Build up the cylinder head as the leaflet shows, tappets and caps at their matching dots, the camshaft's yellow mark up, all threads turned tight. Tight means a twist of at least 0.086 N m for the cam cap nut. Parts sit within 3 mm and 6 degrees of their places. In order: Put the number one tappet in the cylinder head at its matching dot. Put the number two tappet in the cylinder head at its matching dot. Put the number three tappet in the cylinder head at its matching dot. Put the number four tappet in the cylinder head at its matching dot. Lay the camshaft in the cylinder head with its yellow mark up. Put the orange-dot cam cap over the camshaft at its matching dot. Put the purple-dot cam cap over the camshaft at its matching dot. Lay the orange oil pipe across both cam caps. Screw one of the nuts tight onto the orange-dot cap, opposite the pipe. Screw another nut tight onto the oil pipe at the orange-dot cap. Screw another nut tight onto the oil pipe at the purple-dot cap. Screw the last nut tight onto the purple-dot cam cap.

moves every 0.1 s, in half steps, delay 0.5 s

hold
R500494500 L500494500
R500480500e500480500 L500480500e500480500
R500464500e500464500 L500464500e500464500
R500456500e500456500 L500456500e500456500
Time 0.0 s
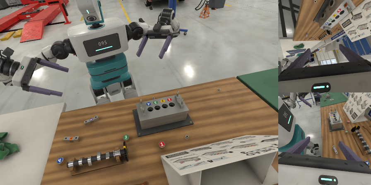C543 R402594377577560520503528404128e308599405 L503588408455547424580484442128e556599516

R500456500e500456500 L500456500e500456500
R500462500e501462502 L500462500e498462501
R500478500e501478502 L500478500e498478501
hold
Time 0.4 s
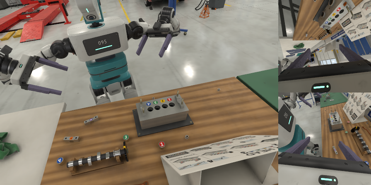C543 R403591377577560520503529404128e307597405 L503584408455547424580484443128e556597516

hold
hold
hold
hold
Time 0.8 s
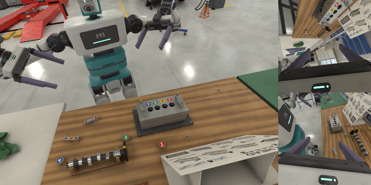C543 R402582377577560520503528404128e307587405 L503575408455547424580484442128e556588516

B501500505
B506500518
B512500535
B517501550
R503500498 L503500500 B520501559
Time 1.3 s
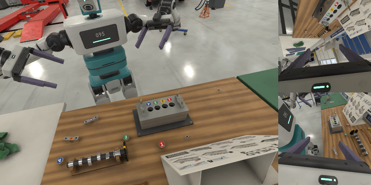C543 R403582377577560520503528404128e307587405 L503575408455547424580484442128e556587516

R503500500 B520501561
B518501556
B515501545
B510500529
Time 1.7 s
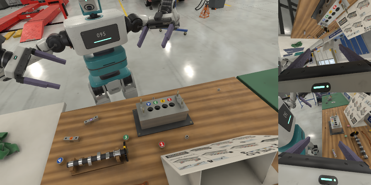C543 R409582374576560524508528404128e312587396 L508575410459547422583484447128e554587521

L499500498 B504500511
R496498501
hold
L500500500
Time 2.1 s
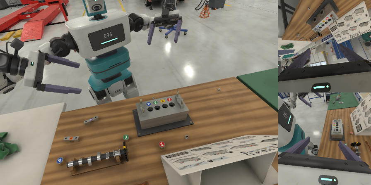C543 R431582365570560538525529408128e332586370 L522575418474547416591484463128e548587536

hold
hold
hold
hold
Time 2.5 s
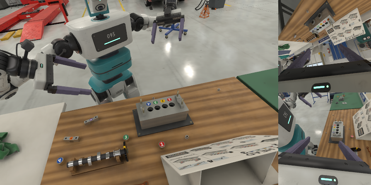C543 R438582363568560541530529409128e339586363 L526575421478547414593484467128e546587540

Re511516495
Re516524491
R502500499500500500460e517522490 L502502499
R511508495500504503460e510510493 L510502500503496500500
R524516488498508504460e500492497 L521506502507490500500
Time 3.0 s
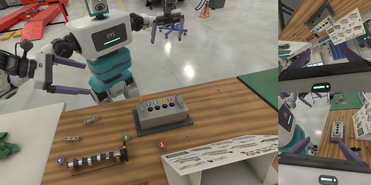C543 R438582363568560541530528409128e339587363 L526575421478547414593484467128e546587540

R539530480496514505500 L539516507513480501500
R555542471496520508460 L553522509517472503500
R568552464494524512460e517480478 L566526510521466502500
R574556460494526512462e546516465 L574528511523464501500
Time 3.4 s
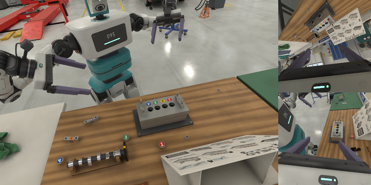C543 R438582363568561541529528409128e342591362 L526575421478547414593484467128e546587540

R578558457493528510500 L575528513523462501500
R578560457491530511500 L574528514524462500500
R579558459491528511500 L572528515524462500500
R579558459494528512500 L572528515524462503500
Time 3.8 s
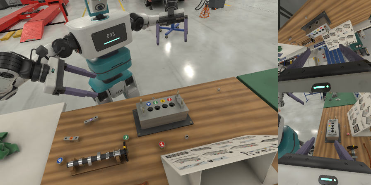C543 R448590358569566531517528405088e341585361 L536579422492556417598488482128e546584540

R578558457494530512500 L573528517524462503500
R576558459491530511500e580520478 L572526518523462501500
R574558460491528511500 L572526518523462501500
R574558460494528512500 L569526518523464501500
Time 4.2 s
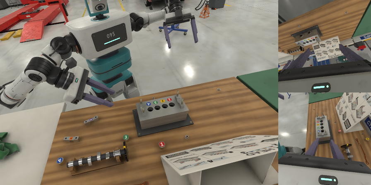C543 R464603349567573514495523403050e353591353 L552585425513570429599489508128e548574539

R576560459494528512500 L563524517523466501500
R573560458492528513500 L555520515520470501500e506446457
R573558461491530511500 L540514511514478500500e506468467
R573556461493528510500 L526508509507486500500
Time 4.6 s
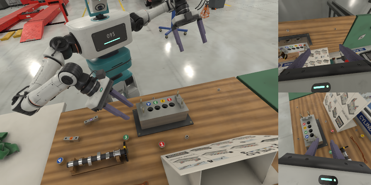C543 R481616340561579496473516405050e372597347 L568591428530581449593487534128e551560535

R566556465493526510500 L512502504503494500500
R554552472494522509500 L503502500502498499500
R532544483496514505500
R514532492
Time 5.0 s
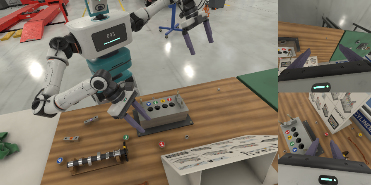C543 R497629331550584481453508412050e391601345 L581596432538588471583481553128e552545527

R503518498
R502504499 L500498500
hold
R500500500
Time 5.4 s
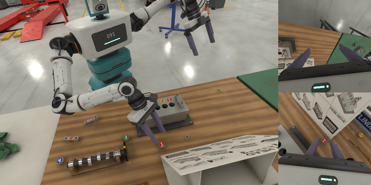C543 R510640324539587470438501421050e410603347 L584597432540588476580479557128e552543524

hold
hold
R503512498
R507524495
R508536494
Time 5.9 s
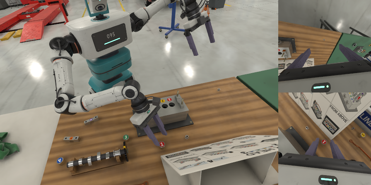C543 R511644324539587469437500422050e412604349 L584597432540588475580479556128e552543524

R510542493
R508540494
R507528495
R503514498
hold
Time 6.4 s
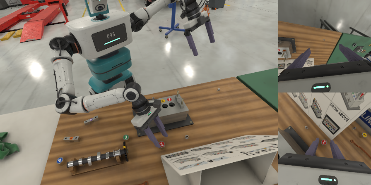C543 R512647323539587469437500422050e412605349 L584597432540588475580479556128e552543524

hold
R500500500500500500460
R500500500500500500460
R500500500500500500460
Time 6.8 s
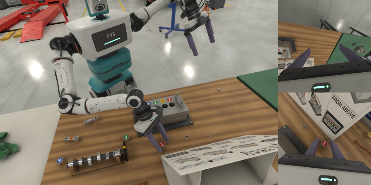C543 R513654322539587469437500422050e413607351 L584597432540588475580479556128e552543524

hold
hold
R500500500500500500466
hold
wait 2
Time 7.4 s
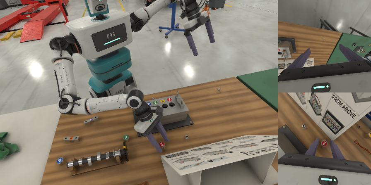C543 R513655322539587469437500422045e413607351 L584597432540588475580479556128e552543524

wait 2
R501486502
R505470507500498500500
R513448522500488500500
R526434543501478502500
R537426559501470502500
R542428570501464502500
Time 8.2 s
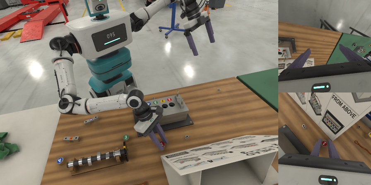C543 R513655322539587469437500422029e413607351 L584597432540588475580479556128e552543524

R541432579501460502500
R539438587501460502500
R535454595500460500500
R528472602500462500500
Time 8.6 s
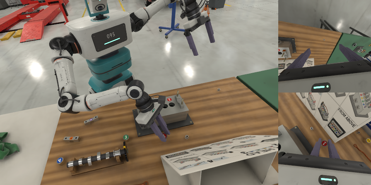C543 R518642328542587474447500415029e416603350 L584597432540588475580479556128e552543524

R523488601500464497500
R520498594500468497500
R514512561502478499500
R508520529502490499500
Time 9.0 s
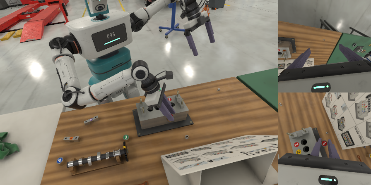C543 R525630343546587486470500405029e424596350 L584597432540588475580479556128e552543524

R503516508
hold
R499500498500500500500
hold
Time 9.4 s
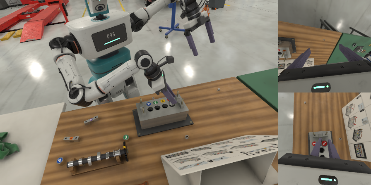C543 R531626367550587499499500400029e429596352 L584597432540588475580479556128e552543524

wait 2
R500508500
R500518500
R500526500
R500526500
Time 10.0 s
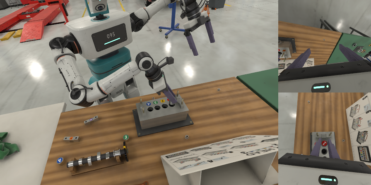C543 R532629369550587501502500400029e430598353 L584597432540588475580479556128e552543524

R500524500
R499520498
R500512500
Re501508504
hold
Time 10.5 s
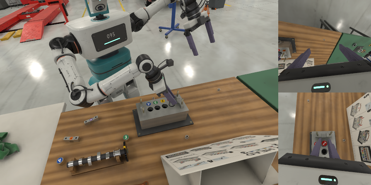C543 R532632369550587501502500400029e429599354 L584597432540588475580479556128e552543524

hold
R500500500500498500510
R500500500500498500507
hold
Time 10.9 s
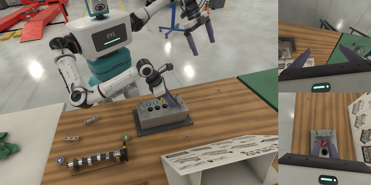C543 R532636369550587501502500400029e428601354 L584597432540588475580479556128e552543524

hold
hold
hold
hold
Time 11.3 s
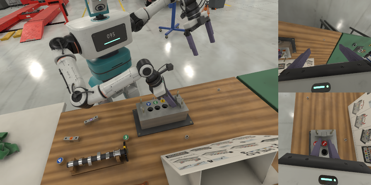C543 R532637369550587501502500400029e428602354 L584597432540588475580479556128e552543524

hold
R498486497500502500500
R495472489500504500514
R485468462498512501500
R473474431498520501500
R463480409498526501500
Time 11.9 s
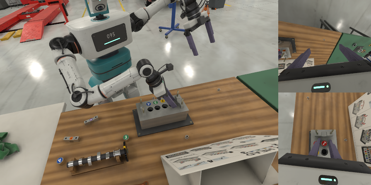C543 R532637369550587501503500400036e428602354 L584597432540588475580479556128e552543524

R457486398500530503500
R458488395500532503500
R458488395500532503500
R455490395498532501500
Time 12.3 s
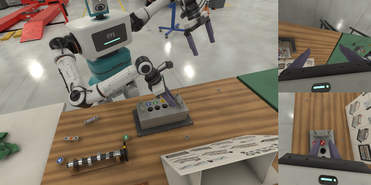C543 R530632365550587499498500400036e428599353 L584597433540588475580479556128e552543524

R455492395498532501500
R455496395497532500500
R455502395496532498500
R456510396496532498500
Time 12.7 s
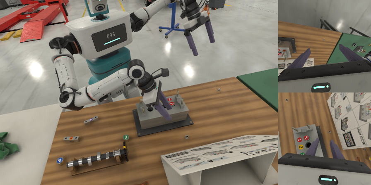C543 R522628344547587488476499403050e420596348 L584597432540588475580479556128e552543524

R458518395498532497500
R457524398497530495500e480510499
R457530398495530493500
R458532400494532495500
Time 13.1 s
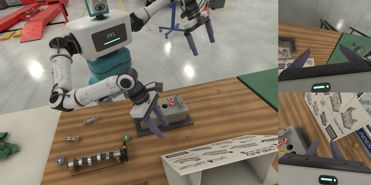C543 R512626321542588476454498411050e413594345 L584597432540588475580479556128e552543524

R457532401494532495500
R460534408495528493500
R464536418495524493500
R478534447496516498500
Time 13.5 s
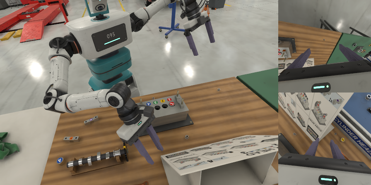C543 R502630298537586465434498425050e408594344 L584597432540588475580479556128e552543524

R491528477497508500500
R501516494
hold
hold
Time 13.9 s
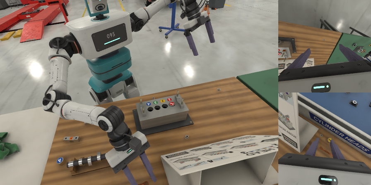C543 R493637276532583455419500442050e407595344 L584597432540588475580479556128e552543524

hold
hold
R503512498
R507524495
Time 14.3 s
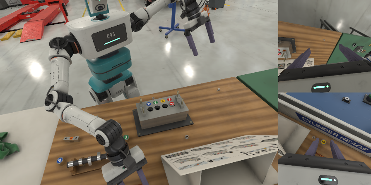C543 R489643269529582451414500449050e408596344 L584597432540588475580479556128e552543524

R509536491
R509542489
R509538491
R504528492
R502514496
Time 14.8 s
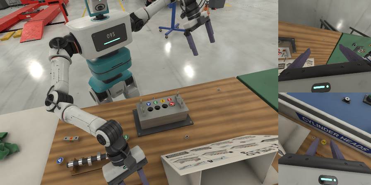C543 R490644269529582451414500448050e409597345 L584597432540588475580479556128e552543524

hold
hold
R500500500500500500460
R500500500500500500460
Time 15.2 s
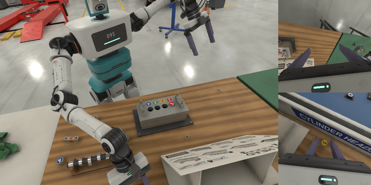C543 R492652267529582451414500448050e413598346 L584597432540588475580479556128e552543524

R500500500500500500460
hold
hold
R500500500500500500471
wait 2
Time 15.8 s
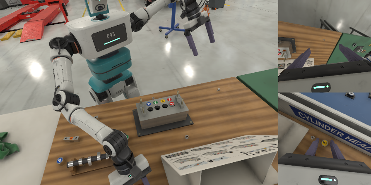C543 R492654266529582451414500448050e414598347 L584597432540588475580479556128e552543524

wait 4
R500486500
R503472508
R511460534500494500500
R519458565500486500500
R523462589502482499500
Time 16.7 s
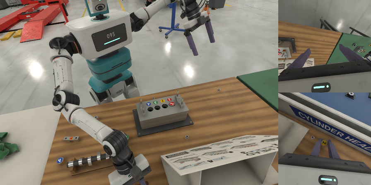C543 R492654266529582451414500448028e414598347 L584597432540588475580479556128e552543524

R529468600503480500500
R529470604501478502500
R529470604501478502500
R529470604503480500500
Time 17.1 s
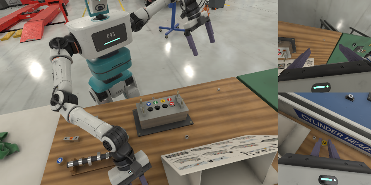C543 R493649269530582451415500447028e411598346 L584597432540588475580479556128e552543524

R529470604503480500500
R529470604503478500500
R531468606503478500500e518504505
R531468606501478502500e525504507
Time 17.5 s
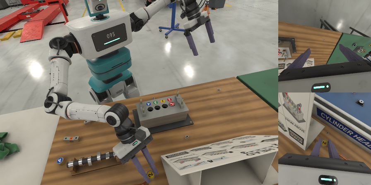C543 R499641290537582456424499435028e405600345 L584597432540588475580479556128e552543524

R529470604501478502500
R531472603501478502500
R531476603502480499500
R535484605502480499500
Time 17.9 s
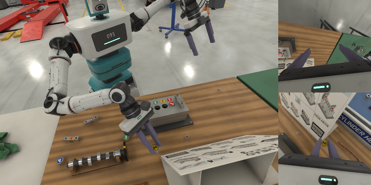C543 R505634312543582463435500424028e404600345 L584597432540588475580479556128e552543524

R537492604500478500500
R535498598499480498500
R529502590500482497500
R519512562500488497500
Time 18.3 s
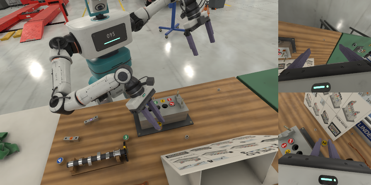C543 R512628335548583471448499415028e410600347 L584597432540588475580479556128e552543524

R509518530500494500500
R502514510500498500500
hold
hold
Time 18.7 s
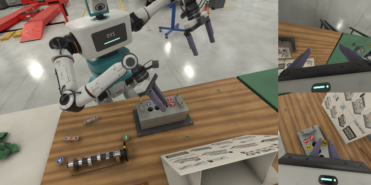C543 R519626357552582478462499408028e419601350 L584597432540588475580479556128e552543524

hold
hold
R500506500
R500514500500498500500
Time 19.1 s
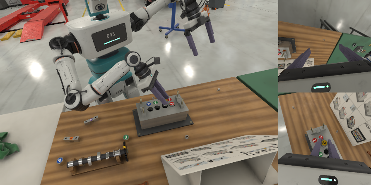C543 R522628366554582481467500406028e422603352 L584597432540588475580479556128e552543524

R500520500
R500522500
R500522500
R500520500
R500518500
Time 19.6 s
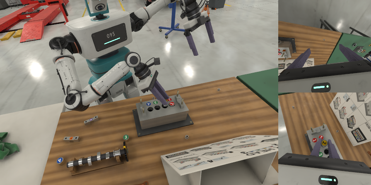C543 R522629367554582481467500406028e422603352 L584597432540588475580479556128e552543524

R500516500
hold
R500502500
hold
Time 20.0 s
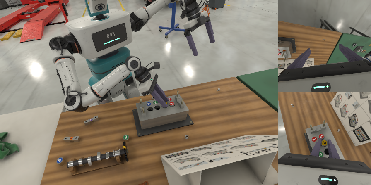C543 R522634367554582481468500405028e421605353 L584597432540588475580479556128e552543524

hold
R500502500500500500510
R500502500500500500507
hold
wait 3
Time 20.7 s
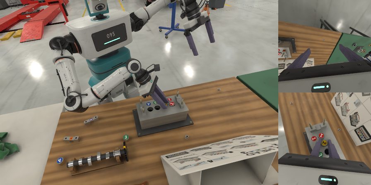C543 R522636367554582482468500405028e420607353 L584597432540588475580479556128e552543524

hold
hold
R500490500
R497476495500502500515
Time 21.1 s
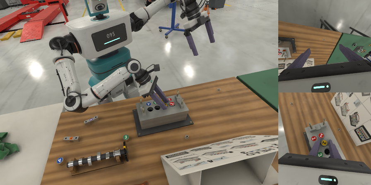C543 R522636366554582481468500405035e420607353 L584597432540588475580479556128e552543524

R483464480500506500500
R465460464502512503500
R449458445502516503500
R438462433502518503500
R433466430503520505500
R430470432503522505500
R423482437503522505500
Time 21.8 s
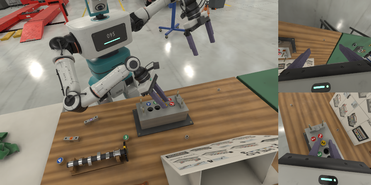C543 R520632365554582480466500406038e419605352 L584597433540588475580479556128e552543524

R419498444502522503500
R417522458501522504500
R415544470501522504500
R419558479501522504500
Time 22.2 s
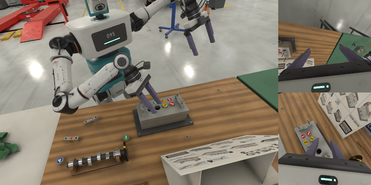C543 R508624351549584475454501411050e411600347 L584597432540588475580479556128e552543524

R422562484500522503500
R430562488500520503500
R443558492501516502500
R467546494
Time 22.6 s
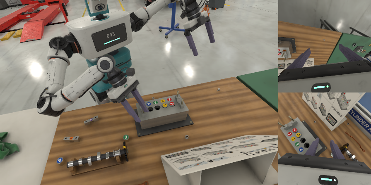C543 R490623339542585469440501420050e396599344 L584597432540588475580479556128e552543524

R486532498501504502500
R496516501
R500506500
hold
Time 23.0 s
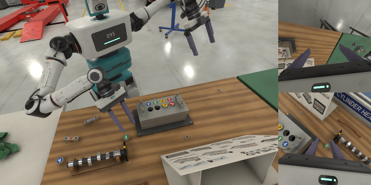C543 R473636336535586463427500431050e380603347 L584597432540588475580479556128e552543524

hold
hold
R502510496
R504524495
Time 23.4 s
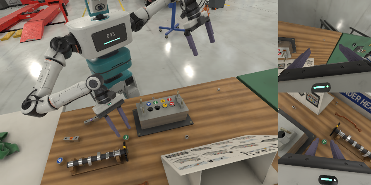C543 R468644335533587462424500435050e374605349 L584597432540588475580479556128e552543524

R506536491
R507542490
R506538491
R504528495
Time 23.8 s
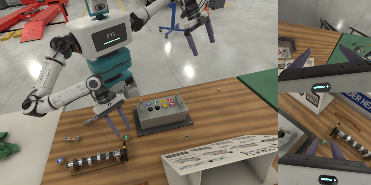C543 R468644335533587462424500434050e375605349 L584597432540588475580479556128e552543524

R503514498
hold
R500502500
R500500500500500500460
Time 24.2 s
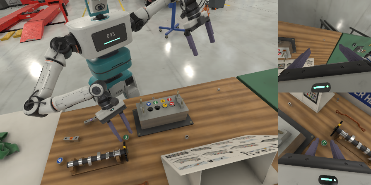C543 R470652333533587463424500435050e374607351 L584597432540588475580479556128e552543524

R500500500500500500460
R500500500500500500460
R500500500500500500460
hold
hold
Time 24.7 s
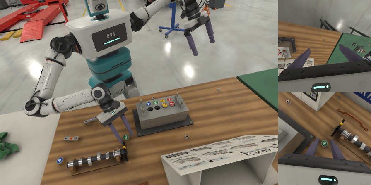C543 R470655332533587462424500434050e374609351 L584597432540588475580479556128e552543524

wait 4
R500486500
R506468501500498500500
R521444505500492500500
R537424508500486500500
R550412511501482502500
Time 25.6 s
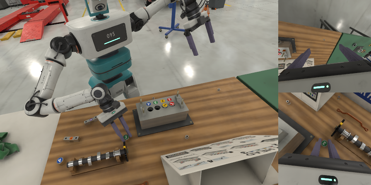C543 R470655332533587462424500435028e374609351 L584597432540588475580479556128e552543524

R559412515501478502500
R568416523500476500500
R576426532500476500500
R583446544500476500500
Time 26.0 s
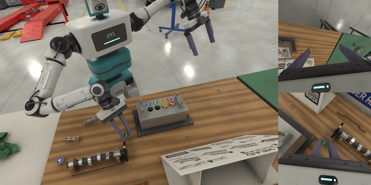C543 R472648333534587463426500433028e377607350 L584597432540588475580479556128e552543524

R586468557500474500500
R586488567499474498500
R579502574500476497500
R559518581500478497500
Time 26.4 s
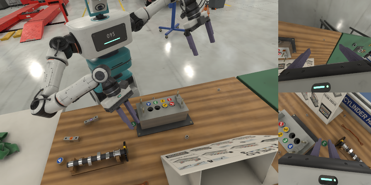C543 R485629336538587470438500422028e391601345 L584597432540588475580479556128e552543524

R538530578498480497500
R519532555500488497500
R507528527502494499500
R501516509
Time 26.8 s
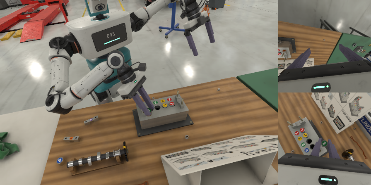C543 R503621348543588477454499411028e410597345 L584597432540588476580479556128e552543524

hold
hold
hold
hold
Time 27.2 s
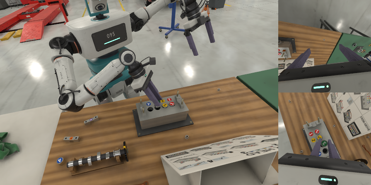C543 R513627363547587483466500406028e418600349 L584597432540588475580479556128e552543524

R497510500
R497520500
R499526498
R500526500
R500524500
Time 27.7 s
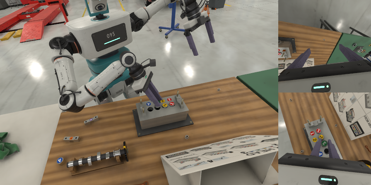C543 R513629365547587484467500405028e418601349 L584597432540588475580479556128e552543524

R500520500
R500512500
hold
hold
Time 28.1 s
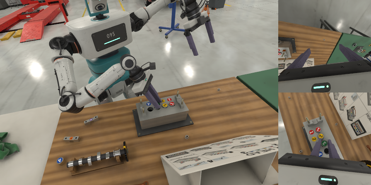C543 R513633364547587484467500405028e417603350 L584597432540588475580479556128e552543524

R498500501500500500510
R498500501500500500507
hold
hold
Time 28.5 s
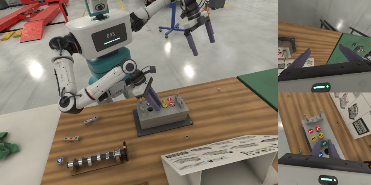C543 R513637364547587484467500405028e415605350 L584597432540588475580479556128e552543524

hold
hold
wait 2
R500488497
R499476491500502500515
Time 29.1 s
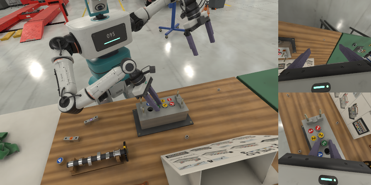C543 R513637364547587484467500405035e415605350 L584597432540588475580479556128e552543524

R489474466502512503500e499492496
R475480437506524505500
R462492419507532507500
R451498410507538507500
R437500415507540507500
R423502425505540507500
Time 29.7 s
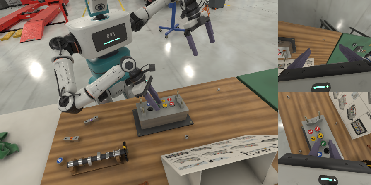C543 R512633363547587483466500406035e416604350 L584597432540588475580479556128e552543524

R412502437503540508500
R408500445502540506500e441488485
R404500450502540506500e435478485
R403500453502540506500e433476488
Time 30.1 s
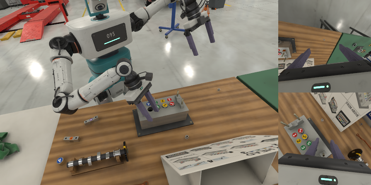C543 R503632345537590478443503418050e411602348 L584597432540588475580479556128e552543524

R402502454503538505500e430468491
R402502454503538505500e431472495
R402500454501540504500
R403500456499540506500
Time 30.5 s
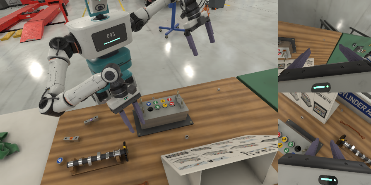C543 R483632332525592471421502439050e399600345 L584597432540588475580479556128e552543524

R400504463496538505500
R396508468494538502500
R395510476491538501500
R394512482491540501500
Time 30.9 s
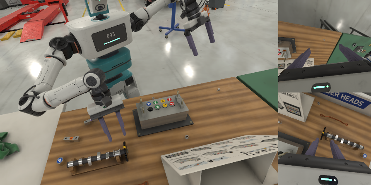C543 R462632322513593467406501465050e384594343 L584597432540588475580479556128e552543524

R395514486491540501500
R394516489491538501500
R394516489491538501500
R395516491491538501500
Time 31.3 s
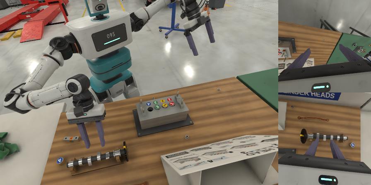C543 R439633314501592462400498494050e369592346 L584597432540588475580479556128e552543524

R402520493492534503500
R415522494494530502500
R446526496496520501500
R477524499
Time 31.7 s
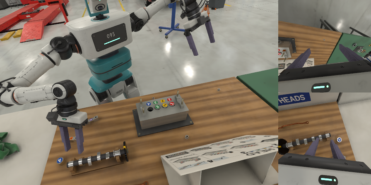C543 R416636311488589457403499523050e352586352 L584597432540588475580479556128e552543524

R494516499
hold
R500500500
hold
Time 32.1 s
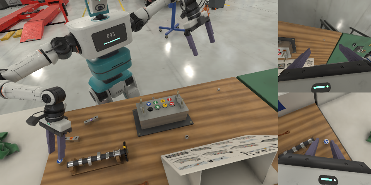C543 R396641309477587456411500546050e341577360 L584597432540588475580479556128e552543524

hold
R499510498
R495524496
R494538495500502500500
R494544492
R495538493
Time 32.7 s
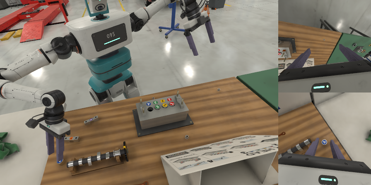C543 R395644309476587456412500548050e339576361 L584597432540588475580479556128e552543524

R495528493
R498514497
hold
R500500500
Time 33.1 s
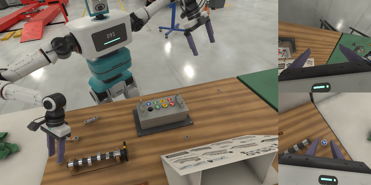C543 R394648309476587456412500548050e340577361 L584597432540588475580479556128e552543524

R500500500500500500460
R500500500500500500460
R500500500500500500460
hold
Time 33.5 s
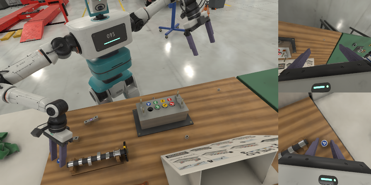C543 R393655307476587456412500548050e340579360 L584597432540588475580479556128e552543524

hold
R500500500500500500470
hold
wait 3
R500486500
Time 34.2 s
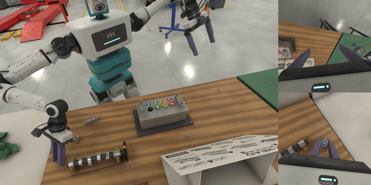C543 R393655307476587456412500548029e340579360 L584597432540588475580479556128e552543524

R506472501500496500500
R527454508503488500500
R550442516504480499500
R569438522506474501500
R581440528507468500500
R587440529507466500500
R586440528507464500500e544518469
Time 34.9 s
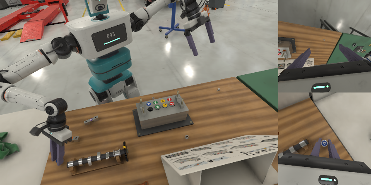C543 R393653307476587456412500548028e340578360 L584597432540588475580479556128e552543524

R586440528507464500500
R585440530507466500500
R585442530509466499500e565496464
R585440530509466499500e561470465
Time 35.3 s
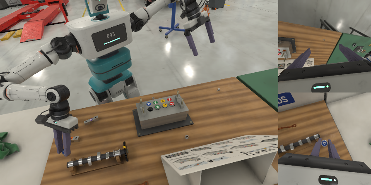C543 R408639312485589456404498529028e344581357 L584597432540588475580479556128e552543524

R585440530506466498500e559456468
R586442532506464498500e562450473
R589452535506464498500e555448478
R591464539505464497500e556448482
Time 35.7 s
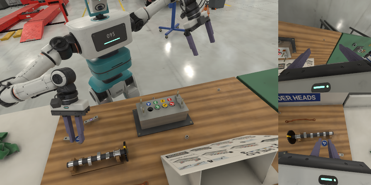C543 R426625318496591458400497503028e357586349 L584597432540588475580479556128e552543524

R596480542501466494500e560468487
R598492546498466494500
R598500548497464495500
R598500548498464494500
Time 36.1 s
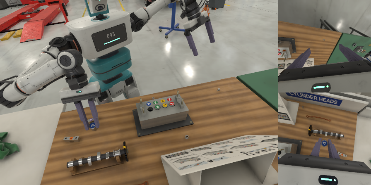C543 R445613325507593464403498476028e371577342 L584597432540588475580479556128e552543524

R599500550498464494500
R597500551497464492500
R596504552495464493500
R590514554495462493500
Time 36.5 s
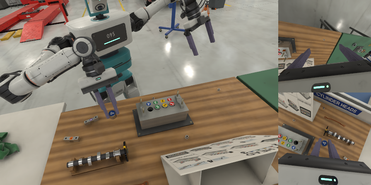C543 R466607334518593468413501451028e385570339 L584597432540588475580479556128e552543524

R574536556494458492500
R551558555493456490500
R521574547493462490500
R498576536494472492500
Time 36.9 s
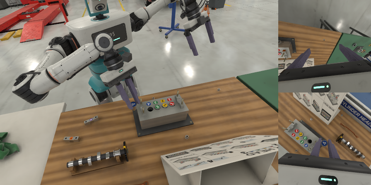C543 R488608345530592473429502429028e401571339 L584597432540588476580479556128e552543524

R492560520497484495500
R494538509499492498500
R498518504
hold
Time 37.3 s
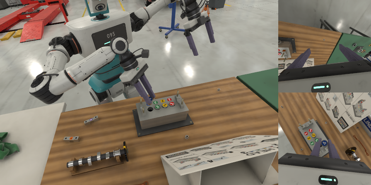C543 R504615357541589480454501411028e410576341 L584597432540588475580479556128e552543524

R499500498
hold
hold
hold
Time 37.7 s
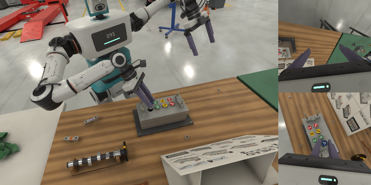C543 R504628363548586484468500405028e405584341 L584597432540588475580479556128e552543524

R499508498e500496500
R499518498
R499524498500502500500
R498526501
R498524501
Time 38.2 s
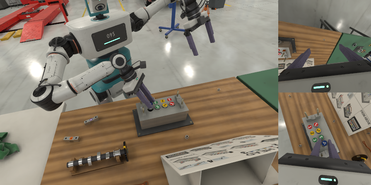C543 R503629363548586484468500405028e405584341 L584597432540588475580479556128e552543524

R499524498
hold
hold
R500500500
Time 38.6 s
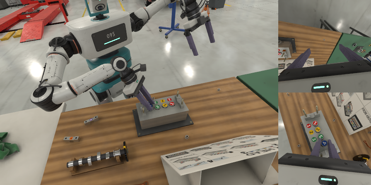C543 R503632362547587484467500405028e404585341 L584597432540588475580479556128e552543524

hold
R500500500500500500510
R499500498500500500507
hold
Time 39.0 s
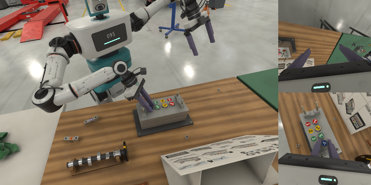C543 R503637363547587484467500406028e404587341 L584597432540588475580479556128e552543524

hold
hold
R501498502
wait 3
R500488500
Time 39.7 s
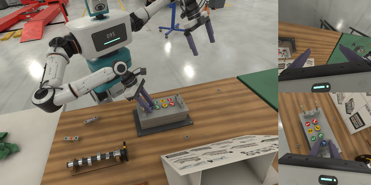C543 R503637362547587484467500406035e404587341 L584597432540588475580479556128e552543524

R500470497500498503503
R501448487496496505500
R500432473493494510500
R492422457489490515500
R480424443485486518500
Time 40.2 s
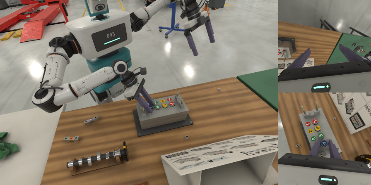C543 R503636362547587484467500406035e404587341 L584597432540588475580479556128e552543524

R457444432484484519500
R435466426487484519500
R421488423488486521500
R416502427487486519500
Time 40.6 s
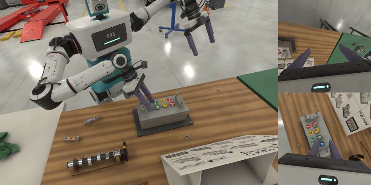C543 R503626359544588482470496405038e406581340 L584597432540588475580479556128e552543524

R416514432488486518500
R413522436489486520500
R413532439489488520500
R414540443489488520500e434502507
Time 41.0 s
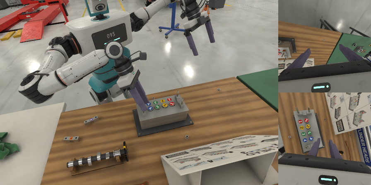C543 R494613345534591477482482403038e402571339 L584597432540588475580479556128e552543524

R414548451491486521500
R417552456492486520500
R422554459493488517500
R434554466493490515500
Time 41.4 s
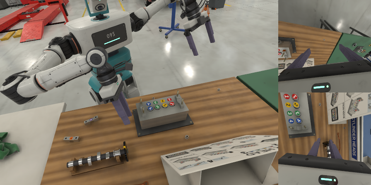C543 R476616330524593472496472404038e387571339 L584597432540588475580479556128e552543524

R458544478495494511500
R481532491
R496516498498500501500
hold
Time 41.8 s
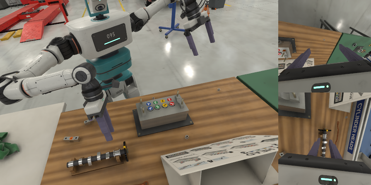C543 R457626319513594468511466406038e374572341 L584597432540588475580479556128e552543524

R500500500
hold
hold
R500508497
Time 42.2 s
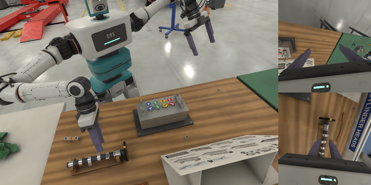C543 R447635314507593465518464408038e367575343 L584597432540588475580479556128e552543524

R500520493
R499532488
R498542484
R501542484
R501538484
R502530489
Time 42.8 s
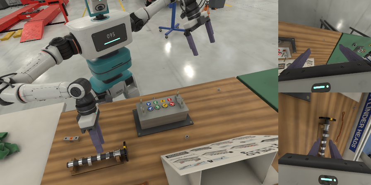C543 R447637314507593465518464409038e367575343 L584597432540588475580479556128e552543524

R501522492
R502512496
R504504499
hold
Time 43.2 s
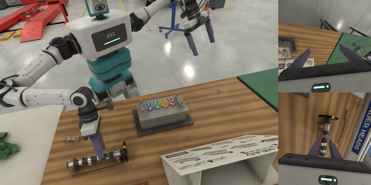C543 R447645311507593465518464408038e367578343 L584597432540588475580479556128e552543524

R503498500
R503498500498502501461
hold
hold
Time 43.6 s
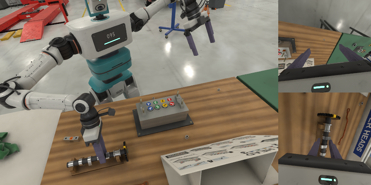C543 R447650309507593465518464409038e368580343 L584597432540588475580479556128e552543524

hold
hold
hold
hold
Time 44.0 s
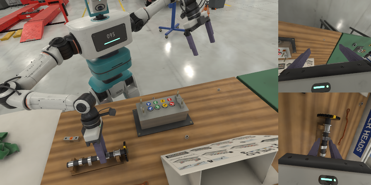C543 R447650309506593464518464408038e369580343 L584597432540588475580479556128e552543524

hold
R501500502500500500500
hold
hold
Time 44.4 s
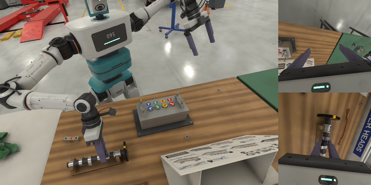C543 R448650309507593464518464409028e369580343 L583597432540588475580479556128e552543524

R503486500
R503470500
R507448503
R514430510
R531418527e525472490
R550418540e548472485
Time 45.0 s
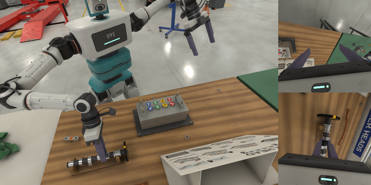C543 R448650309507593464518464409022e369580343 L584597432540588475580479556128e552543524

R563420548e560474485
R566422552e568470486
R566420552
R567420553
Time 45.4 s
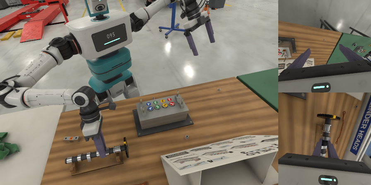C543 R450640311506593465518464408022e370578342 L584597432540588476580479556128e552543524

R568422555
R569428556e581452507
R574440560500498500500e579432515
R578448562e579432522
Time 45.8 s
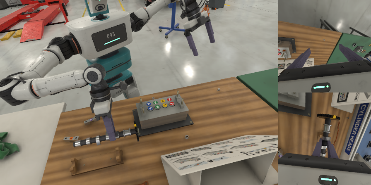C543 R463625321506593465518464408022e382572339 L584597432540588476580479556128e552543524

R582462564e586454528
R584474568e587456537
R584484568e587462544
R586488567e585478548
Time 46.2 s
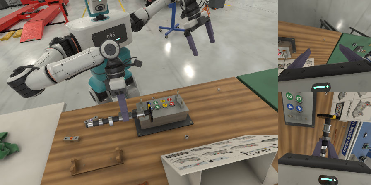C543 R478610333506593465518464408022e400564339 L584597432540588476580479556128e552543524

R587496568e586494552
R584504568e584502556
R577526561e575512555
R567548550e561524548
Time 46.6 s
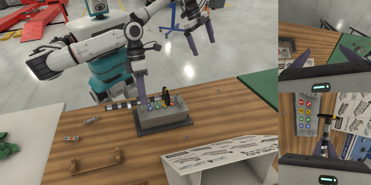C543 R497604347506594465518465408022e420552345 L584597432540588476580479556128e552543524

R547568535e542536532
R528576519499498498500e526538516
R512560506
R502536503
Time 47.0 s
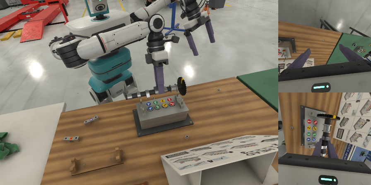C543 R516606361506594465518465408022e439550357 L584597432540588476580479556128e552543524

R498512501
hold
hold
hold
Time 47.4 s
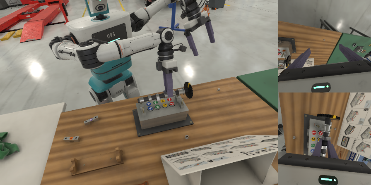C543 R525622368507593465519465408022e450558364 L584597432540588476580479556128e552543524

hold
hold
hold
R497490502
hold
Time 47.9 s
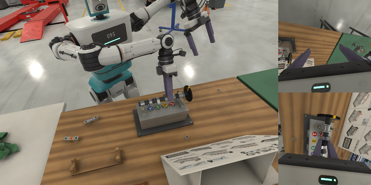C543 R525626368507594465519465408022e450560364 L584597432540588475580479556128e552543524

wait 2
R498500501
R497506502500502500500
R496512501
R498514501
R498516501497500500500
R500514503
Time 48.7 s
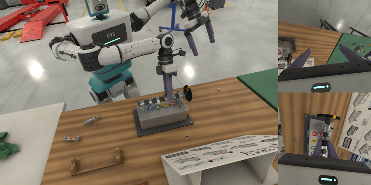C543 R525626368507594465519465408022e450560364 L584597432540588475580479556128e552543524

R498512504
R500508503
R498502501
hold
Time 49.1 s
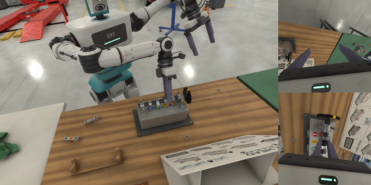C543 R525630367507594466518465408022e450562364 L584597432540588475580479556128e552543524

hold
R498500501500500500528
hold
hold
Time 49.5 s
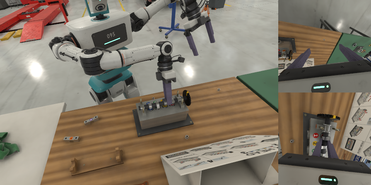C543 R525634368507593465518464408022e450565364 L584597432540588475580479556128e552543524

hold
hold
hold
hold
hold
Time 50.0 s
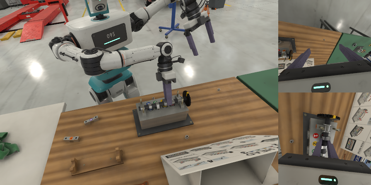C543 R525634367507593465518464408022e450565364 L584597432540588475580479556128e552543524

hold
hold
hold
R500502500
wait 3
R501490504
R500480507
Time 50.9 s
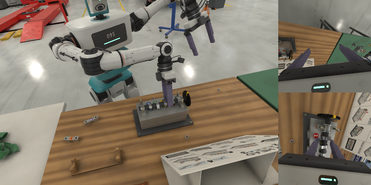C543 R525634368507593465518464408050e450565364 L584597432540588475580479556128e552543524

R498464511 L500500500
R498450511
R499436508
R500426503
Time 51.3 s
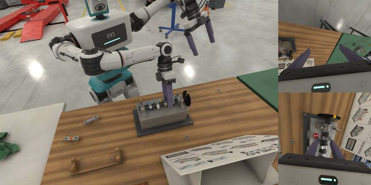C543 R525635368507593465518464408050e450565364 L584597432540588475580479556128e552543524

R498426501
R500434500
R500454500
R500472500
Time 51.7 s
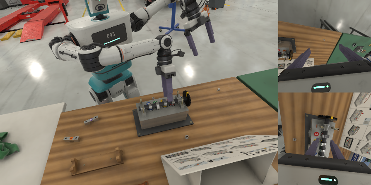C543 R524626370507593465518464408050e450561364 L584597432540588475580479556128e552543524

R500488500
R500496500
hold
hold
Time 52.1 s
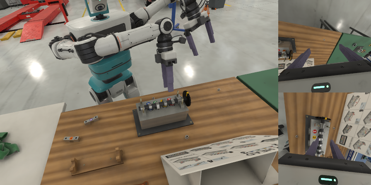C543 R524610370507593465518464408050e450553366 L584597432540588475580479556128e552543524

B499500495
B496500481
L499500498 B491500463
R496500498 L498498497 B488501449
B487501445
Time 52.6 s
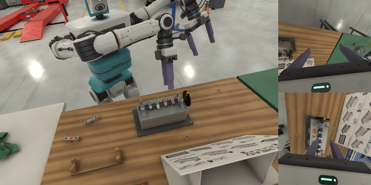C543 R524608370507593465518464408050e450551366 L584597432540588475580479556128e552543524

B489500449
B492500462
B496500480
R503500500
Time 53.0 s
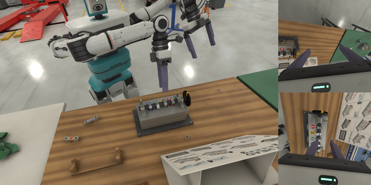C543 R515608365504593464511464407050e443551367 L579597423538588472584480550128e554543518

R504500502 L502502503
hold
hold
hold
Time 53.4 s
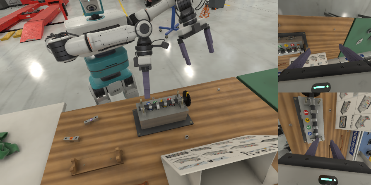C543 R498608358500593464498464407050e425551370 L569597406534588468590479538128e558542503

R486504498499506498540
R471510494498512494540
R445520488498522490540
R422526484498532487539
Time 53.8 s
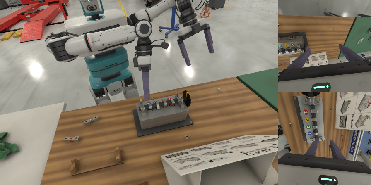C543 R498608358499593464498464407050e425551371 L570597407534588467590479538128e558543503

R407530480497540485500
R400534480496542483500
R399536481496542483500
R399534478496542483500
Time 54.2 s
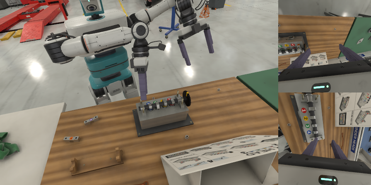C543 R494610358500593463491463407072e422552368 L570597407534588467590479538128e558543503

R399534478496544483500
R399534481497544482500
R399534481497542482500
R399534478496542483500
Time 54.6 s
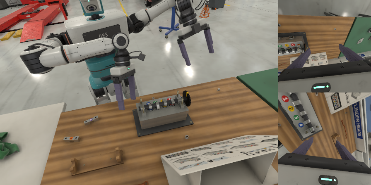C543 R473617353500592460460463416100e404555359 L570597407534588467590480538128e558543503

R399534478495542482500
R400534480496542481500
R399534481496540481500
R399534478496540481500
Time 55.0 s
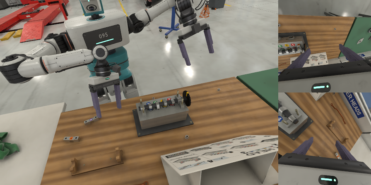C543 R451624349500590457431469435100e383560354 L570597407534588467590480538128e558543503

R399534478496542481500e395516549
R400534480495542482500
R407534483495538482500
R418536484496532483500
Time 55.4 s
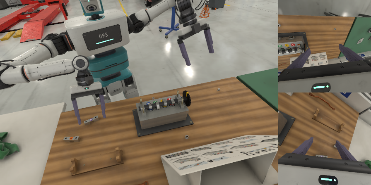C543 R429631345499589454410480461100e359567356 L570597407534588467590480538128e558543503

R446534489498520490500
R477530495498510497500
R493518497
hold
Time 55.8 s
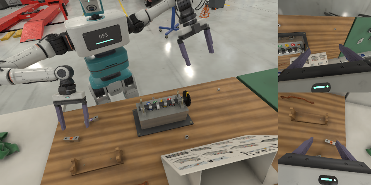C543 R407639340498587451401493492100e336571367 L570597407534588467590480538128e558543503

hold
hold
hold
hold
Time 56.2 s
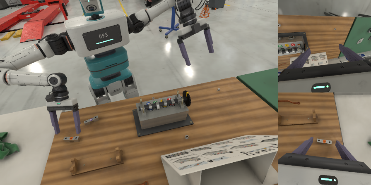C543 R397646338497586450400500505100e325574377 L570597407534588467590479538128e558543503

hold
R502498499
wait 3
R500512497
R501526494
R500538493502500499500
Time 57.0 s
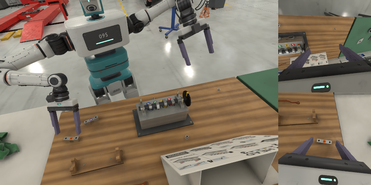C543 R397646338497586450400500505100e325574377 L569597407534588467590479538128e558543503

R499546491
R499540491
R499528491
R499514496
hold
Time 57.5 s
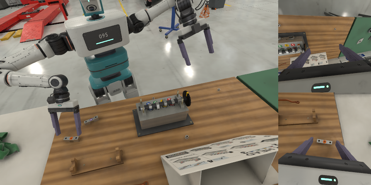C543 R397649337497586450400500505100e326575376 L570597407534588467590479538128e558543503

hold
R498500501500500500460
R498500501500500500460
R500502500500500500460
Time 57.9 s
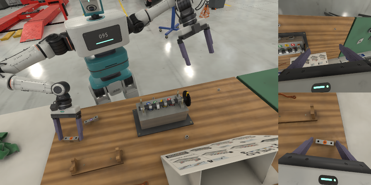C543 R397657336498587450400500505100e327577375 L570597407534588467590479538128e558543503

hold
R500500500500500500460
R500500500500500500490
R500500500500500500490
R500498500500500500490
hold
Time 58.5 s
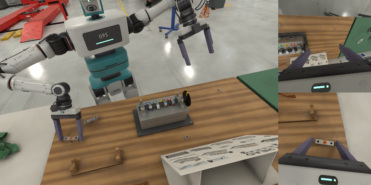C543 R397657335498587450400500505093e327577375 L569597407534588467590479538128e558543503

R500500500
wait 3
R503486500
R508470501501498502500
R535458507501488502500e514486485
R564454514504478502500e526482472
R584454519507470503500e544484462
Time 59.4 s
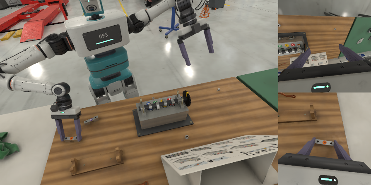C543 R397658335498587450400500505080e327577375 L570597407534588467590479538128e558543503

R595456521507464503500e556484458
R599458523507462503500
R601458525507462503500
R601460525507464503500
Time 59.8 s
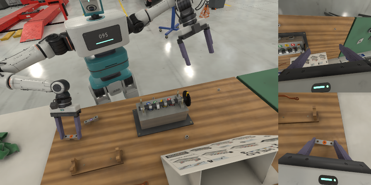C543 R400652336499587451400500501080e328576374 L569597407534588467590479538128e558543503

R601460525507464503500
R601458525508462501500e572474474
R599458526508462501500
R598458524507464503500
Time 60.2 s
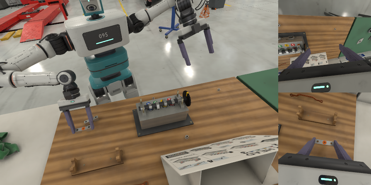C543 R420642341509589456403498476080e340572365 L570597407534588467590479538128e558543503

R598460524506464501500
R598458524504462499500
R599458526506462498500
R599460526503462498500
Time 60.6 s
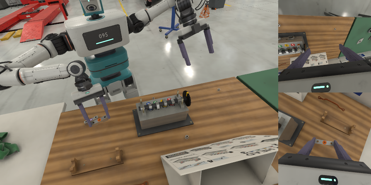C543 R442633346518592465414498449080e356568357 L570597407534588468590479538128e558543502

R601464525502462496500e574484504
R603470525500464493500
R604480527499464491500
R606490528499462491500
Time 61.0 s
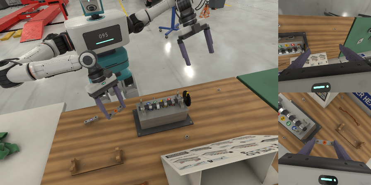C543 R464624351525594476431499427080e373564354 L570597407534588468590479538128e558543502

R608494529499462491500
R607498527498464490500
R606500528498464490500
R606500528498464490500
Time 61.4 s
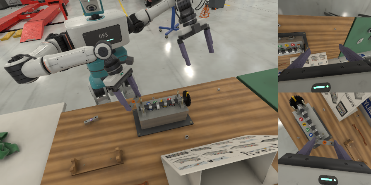C543 R486616357532594486455502411080e391561355 L570597407534588467590479538128e558543502

R606498528498464490500
R601502525496466488500
R589504523495470489500
R561512513496480491500
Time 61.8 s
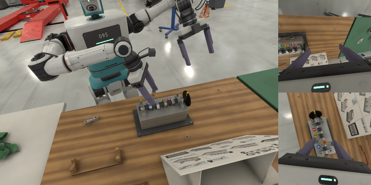C543 R510615363540592496482503402080e408563359 L570597407534588468590479538128e558543502

R531518505498490494500
R510512498
hold
R500500500
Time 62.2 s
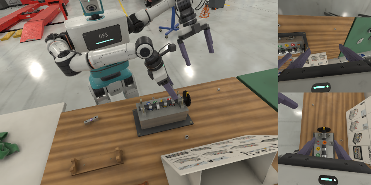C543 R533615369546589507510503401080e427566370 L570597407534588468590479538128e558543502

hold
hold
hold
hold
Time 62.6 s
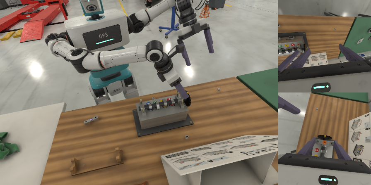C543 R541618371549587510520500402080e435568376 L569597406534588468590479538128e558543502

R497508500
R496516498
R499522498
R500524500
R499524498
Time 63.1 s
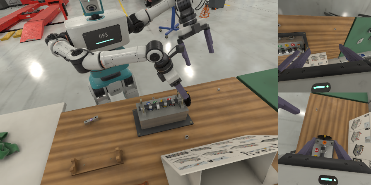C543 R541618371549587510520500402080e435568376 L570597407534588467590479538128e558543503

R499524498
R499526498
R500524500
R500520500
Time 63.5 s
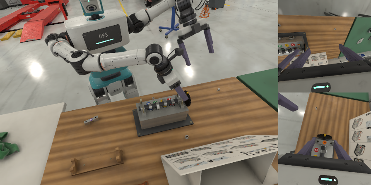C543 R541621371549587510520500402080e434570375 L569597407534588467590479538128e558543503

R500518500
hold
hold
hold
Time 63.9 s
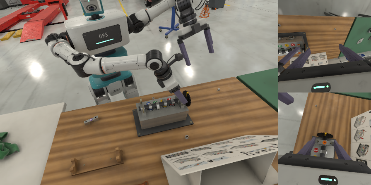C543 R541627371549587510520500402080e434573375 L570597407534588467590479538128e558543503

R499502498500500500510
R499502498500500500508
hold
R500500500
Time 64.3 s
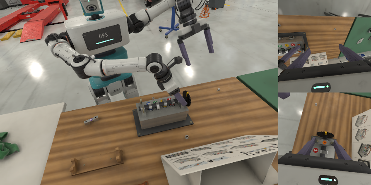C543 R541630371549587510520500402080e434575375 L570597407534588467590479538128e558543503

hold
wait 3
R500488500
R500472500500500500512
R496456501500502500500
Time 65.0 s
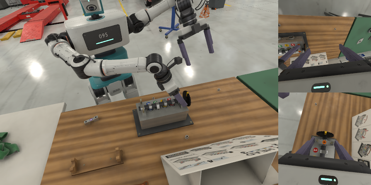C543 R541630371549587510519500402088e433575375 L570597407534588467590479538128e558543503

R484448499501506502500
R453458496503516508500
R422476494505526511500
R402488493508532511500
R393492495509536513500
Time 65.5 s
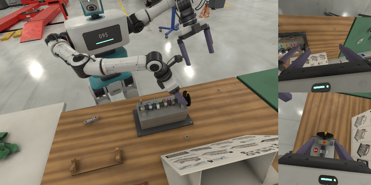C543 R541627371549587510520500402088e433573375 L570597407534588467590479538128e558543503

R389496495509536516500
R391498494509536516500
R391500494508536514500
R391506494506536513500
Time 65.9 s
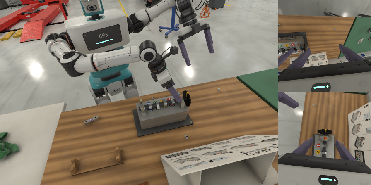C543 R531618370546589506508503400100e426568368 L570597407534588467590479538128e558543503

R393518495505534511500
R395530493504530509500
R396536495503528508500
R398536494501530509500
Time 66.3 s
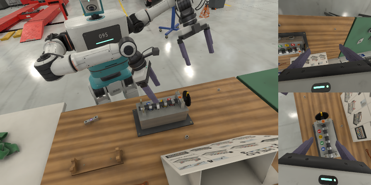C543 R508617369539592500480508402100e408564359 L570597407534588467590480538128e558543503

R398534494501530509500
R398534494500528507500e421504502
R398534494500528507500
R398534494500528507500
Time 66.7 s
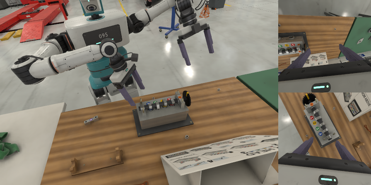C543 R485620368531595494456509411100e391563355 L570597407534588467590480538128e558543503

R396534495501528509500
R396534495503528508500
R398534494502528506500
R401534494500528507500
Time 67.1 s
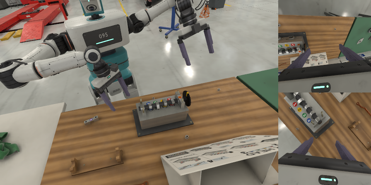C543 R462627367525596488437507423100e373565354 L570597407534588467590480538128e558543503

R406536495500526507500e429508535
R419536496499522506500
R449534497501514504500
R477528499
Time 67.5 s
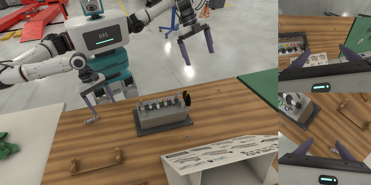C543 R440635366518597484421504439100e355568358 L570597407534588467590480538128e558543503

R494516499500502503500
hold
R501500502500500500500
hold
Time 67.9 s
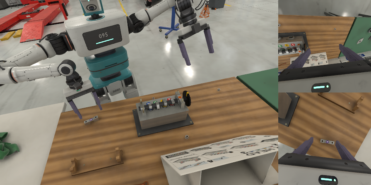C543 R419643365511598481411501455100e338571366 L570597407534588467590479538128e558543503

hold
R500512497
R502526496
R502540496
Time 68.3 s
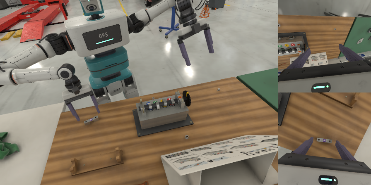C543 R416647364508598481409500458100e337572367 L570597407534588467590479538128e558543503

R501546494
R501540494
R500530497
R500516500
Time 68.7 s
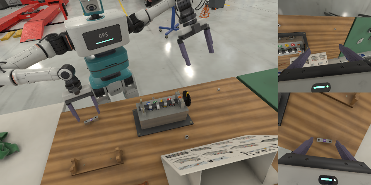C543 R416648364508598481409500458100e337573367 L570597407534588467590479538128e558543503

hold
R500500500
R500500500500500500460
R500500500500500500460
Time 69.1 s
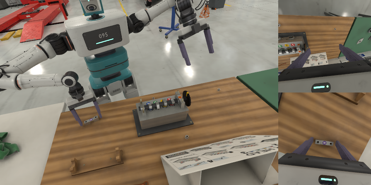C543 R417657363508598481409500458100e338576366 L569597407534588467590479538128e558543503

R500500500500500500460
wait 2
R500500500500500500460
R500500500500500500490
R500500500500500500490
R500500500500500500490
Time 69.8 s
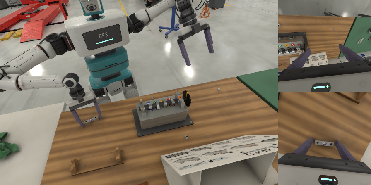C543 R417658363509598481409500458100e338577366 L570597407534588467590479538128e558543503

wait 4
R503486500500498500500
R510470500500494500500
R536456499500482500500e525480483
R565446498500470500500e551472469
R587446498500458500500
R598450497500452500500
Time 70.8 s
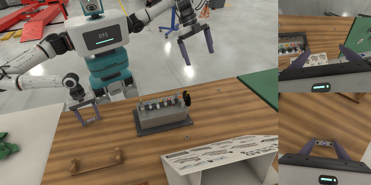C543 R417658363509598481409500458079e338577366 L570597407534588467590479538128e558543503

R601450497499450498500
R602450499500450497500
R602450499502450499500
R602450499500450500500
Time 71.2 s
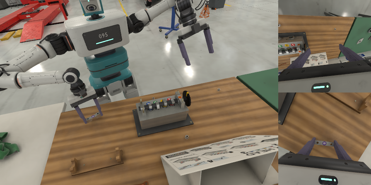C543 R422651363510598482414500449079e344573363 L569597407534588467590479538128e558543503

R600450500499450498500e583472493
R599450498499450498500
R599450498499450498500
R598452500499452498500
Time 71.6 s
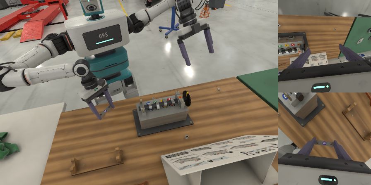C543 R446639363516598488441500419079e361569356 L570597407534588467590479538128e558543502

R595454499499454498500
R585462499499456498500
R560482499499468498500
R533502499499482498500
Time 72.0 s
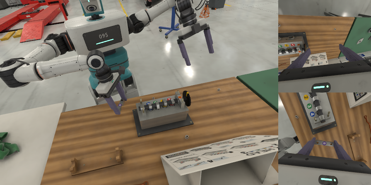C543 R468628362519598495476500403079e381563354 L570597407534588468590479538128e558543502

R513508498
hold
hold
hold
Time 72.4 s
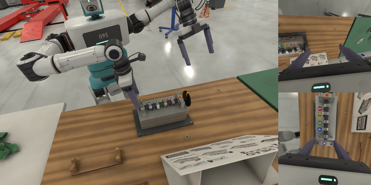C543 R487619362520598502507500400079e401560357 L570597407534588467590479538128e558543502

hold
R499506498
R499514496
R500522497
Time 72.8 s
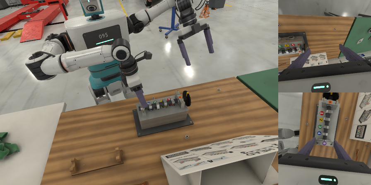C543 R493618362520598504519500402079e405561358 L569597407534588467590479538128e558543502

R499524498
R500526500
R500526500
R500526500
R500524500
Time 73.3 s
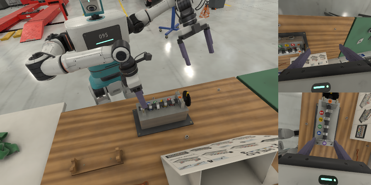C543 R493620362520598504519500402079e405562358 L570597407534588467590479538128e558543503

R500522500
R500518500
hold
R500502500
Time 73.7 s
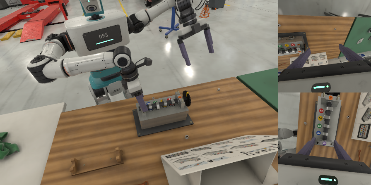C543 R493625362520598504519500402080e405565358 L570597407534588467590479538128e558543503

hold
hold
R500502500500500500510
R500502500500500500508
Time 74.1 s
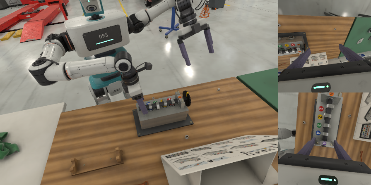C543 R493630362520598504519500402079e404567358 L570597407534588467590479538128e558543503

hold
hold
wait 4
R500486500
R500470497500500500460
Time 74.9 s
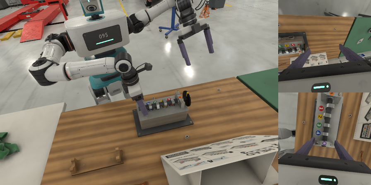C543 R493631362520598504519500402087e404567358 L570597407534588467590479538128e558543503

R501454494500500500460
R499444488499500498460
R498448460495500496500
R495458427492498496500
R487472409491498494460
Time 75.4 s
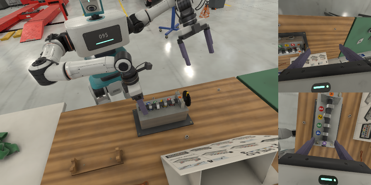C543 R493629362520598504519500402088e404567358 L570597407534588467590479538128e558543503

R477484401490500493472
R468504400490500493500
R462522402490500493500
R460536406488500494500
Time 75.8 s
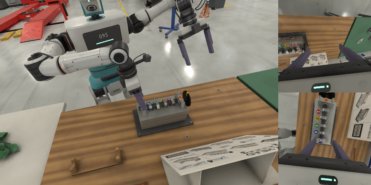C543 R493618355522598501519497402061e404562358 L570597407534588467590479538128e558543503

R461542410488498494500
R462546414488498494500
R462550414488500494500
R462552414490500493500
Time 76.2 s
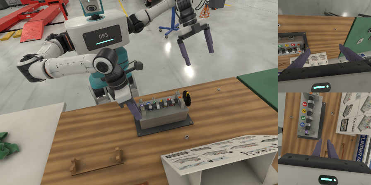C543 R487616334527596495520489403022e398561356 L569597407534588467590479538128e558543503

R461550413490500493500
R462550414488500494500
R461550417488500494500
R466550424490500493500
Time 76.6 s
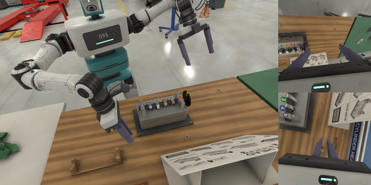C543 R479626314532594487520480404022e390567354 L570597407534588467590479538128e558543503

R470548433491500494500
R481540459493500497500
R493530483
R498516494
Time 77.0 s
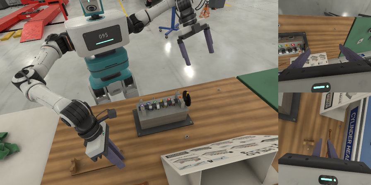C543 R471635298536591481519473406022e385574354 L569597407534588467590479538128e558543503

hold
hold
hold
hold
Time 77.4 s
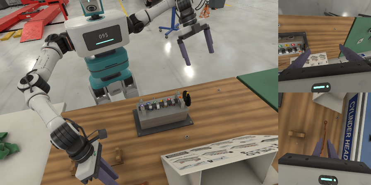C543 R464647284540589476518466408022e386581354 L569597406534588467590479538128e558543503

R505508497
R508520494
R514532492
R517536490
R516532491
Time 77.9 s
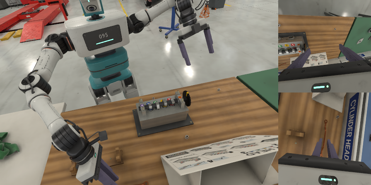C543 R464648283539588475518466408022e386582355 L570597407534588467590479538128e558543503

R513524494
R505512497
hold
hold
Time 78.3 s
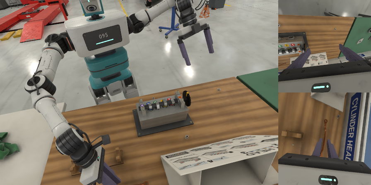C543 R466653282539589475518466408022e390583355 L569597407534588467590479538128e558543503

R500500500500500500478
hold
hold
hold
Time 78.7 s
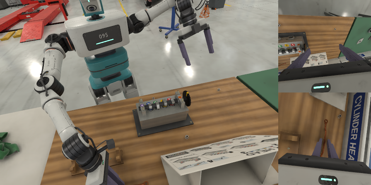C543 R468657281540588475518466408022e398586357 L570597407534588467590479538128e558543503

hold
hold
hold
hold
R500488500
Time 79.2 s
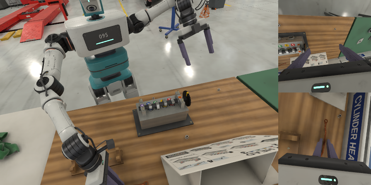C543 R468657281540588475518466408008e397586357 L570597407534588467590479538128e558543503

R503474505
R515458524
R531450547
R539452566
R547454577499500498500
R549456580
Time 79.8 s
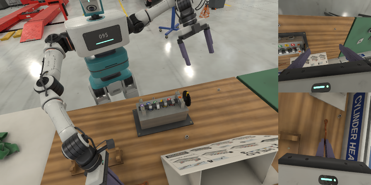C543 R468656281540588475518466408007e397586357 L570597407534588467590479538128e558543503

R550456582
R549456580e509464499
R549456580e517464500
R549456580500498500500e523472501
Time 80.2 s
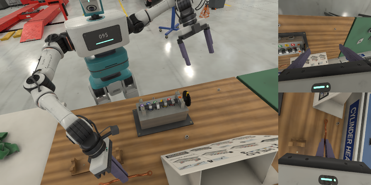C543 R474647290539588475518466408007e390581355 L569597407534588467590479538128e558543503

R550456582e530478504
R550456582e536474506
R549458580500500500500
R549460580
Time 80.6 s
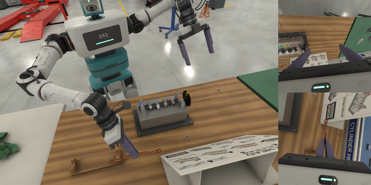C543 R485637307540588474517465408007e389574354 L569597407534588468590479538128e558543502

R554460580
R553468582
R553472582499500498500
R551476579
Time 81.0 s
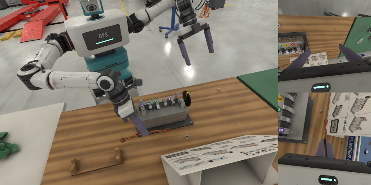C543 R496627325540588474518464408007e395568355 L569597407534588467590479538128e558543502

R545482571
R529498548
R516510526
R506510508500498500500
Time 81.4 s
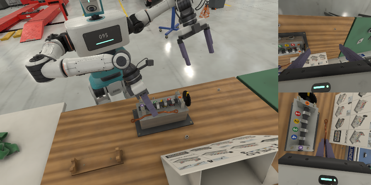C543 R506620340540588474518464408007e405563358 L569597407534588467590479538128e558543502

R501504502
hold
hold
hold
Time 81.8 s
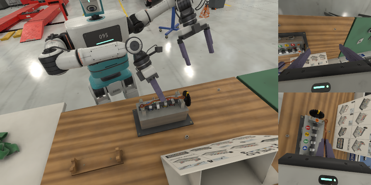C543 R517616358540588473518464409007e415560363 L570597407534588467590479538128e558543502

R500508500
R498518501
R498524501
R499526498
R500524500
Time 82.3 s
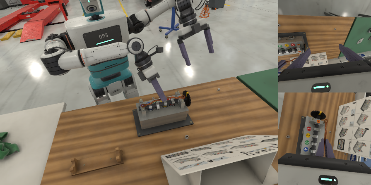C543 R517617359540588473518464409007e416561363 L570597407534588467590479538128e558543503

R500518500
R500510500
hold
hold
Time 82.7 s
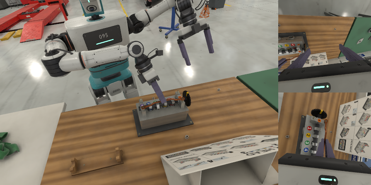C543 R517621359540587473518463409007e416562363 L570597407534588467590479538128e558543503

R500502500501500502510
R500502500501500502509
hold
hold
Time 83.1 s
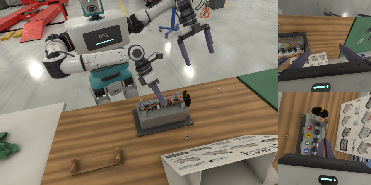C543 R517624359540587473518464409007e416564363 L570597407534588467590479538128e558543503

hold
hold
hold
hold
Le498490501
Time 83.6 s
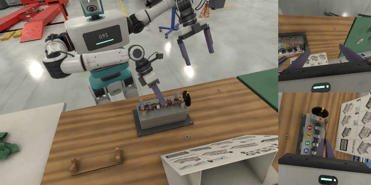C543 R517624359540588474519464409016e416564363 L569597407534588467590479538128e558543503

Le492478503
Le487470502
Le484468502
L500500500500500500460e482464503
R496492501 L503506505500500500460e487478506
R491482504499502498500 L506514513500498500460
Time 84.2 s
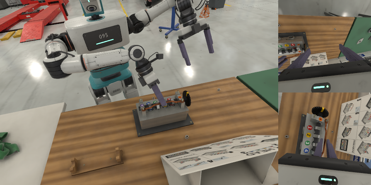C543 R517624359540588474519464409016e417564363 L570597407534588467590479538128e558542503

R472468502502508499500 L514532527501498502500
R450456499506516498500 L526552543500496503500
R433452491508526497500 L531564551500496503460
R421452485508532497500 L534568555501496504460e519630548
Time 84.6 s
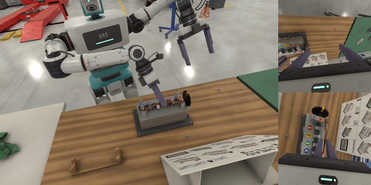C543 R517625359540588474519464409016e417564363 L569597406534588467590479538128e555535503

R417456480508534497500 L531566551502496503460
R421464482509532499500 L528564546501496502460e498684518
R423468481509530499500 L527558545501494502467e482660515
R417472476508532497500 L536566551503486505500
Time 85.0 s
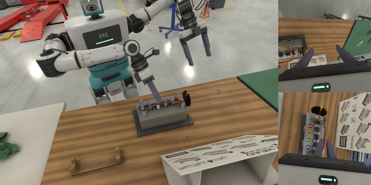C543 R511618359539588473512465407016e411560361 L573604412533589468590481540089e556542509

R406474471508536497500 L548572547504480509500
R413480471507534495500 L548564527504474512500e490532497
R428490475505528497500 L543546502505470514500e515484480
R437494473506524498500 L541532488505468514500e529454468
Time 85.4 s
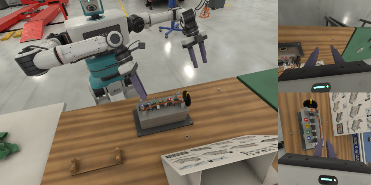C543 R494608356535588469489471405016e398555357 L579618422532589468589483541045e559577517

R443496474506522498500 L541526488505468514500e526470460
R448496478503522498500 L536518485505470514500e519502447
R453496482500520497500 L528514478504474512500
R453496482500518497500 L526510474504476512500
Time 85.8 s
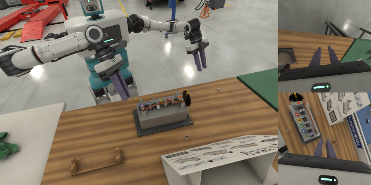C543 R475603350530589465464477410016e383553355 L588633431529592474584489553030e554594518

R449498480503518498500 L525510473504472512500
R430496471504526495500 L536512465506462515500
R413494463503532493500 L547518455508454521500
R410494463503534493500 L544520452508454521500
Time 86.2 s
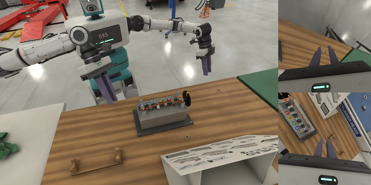C543 R462602345526589464449481416016e372554356 L597639428523596484570495571030e559589509

R414496465503532493500 L538520456505458518500
R414494465503532493500 L530522469504468512500
R407494463501536492500e431506534 L517526483502482506500
R401494460501538492500 L510522493501492502500
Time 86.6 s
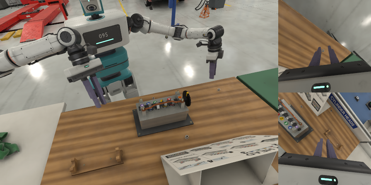C543 R450601340523589461435484426016e361555357 L603641422515599492552499585030e560597491

R398492459501540492500 L504512499
R399492461503538493500
R406494464503536493500
R422494469501530494500
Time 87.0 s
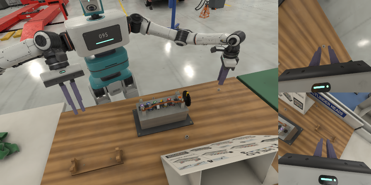C543 R430599332518589457418490444016e346558363 L611646413501600499524500597030e559593466

R446496479500520497500
R469498488499512498500
hold
hold
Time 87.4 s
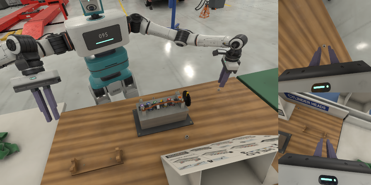C543 R408598323511588455405496470016e331561372 L612649412500600500521500598030e559592463

hold
hold
hold
L500510497
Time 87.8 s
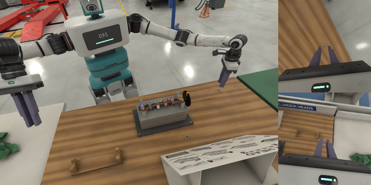C543 R396597318507588454401500486016e326563376 L612649412500600500521500598030e559592463

L500522497500502500500
L499534496
L500540497
L499538498
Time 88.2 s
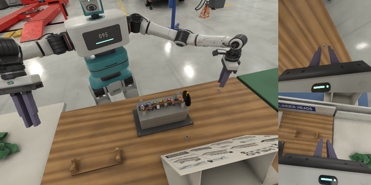C543 R395597318506588453401500487016e326563376 L612649412500600500521500598030e559592463

L500528500
L500514500
hold
hold
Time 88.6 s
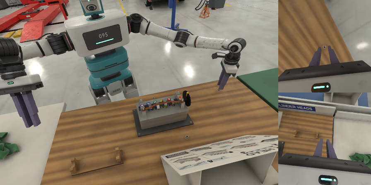C543 R395597318506588453401500487016e326563376 L612654411500600500522500598030e558593463

L500500500500500500470
L500500500
hold
hold
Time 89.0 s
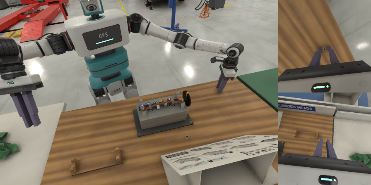C543 R395597318506588453401500487016e326563376 L612659411500600500522500598030e557595462

hold
hold
hold
hold
L499486498
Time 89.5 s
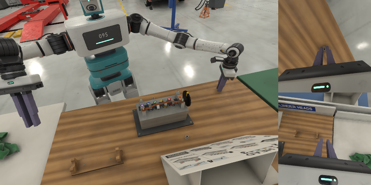C543 R395597318506588453401500487016e326563376 L612659411500600500522500598012e557595462

L495472496500498500500
L475458488500490500500
L452448480500482500500
L432446472500474500500
L420448466500470500500e502504510
L415450462500468503500e507488507
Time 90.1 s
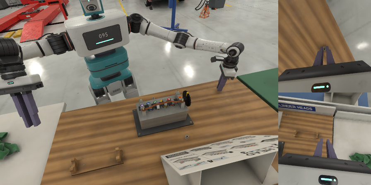C543 R396597318506588453401500487016e326563376 L612657411500600500522500598012e557595462

L415450462500466503500e510474500
L415450462500468503500e508470494
L415452462500468503500e506468488
L414454461500466503500e505464479
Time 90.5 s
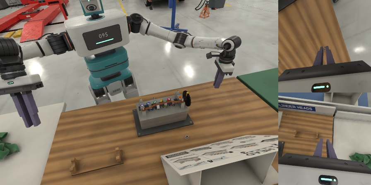C543 R395597318506588453401500487016e326563376 L601646406501600499506500600012e558597466

L411456460500468503500e503460473
L411458460501468502500e499460471
L412460459501468502500e496454463
L411462457500468503500e495450465
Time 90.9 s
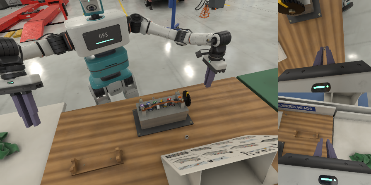C543 R395597318506588453401500487016e326563376 L582635398501600499482501598012e560593466

L411464457498468501500e491452463
L416470461498468501500e488452462
L424478465501472502500e485452462
L448494475501482502500e489468474
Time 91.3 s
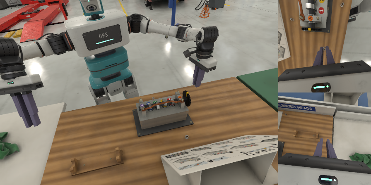C543 R395597318506588453401500487016e326563376 L563626390501600500459500591012e560585461

Re498500501 L474510487498490501500e495488489
L489510495e500498500
L499504498
L502500499500500500500
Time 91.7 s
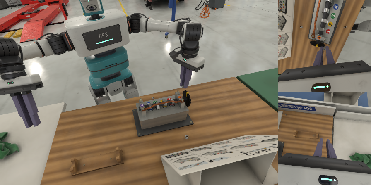C543 R395597318506588453401500487016e326563376 L544619381501600500439501579012e558574453

hold
L500500500
hold
hold
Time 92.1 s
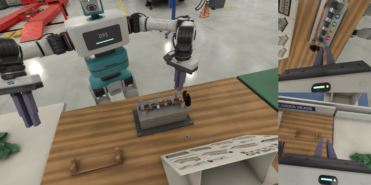C543 R396597318506588453401500487016e326563376 L538620378500600500433500575012e556570449

L499506498
L499512498
L499514498
L500516500
L500514500
L500510500
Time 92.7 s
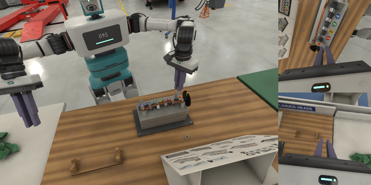C543 R395597318506588453401500487016e326563376 L538620378500600500433500575012e556570449

hold
L500502500
hold
hold
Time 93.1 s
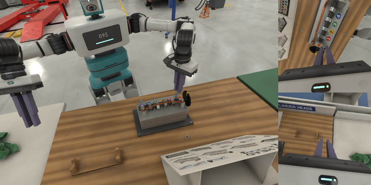C543 R395597318506588453401500487016e326563376 L538623378500600500433500575012e556571449

L500502500500548500500
L500502500500596500500
L500502500500614500500
L500502500500616500500
L500502500500616500500
L500502500500616500500
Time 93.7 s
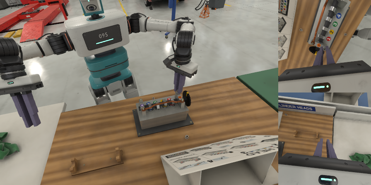C543 R395597318506588453401500487016e326563376 L538624378500600500437500577012e556571449

L500502500500616500500
L498502501500616500500
L500502503500616500500
L500502503500616500500
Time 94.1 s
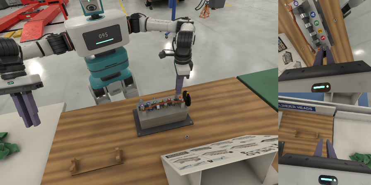C543 R395597318506588453401500487016e326563376 L538624378500600500517500599012e556571449

L501502502502614499500
L501502502502614499500
L501502502502616499500
R500500500 L501502502501616502500
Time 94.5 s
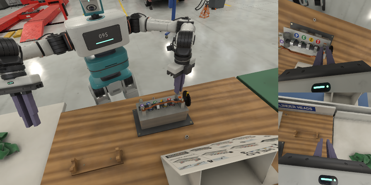C543 R395597318506588453401500487016e326563376 L538624378500600499586500550012e556571449

L501502502501616502500
L501502502500616500500
L501502502502616499500
L501502502502616499500
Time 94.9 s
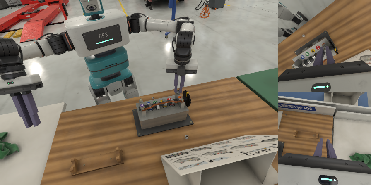C543 R395597318506588453401500487016e326563376 L538624378500600499594500467012e556571449

L501502502500614500500
L501502502500614500500e502494503
L501502502500616500500
L501502502500616500500
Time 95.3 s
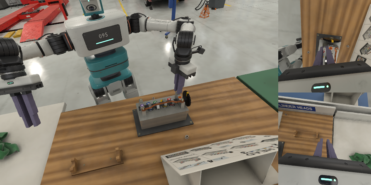C543 R395597318506588453401500487016e326563376 L538624378500600500535500406012e556571450

L500502500502616499500
L500502500502608499510
L500502500500568500508
hold
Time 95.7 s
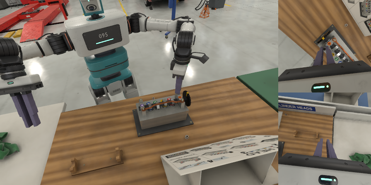C543 R395597318506588453401500487016e326563376 L538624378500600500451500413012e556570450

hold
hold
hold
hold
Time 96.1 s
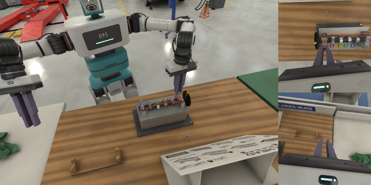C543 R395597318506588453401500487016e326563376 L538624378500600500403500475012e556570449

hold
L500500500500452500500
L500500500500404500500
L500500500500386500500
L500500500500384500500
L500500500500384500500
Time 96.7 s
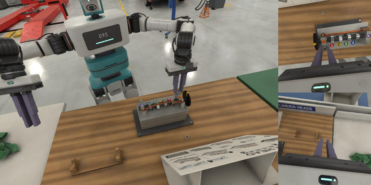C543 R395597318506588453401500487016e326563376 L538625378500600500402500479020e556570449

L500500500500384500500
L500500500500386500500e501496502
L500500500500386500500
L500498500500384500500
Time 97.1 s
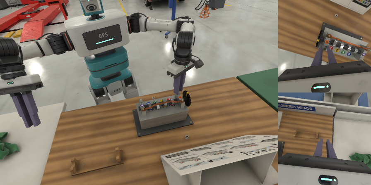C543 R395597318506588453401500487016e326563376 L538625378500600500429500430020e556571449

L500500500500384500500
L500500500500384500500
L500500500500384500500
L500500500500384500500
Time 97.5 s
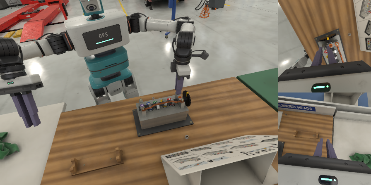C543 R395597318506588453401500487016e326563376 L538625378500600500508500400020e556571449

L500500500500384500500
L500500500500386500500
L502498499499386498500e501496502
L502498499500384500500
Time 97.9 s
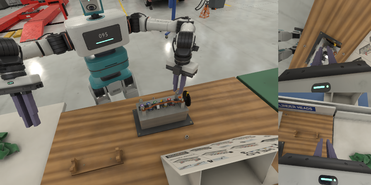C543 R395597318506588453401500487016e326563376 L538624378500600500582500442020e556571449

L500500500500384500500
L498502501500384500500
L500500500500384500500
L500498500500384500500
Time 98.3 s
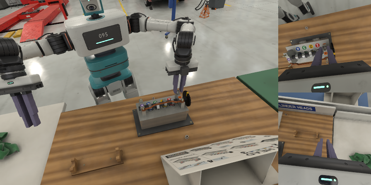C543 R395597318506588453401500487016e326563376 L538624378499600500599501515020e556572449

L500500500500386500500
L500500500500386500500
L500500500501392502480e500496500
L500500500501432502500
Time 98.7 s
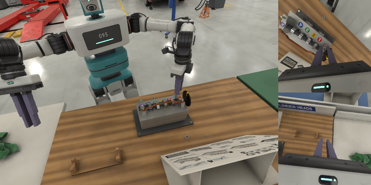C543 R395597318506588453401500487016e326563376 L538624378500600500543500590020e556571450

L500500500500476500500
hold
L500500500500508500500
L500500500500550500500
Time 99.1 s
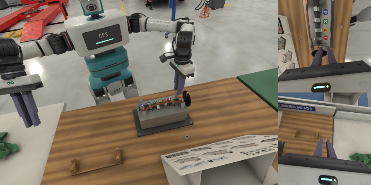C543 R395597318506588453401500487016e326563377 L538624378500600499458501591020e556572449

L500500500500592500500
L500500500500612500500
L500500500500616500500
L498500501500616500500
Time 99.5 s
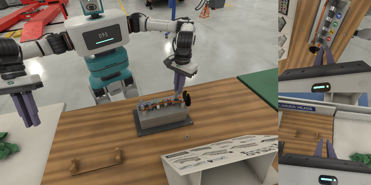C543 R395597318506588453401500487016e326563377 L538624378500600500433500574012e556571449

L498500501500614500500
L498500501500614500500
L498500501500616500500
L500500503500616500500
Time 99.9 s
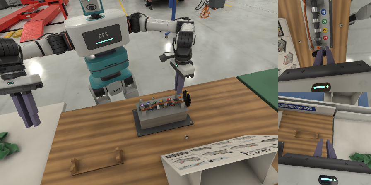C543 R395597318506588453401500487016e326563377 L538624378500600500484500599012e556571449

L500500503500616500500
L500500503500616500500
L500500503500616500500
L500500503502616499500
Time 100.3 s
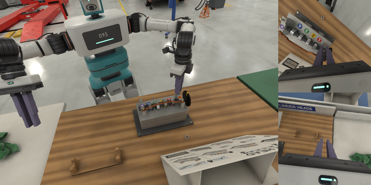C543 R395597318506588453401500487016e326563377 L538624378500600500565500576012e556571449

L501500502502616499500
L501500502502616499500
L501500502500616500500
L501500502500616500500
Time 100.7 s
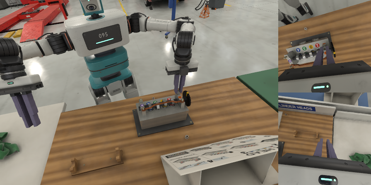C543 R395597318506588453401500487016e325563377 L538624378500600499600500499012e557571450

L501500502502614499500
L501500502502614499500
L501500502500616500500
L501500502500616500500
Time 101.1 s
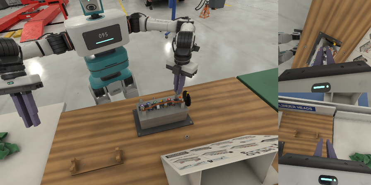C543 R395597318506588453401500487016e326563377 L538624378500600500563500422012e556571449

L501500502502616499500
L501500502502616499500
L500500500500608500510
L500500500500566500508
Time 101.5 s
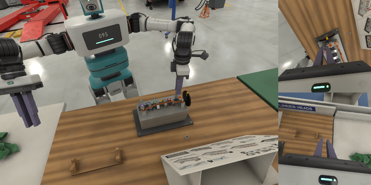C543 R395597318506588453401500487016e326563377 L538624378500600500481500402012e556571449

L500500500500524500500
hold
hold
hold
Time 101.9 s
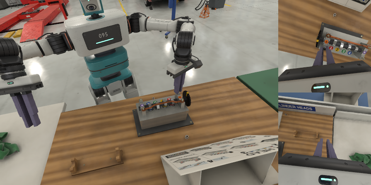C543 R395597318506588453401500487016e326563377 L538624378500600500413500452012e556571449

hold
hold
hold
hold
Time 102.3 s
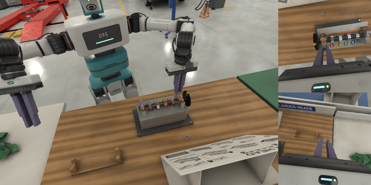C543 R395597318506588453401500487016e326563377 L538624378500600500402500480012e556571450

L500500500500452500500
L500500500500402500500e502496499
L500500500500386500500
L500500500500384500500
L500500500500384500500
L500500500500384500500
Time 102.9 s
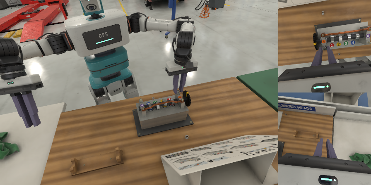C543 R395597318506588453401500487016e326563377 L538624378500600500402500480020e556571450

L500500500500384500500
L500500500500386500500
L500500500500386500500
L500500500500384500500
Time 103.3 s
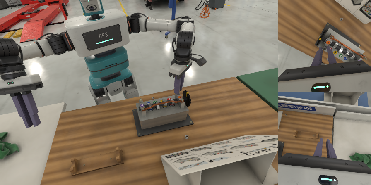C543 R395597318506588453401500487016e326563376 L538624378500600500446500416020e556570450

L500502500500384500500e502496503
L500500500500384500500
L500498500500384500500
L500500500500384500500
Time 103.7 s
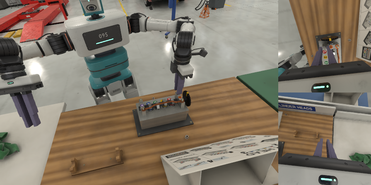C543 R395597318506588453401500487016e326563376 L538624378500600500529500404020e556571449

L500502500500384500500
L500500500500386500500
L500500500499386498500
L500500500499384498500
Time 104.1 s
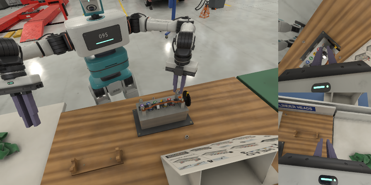C543 R395597318506588453401500487016e326563376 L538625378500600500592500461020e556570449

L500500500500384500500
L500500500500384500500
L500500500500384500500
L500500500500384500500
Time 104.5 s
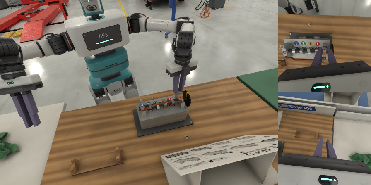C543 R395597318506588453401500487016e326563376 L538625378499600500589500546020e556571449

L500500500500386500500e501492502
L500500500500394500480
L500498500500432500500
hold
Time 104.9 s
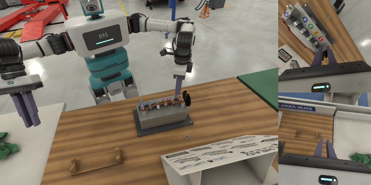C543 R395597318506588453401500487016e326563376 L538625378500600500533500595020e556572449

hold
hold
L500500500500500500500
L500500500500508500500
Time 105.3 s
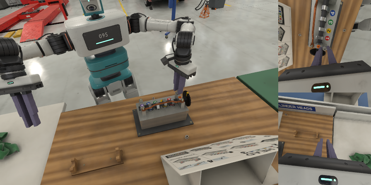C543 R395597318506588453401500487016e326563376 L538624378500600500442500581020e556571450

L500502500500548500500
L500502500500592500500
L500502500500612500500
L500502500500614500500
L500502500500614500500
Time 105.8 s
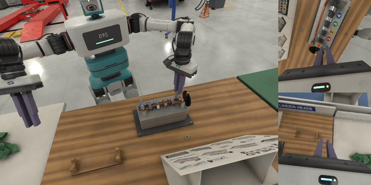C543 R395597318506588453401500487016e326563376 L538624378500600500433500574012e556571449

L498502501500616500500
L498502501500616500500
L498502501502616499500
L498502501502616499500
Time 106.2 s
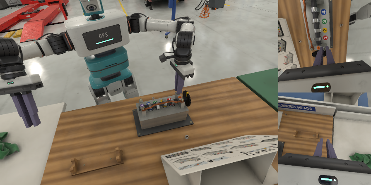C543 R395597318506588453401500487016e326563376 L538624378500600500484500599012e556571450

L500502503501616502500
L500502503501616502500
L501502502500616500500
L501502502500616500500
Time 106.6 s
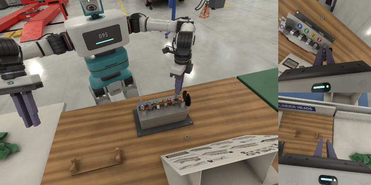C543 R395597318506588453401500487016e326563376 L538624378500600499565501576012e557571450

L501502502502614499500
L501502502502614499500
L501502502500616500500
L501502502500616500500
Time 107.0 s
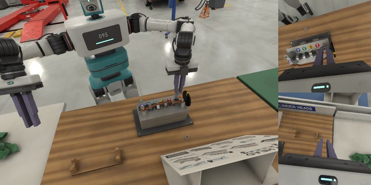C543 R395597318506588453401500487016e326563376 L538625378500600500600500498012e557571450

L501502502502616499500
L501502502502616499500
L501502502502616499500
L501502502500616500500
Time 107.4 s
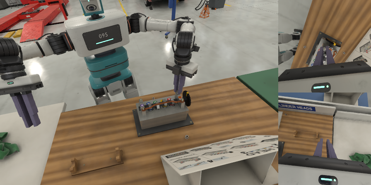C543 R395597318506588453401500487016e326563376 L538625378500600500563500423012e556571449

L501502502500616500500
L501502502502614499500
L500502500502606499510
L500502500500568500508
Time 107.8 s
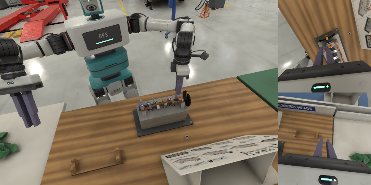C543 R395597318506588453401500487016e326563376 L538625378500600500481500402012e556571450

L500502500500524500500
hold
hold
L500498500500500500500
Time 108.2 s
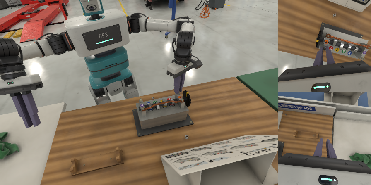C543 R395597318506588453401500487016e326563376 L538625378500600500413500451012e557571450

hold
hold
hold
hold
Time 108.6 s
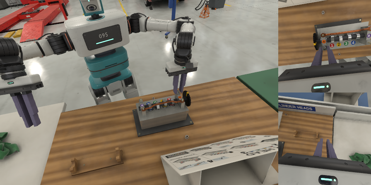C543 R395597318506588453401500487016e326563376 L538625378500600500402500479020e557571450

hold
L500500500500452500500
L500500500500402500500e502494499
L500500500500386500500
L500500500500386500500
L500500500500384500500
L499500498500384500500
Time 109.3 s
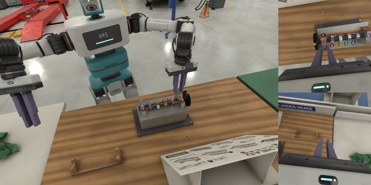C543 R395597318506588453401500487016e326563376 L538625378500600500402500479020e557571450

L500500500500384500500
L500500500500384500500
L500500500500384500500
L500500500500386500500
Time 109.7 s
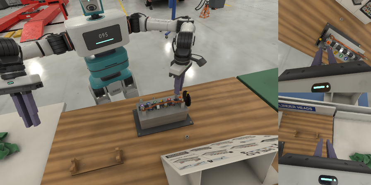C543 R395597318506588453401500487016e326563376 L538625378500600500446500416020e557570450

L500500500500386500500
L500500500500384500500
L500500500500384500500e502496503
L500500500499384498500
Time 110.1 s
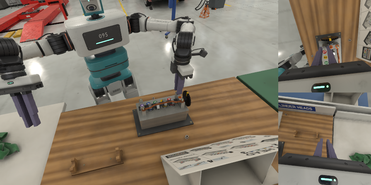C543 R395597318506588453401500487016e326563376 L538625378500600500530500405020e556571449

L500500500499384498500
L500500500500384500500
L500500500500384500500
L500500500500386500500
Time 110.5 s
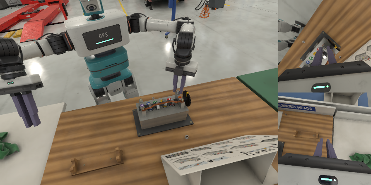C543 R395597318506588453401500487016e326563376 L538625378500600500592501461020e556571449

L500500500500386500500
L500500500500384500500
L500500500500384500500
L500500500500384500500
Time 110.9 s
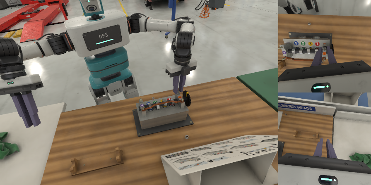C543 R395597318506588453401500487016e326563376 L538625378500600500589500546020e556571450

L500500500500384500500
L500500500500392500480e501494502
L500500500500434500500
L500500500500476500500
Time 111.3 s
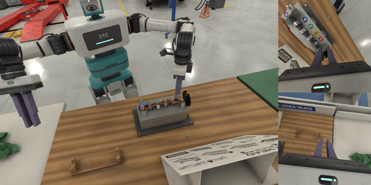C543 R395597318506588453401500487016e326563376 L538625378500600500522500598020e556572449

hold
hold
hold
L500500500500510500500
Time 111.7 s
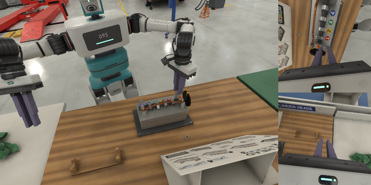C543 R395597318506588453401500487016e326563376 L538625378500600500441500581020e556572449

L500500500500550500500
L500500500500592500500
L500500500500610500500
L500500500500614500500
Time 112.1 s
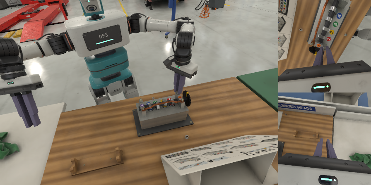C543 R395597318506588453401500487016e326563376 L538625378500600500433500574012e556571450

L500500500500616500500
L500500500500616500500
L500500500500616500500
L500500500500616500500
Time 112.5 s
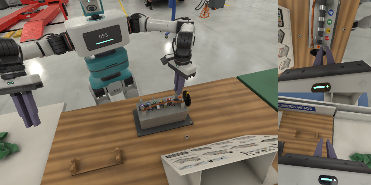C543 R395597318506588453401500487016e326563376 L538625378500600500464500593012e556571450

L498500501500616500500
L501500502500614500500
L501500502500614500500
L501500502500616500500
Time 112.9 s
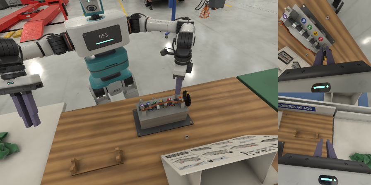C543 R395597318506588453401500487016e326563376 L538625378500600500548500588012e556571450

L501500502500616500500
L501500502500616500500
L501500502500616500500
L501500502500616500500
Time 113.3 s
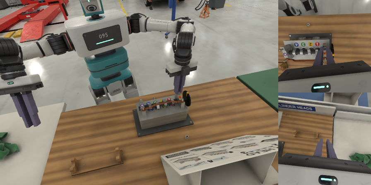C543 R395597318506588453401500487016e326563376 L538625378500600500595500531012e556571449

L501500502500616500500
L501500502500614500500
L501500502500614500500e501494502
L501500502500616500500
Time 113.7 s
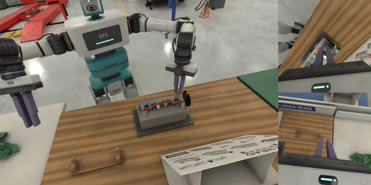C543 R395597318506588453401500487016e326563376 L538625378500600500578500438012e556571450

L501500502499616498500
L501500502499616498500
L501500502502616499500
L500500500502608499510
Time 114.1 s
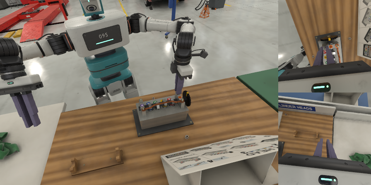C543 R395597318506588453401500487016e326563376 L538625378499600500503500400012e556571450

L500500500500566500508
L500500500500524500500
hold
hold
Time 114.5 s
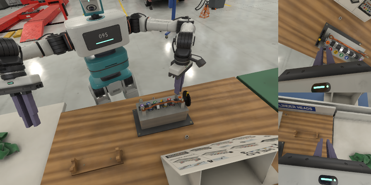C543 R395597318506588453401500487016e326563376 L538625378500600499425499434012e557571450

L500500500
hold
hold
L500500500500450500500
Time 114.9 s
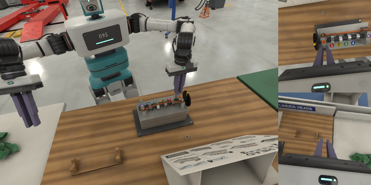C543 R395597318506588453401500487016e326563376 L538625378500600500402500480013e557571450

L500500500500402500500
L500500500500386500500
L500500500500386500500
L500500500500384500500e502494499
L500500500500384500500
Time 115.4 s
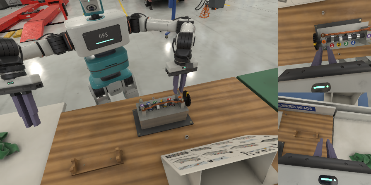C543 R395597318506588453401500487016e326563376 L538625378500600500403500475020e557571450

L500500500500384500500
L500500500500384500500
L500500500500386500500
L500500500500386500500
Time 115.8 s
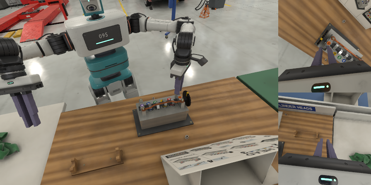C543 R395597318506588453401500487016e326563376 L538625378500600500455500411020e556571450

L500500500500384500500
L500500500500384500500
L500500500500384500500
L500500500500384500500
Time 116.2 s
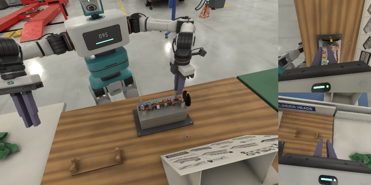C543 R395597318506588453401500487016e326563376 L538625378500600500540500408020e556570449

L500500500499384498500
L500500500499386498500
L500500500500386500500
L500500500500384500500e500494497
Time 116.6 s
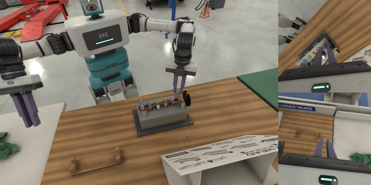C543 R395597318506588453401500487016e326563376 L538625378500600500596500472020e556571449

Re498498501 L500500500500384500500
L500498500500384500500
L500500500500384500500
L500502500500384500500
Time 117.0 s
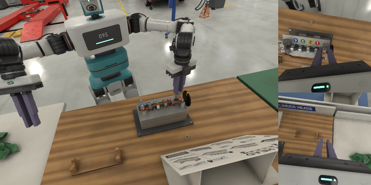C543 R395597318506588453401500487016e326563376 L538625378500600500584500555020e556572450

L500500500500384500500
L500500500500394500480
L500500500500434500500
L500500500500476500500
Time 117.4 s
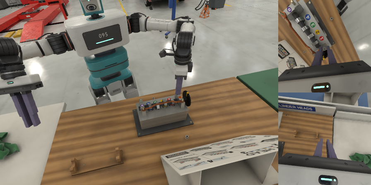C543 R395597318506588453401500487016e326562377 L538625378500600500511500599020e557570450

hold
hold
hold
L500500500500508500500
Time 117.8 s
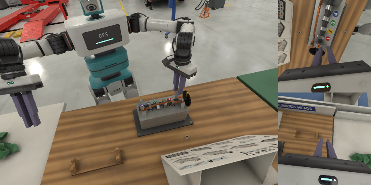C543 R395597318506588453401500487016e326563377 L538625378500600500437500577020e556571450

L500500500500550500500
L500500500500594500500
L500500500500612500500
L500500500500616500500
L500500500500618500500
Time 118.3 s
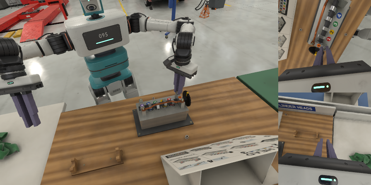C543 R395597318506588453401500487016e326563377 L538625378500600500433500574012e556571450

L500500500500618500500
L498500501500616500500
L498500501500616500500
L498500501500618500500
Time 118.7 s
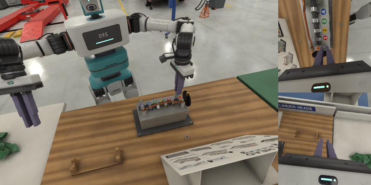C543 R395597318506588453401500487016e326563377 L538625378500600500485500599012e556571450

L500500503500618500500
L501500502500618500500
L501500502502618499500
L501500502502618499500
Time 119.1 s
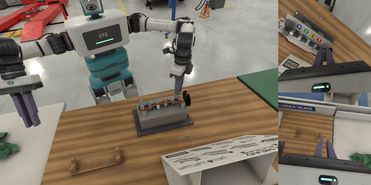C543 R395597318506588453401500487016e326563377 L538625378500600500567500574012e557571450

L501500502500618500500
L501500502500616500500
L501500502500616500500
L501500502502618499500
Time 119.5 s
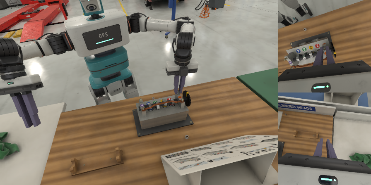C543 R395597318506588453401500487016e326563377 L538625378500600499600500495012e557571450

L501500502502618499500
L501500502500616500500
L501500502500614500500
L501500502500602500500
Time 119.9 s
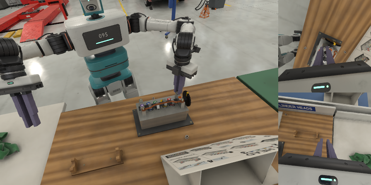C543 R395597318506588453401500487016e326563377 L538625378500600500559500419012e557571450

L501500502502582499500
L501500502502548499500
L501500502500518500500
hold
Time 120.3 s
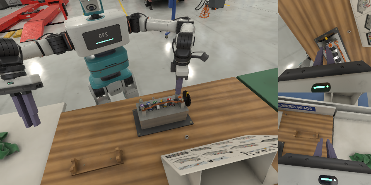C543 R395597318506588453401500487016e326563377 L538625378500600500475500403012e557571450

hold
L500500500502500499510
L500500500502500499506
hold
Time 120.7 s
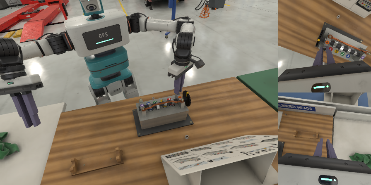C543 R395597318506588453401500487016e326563377 L538625378500600500426500433014e556571450

hold
hold
L500500500
hold
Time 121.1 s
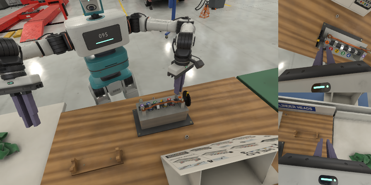C543 R395597318506588453401500487016e326563377 L538625378500600500424500435014e556571449

hold
L500488500
L500472500
L500452500
L500440500e497466500
L498448501e496460498
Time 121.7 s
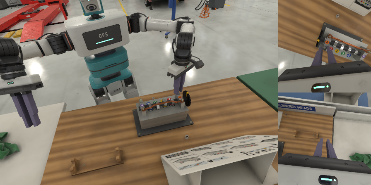C543 R395597318506588453401500487016e326563377 L538625378500600500424500435020e556571449

L498464501e496466498
L500482500e498480501
hold
hold
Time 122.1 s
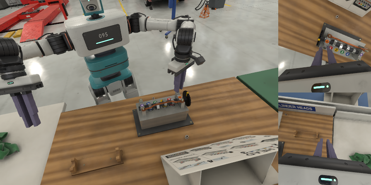C543 R395597318506588453401500487016e326563377 L538620378500600500424500435020e556568449

hold
B501500503
B502500513
B505500527
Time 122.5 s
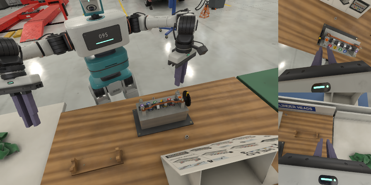C543 R395597318506588453401500487016e326563376 L538611378500600500424500435020e555561449

R504500499 B507500540
L503502500 B509501552
B511501561
L502500503 B512501568
R503500500 B513501572
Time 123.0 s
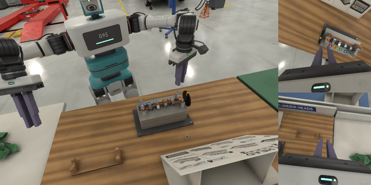C543 R398597317507588453401500485016e327563375 L539611379500600500425501434020e556561450

L500500500500498500500 B513501573
L500500500 B512500571
L500500500500500500500 B511500567
B510501560
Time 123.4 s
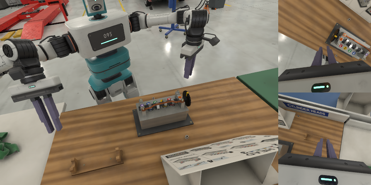C543 R423597311514588455405500470016e345563357 L554611394500600500436501423020e559561467

B509501550
R499500498 L500500500 B507500538
R496500498 B505500525
L498498497 B502500511
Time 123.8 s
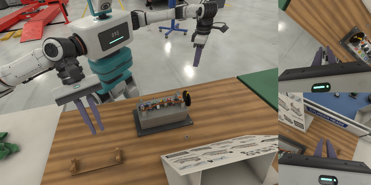C543 R462597310523588459413500450016e375563337 L571611419500600500455500411020e560561491

R497500500 L498498497
hold
hold
hold
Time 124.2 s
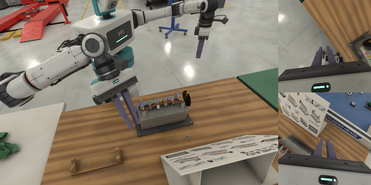C543 R489597313529588463422500437016e399563327 L579611439500600500470500405020e557561508

R511510505500492503514
R524522510502484506500
R546540517504470512500
R563556524503456518500
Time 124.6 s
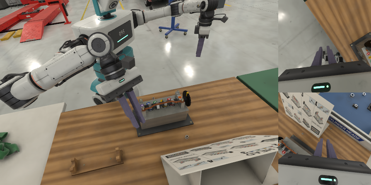C543 R491597314530588464423500436016e401563326 L579611440500600500472500404020e557561510

R573566527504450519500
R577570529505446521500
R578572531505444521500
R578572531505444521500
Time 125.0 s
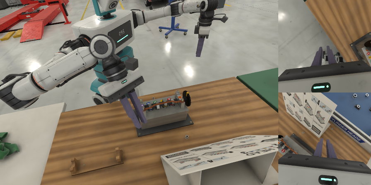C543 R493599315530589466427499431016e403563325 L579611441500600500472500404020e557561510

R578572531505444521500
R577570529503444522500
R574570529503444522500
R574570529504446519500
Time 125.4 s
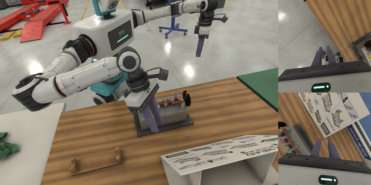C543 R509613320526594480457493410030e418564324 L579611440500600500472500404020e557561510

R569568525504450517500
R560564519502456516500
R538552512500472510500
R519534506500488503500
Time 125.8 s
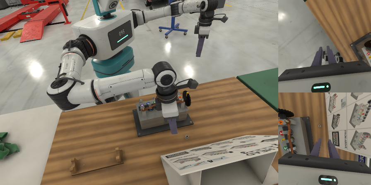C543 R526629327515599493500493400030e441568327 L579611440500600500472500404020e557561510

R504518499500496500500
hold
hold
hold
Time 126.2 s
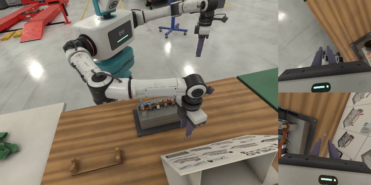C543 R540644332501600500538499407030e465574339 L580611440500600500472500404020e557561510

hold
hold
hold
hold
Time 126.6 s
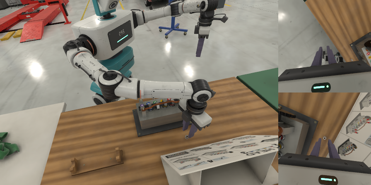C543 R543649333500600500543500410030e469576343 L579611440500600500471500404020e557561510

R499500498
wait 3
R501510502
R501522502
R501534502500498500500
R503540500
R503536500
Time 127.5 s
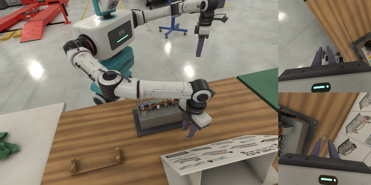C543 R543649333500600500543500410030e468576342 L580611440500600500472500404020e557561510

R500526500
R499514498
hold
R500500500
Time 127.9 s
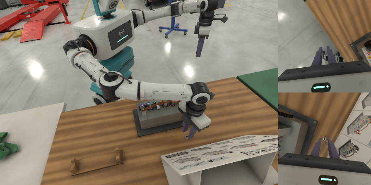C543 R543653333500600500543500410030e469578343 L580611441500600500472500404020e557561510

R500498500500500500470
hold
R500500500
hold
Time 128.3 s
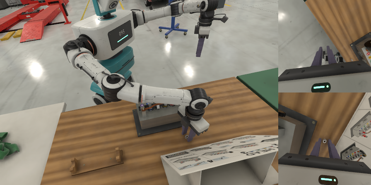C543 R543659333500600500544500410030e470581344 L580611440500600500472500404020e557561510

hold
hold
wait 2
R500488500
R500472503500494500500
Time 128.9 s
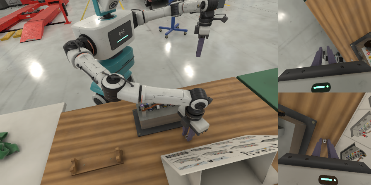C543 R543659333500600500544500410012e469581344 L580611440500600500472500404020e557561510

R496456508500474500500
R490446514500450500500
R488444521500434500500
R485446523501424502500
R485448523501422502500
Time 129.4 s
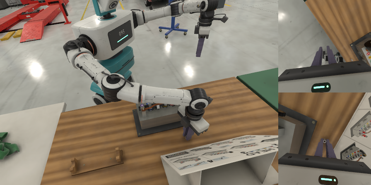C543 R543658333500600500544500410012e469581344 L580611440500600500472500404020e557561510

R486450525501422502500
R488450528500420500500
R489452530500420500500
R493454532501420502500e497472500
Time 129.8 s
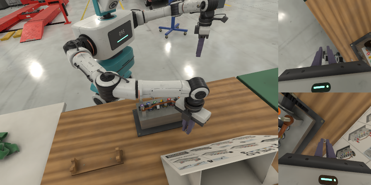C543 R541647336501600500571499429012e466575341 L579611440500600500472500404020e557561510

R495456535501420502500
R500458542501420502500
R503462542500420500500
R507464544500420500500
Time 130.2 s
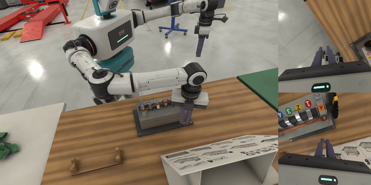C543 R538636342500600500598499482012e463570338 L580611440500600500472500404020e557561510

R508470546501422502500
R511474544500426500500
R512480541500434500500
R508496529500454500500
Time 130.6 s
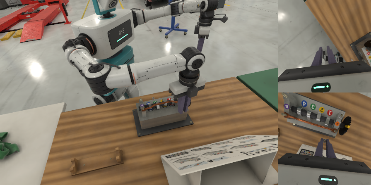C543 R537626350500600500591500542012e463565338 L579611441500600500471500404020e557561510

R503510515500476500500
R501512504500490500500
R501504502
hold
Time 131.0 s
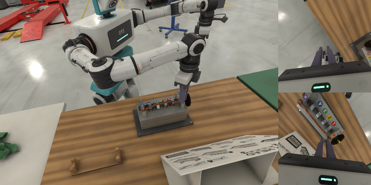C543 R539619359500600500552500585012e467562341 L580611441500600500472500404020e557561510

hold
hold
R504506502
R508510501
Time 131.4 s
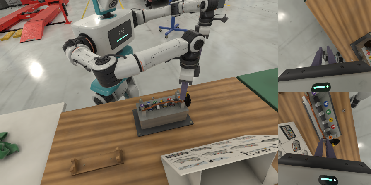C543 R540620363500600500531500595012e468562343 L580611440500600500472500404020e557561510

R506516501
R503518500
R500516500
R500512500
R500508500
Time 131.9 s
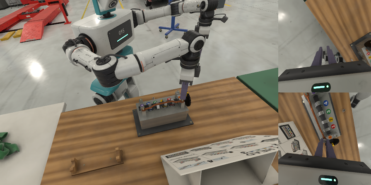C543 R541621364500600500531500595012e469562343 L579611440500600500472500404020e557561510

hold
hold
R501504502500548500500
R501504502500596500500
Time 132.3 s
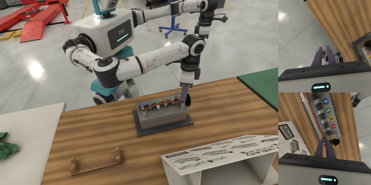C543 R541624364500600500531500595012e469564343 L579611440500600500471500404020e557561510

R501504502502614499500
R501504502502616499500
R501504502502618499500
R501504502500618500500
R502504503500616500500
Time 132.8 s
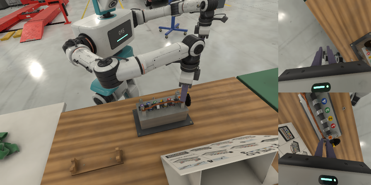C543 R541624364500600500544500590012e469564343 L579611440500600500472500404020e557561510

R502504503499616498500
R502504503500618497500
R504504502502618499500
R504504502502616499500
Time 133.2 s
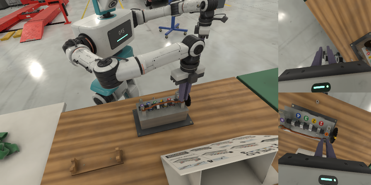C543 R541624363500600500597500525012e469564343 L579611440500600500472500404020e557561510

R504504502500616497500
R504504502500616497500
R504504502502618499500
R504504502500618500500e501496502
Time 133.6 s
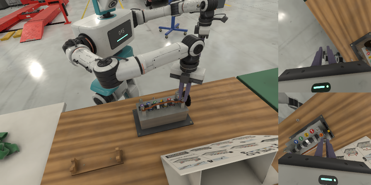C543 R541624364500600499581500442012e469564343 L579611440500600500472500404020e557561510

R503504500499616498500
R503504500499616498500
R503504500500618500500
R503504500500618500500
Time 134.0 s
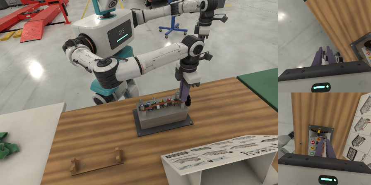C543 R541624364500600500508500400012e469564343 L579611441500600500472500404020e557561510

R503504500500616500500
R502504499500616500500
R502504499499616498500
R502504499499618498500e500492500
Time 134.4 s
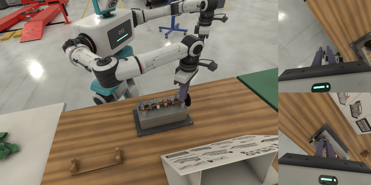C543 R541624364500600500429500430012e469563343 L579611441500600500472500404020e557561510

R500504500500610500510
R500504500500568500508
R500504500500524500500
hold
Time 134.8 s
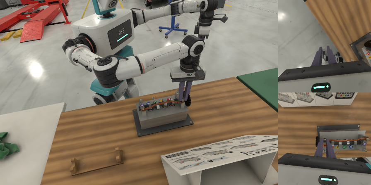C543 R541624364500600500400500510012e469563343 L579611441500600500472500404020e557561510

hold
hold
hold
hold
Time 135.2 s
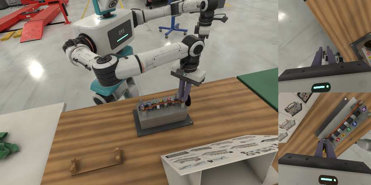C543 R541624364500600500432500573019e469562343 L580611441500600500472500404020e557561510

R500500500500452500500
R500500500500404500500
R500500500500386500500
R500500500500386500500
R500500500500384500500
R500498500500384500500
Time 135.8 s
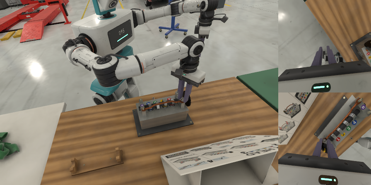C543 R541625364500600500433500574020e469562343 L580611440500600500472500404020e557561510

R500498500500384500500
R500500500500384500500
R500500500500384500500
R500500500500386500500
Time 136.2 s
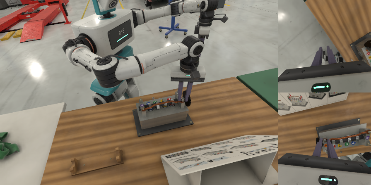C543 R541625364500600500400500505020e469563343 L580611440500600500471500404020e557561510

R500500500500386500500
R500500500500384500500
R500500500500384500500
R500500500500384500500
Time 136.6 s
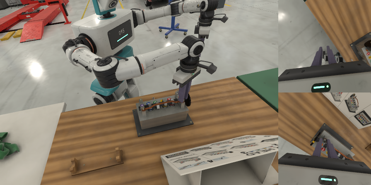C543 R541625364500600500432500426020e469563343 L579611440500600500471500404020e557561510

R500500500500384500500
R500500500500384500500
R500500500500386500500
R500500500500386500500
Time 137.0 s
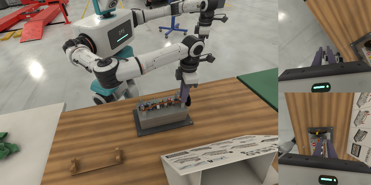C543 R541624364500600500512500401020e469564343 L580611440500600500472500404020e557561510

R500498500500384500500
R500498500500384500500
R500500500500384500500
R500500500500384500500
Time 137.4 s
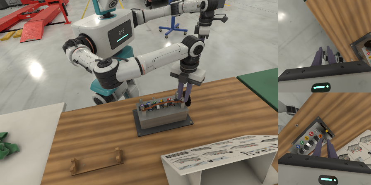C543 R541624364500600500584500446020e469564343 L580611440500600500472500404020e557561510

R500500500500384500500
R500500500498392501480
R500500500498434501500
R500500500500478500500
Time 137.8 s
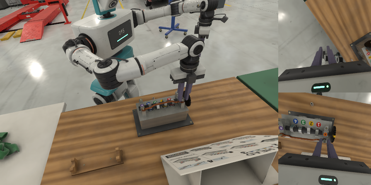C543 R541624364500600500596500530020e469565343 L580611440500600500472500404020e557561510

hold
R501500502500508500500
R501500502500548500500
R501500502500592500500
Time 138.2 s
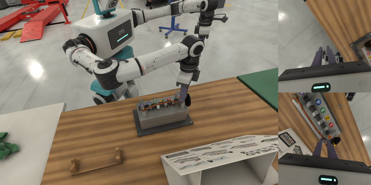C543 R541624364500600500541500591020e469565343 L579611440500600500472500404020e557561510

R501500502499612498500e500494500
R501500502499614498500
R501500502502614499500
R501500502502616499500
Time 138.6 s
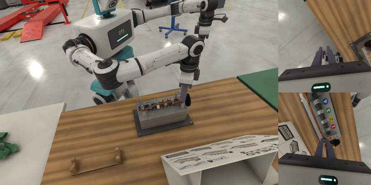C543 R541624364500600500533500594012e469565343 L579611440500600500472500404020e557561510

R501500502502616499500
R501500502502616499500
R500500500500616500500
R500500500500616500500
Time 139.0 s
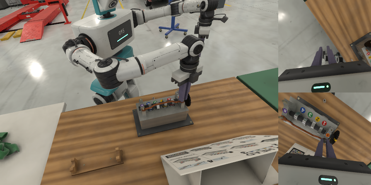C543 R541624364500600499589500545012e469564343 L579611440500600500472500404020e557561510

R500500500499616498500
R501500502499616498500e500492500
R501500502500614500500
R501500502500614500500
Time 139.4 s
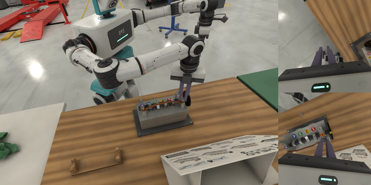C543 R541624364500600500592500460012e469564343 L579611440500600500472500404020e557561510

R501500502500616500500
R501500502500616500500
R501500502500616500500
R501500502499616498500
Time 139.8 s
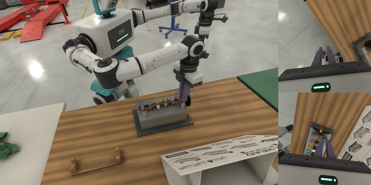C543 R541624364500600500528500404012e469564343 L579611440500600500471500404020e557561510

R501500502499616498500
R501500502502614499500
R501500502502614499500
R501500502500616500500
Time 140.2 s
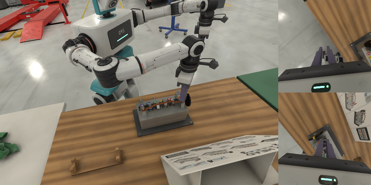C543 R541624364500600500445500417012e469563343 L579611440500600500471500404020e557561510

R501500502500616500500
R501500502500608500510e497494500
R501500502500566500508
R501500502500524500500
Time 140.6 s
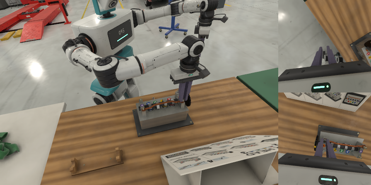C543 R541625364500600500401500488012e469563343 L579611440500600500472500404020e557561510

hold
hold
hold
hold
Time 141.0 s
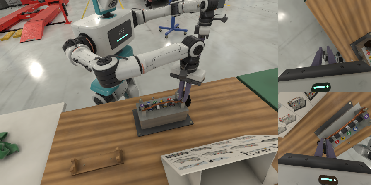C543 R541625364500600500426500567012e469562343 L579611440500600500472500404020e557561510

hold
R500500500500452500500
R500500500500402500500
R500500500500386500500
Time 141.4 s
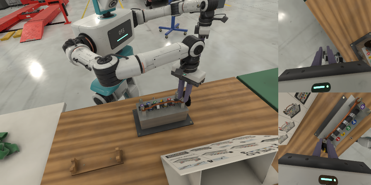C543 R541625364500600500434500575020e469562343 L580611441500600500472500404020e557561510

R500500500500384500500
R500500500500384500500
R500500500500384500500
R500500500500384500500
R500500500500384500500
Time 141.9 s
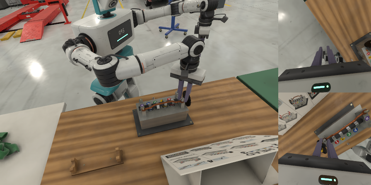C543 R541625364500600500411500546020e469562343 L580611441500600500472500404020e557561510

R500500500500386500500
R500500500500386500500
R500500500500384500500
R499500498500384500500
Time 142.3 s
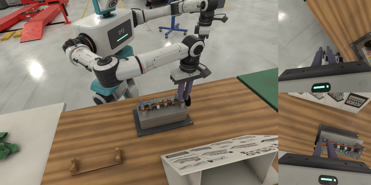C543 R541625364500600500407500462020e469563343 L580611441500600500472500404020e557561510

R499500498500384500500
R500500500500384500500
R500500500500384500500
R500500500500386500500
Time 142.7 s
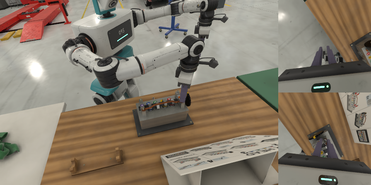C543 R541624364500600500469500405020e469564343 L580611440500600500472500404020e557561510

R500500500500386500500
R500500500498384501500
R500500500498384501500
R500500500500384500500
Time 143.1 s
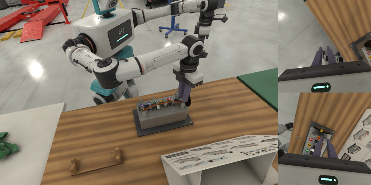C543 R541624364500600500554500416020e469564343 L579611440500600500472500404020e557561510

R500500500500384500500
R500500500500384500500
R501500502500386500500
R502500499498394501480
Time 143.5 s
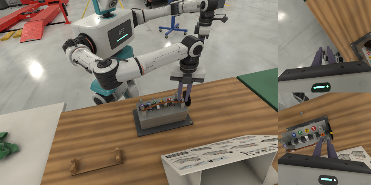C543 R541625364500600500599500486020e469564343 L579611440500600500472500404020e557561510

R502500499498432501500
R500500500
hold
R500500500500500500500
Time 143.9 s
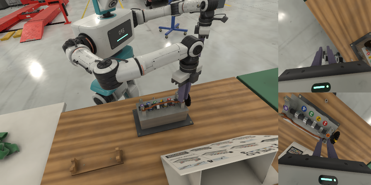C543 R541625364501600500574500567020e469565343 L579611440500600500471500404020e557561510

hold
R501500502500508500500
R501500502502548499500
R501500502502592499500
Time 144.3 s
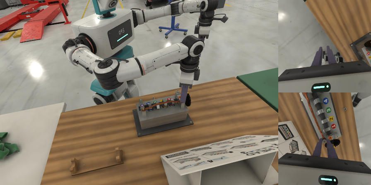C543 R541625364500600500531500595020e469565343 L580611440500600500472500404020e557561510

R501500502500612500500
R501500502500614500500
R501500502502614499500e496492498
R501500502502616499500
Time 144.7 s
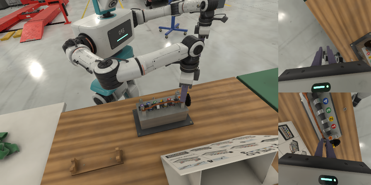C543 R541625364500600499532501595012e469565343 L579611440500600500472500404020e557561510

R501500502500616500500
R501500502500616500500
R501500502500616497500
R501500502500616497500
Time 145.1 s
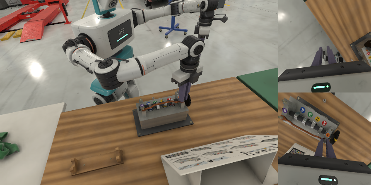C543 R541625364500600499589501545012e469565343 L579611440500600500471500404020e557561510

R501500502500616500500
R501500502500616500500
R501500502499614498500
R501500502499614498500
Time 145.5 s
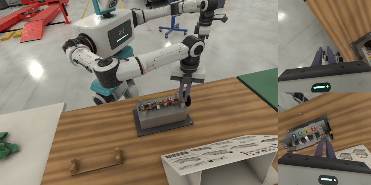C543 R541625364499600500592500460012e469564343 L579611440500600500472500404020e557561510

R501500502502616499500
R501500502502616499500
R501500502500616500500
R501500502500616500500
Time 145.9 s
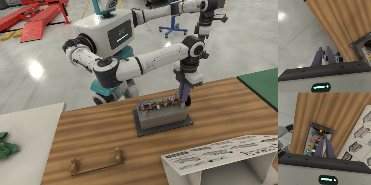C543 R541625364500600500528500404012e469564343 L579611440500600500472500404020e557561510

R501500502500616500500
R501500502500614500500
R501500502499614498500
R501500502499616498500e497488500
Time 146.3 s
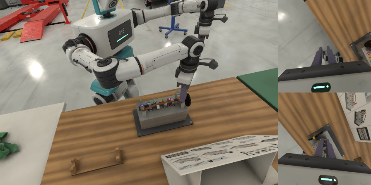C543 R541625364500600500445500417012e469564343 L579611440500600500472500404020e557561510

R500500500500616500500
R500500500502608499510
R500500500500568500508
hold
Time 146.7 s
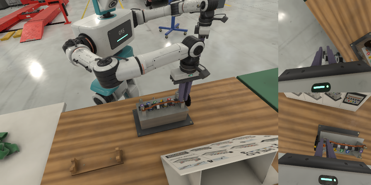C543 R541625364500600500401500488012e469563343 L579611440500600500471500404020e557561510

hold
R500500500
hold
hold
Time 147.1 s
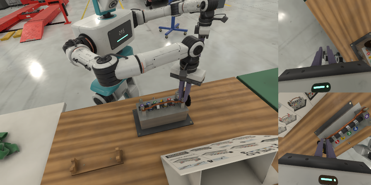C543 R541625364500600500426500567012e469562343 L580611441500600500472500404020e557561510

hold
hold
R500500500500452500500
R500500500500404500500
R500500500500386500500
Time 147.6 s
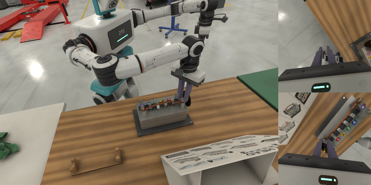C543 R541625364500600500433500574020e469562343 L580611440500600500472500404020e557561510

R500500500500384500500
R500500500500384500500
R500500500500386500500
R500500500500386500500
R500500500500384500500
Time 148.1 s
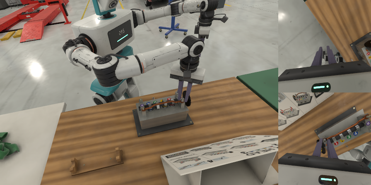C543 R541625364500600500407500537020e469562343 L579611440500600500472500404020e557561510

R500500500500384500500
R500500500500384500500
R500500500500384500500
R500500500500384500500
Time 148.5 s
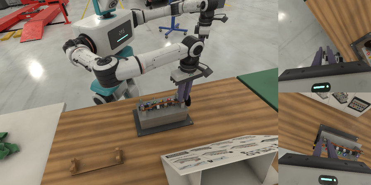C543 R541625364500600500412500453020e469563343 L580611440500600500472500404020e557561510

R500500500500384500500
R500500500500386500500
R500500500500386500500
R500500500500384500500
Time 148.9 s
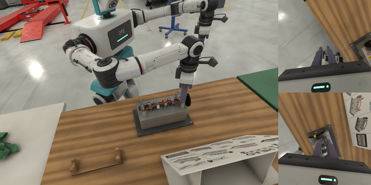C543 R541625364500600500480500402020e469564343 L580611440500600500472500404020e557561510

R500500500500384500500
R500500500498384501500
R500500500498384501500
R500500500500384500500
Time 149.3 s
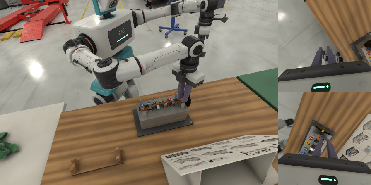C543 R541625364500600500562500421020e469564343 L580611440500600500472500404020e557561510

R500500500500386500500
R500500500500386500500
R500500500500384500500
R500500500500392500480
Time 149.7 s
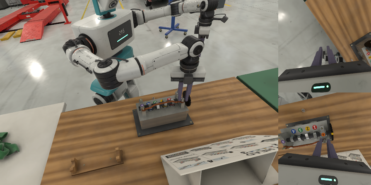C543 R541625364500600500600500498020e469565343 L579611440500600500472500404020e557561510

R500500500498432501500
hold
R502500499500496500500
hold
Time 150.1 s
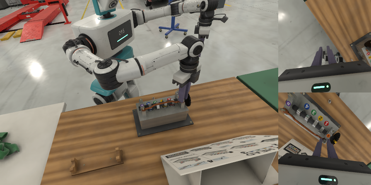C543 R541625364500600500566500575020e469565343 L579611440500600500472500404020e557561510

R501500502
R501500502500510500500
R501500502500550500500
R501500502500592500500
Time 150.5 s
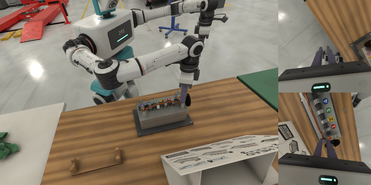C543 R541625364500600499531501595012e469565343 L580611441500600500472500404020e557561510

R501500502500610500500e497490500
R501500502500614500500
R501500502499616498500
R501500502499616498500
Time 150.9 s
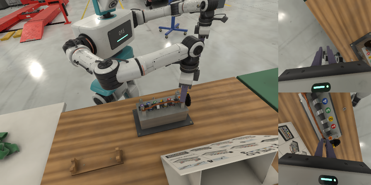C543 R541625364500600500538500592012e469565343 L579611440500600500471500404020e557561510

R501500502502616499500
R501500502502616499500
R501500502502616499500
R501500502500614500500
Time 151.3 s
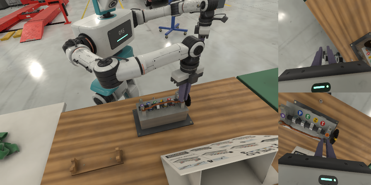C543 R541625364500600500594500535012e469564343 L579611440500600500471500404020e557561510

R501500502499614498500
R501500502499616498500
R500500500502616499500
R501500502502616499500
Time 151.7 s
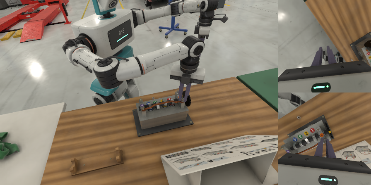C543 R541625364500600500587500450012e469564343 L579611440500600500471500404020e557561510

R501500502500616500500
R501500502500616500500
R501500502499614498500
R501500502499614498500
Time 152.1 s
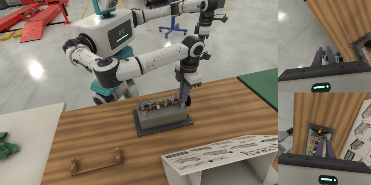C543 R541625364500600499518500402012e469564343 L579611440500600500472500404020e557561510

R501500502500616500500
R501500502502616499500
R501500502502616499500
R501500502500616500500
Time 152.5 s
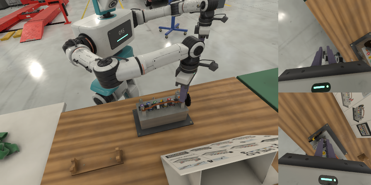C543 R541625364500600500436500423012e469564343 L579611440500600500472500404020e557561510

R501500502500616500500
R501500502500606500510e501490502
R501500502500566500508
R501500502500524500500
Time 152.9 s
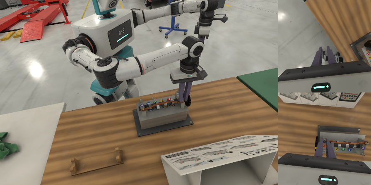C543 R541625364500600500400500499012e469564343 L579611440500600500472500404020e557561510

hold
hold
hold
hold
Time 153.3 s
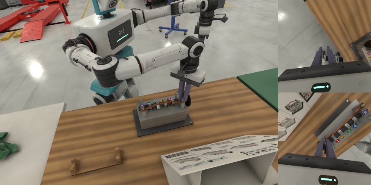C543 R541625364500600500430500571012e469563343 L579611440500600500472500404020e557561510

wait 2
R500500500500452500500
R500500500500404500500
R500500500500386500500
R500500500500384500500
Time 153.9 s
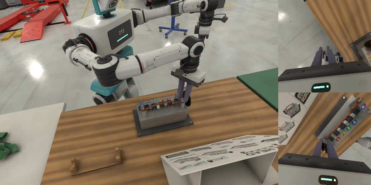C543 R541625364500600500433500574020e469562343 L579611440500600500472500404020e557561510

R500500500500384500500
R500500500500384500500
R500500500500384500500
R500500500500384500500
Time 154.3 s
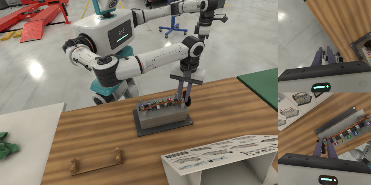C543 R541625364500600500407500537020e469562343 L580611440500600500472500404020e557561510

R500500500500384500500
R500500500500386500500
R500500500500386500500
R500500500500384500500
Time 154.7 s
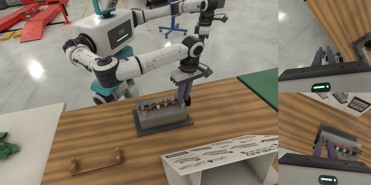C543 R541625364500600500412500452020e469563343 L580611440500600500472500404020e557561510

R500500500500384500500
R500500500500384500500
R500500500500384500500
R500500500500384500500
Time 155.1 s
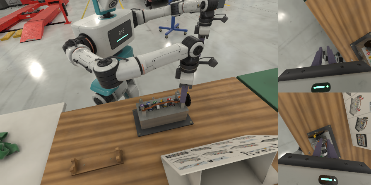C543 R541625364500600500480500402020e469564343 L580611440500600500472500404020e557561510

R500500500500386500500
R500500500498386501500
R500500500498384501500
R500500500500384500500
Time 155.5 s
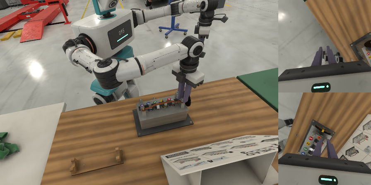C543 R541625364501600500562500422020e469564343 L580611440500600500472500404020e557561510

R500500500500384500500
R500500500500384500500
R500500500498384501500
R500500500498394501480
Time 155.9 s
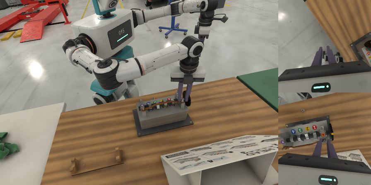C543 R541625364500600500600500497020e469565343 L579611440500600500472500404020e557561510

R500500500500434500500
R500500500500476500500
hold
hold
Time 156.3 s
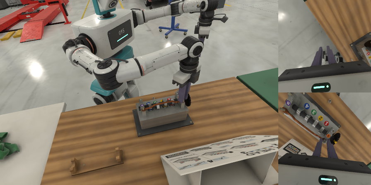C543 R541625364501600500566500575020e469565343 L579611440500600500472500404020e557561510

hold
R501500502500508500500
R501500502500548500500
R501500502500590500500
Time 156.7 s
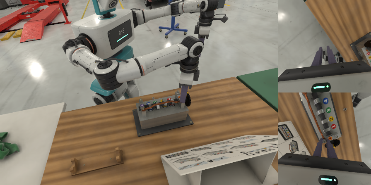C543 R541625364500600500531500595012e469565343 L579611440500600500472500404020e557561510

R501500502502610499500
R501500502502614499500
R501500502502614499500e500490500
R501500502500614500500
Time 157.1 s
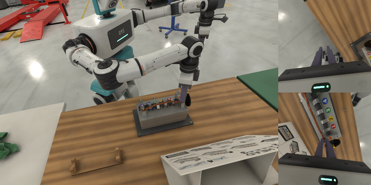C543 R541625364500600499538500593012e469565343 L579611440500600500471500404020e557561510

R501500502500614500500
R500500500500614500500
R500500500502614499500
R500500500500614497500
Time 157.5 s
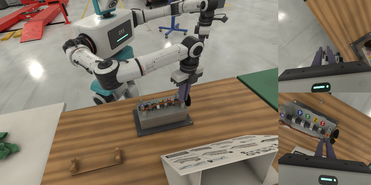C543 R541625364500600500593500536012e469565343 L579611440500600500472500404020e557561510

R501500502499614498500
R501500502500614500500
R501500502500614500500
R500500500500614500500
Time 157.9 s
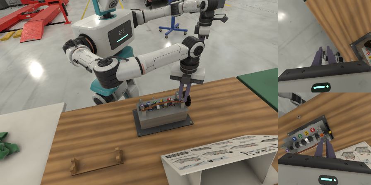C543 R541625364500600500588500452012e469564343 L580611440500600500472500404020e557561510

R501500502500614500500
R501500502500614500500
R501500502502614499500
R501500502502614499500
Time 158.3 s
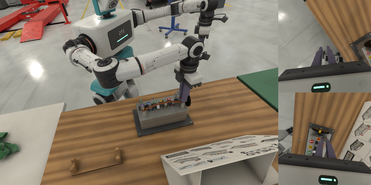C543 R541625364500600500521500402012e469564343 L579611440500600500472500404020e557561510

R501500502500614500500
R501500502500612500500
R501500502500600500500
R501500502500582500500
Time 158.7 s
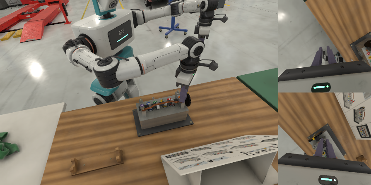C543 R541625364500600500440500420012e469564343 L579611440500600500471500404020e557561510

R501500502500548500500
hold
hold
hold
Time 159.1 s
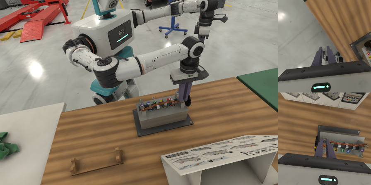C543 R541625364500600500400500492012e469563343 L579611440500600500471500404020e557561510

R500500500500502500510
R500500500500502500507
hold
hold
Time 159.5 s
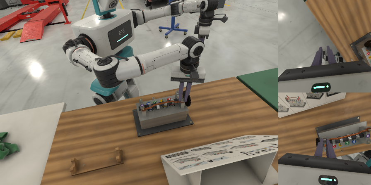C543 R541625364500600500402500520013e469563343 L579611441500600500472500404020e557561510

hold
hold
hold
hold
R499486498
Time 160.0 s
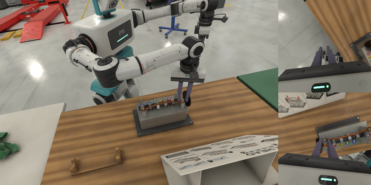C543 R541625364500600500402500521023e469563343 L580611441500600500472500404020e557561510

R497470492499496498510
R488458469498486494500
R475456444497476492500
R462468422493468490500
R451484410492462489500
R446494403492460489500
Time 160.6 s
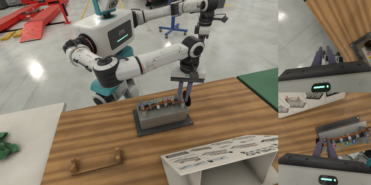C543 R541624364500600500402500521020e469563343 L580611440500600500472500404020e557561510

R446498403490460490500
R448500405490460490500
R448500405490462490500
R448500405489462491500e417506480
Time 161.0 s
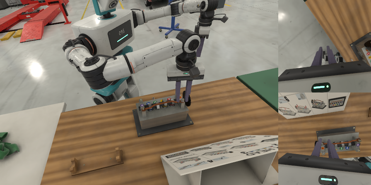C543 R536616353506600497400506505030e460559337 L580611440500600500471500404020e557561510

R448500405489460491500e419506486
R448498405489460491500e418508492
R448502405488462489500
R453514406483460490500
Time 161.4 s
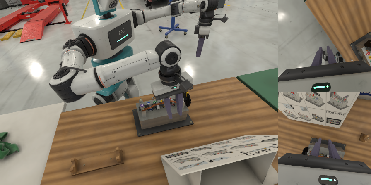C543 R524615332516598494404514474030e440562327 L580611440500600500472500404020e557561510

R460530406481458491500
R475554412480460492500
R488572420479460491500
R496582429479462491500
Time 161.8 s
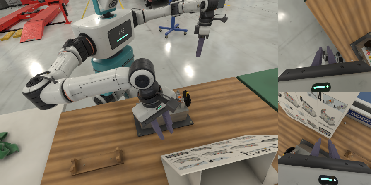C543 R512615311526596492418518446030e421564324 L579611441500600500472500404020e557561510

R501586436479464491500
R504586443480466492500
R505580452483472493500
R503562469489482495500
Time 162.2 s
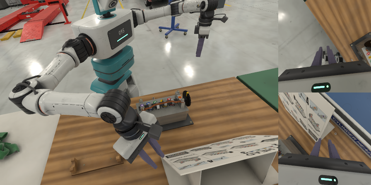C543 R504621291535593489439514422030e410568324 L579611441500600500472500404020e557561510

R501540487
R502518496497498500500
hold
R501500502
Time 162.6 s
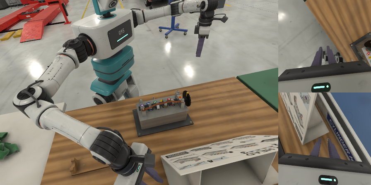C543 R503640276545588487463504407030e409574324 L579611440500600500472500404020e557561510

hold
hold
R504508499
R509518499
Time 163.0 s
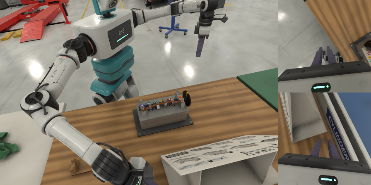C543 R504649272548587486471500404030e411578324 L580611440500600500472500404020e557561510

R515530497
R518534495
R517530496500502500500
R512522496
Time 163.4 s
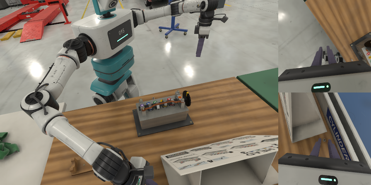C543 R504649272548587486471500404030e411578324 L580611440500600500472500404020e557561510

R506512498
hold
hold
R500500500500500500470
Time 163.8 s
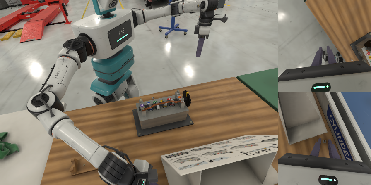C543 R507655271548587486472500404030e415580324 L579611440500600500472500404020e557561510

hold
hold
hold
hold
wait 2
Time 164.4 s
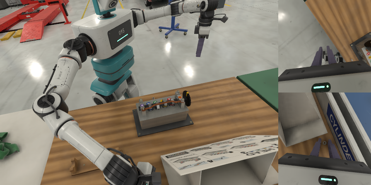C543 R508658271548587485471500404030e418582325 L579611440500600500471500404020e557561510

hold
R500486500
R500472507500496500500
R496460532500486500500
R490454559500478500500
R488452580500468500500e451472500
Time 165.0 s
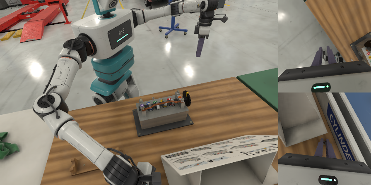C543 R508658271548587486471500404012e418582325 L580611440500600500472500404020e557561510

R486456595502462499500
R485458601503460500500
R484456602503460500500
R484458602503460500500
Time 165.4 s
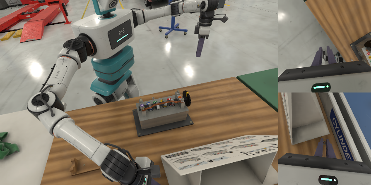C543 R508652275548587488477500403012e415580324 L580611440500600500472500404020e557561510

R484458602502460499500
R484458602500460500500
R483456600501460502500
R483456600503460500500
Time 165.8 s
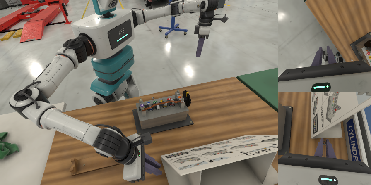C543 R505642296550587502504499400012e404575325 L579611440500600500472500404020e557561510

R483458600503460500500
R483458600501460502500
R482458599501460502500
R483462593503462500500
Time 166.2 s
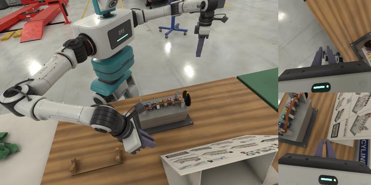C543 R501632318547587516533499406012e397572326 L579611440500600500472500404020e557561510

R486468584503466500500
R490488559503476500500
R493504532500486500500
R496508512
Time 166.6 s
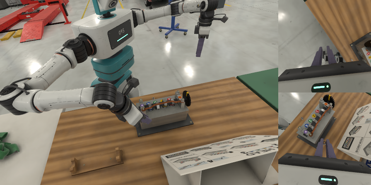C543 R497623339540587529559499420012e395571327 L579611440500600500472500404020e557561510

hold
hold
hold
hold
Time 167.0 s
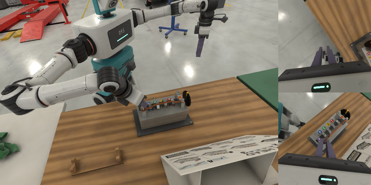C543 R494618355533587538575500434012e398570326 L580611441500600500472500404020e557561510

R500506500
R500512500
R500516500
R500516500
R500514500
R500510500
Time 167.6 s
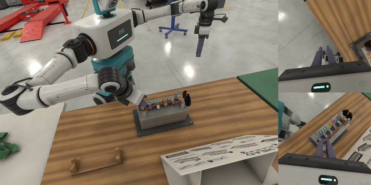C543 R494619356532587538576500435012e398570326 L579611440500600500471500404020e557561510

R500506500
hold
hold
R500504500500500500510
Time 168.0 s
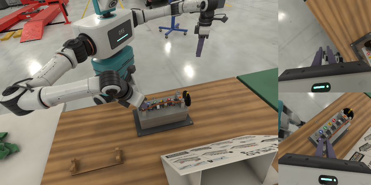C543 R494622356532587538576500435012e397571326 L580611440500600500472500404020e557561510

R500504500500500500508
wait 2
R500500500498500501500
R500500500495500503500
R500500500491500509500e520492493
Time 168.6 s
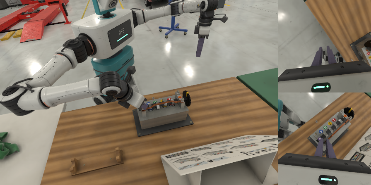C543 R494623356532587538576500435012e397571326 L579611441500600500472500404020e557561510

R500500500486500512500
R500502497480500517500
R498502497478500521500
R498502497475500520500
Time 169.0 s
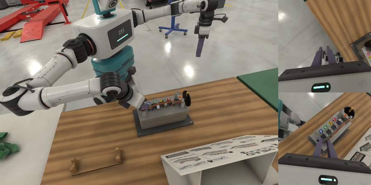C543 R494624356532587537576500435020e397571326 L579611441500600500472500404020e557561510

R498502497473500521500
R498500497475500520500
R498498497477500519500
R498498497482500515500
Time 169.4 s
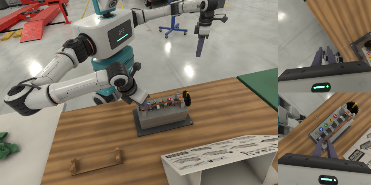C543 R494624355522594526576500435020e404570325 L579611440500600500472500404020e557561510

R499500498488500511500
R499500498493480505500e517488503
R499500498498442501500
R498500501500416500500
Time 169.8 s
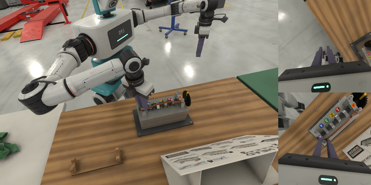C543 R493624355507599508576500435020e417568323 L580611441500600500472500404020e557561510

R498500501500408500500
R500500500500408500500
R500500500500408500500
R500500500500408500500
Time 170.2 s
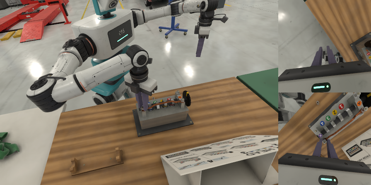C543 R493624354500600500583500445020e425566324 L580611441500600500472500404020e557561510

R501500502501408502500e506496501
R501500502501408502500
R500500500500408500500
R499502498500408500500
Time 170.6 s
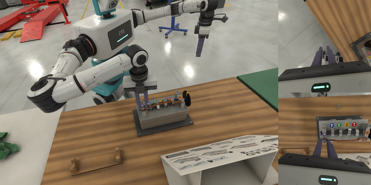C543 R493624354500600500599500510020e425567324 L580611440500600500472500404020e557561510

R500500500500408500500
R500500500500428500500
R500500500500466500500
hold
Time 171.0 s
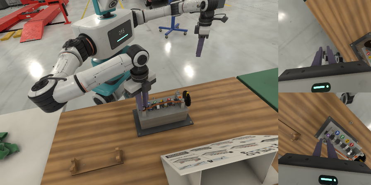C543 R493624354500600500570500572020e425567324 L580611440500600500471500404020e557561510

hold
R500500500500500500480
hold
hold
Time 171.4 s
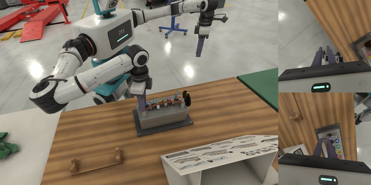C543 R493624354500600500522500598020e425568324 L579611440500600500471500404020e557561510

hold
hold
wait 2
R500502500
hold
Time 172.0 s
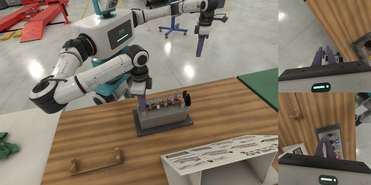C543 R493624354500600500518500598012e425568324 L580611440500600500472500404020e557561510

hold
R500502500500548500500e497496500
R500502500500596500500
R500502500500614500500
R500502500500616500500e500494500 Le500502500
R500502500500616500500
R501502502500616500500
R501502502500616500500
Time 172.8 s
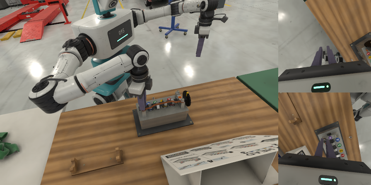C543 R493624354500600500532500595012e425568324 L579611440500600500471500404020e557561510

R501502502500614500500
R501502502500614500500e497496500
R501502502500616500500
R501502502500616500500
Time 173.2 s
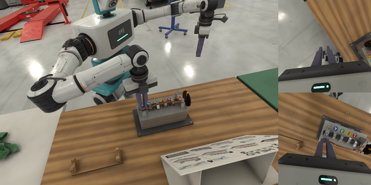C543 R493624354500600500596500527012e425567324 L579611441500600500472500404020e557561510

R501502502500616500500e497494500
R501502502500616500500
R503502500500616500500
R503502500500616500500
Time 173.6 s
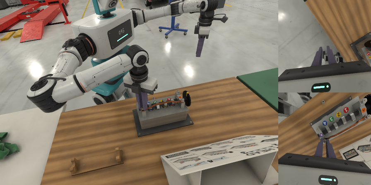C543 R493624354500600500583500444012e425566324 L579611441500600500472500404020e557561510

R503502500499614498500
R503502500499614498500e497496500
R502502499500616500500
R502502499500616500500
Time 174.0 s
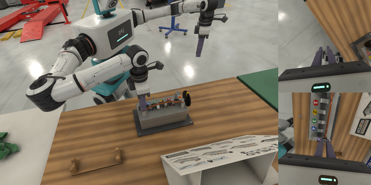C543 R493624354500600500509500400012e425565324 L579611441500600500472500404020e557561510

R502502499500616500500e497496500
R502502499499616498500
R502502499499616498500
R502502499500616500500
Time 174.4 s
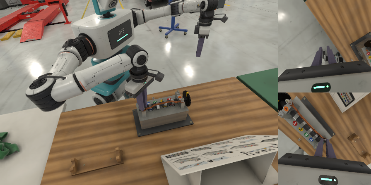C543 R493624354500600500430500428012e425565324 L579611440500600500472500404020e557561510

R500502500500608500510e504492502
R500502500500566500508
R500502500500524500500
hold
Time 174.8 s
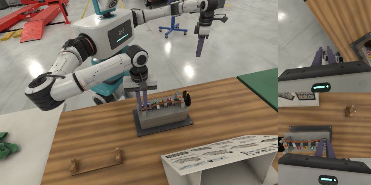C543 R493624354500600500400500508012e424564324 L579611441500600500472500404020e557561510

hold
hold
hold
hold
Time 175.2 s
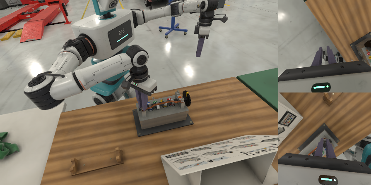C543 R493624354500600500424500565015e424563324 L580611441500600500472500404020e557561510

hold
R500500500500452500500
R500500500500402500500
R500500500500386500500
R502500499500384500500
R500500500500384500500e500500500
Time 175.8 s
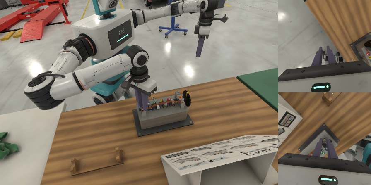C543 R493624354500600500424500565020e424563324 L580611440500600500472500404020e557561510

R500500500500384500500
R500500500500384500500
R500500500500386500500
R500500500500386500500e497498500
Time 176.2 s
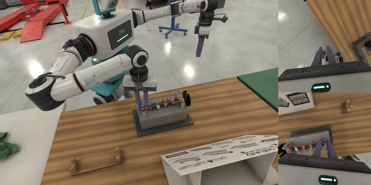C543 R493624354500600500400500503020e424565324 L579611440500600500471500404020e557561510

R500500500500384500500
R500500500500384500500
R500500500500384500500
R500500500500384500500
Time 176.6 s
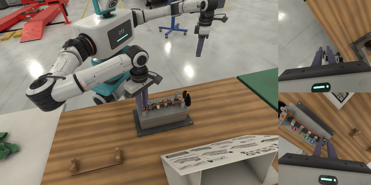C543 R493624354500600500434500425020e425565324 L579611440500600500471500404020e557561510

R500500500500384500500e497498500
R500498500500386500500
R500498500500386500500
R500500500501384502500
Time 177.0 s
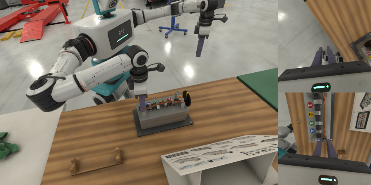C543 R493624354500600500515500401020e425566324 L579611441500600500472500404020e557561510

R500500500501384502500
R500500500500384500500e500500500
R500500500500384500500
R500500500500384500500
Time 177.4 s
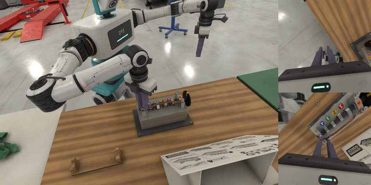C543 R493624354501600500585500448020e424566324 L580611441500600500472500404020e557561510

R500502500500384500500
R500500500500384500500e500498500
R500500500500394500480
R500500500500434500500
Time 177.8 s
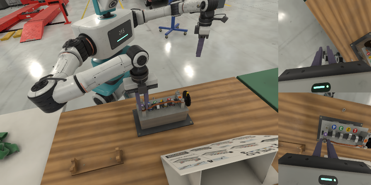C543 R493624354500600500595500532020e425567324 L580611440500600500472500404020e557561510

R500500500500476500500
hold
hold
hold
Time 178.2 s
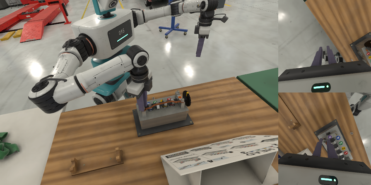C543 R493624354500600500537500593020e425567324 L579611440500600500471500404020e557561510

R500500500500508500500
R500500500500548500500
R500500500500592500500
R500500500500612500500
R500500500500614500500e500492500 Le500502500
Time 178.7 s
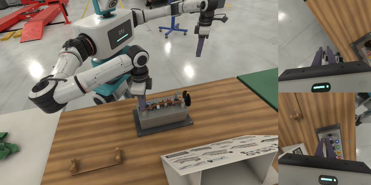C543 R493624354500600500518500598012e425567324 L579611440500600500471500404020e557561510

R500500500500616500500
R501500502500616500500
R501500502500616500500
R501500502500616500500
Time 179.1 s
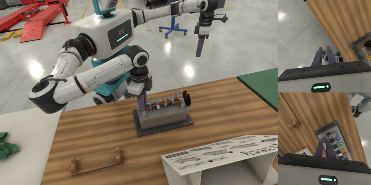C543 R493624354500600500551500586012e425568324 L579611440500600500472500404020e557561510

R501500502500616500500e501490502
R501500502500614500500
R501500502500614500500
R501500502500616500500
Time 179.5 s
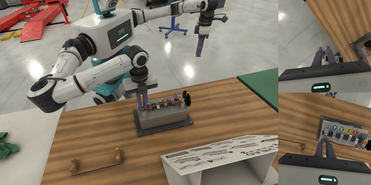C543 R493624354500600500599500516012e425567324 L579611440500600500472500404020e557561510

R501500502500616500500
R501500502500616500500
R503500500499616498500
R503500500499616498500e497492500
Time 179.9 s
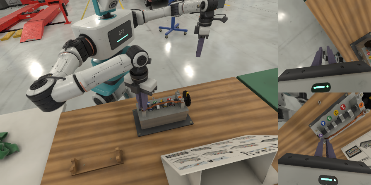C543 R493624354500600500576500435012e425566324 L579611440500600500472500404020e557562510

R502500499500616500500
R502500499500616500500
R502500499499616498500
R502500499499614498500
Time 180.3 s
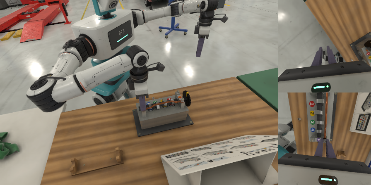C543 R493624354500600500499500400012e425566324 L579611440500600500472500404020e557562510

R502500499500614500500e497492500
R502500499500616500500
R500500500500616500500
R500500500500608500510
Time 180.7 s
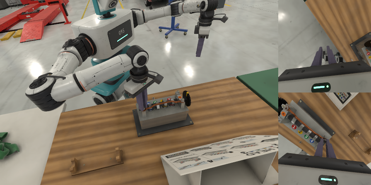C543 R493624354500600500422500437012e425565324 L579611441500600500471500404020e557561510

R500500500500568500508
R500500500500524500500
hold
hold
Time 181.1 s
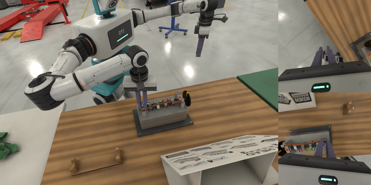C543 R493624354500600500402500518012e424564324 L579611441500600500472500404020e557561510

hold
R500500500
hold
hold
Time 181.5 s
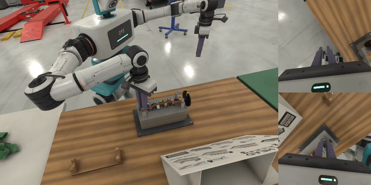C543 R493624354500600500424500565012e424564324 L580611441500600500472500404020e557561510

R500500500500452500500
R500500500500404500500e497496500
R500500500500386500500
R500500500500384500500
R500500500500384500500
R500500500500384500500
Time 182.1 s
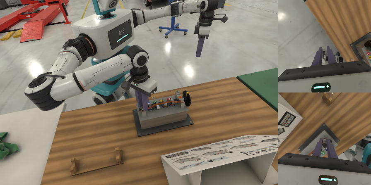C543 R493624354500600500424500565020e424564324 L580611440500600500472500404020e557561510

R500500500500384500500
R500500500500384500500e497496500
R500500500500384500500
R500500500500386500500
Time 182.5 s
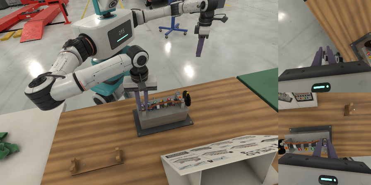C543 R493624354500600500400500492020e424564324 L580611441500600500472500404020e557561510

R500500500500386500500
R501500502502384499500
R500500500502384499500
R499500498500384500500e497498500
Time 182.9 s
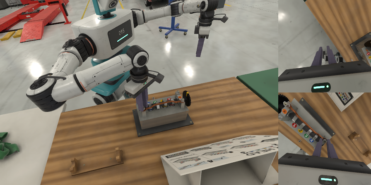C543 R493624354500600500443500418020e425565324 L580611440500600500472500404020e557561510

R500500500500384500500
R501500502500384500500
R500500500500386500500
R500500500500386500500
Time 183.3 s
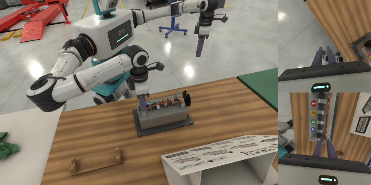C543 R493624354500600500526500403020e425566324 L580611440500600500472500404020e557561510

R500500500500384500500e500500500
R500500500500384500500
R500500500500384500500
R500500500498384501500
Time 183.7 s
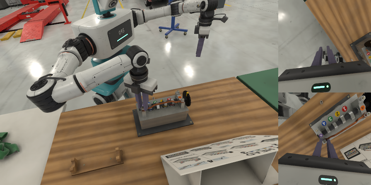C543 R493624354500600500591500458020e425566324 L579611441500600500471500404020e557561510

R502500499500384500500e500498500
R500500500500392500480
R499500498500434500500
R500500500500476500500
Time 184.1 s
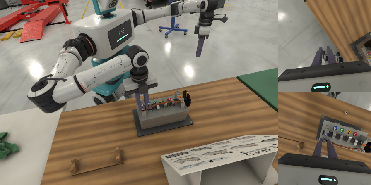C543 R493624354500600501591500542020e425567324 L580611441500600500472500404020e557561510

R500500500
hold
hold
R500500500500508500500
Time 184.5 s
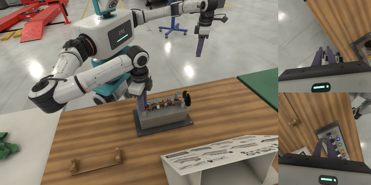C543 R493624354500600500528500596020e425567324 L580611441500600500472500404020e557562510

R500500500500550500500
R500500500500592500500
R500500500500612500500
R500500500500616500500e501490502
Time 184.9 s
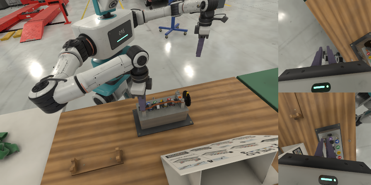C543 R493624354500600500518500598012e425568324 L580611440500600500472500404020e557561510

R500500500500616500500
R501500502500614500500
R501500502500614500500
R501500502500616500500
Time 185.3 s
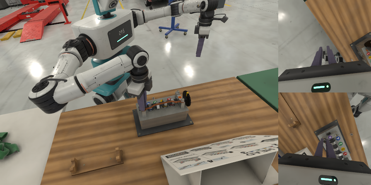C543 R493624354500600500551500586012e425568324 L579611440500600500471500404020e557562510

R501500502500616500500
R501500502500616500500e497492500
R501500502500616500500
R501500502499616498500
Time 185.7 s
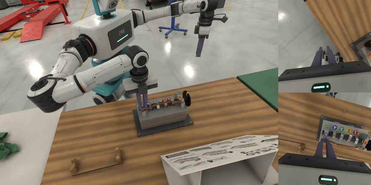C543 R493624354500600500599500516012e425567324 L579611440500600500472500404020e557562510

R501500502499616498500
R503500500500614500500
R503500500502614499500
R503500500499616498500e497494500
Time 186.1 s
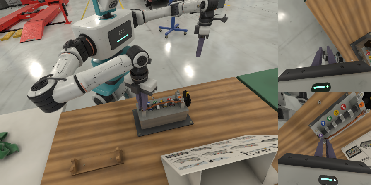C543 R493625354500600500576500435012e425566324 L579611440500600500471500404020e557561510

R503500500499616498500
R503500500500616500500
R502500499500616500500
R502500499499616498500e494492499
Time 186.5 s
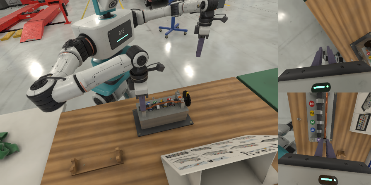C543 R493625354500600500499500400012e425566324 L579611440500600500471500404020e557561510

R502500499499616498500
R502500499500616500500
R502500499500616500500
R502500499500608500510
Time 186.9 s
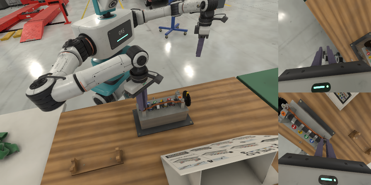C543 R493625354500600500423500437012e425565324 L579611440500600500472500404020e557561510

R500500500500566500508
R500500500500524500500
hold
hold
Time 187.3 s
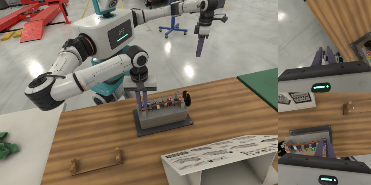C543 R493625354500600500402500519012e424564324 L579611441500600500472500404020e557561510

hold
hold
hold
R500500500500452500500e497494500
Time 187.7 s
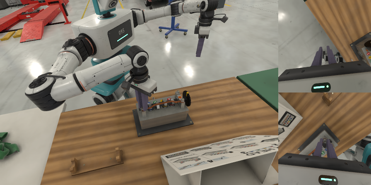C543 R493625354500600500424500565022e424565324 L580611440500600500472500404020e557561510

R500500500500402500500
R500500500500386500500
R500502500500384500500
R500500500500384500500
R500500500500384500500e497498500
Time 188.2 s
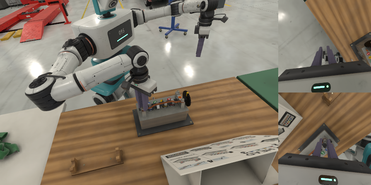C543 R493625354500600500424500565020e424565324 L580611440500600500472500404020e557561510

R500500500500384500500
R500498500500386500500
R500500500500386500500
R500500500500384500500
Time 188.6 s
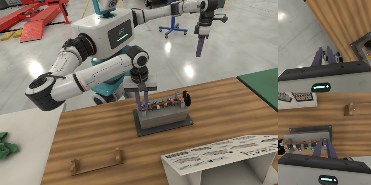C543 R493625354500600500400500492020e425565324 L580611440500600500471500404020e557561510

R500500500502384499500e494500499
R500500500500384500500
R500500500500384500500
R500502500500384500500
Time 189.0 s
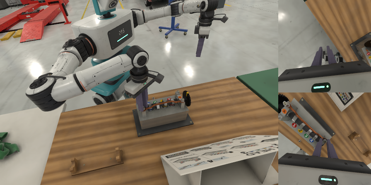C543 R493625354500600500442500418020e425565324 L580611441500600500472500404020e557561510

R502500499500386500500
R500500500500386500500e500500500
R500500500500384500500
R500500500500384500500
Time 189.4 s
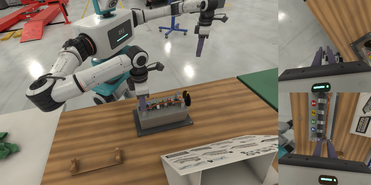C543 R493625354500600500526500403020e424566324 L579611440500600500471500404020e557561510

R500500500500384500500
R500500500500384500500e503498500 Le500502500
R500500500500384500500
R500500500500384500500
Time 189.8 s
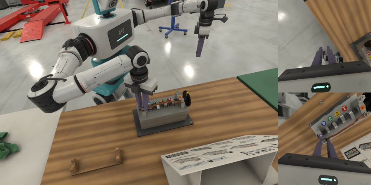C543 R493625354500600500590500457020e425567324 L579611440500600500471500404020e557561510

R500500500498386501500
R500500500498394501480
R500500500500432500500
hold
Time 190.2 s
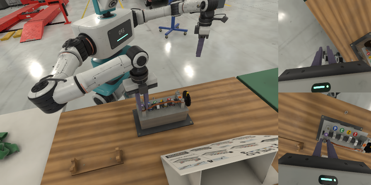C543 R493625354500600500591500542020e425567324 L580611440500600500472500404020e557561510

R500500500500496500500
hold
hold
R500500500500508500500
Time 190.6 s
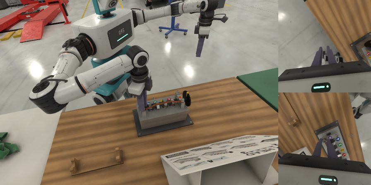C543 R493625354500600500529500596020e425568324 L580611440500600500472500404020e557561510

R500500500500550500500e498490501
R500500500500592500500
R500500500500612500500
R500500500500616500500
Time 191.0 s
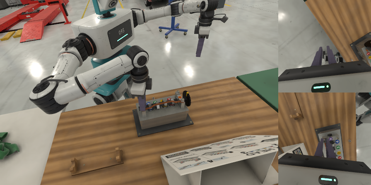C543 R493625354500600500518500598012e425568324 L579611440500600500472500404020e557561510

R501500502500616500500
R501500502500614500500
R501500502500614500500e497494500
R501500502500616500500
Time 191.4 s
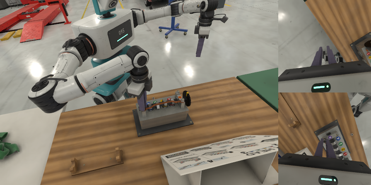C543 R493625354500600500551500586012e425567324 L580611441500600500472500404020e557562510

R501500502499616498500
R501500502499616498500
R501500502502616499500e498494501
R501500502502616499500
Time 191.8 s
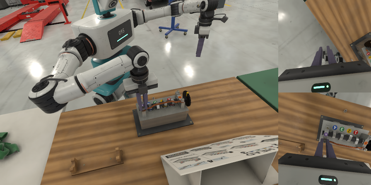C543 R493625354499600500599501516012e425567324 L579611440500600500472500404020e557561510

R501500502499616498500
R503500500499614498500
R503500500500614500500
R503500500500616500500e500492500
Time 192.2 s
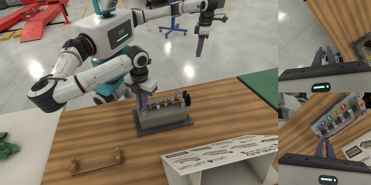C543 R493625354500600500576500435012e425567324 L579611440500600500471500404020e557561510

R503500500499616498500
R502500499499616498500
R502500499500616500500
R502500499500616500500
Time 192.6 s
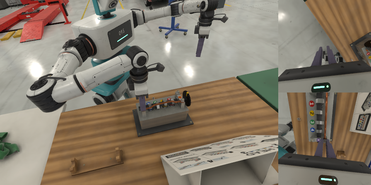C543 R493625354500600500509500400012e425566324 L579611440500600500472500404020e557562510

R502500499499616498500e497494500
R502500499499616498500
R502500499500616500500
R500500500500608500510
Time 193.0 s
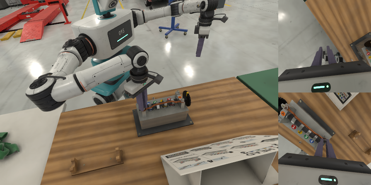C543 R493625354500600500423500437012e425565324 L579611440500600500471500404020e557562510

R500500500500566500508
R500500500500524500500
hold
hold
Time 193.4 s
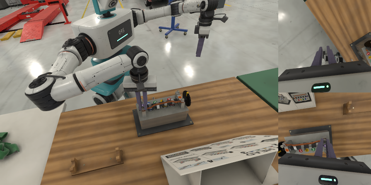C543 R493625354500600500402500519012e424564324 L579611440500600500471500404020e557561510

hold
hold
hold
R500500500500450500500e501492502
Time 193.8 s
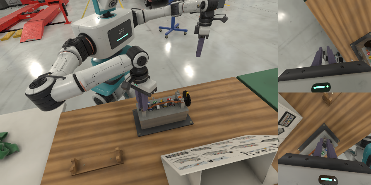C543 R493625354500600500424500565022e424565324 L579611441500600500472500404020e557561510

R500500500500402500500
R500500500500386500500
R500500500500386500500
R500500500500384500500
R500500500500384500500
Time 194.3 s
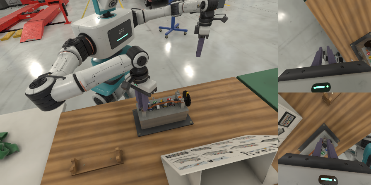C543 R493625354500600500421500561020e424565324 L580611441500600500472500404020e557561510

R500500500500384500500e500500500
R500500500500384500500
R500500500500384500500
R500500500500386500500
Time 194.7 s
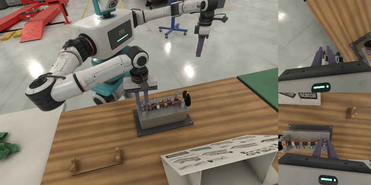C543 R493625354500600500402500481020e424565324 L580611440500600500472500404020e557562510

R502500499500386500500e497496500
R500500500500384500500
R500500500500384500500
R500500500500384500500
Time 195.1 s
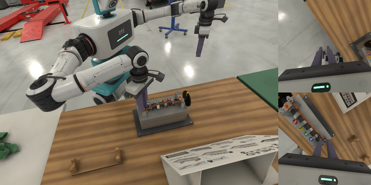C543 R493625354500600500452500412020e425565324 L579611440500600500471500404020e557561510

R500500500501384502500
R500500500501386502500
R500500500500386500500e500500500
R500500500500384500500
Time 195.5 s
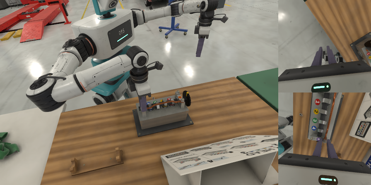C543 R493625354500600500536500407020e425566324 L580611441500600500472500404020e557562510

R500500500500384500500
R500502500500384500500
R500500500500384500500e500498500 Le500502500
R500500500500384500500
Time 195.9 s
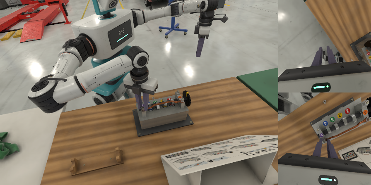C543 R493625354500600500594500467020e425567324 L580611440500600500472500404020e557562510

R500498500500384500500
R500500500500392500480
R500500500500434500500
R500500500500478500500
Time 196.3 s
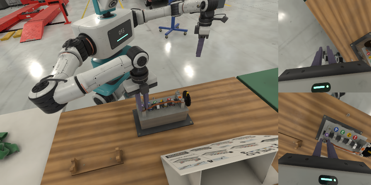C543 R493625354500600500586500552020e425568324 L580611440500600500471500404020e557561510

R500500500500496500500
hold
hold
R500500500500508500500
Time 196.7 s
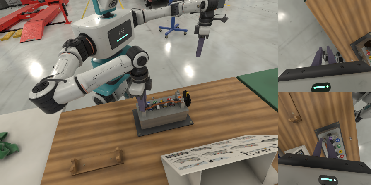C543 R493625354500600500522500598020e425568324 L580611440500600500472500404020e557562510

R500500500500548500500
R500502500500592500500e501492502
R500502500500610500500
R500502500500614500500
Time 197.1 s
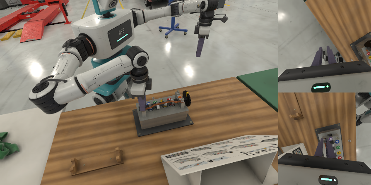C543 R493625354500600500518500598012e425568324 L579611440500600500472500404020e557562510

R500502500500614500500
R501502502500614500500
R501502502500614500500e497492500
R501502502500614500500
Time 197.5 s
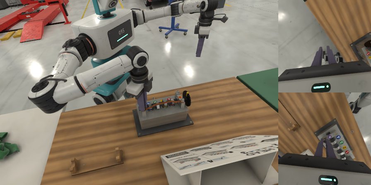C543 R493625354500600500560500580012e425567324 L579611440500600500471500404020e557562510

R501502502500614500500
R501502502502614499500
R501502502502614499500
R501502502500614500500
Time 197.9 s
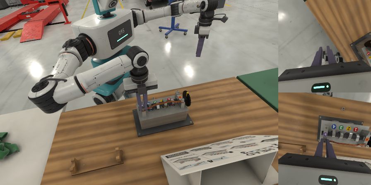C543 R493625354500600500600500507012e425567324 L579611440500600500472500404020e557562510

R501502502500614500500e497494500
R503502500499614498500
R503502500499614498500
R503502500500614500500
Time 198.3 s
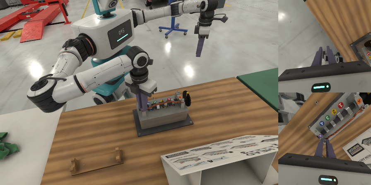C543 R493625354500600500570500429012e425566324 L579611440500600500471500404020e557562510

R503502500500614500500
R502502499499614498500e494494499
R502502499499614498500
R502502499500612500500
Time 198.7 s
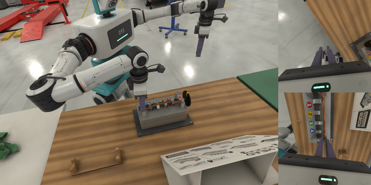C543 R493625354500600500492500400012e424566324 L579611441500600500471500404020e557561510

R502502499500600500500
R502500499500582500500
R500500500500548500500
hold
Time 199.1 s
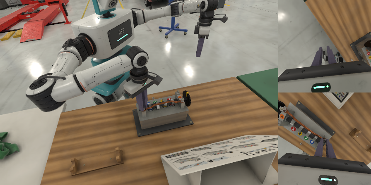C543 R493625354500600500419500441012e424565324 L579611441500600500472500404020e557562510

hold
R500500500500502500500
hold
hold
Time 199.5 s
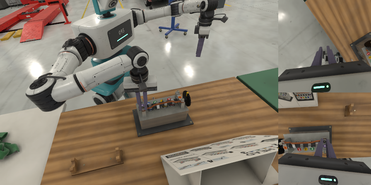C543 R493625354500600500400500505013e425565324 L579611440500600500472500404020e557562510

R500500500500500500510
R500500500500500500507
hold
hold
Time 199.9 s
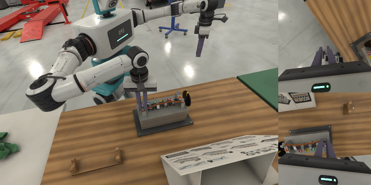C543 R493625354500600500400500508013e425565324 L580611440500600500472500404020e557561510

hold
hold
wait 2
R501486502500498500500 L502496510498492497500
R503472505500492500510 L507492524494484492500
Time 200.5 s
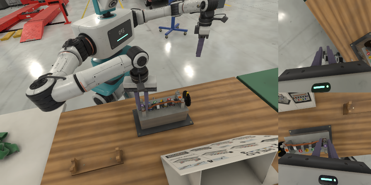C543 R493625354500600500400500508021e425565324 L580611440500600500472500404020e557561510

R507460520500470500500e514480502 L513484547488470486500
R510456535500446500500e526474506 L517478566486458483500e481494591
R513466550500428500500 L521474578483450480500
R517482559500418500500 L523472584481446477500
R521494564500416500500 L524470586481446477500
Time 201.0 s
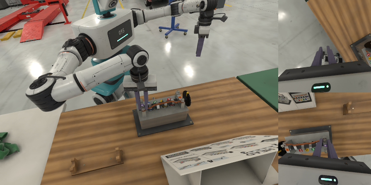C543 R493623354500600500400500506020e425565324 L580611442502600499475500403020e557562511

R522498565500416500500 L524470586481446477500
R520502567500414500500 L523472582482448478500
R519506565502414499500 L520476577485452482500
R519518558502416499500 L515482556490466485500
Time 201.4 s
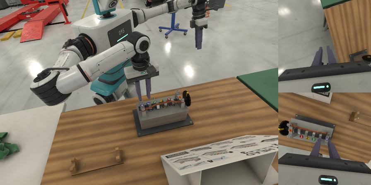C543 R495615363500600500407500463030e430561325 L584606457518598491507489401020e553561529

R515534548500416500500e542512517 L510488535493478490500
R513548542500414500500 L504494517
R512554538502414499500
R511558536500416500500
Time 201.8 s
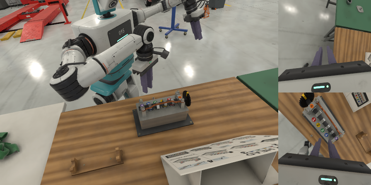C543 R500615377500600499448499414030e443560328 L589599475539591488542471414020e543563549

R511558536500416500500
R511558536500416500500
R511558536502416499500
R510558535502418499500
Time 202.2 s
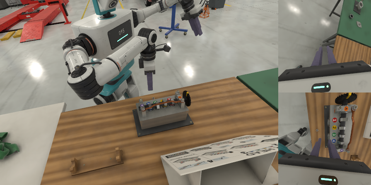C543 R503623388500600500510500401030e453564332 L591597482546588490551464422020e538564556

R509558530500428500500
R507548520500454500500
R504536509500478500500
R501518502
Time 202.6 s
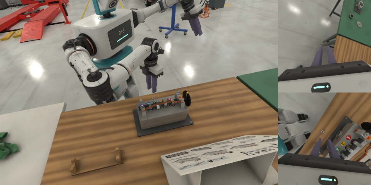C543 R506636396500600500568500426030e460571336 L591597482546588490551465422020e538564555

hold
R500500500
hold
hold
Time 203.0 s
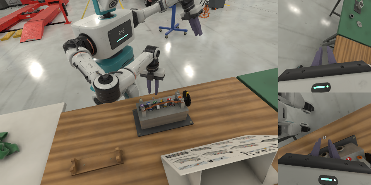C543 R507648401500600500593500463030e464577340 L591597482546588490551465422020e538564555

R500510500
R500522500
R498534501e496512498
R498538501e497512500
R500536500
R500526500
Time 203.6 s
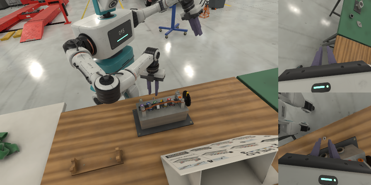C543 R507649402500600500593500464030e465578340 L591597482546588490551465422020e538564555

R500514500
hold
hold
R500498500502500499470
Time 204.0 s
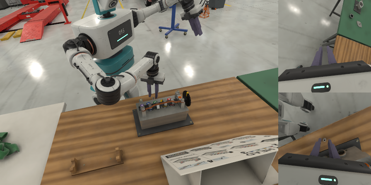C543 R507656402500600500593500464030e465581340 L591597482546588490551465422020e538564555

hold
hold
hold
hold
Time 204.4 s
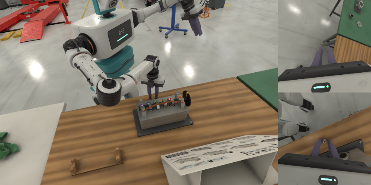C543 R507659402500600500593500464030e464583341 L591597482546588490551465422020e538564555

hold
hold
hold
R500488500500498500500
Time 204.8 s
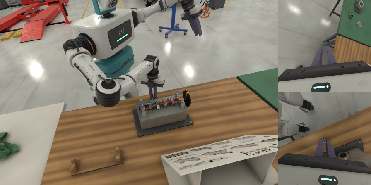C543 R507659402500600500593500464012e464583340 L591597482546588490551465422020e538564555

R499474498500494500500
R496454491498478501500
R490438483498458501500
R487430475501440502500
R485430472501428502500
R484430470500424500500
R484430470498424501500
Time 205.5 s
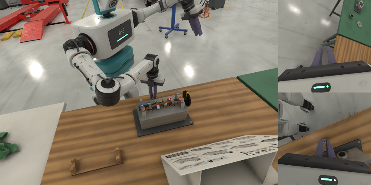C543 R507657402501600501594500466012e464581340 L591597482546588490551465422020e538564555

R485430469498422501500
R484434467500422503500
R477452457500422503500
R472470446500422500500
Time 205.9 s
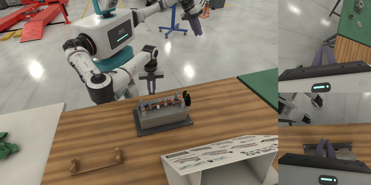C543 R505642397500600501600500508012e460573336 L591597482546588490551465422020e538564555

R469478439500422500500
R467478435498424501500
R469480439498428501500e438496482
R473482448500436500500e445492488
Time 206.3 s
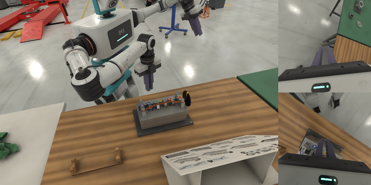C543 R501627390500600500579500562012e453566332 L591597482546588490551465422020e538564555

R482496464500456500500
R491510480498476501500
hold
hold
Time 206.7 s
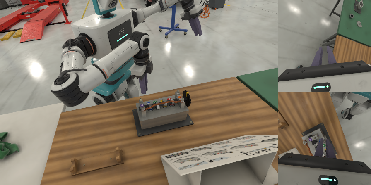C543 R494621377500600500532500595012e440565327 L591597482546588490551465422020e538564555

hold
hold
hold
R500506500
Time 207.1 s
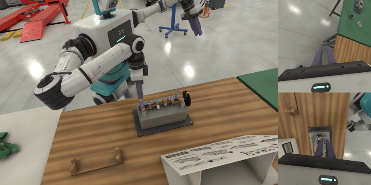C543 R490620369500600500498500600012e431565325 L591597482546588490551465422020e538564555

R500512500500500497500
R500516500
R500516500
R500514500
R500510500
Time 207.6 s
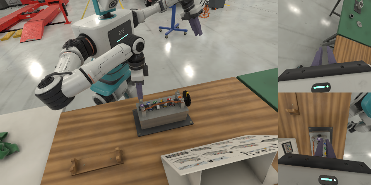C543 R490620368499600500497500600012e431565325 L591597482546588490551465422020e538564555

hold
hold
R500504500500548500500
R500504500500596500500
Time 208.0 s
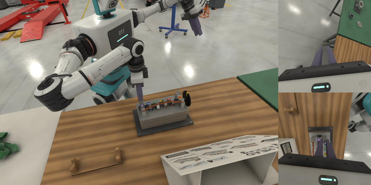C543 R490623368501600500497500600012e430567324 L591597482546588490551465422020e538564555

R500504500500614500500
R500504500503616500500e498494501
R500504500503618500500
R500504500500618500500
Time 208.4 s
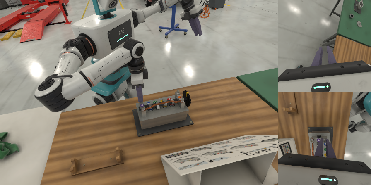C543 R490624368501600500497500600012e430567324 L591597482546588490551465422020e538564555

R500504500500616500500
R501504502500616500500e500492500
R501504502500618500500
R501504502502618499500
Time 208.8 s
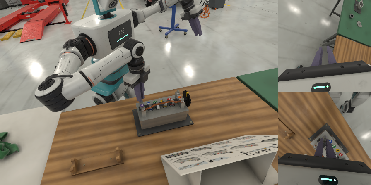C543 R490624368500600500568500573012e430566324 L591597482546588490551465422020e538564555

R500504500502616499500
R500504500502616499500
R501504502500616500500e500492500
R501504502500616500500
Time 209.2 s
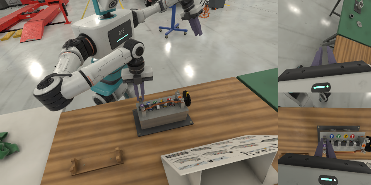C543 R490624368500600500600500494012e430565324 L591597482546588490551465422020e538564555

R501504502502618499500
R500504500502618499500 L502500499
R500504500503616500500e498494501
R500504500501616502500
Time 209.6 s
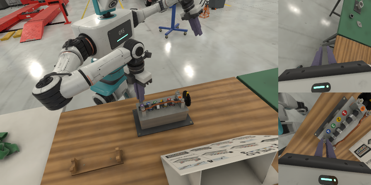C543 R490624368501600500560500420012e429565324 L591597482546588490551465422020e538564555

R501504502500618500500
R501504502500618500500
R500504500500616500500e501490502
R500504500500616500500
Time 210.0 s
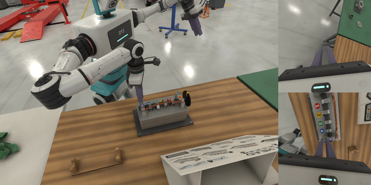C543 R490624368501600500477500403012e429564324 L591597482546588490551465422020e538564555

R500504500500616500500
R500504500502610499510
R500504500502570499508
hold
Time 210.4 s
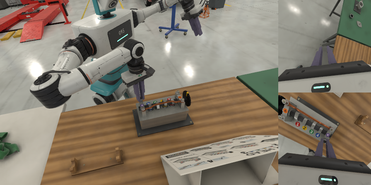C543 R490624368501600500411500455012e429563325 L591597482546588490551465422020e538564555

hold
hold
hold
hold
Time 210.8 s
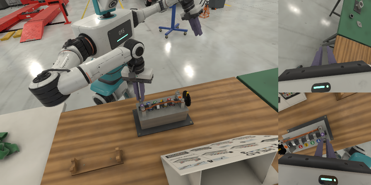C543 R490624368501600500407501537012e429561325 L591597482546588490551465422020e538564555

hold
R500498500500452500500
R500498500498404501500
R500500500498386501500e503498500
R501500502500384500500
R501500502500384500500
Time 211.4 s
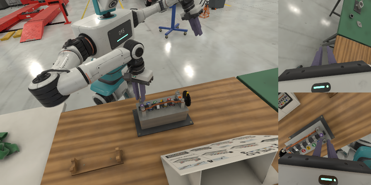C543 R490625369501600500412501547020e428562325 L591597482546588490551465422020e538564555

R500500500500386500500
R500500500500386500500
R500500500500384500500e500500500
R500500500500384500500
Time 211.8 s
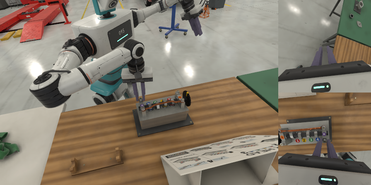C543 R490625369500600500400500492020e429562325 L591597482546588490551465422020e538564555

R500500500500384500500
R500500500500384500500
R500500500500384500500
R500500500500384500500e496500498
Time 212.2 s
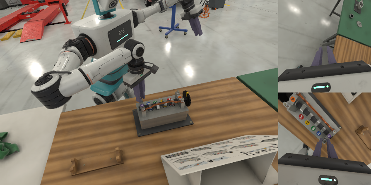C543 R490625369500600500442500419020e429564325 L591597482546588490551465422020e538564555

R500500500500386500500
R500500500500386500500
R500500500500384500500
R500500500500384500500
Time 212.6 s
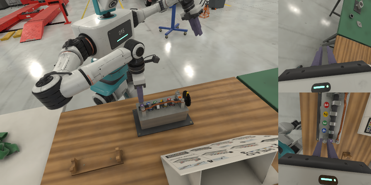C543 R490625369500600500525500403020e429564324 L591597482546588490551465422020e538564555

R500500500500384500500e500500500
R500500500500384500500
R500500500500384500500
R500500500500386500500
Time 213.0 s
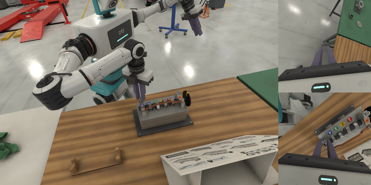C543 R490624369500600500590500457020e429565324 L591597482546588490551465422020e538564555

R500500500500386500500
R500500500499384498500e501498502
R500500500499392498480
R500500500500432500500
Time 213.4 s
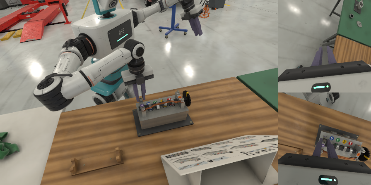C543 R490624369500600500591500542020e430566324 L591597482546588490551465422020e538564555

hold
R500500500
R500500500500508500500
R500500500500548500500
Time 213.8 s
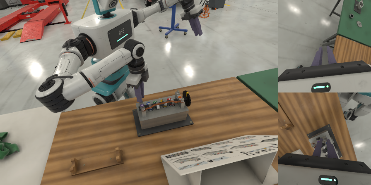C543 R490624369500600500527499596020e430567324 L591597482546588490551465422020e538564555

R500500500500592500500
R500500500500612500500
R500500500500616500500e501490502
R500500500500616500500
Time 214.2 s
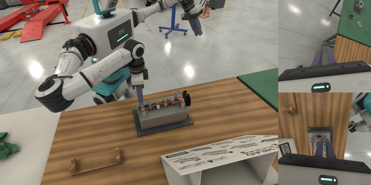C543 R490624369500600500497500600012e430567324 L591597482546588490551465422020e538564555

R501500502500616500500
R501500502500616500500
R501500502502614499500
R501500502502614499500e494490499
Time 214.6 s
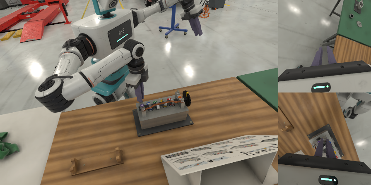C543 R490624368501600500552500586012e430567324 L591597482546588490551465422020e538564555

R501500502502616499500
R501500502502616499500
R501500502502616499500
R501500502502616499500
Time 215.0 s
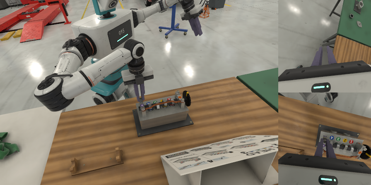C543 R490624368500600499599500515012e430566324 L591597482546588490551465422020e538564555

R501500502500616500500e500492500
R501500502500616500500
R501500502502614499500
R501500502502614499500
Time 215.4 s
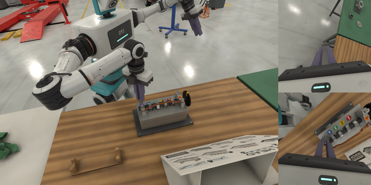C543 R490625368500600500575500434012e429565324 L591597482546588490551465422020e538564555

R501500502500616500500e500492500
R501500502500616500500
R500500500502616499500
R500500500502616499500
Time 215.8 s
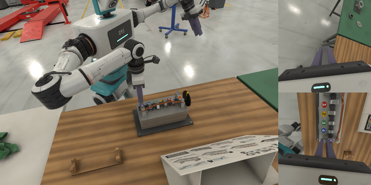C543 R490625368500600500498500400012e429564325 L591597482546588490551465422020e538564555

R500500500500616500500e501490502
R500500500500616500500
R500500500500608500510
R500500500501566502508
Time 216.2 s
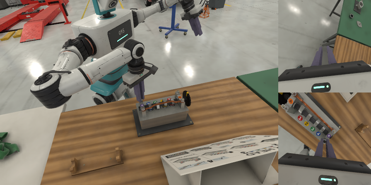C543 R490625369500600500422500437012e429563325 L591597482546588490551465422020e538564555

R500500500501524502500
R500500500500504500500
hold
hold
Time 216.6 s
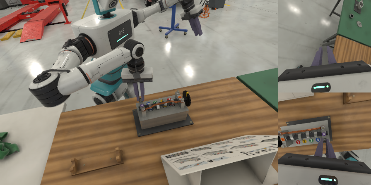C543 R490625369501600500402501519012e429562325 L591597482546588490551465422020e538564555

R500500500500450500500
R500500500500402500500
R500500500500386500500e500500500
R500500500500386500500
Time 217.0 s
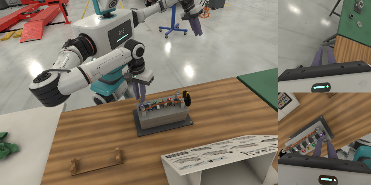C543 R490625369500600500412500548020e429562325 L591597482546588490551465422020e538564555

R500500500499384498500
R502500499499384498500
R500500500500384500500
R500500500500384500500e501498502
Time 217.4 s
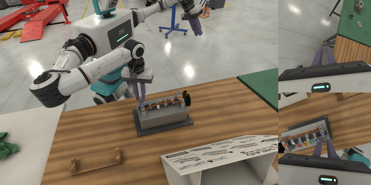C543 R490625369500600500401500514020e429562325 L591597482546588490551465422020e538564555

R500500500500386500500
R500500500500386500500
R500500500500384500500
R500500500500384500500
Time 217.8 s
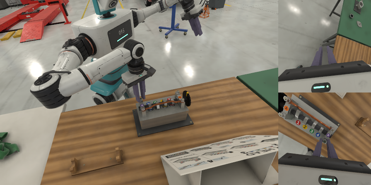C543 R490625369501600500426500433020e429563324 L591597482546588490551465422020e538564555

R500500500500384500500e500500500
R500500500500384500500
R500500500500384500500
R500500500500384500500
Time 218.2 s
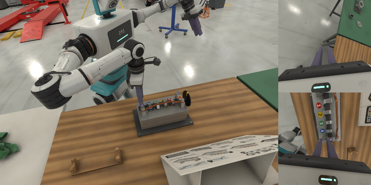C543 R490625369500600500503500400020e429564324 L591597482546588490551465422020e538564555

R500500500500386500500
R500500500499386498500e501498502
R500500500499384498500
R500500500500384500500
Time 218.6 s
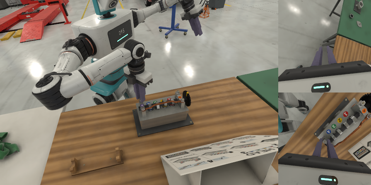C543 R490625369500600500579500439020e429565324 L591597482546588490551465422020e538564555

R500500500500384500500
R500500500498384501500
R500500500498384501500e502502499
R500500500500394500480
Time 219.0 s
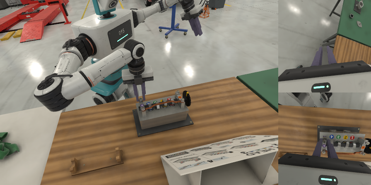C543 R490625369500600500598500521020e429566324 L591597482546588490551465422020e538564555

R500500500500434500500
R500500500500476500500
R500500500
hold
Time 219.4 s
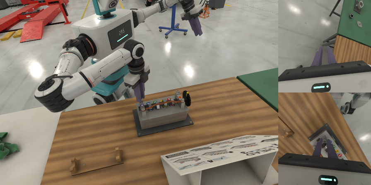C543 R490625369500600500547500588020e430567324 L591597482546588490551465422020e538564555

hold
R500500500500508500500
R500500500500548500500
R500500500500592500500e501490502
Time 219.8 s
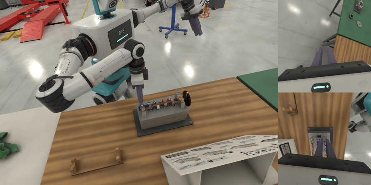C543 R490625368500600500497500600013e430568324 L591597482546588490551465422020e538564555

R500500500500612500500
R500500500500616500500
R500500500500616500500
R501500502500614500500
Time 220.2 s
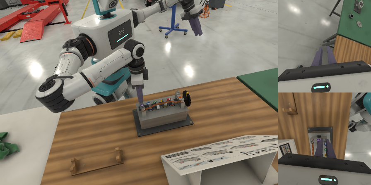C543 R490625368500600500504500600012e430568324 L591597482546588490551465422020e538564555

R501500502500614500500e496492498
R501500502502616499500
R501500502502616499500
R501500502502616499500
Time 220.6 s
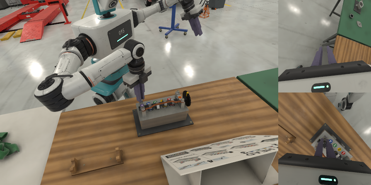C543 R490625368500600500577500564012e430567324 L591597482546588490551465422020e538564555

R501500502500616500500
R501500502500616500500e500494500
R501500502500616500500
R501500502502616499500
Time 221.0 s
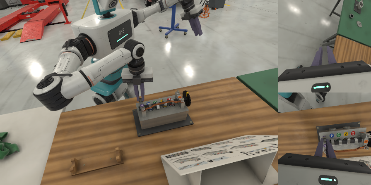C543 R490625368500600500599500483012e430565324 L591597482546588490551465422020e538564555

R501500502502614499500e496490501
R501500502500614500500
R501500502500616500500
R501500502500616500500
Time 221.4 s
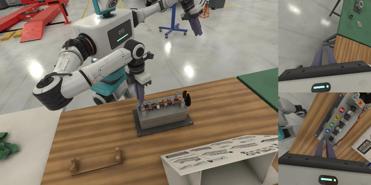C543 R490625368500600500550500413012e430565324 L591597482546588490551465422020e538564555

R501500502500616500500
R500500500500616500500
R500500500500616500500e498488501
R500500500500616500500
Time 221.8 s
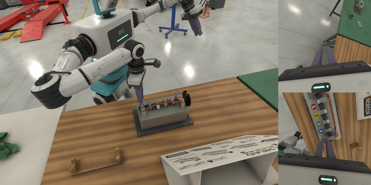C543 R490625369500600500466500406012e429563325 L591597482546588490551465422020e538564555

R500500500500614500500
R500500500500606500510
R500500500500568500508
hold
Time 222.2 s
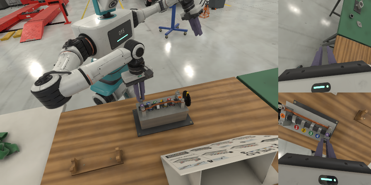C543 R490625369500600500406500466012e429563325 L591597482546588490551465422020e538564555

R500500500500504500500
hold
hold
R500500500500450500500
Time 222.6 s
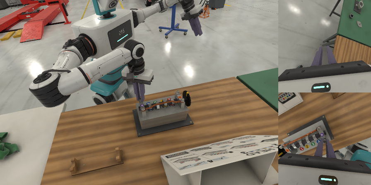C543 R490625369500600500410500543012e429562325 L591597482546588490551465422020e538564555

R500500500500402500500
R500500500500386500500e500500500
R500500500500386500500
R500500500499384498500
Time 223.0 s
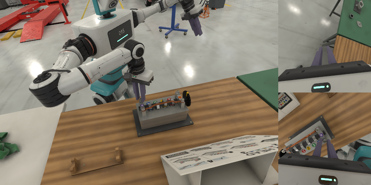C543 R490625369500600500412500548020e429562325 L591597482546588490551465422020e538564555

R500500500499384498500
R500502500500384500500
R500500500500384500500e500502500
R500500500500384500500
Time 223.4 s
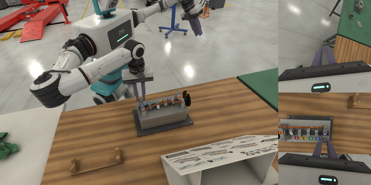C543 R490625369500600500402500482020e429562325 L591597482546588490551465422020e538564555

R500500500500386500500
R500500500500386500500e500502500
R500500500500384500500
R500500500500384500500
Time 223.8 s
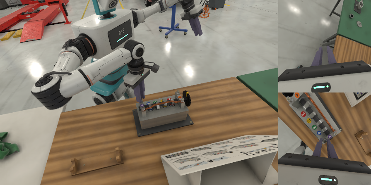C543 R490625369500600500451500413020e429564324 L591597482546588490551465422020e538564555

R500500500500384500500
R500500500500384500500e500498500
R500500500499384498500
R500500500499386498500
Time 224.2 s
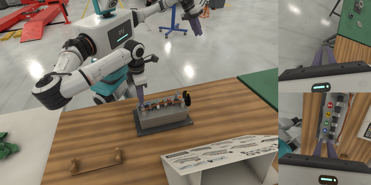C543 R490625369500600500535500406020e429565324 L591597482546588490551465422020e538564555

R500500500500386500500
R502500499500384500500
R500500500498384501500
R500500500498384501500e503496500
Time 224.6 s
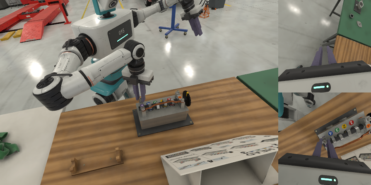C543 R490625369500600500594500467020e429565324 L591597482546588490551465422020e538564555

R500500500500384500500
R500500500500384500500
R500500500500392500480
R500500500500434500500
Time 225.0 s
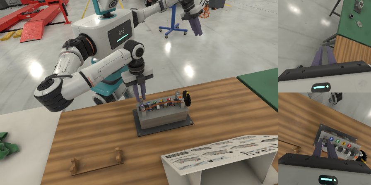C543 R490625368501600500586499551020e429567324 L591597482546588490551465422020e538564555

R500500500500478500500
hold
hold
R500500500500500500500
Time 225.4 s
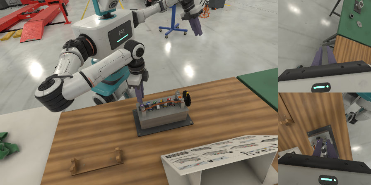C543 R490625369500600500516500599020e430567324 L591597482546588490551465422020e538564555

R500500500500508500500
R500500500500548500500
R500500500500592500500
R500500500500610500500e497488500
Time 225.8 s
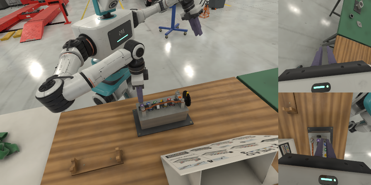C543 R490625369500600500497500600012e430568324 L591597482546588490551465422020e538564555

R500500500500614500500
R500500500500616500500
R501500502500616500500
R501500502502616499500
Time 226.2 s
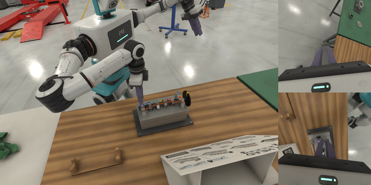C543 R490625368500600500513500599012e430568324 L591597482546588490551465422020e538564555

R501500502502616499500
R501500502502616499500e494492499
R501500502500616500500
R501500502500616500500
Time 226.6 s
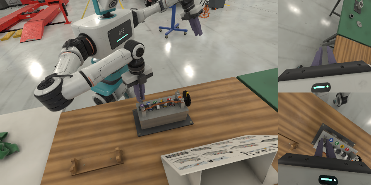C543 R490625368500600500589500546012e430566324 L591597482546588490551465422020e538564555

R501500502502614499500
R501500502502614499500e494494499
R501500502500616500500
R501500502500616500500
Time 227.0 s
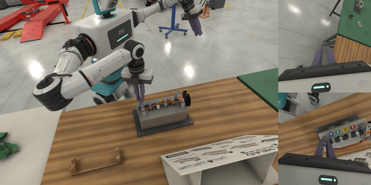C543 R490625368500600500592500462012e429566324 L591597482546588490551465422020e538564555

R501500502500616500500
R503500500502616499500e494492499
R503500500502616499500
R503500500500616500500
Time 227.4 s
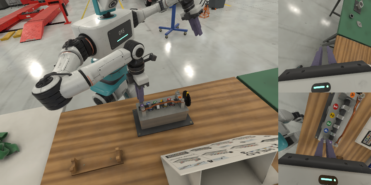C543 R490625368500600500530500405012e429565324 L591597482546588490551465422020e538564555

R502500499500616500500
R502500499500614500500
R502500499500614500500e498488501
R500500500500616500500
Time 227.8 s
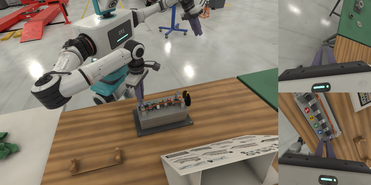C543 R490625369500600500446500416012e429564324 L591597482546588490551465422020e538564555

R500500500500608500510
R500500500500568500508
hold
R500500500500504500500
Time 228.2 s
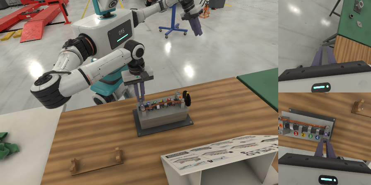C543 R490625369500600500401500486012e429563324 L591597482546588490551465422020e538564555

hold
hold
hold
hold
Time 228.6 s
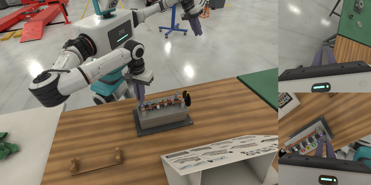C543 R490625369500600500412500547013e429562325 L591597482546588490551465422020e538564555

R500500500500452500500
R500500500500402500500
R500500500500386500500
R500500500499384498500e504502502
R500500500499384498500
R500500500500384500500
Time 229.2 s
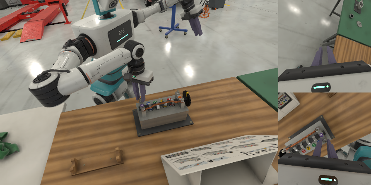C543 R490625369500600500410500544020e429562325 L591597482546588490551465422020e538564555

R500502500498384501500
R500500500499384498500e497500500
R500500500500384500500
R500500500500386500500
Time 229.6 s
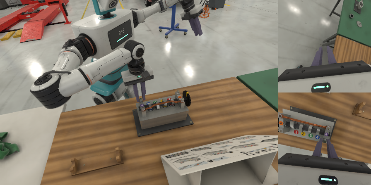C543 R490625369501600500408501460020e429563325 L591597482546588490551465422020e538564555

R500500500500386500500
R500500500500384500500e500502500
R500500500500384500500
R500500500500384500500
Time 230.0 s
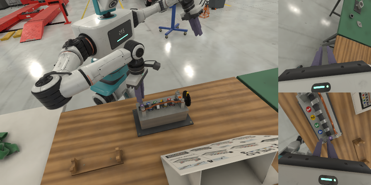C543 R490625369501600500471500404020e429564324 L591597482546588490551465422020e538564555

R500500500500384500500
R500500500500384500500e500500500
R500500500500386500500
R500500500500386500500
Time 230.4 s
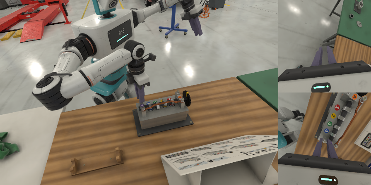C543 R490625369500600500555500416020e429565324 L591597482546588490551465422020e538564555

R500500500500384500500
R502500499499384498500e500502500
R500500500500384500500
R498500501500384500500
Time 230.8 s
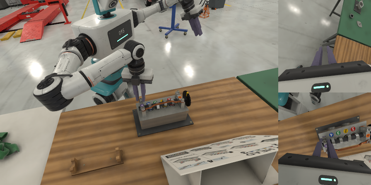C543 R490625369500600500599500488020e429566324 L591597482546588490551465422020e538564555

R500500500500384500500
R500500500498392501480e503496500
R500500500498434501500
R500500500500478500500
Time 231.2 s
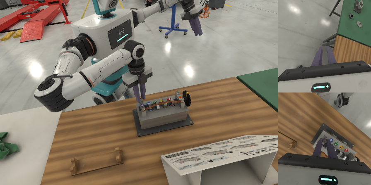C543 R490625368501600500580499560020e429567324 L591597482546588490551465422020e538564555

hold
R500500500500508500500
R500500500500548500500
R500500500500594500500
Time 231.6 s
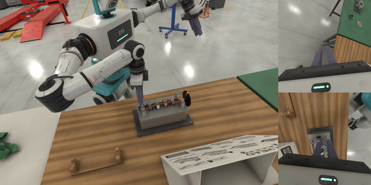C543 R490625369500600500501500600017e430567324 L591597482546588490551465422020e538564555

R500500500500614500500
R500500500500616500500
R500500500500616500500e497492500
R501500502500618500500
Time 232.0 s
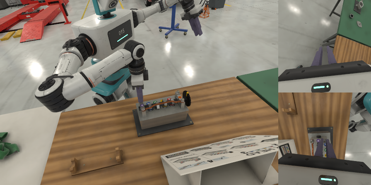C543 R490625368500600500504500600012e430567324 L591597482546588490551465422020e538564555

R501500502500618500500
R501500502500616500500
R501500502502616499500
R501500502502618499500e498494501
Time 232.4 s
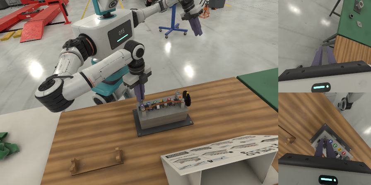C543 R490625368500600500577500564012e430567324 L591597482546588490551465422020e538564555

R501500502500618500500
R501500502500618500500
R501500502500618500500e497490500
R501500502502618499500
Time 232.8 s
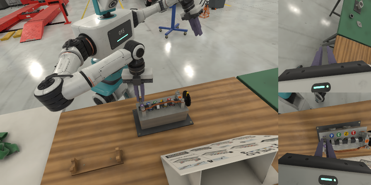C543 R490625368500600500598500481012e430566324 L591597482546588490551465422020e538564555

R501500502502616499500
R501500502500616500500
R501500502500618500500
R501500502500618500500
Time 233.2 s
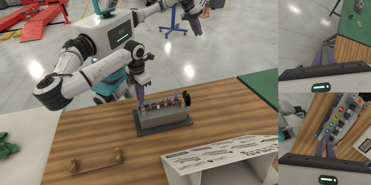C543 R490625368500600500547500412012e430565324 L591597482546588490551465422020e538564555

R500500500500618500500e497492500
R500500500500614500500
R500500500500600500500
R500500500500582500500
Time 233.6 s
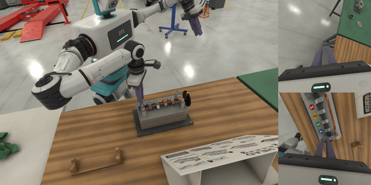C543 R490626369500600500461500408012e429564324 L591597482546588490551465422020e538564555

R500500500500550500500
hold
hold
hold
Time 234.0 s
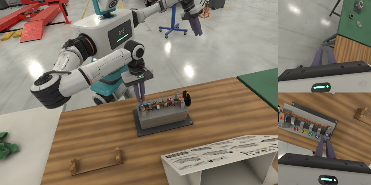C543 R490626369500600500405500469012e429563325 L591597482546588490551465422020e538564555

R500500500500500500510
R500500500500500500506
hold
hold
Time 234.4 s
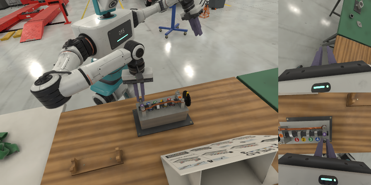C543 R490626369500600500400500498013e429563325 L591597482546588490551465422020e538564555

hold
hold
hold
hold
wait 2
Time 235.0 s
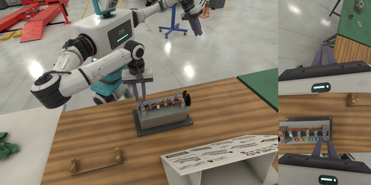C543 R490626369500600500400500498020e429563325 L591597482546588490551465422020e538564555

R500486497
R501472492499500498540
R501462467494498495540
R500456441487494492540e467480499
R501456418482490488540e456480500
R502458403478488486535
R502456396478488486500
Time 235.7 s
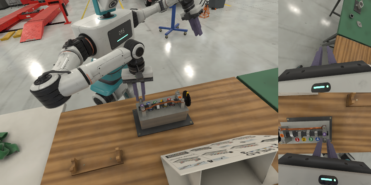C543 R490623368500600500400500498019e429563325 L591597482546588490551465422020e538564555

R503456397478490486500
R502458398477490485500
R503456400477488485500
R502458406478488486500
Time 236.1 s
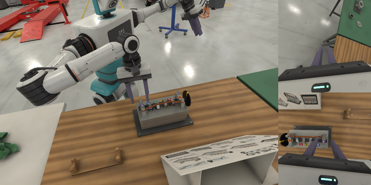C543 R490614354508599490401507492068e422559324 L591597482546588490551465422020e538564555

R502464416480490489500
R502472437484494492500
R502482462491496494500
R500492483
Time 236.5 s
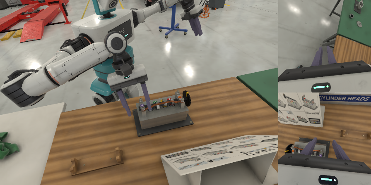C543 R491605331520595475403516482070e410560324 L591597482546588490551465422020e538564555

R501498494499500498500
hold
hold
hold
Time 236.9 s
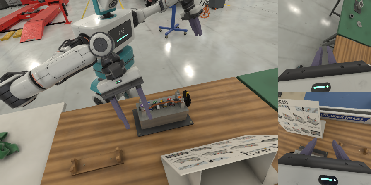C543 R491598315529589465406521473070e401561326 L591597482546588490551465422020e538564555

hold
hold
R500502503
hold
hold
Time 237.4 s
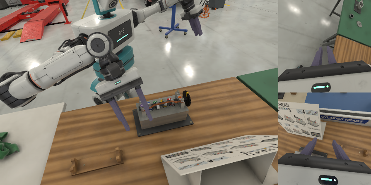C543 R491597314530588464406521473070e400562326 L591597482546588490551465422020e538564555

hold
hold
hold
hold
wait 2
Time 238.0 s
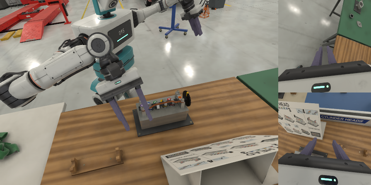C543 R491597314530588464406521473070e400562326 L591597482546588490551465422020e538564555

hold
hold
hold
hold
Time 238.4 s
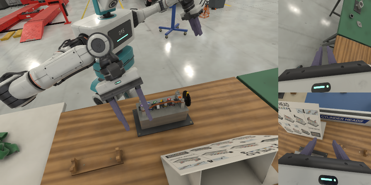C543 R491597314530588464406521473070e400562326 L591597482546588490551465422020e538564555

hold
hold
hold
hold
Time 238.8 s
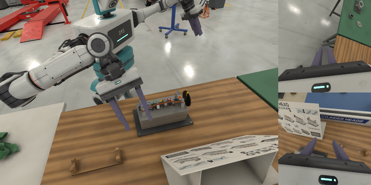C543 R491597314530588464406521473070e400562326 L591597482546588490551465422020e538564555

done
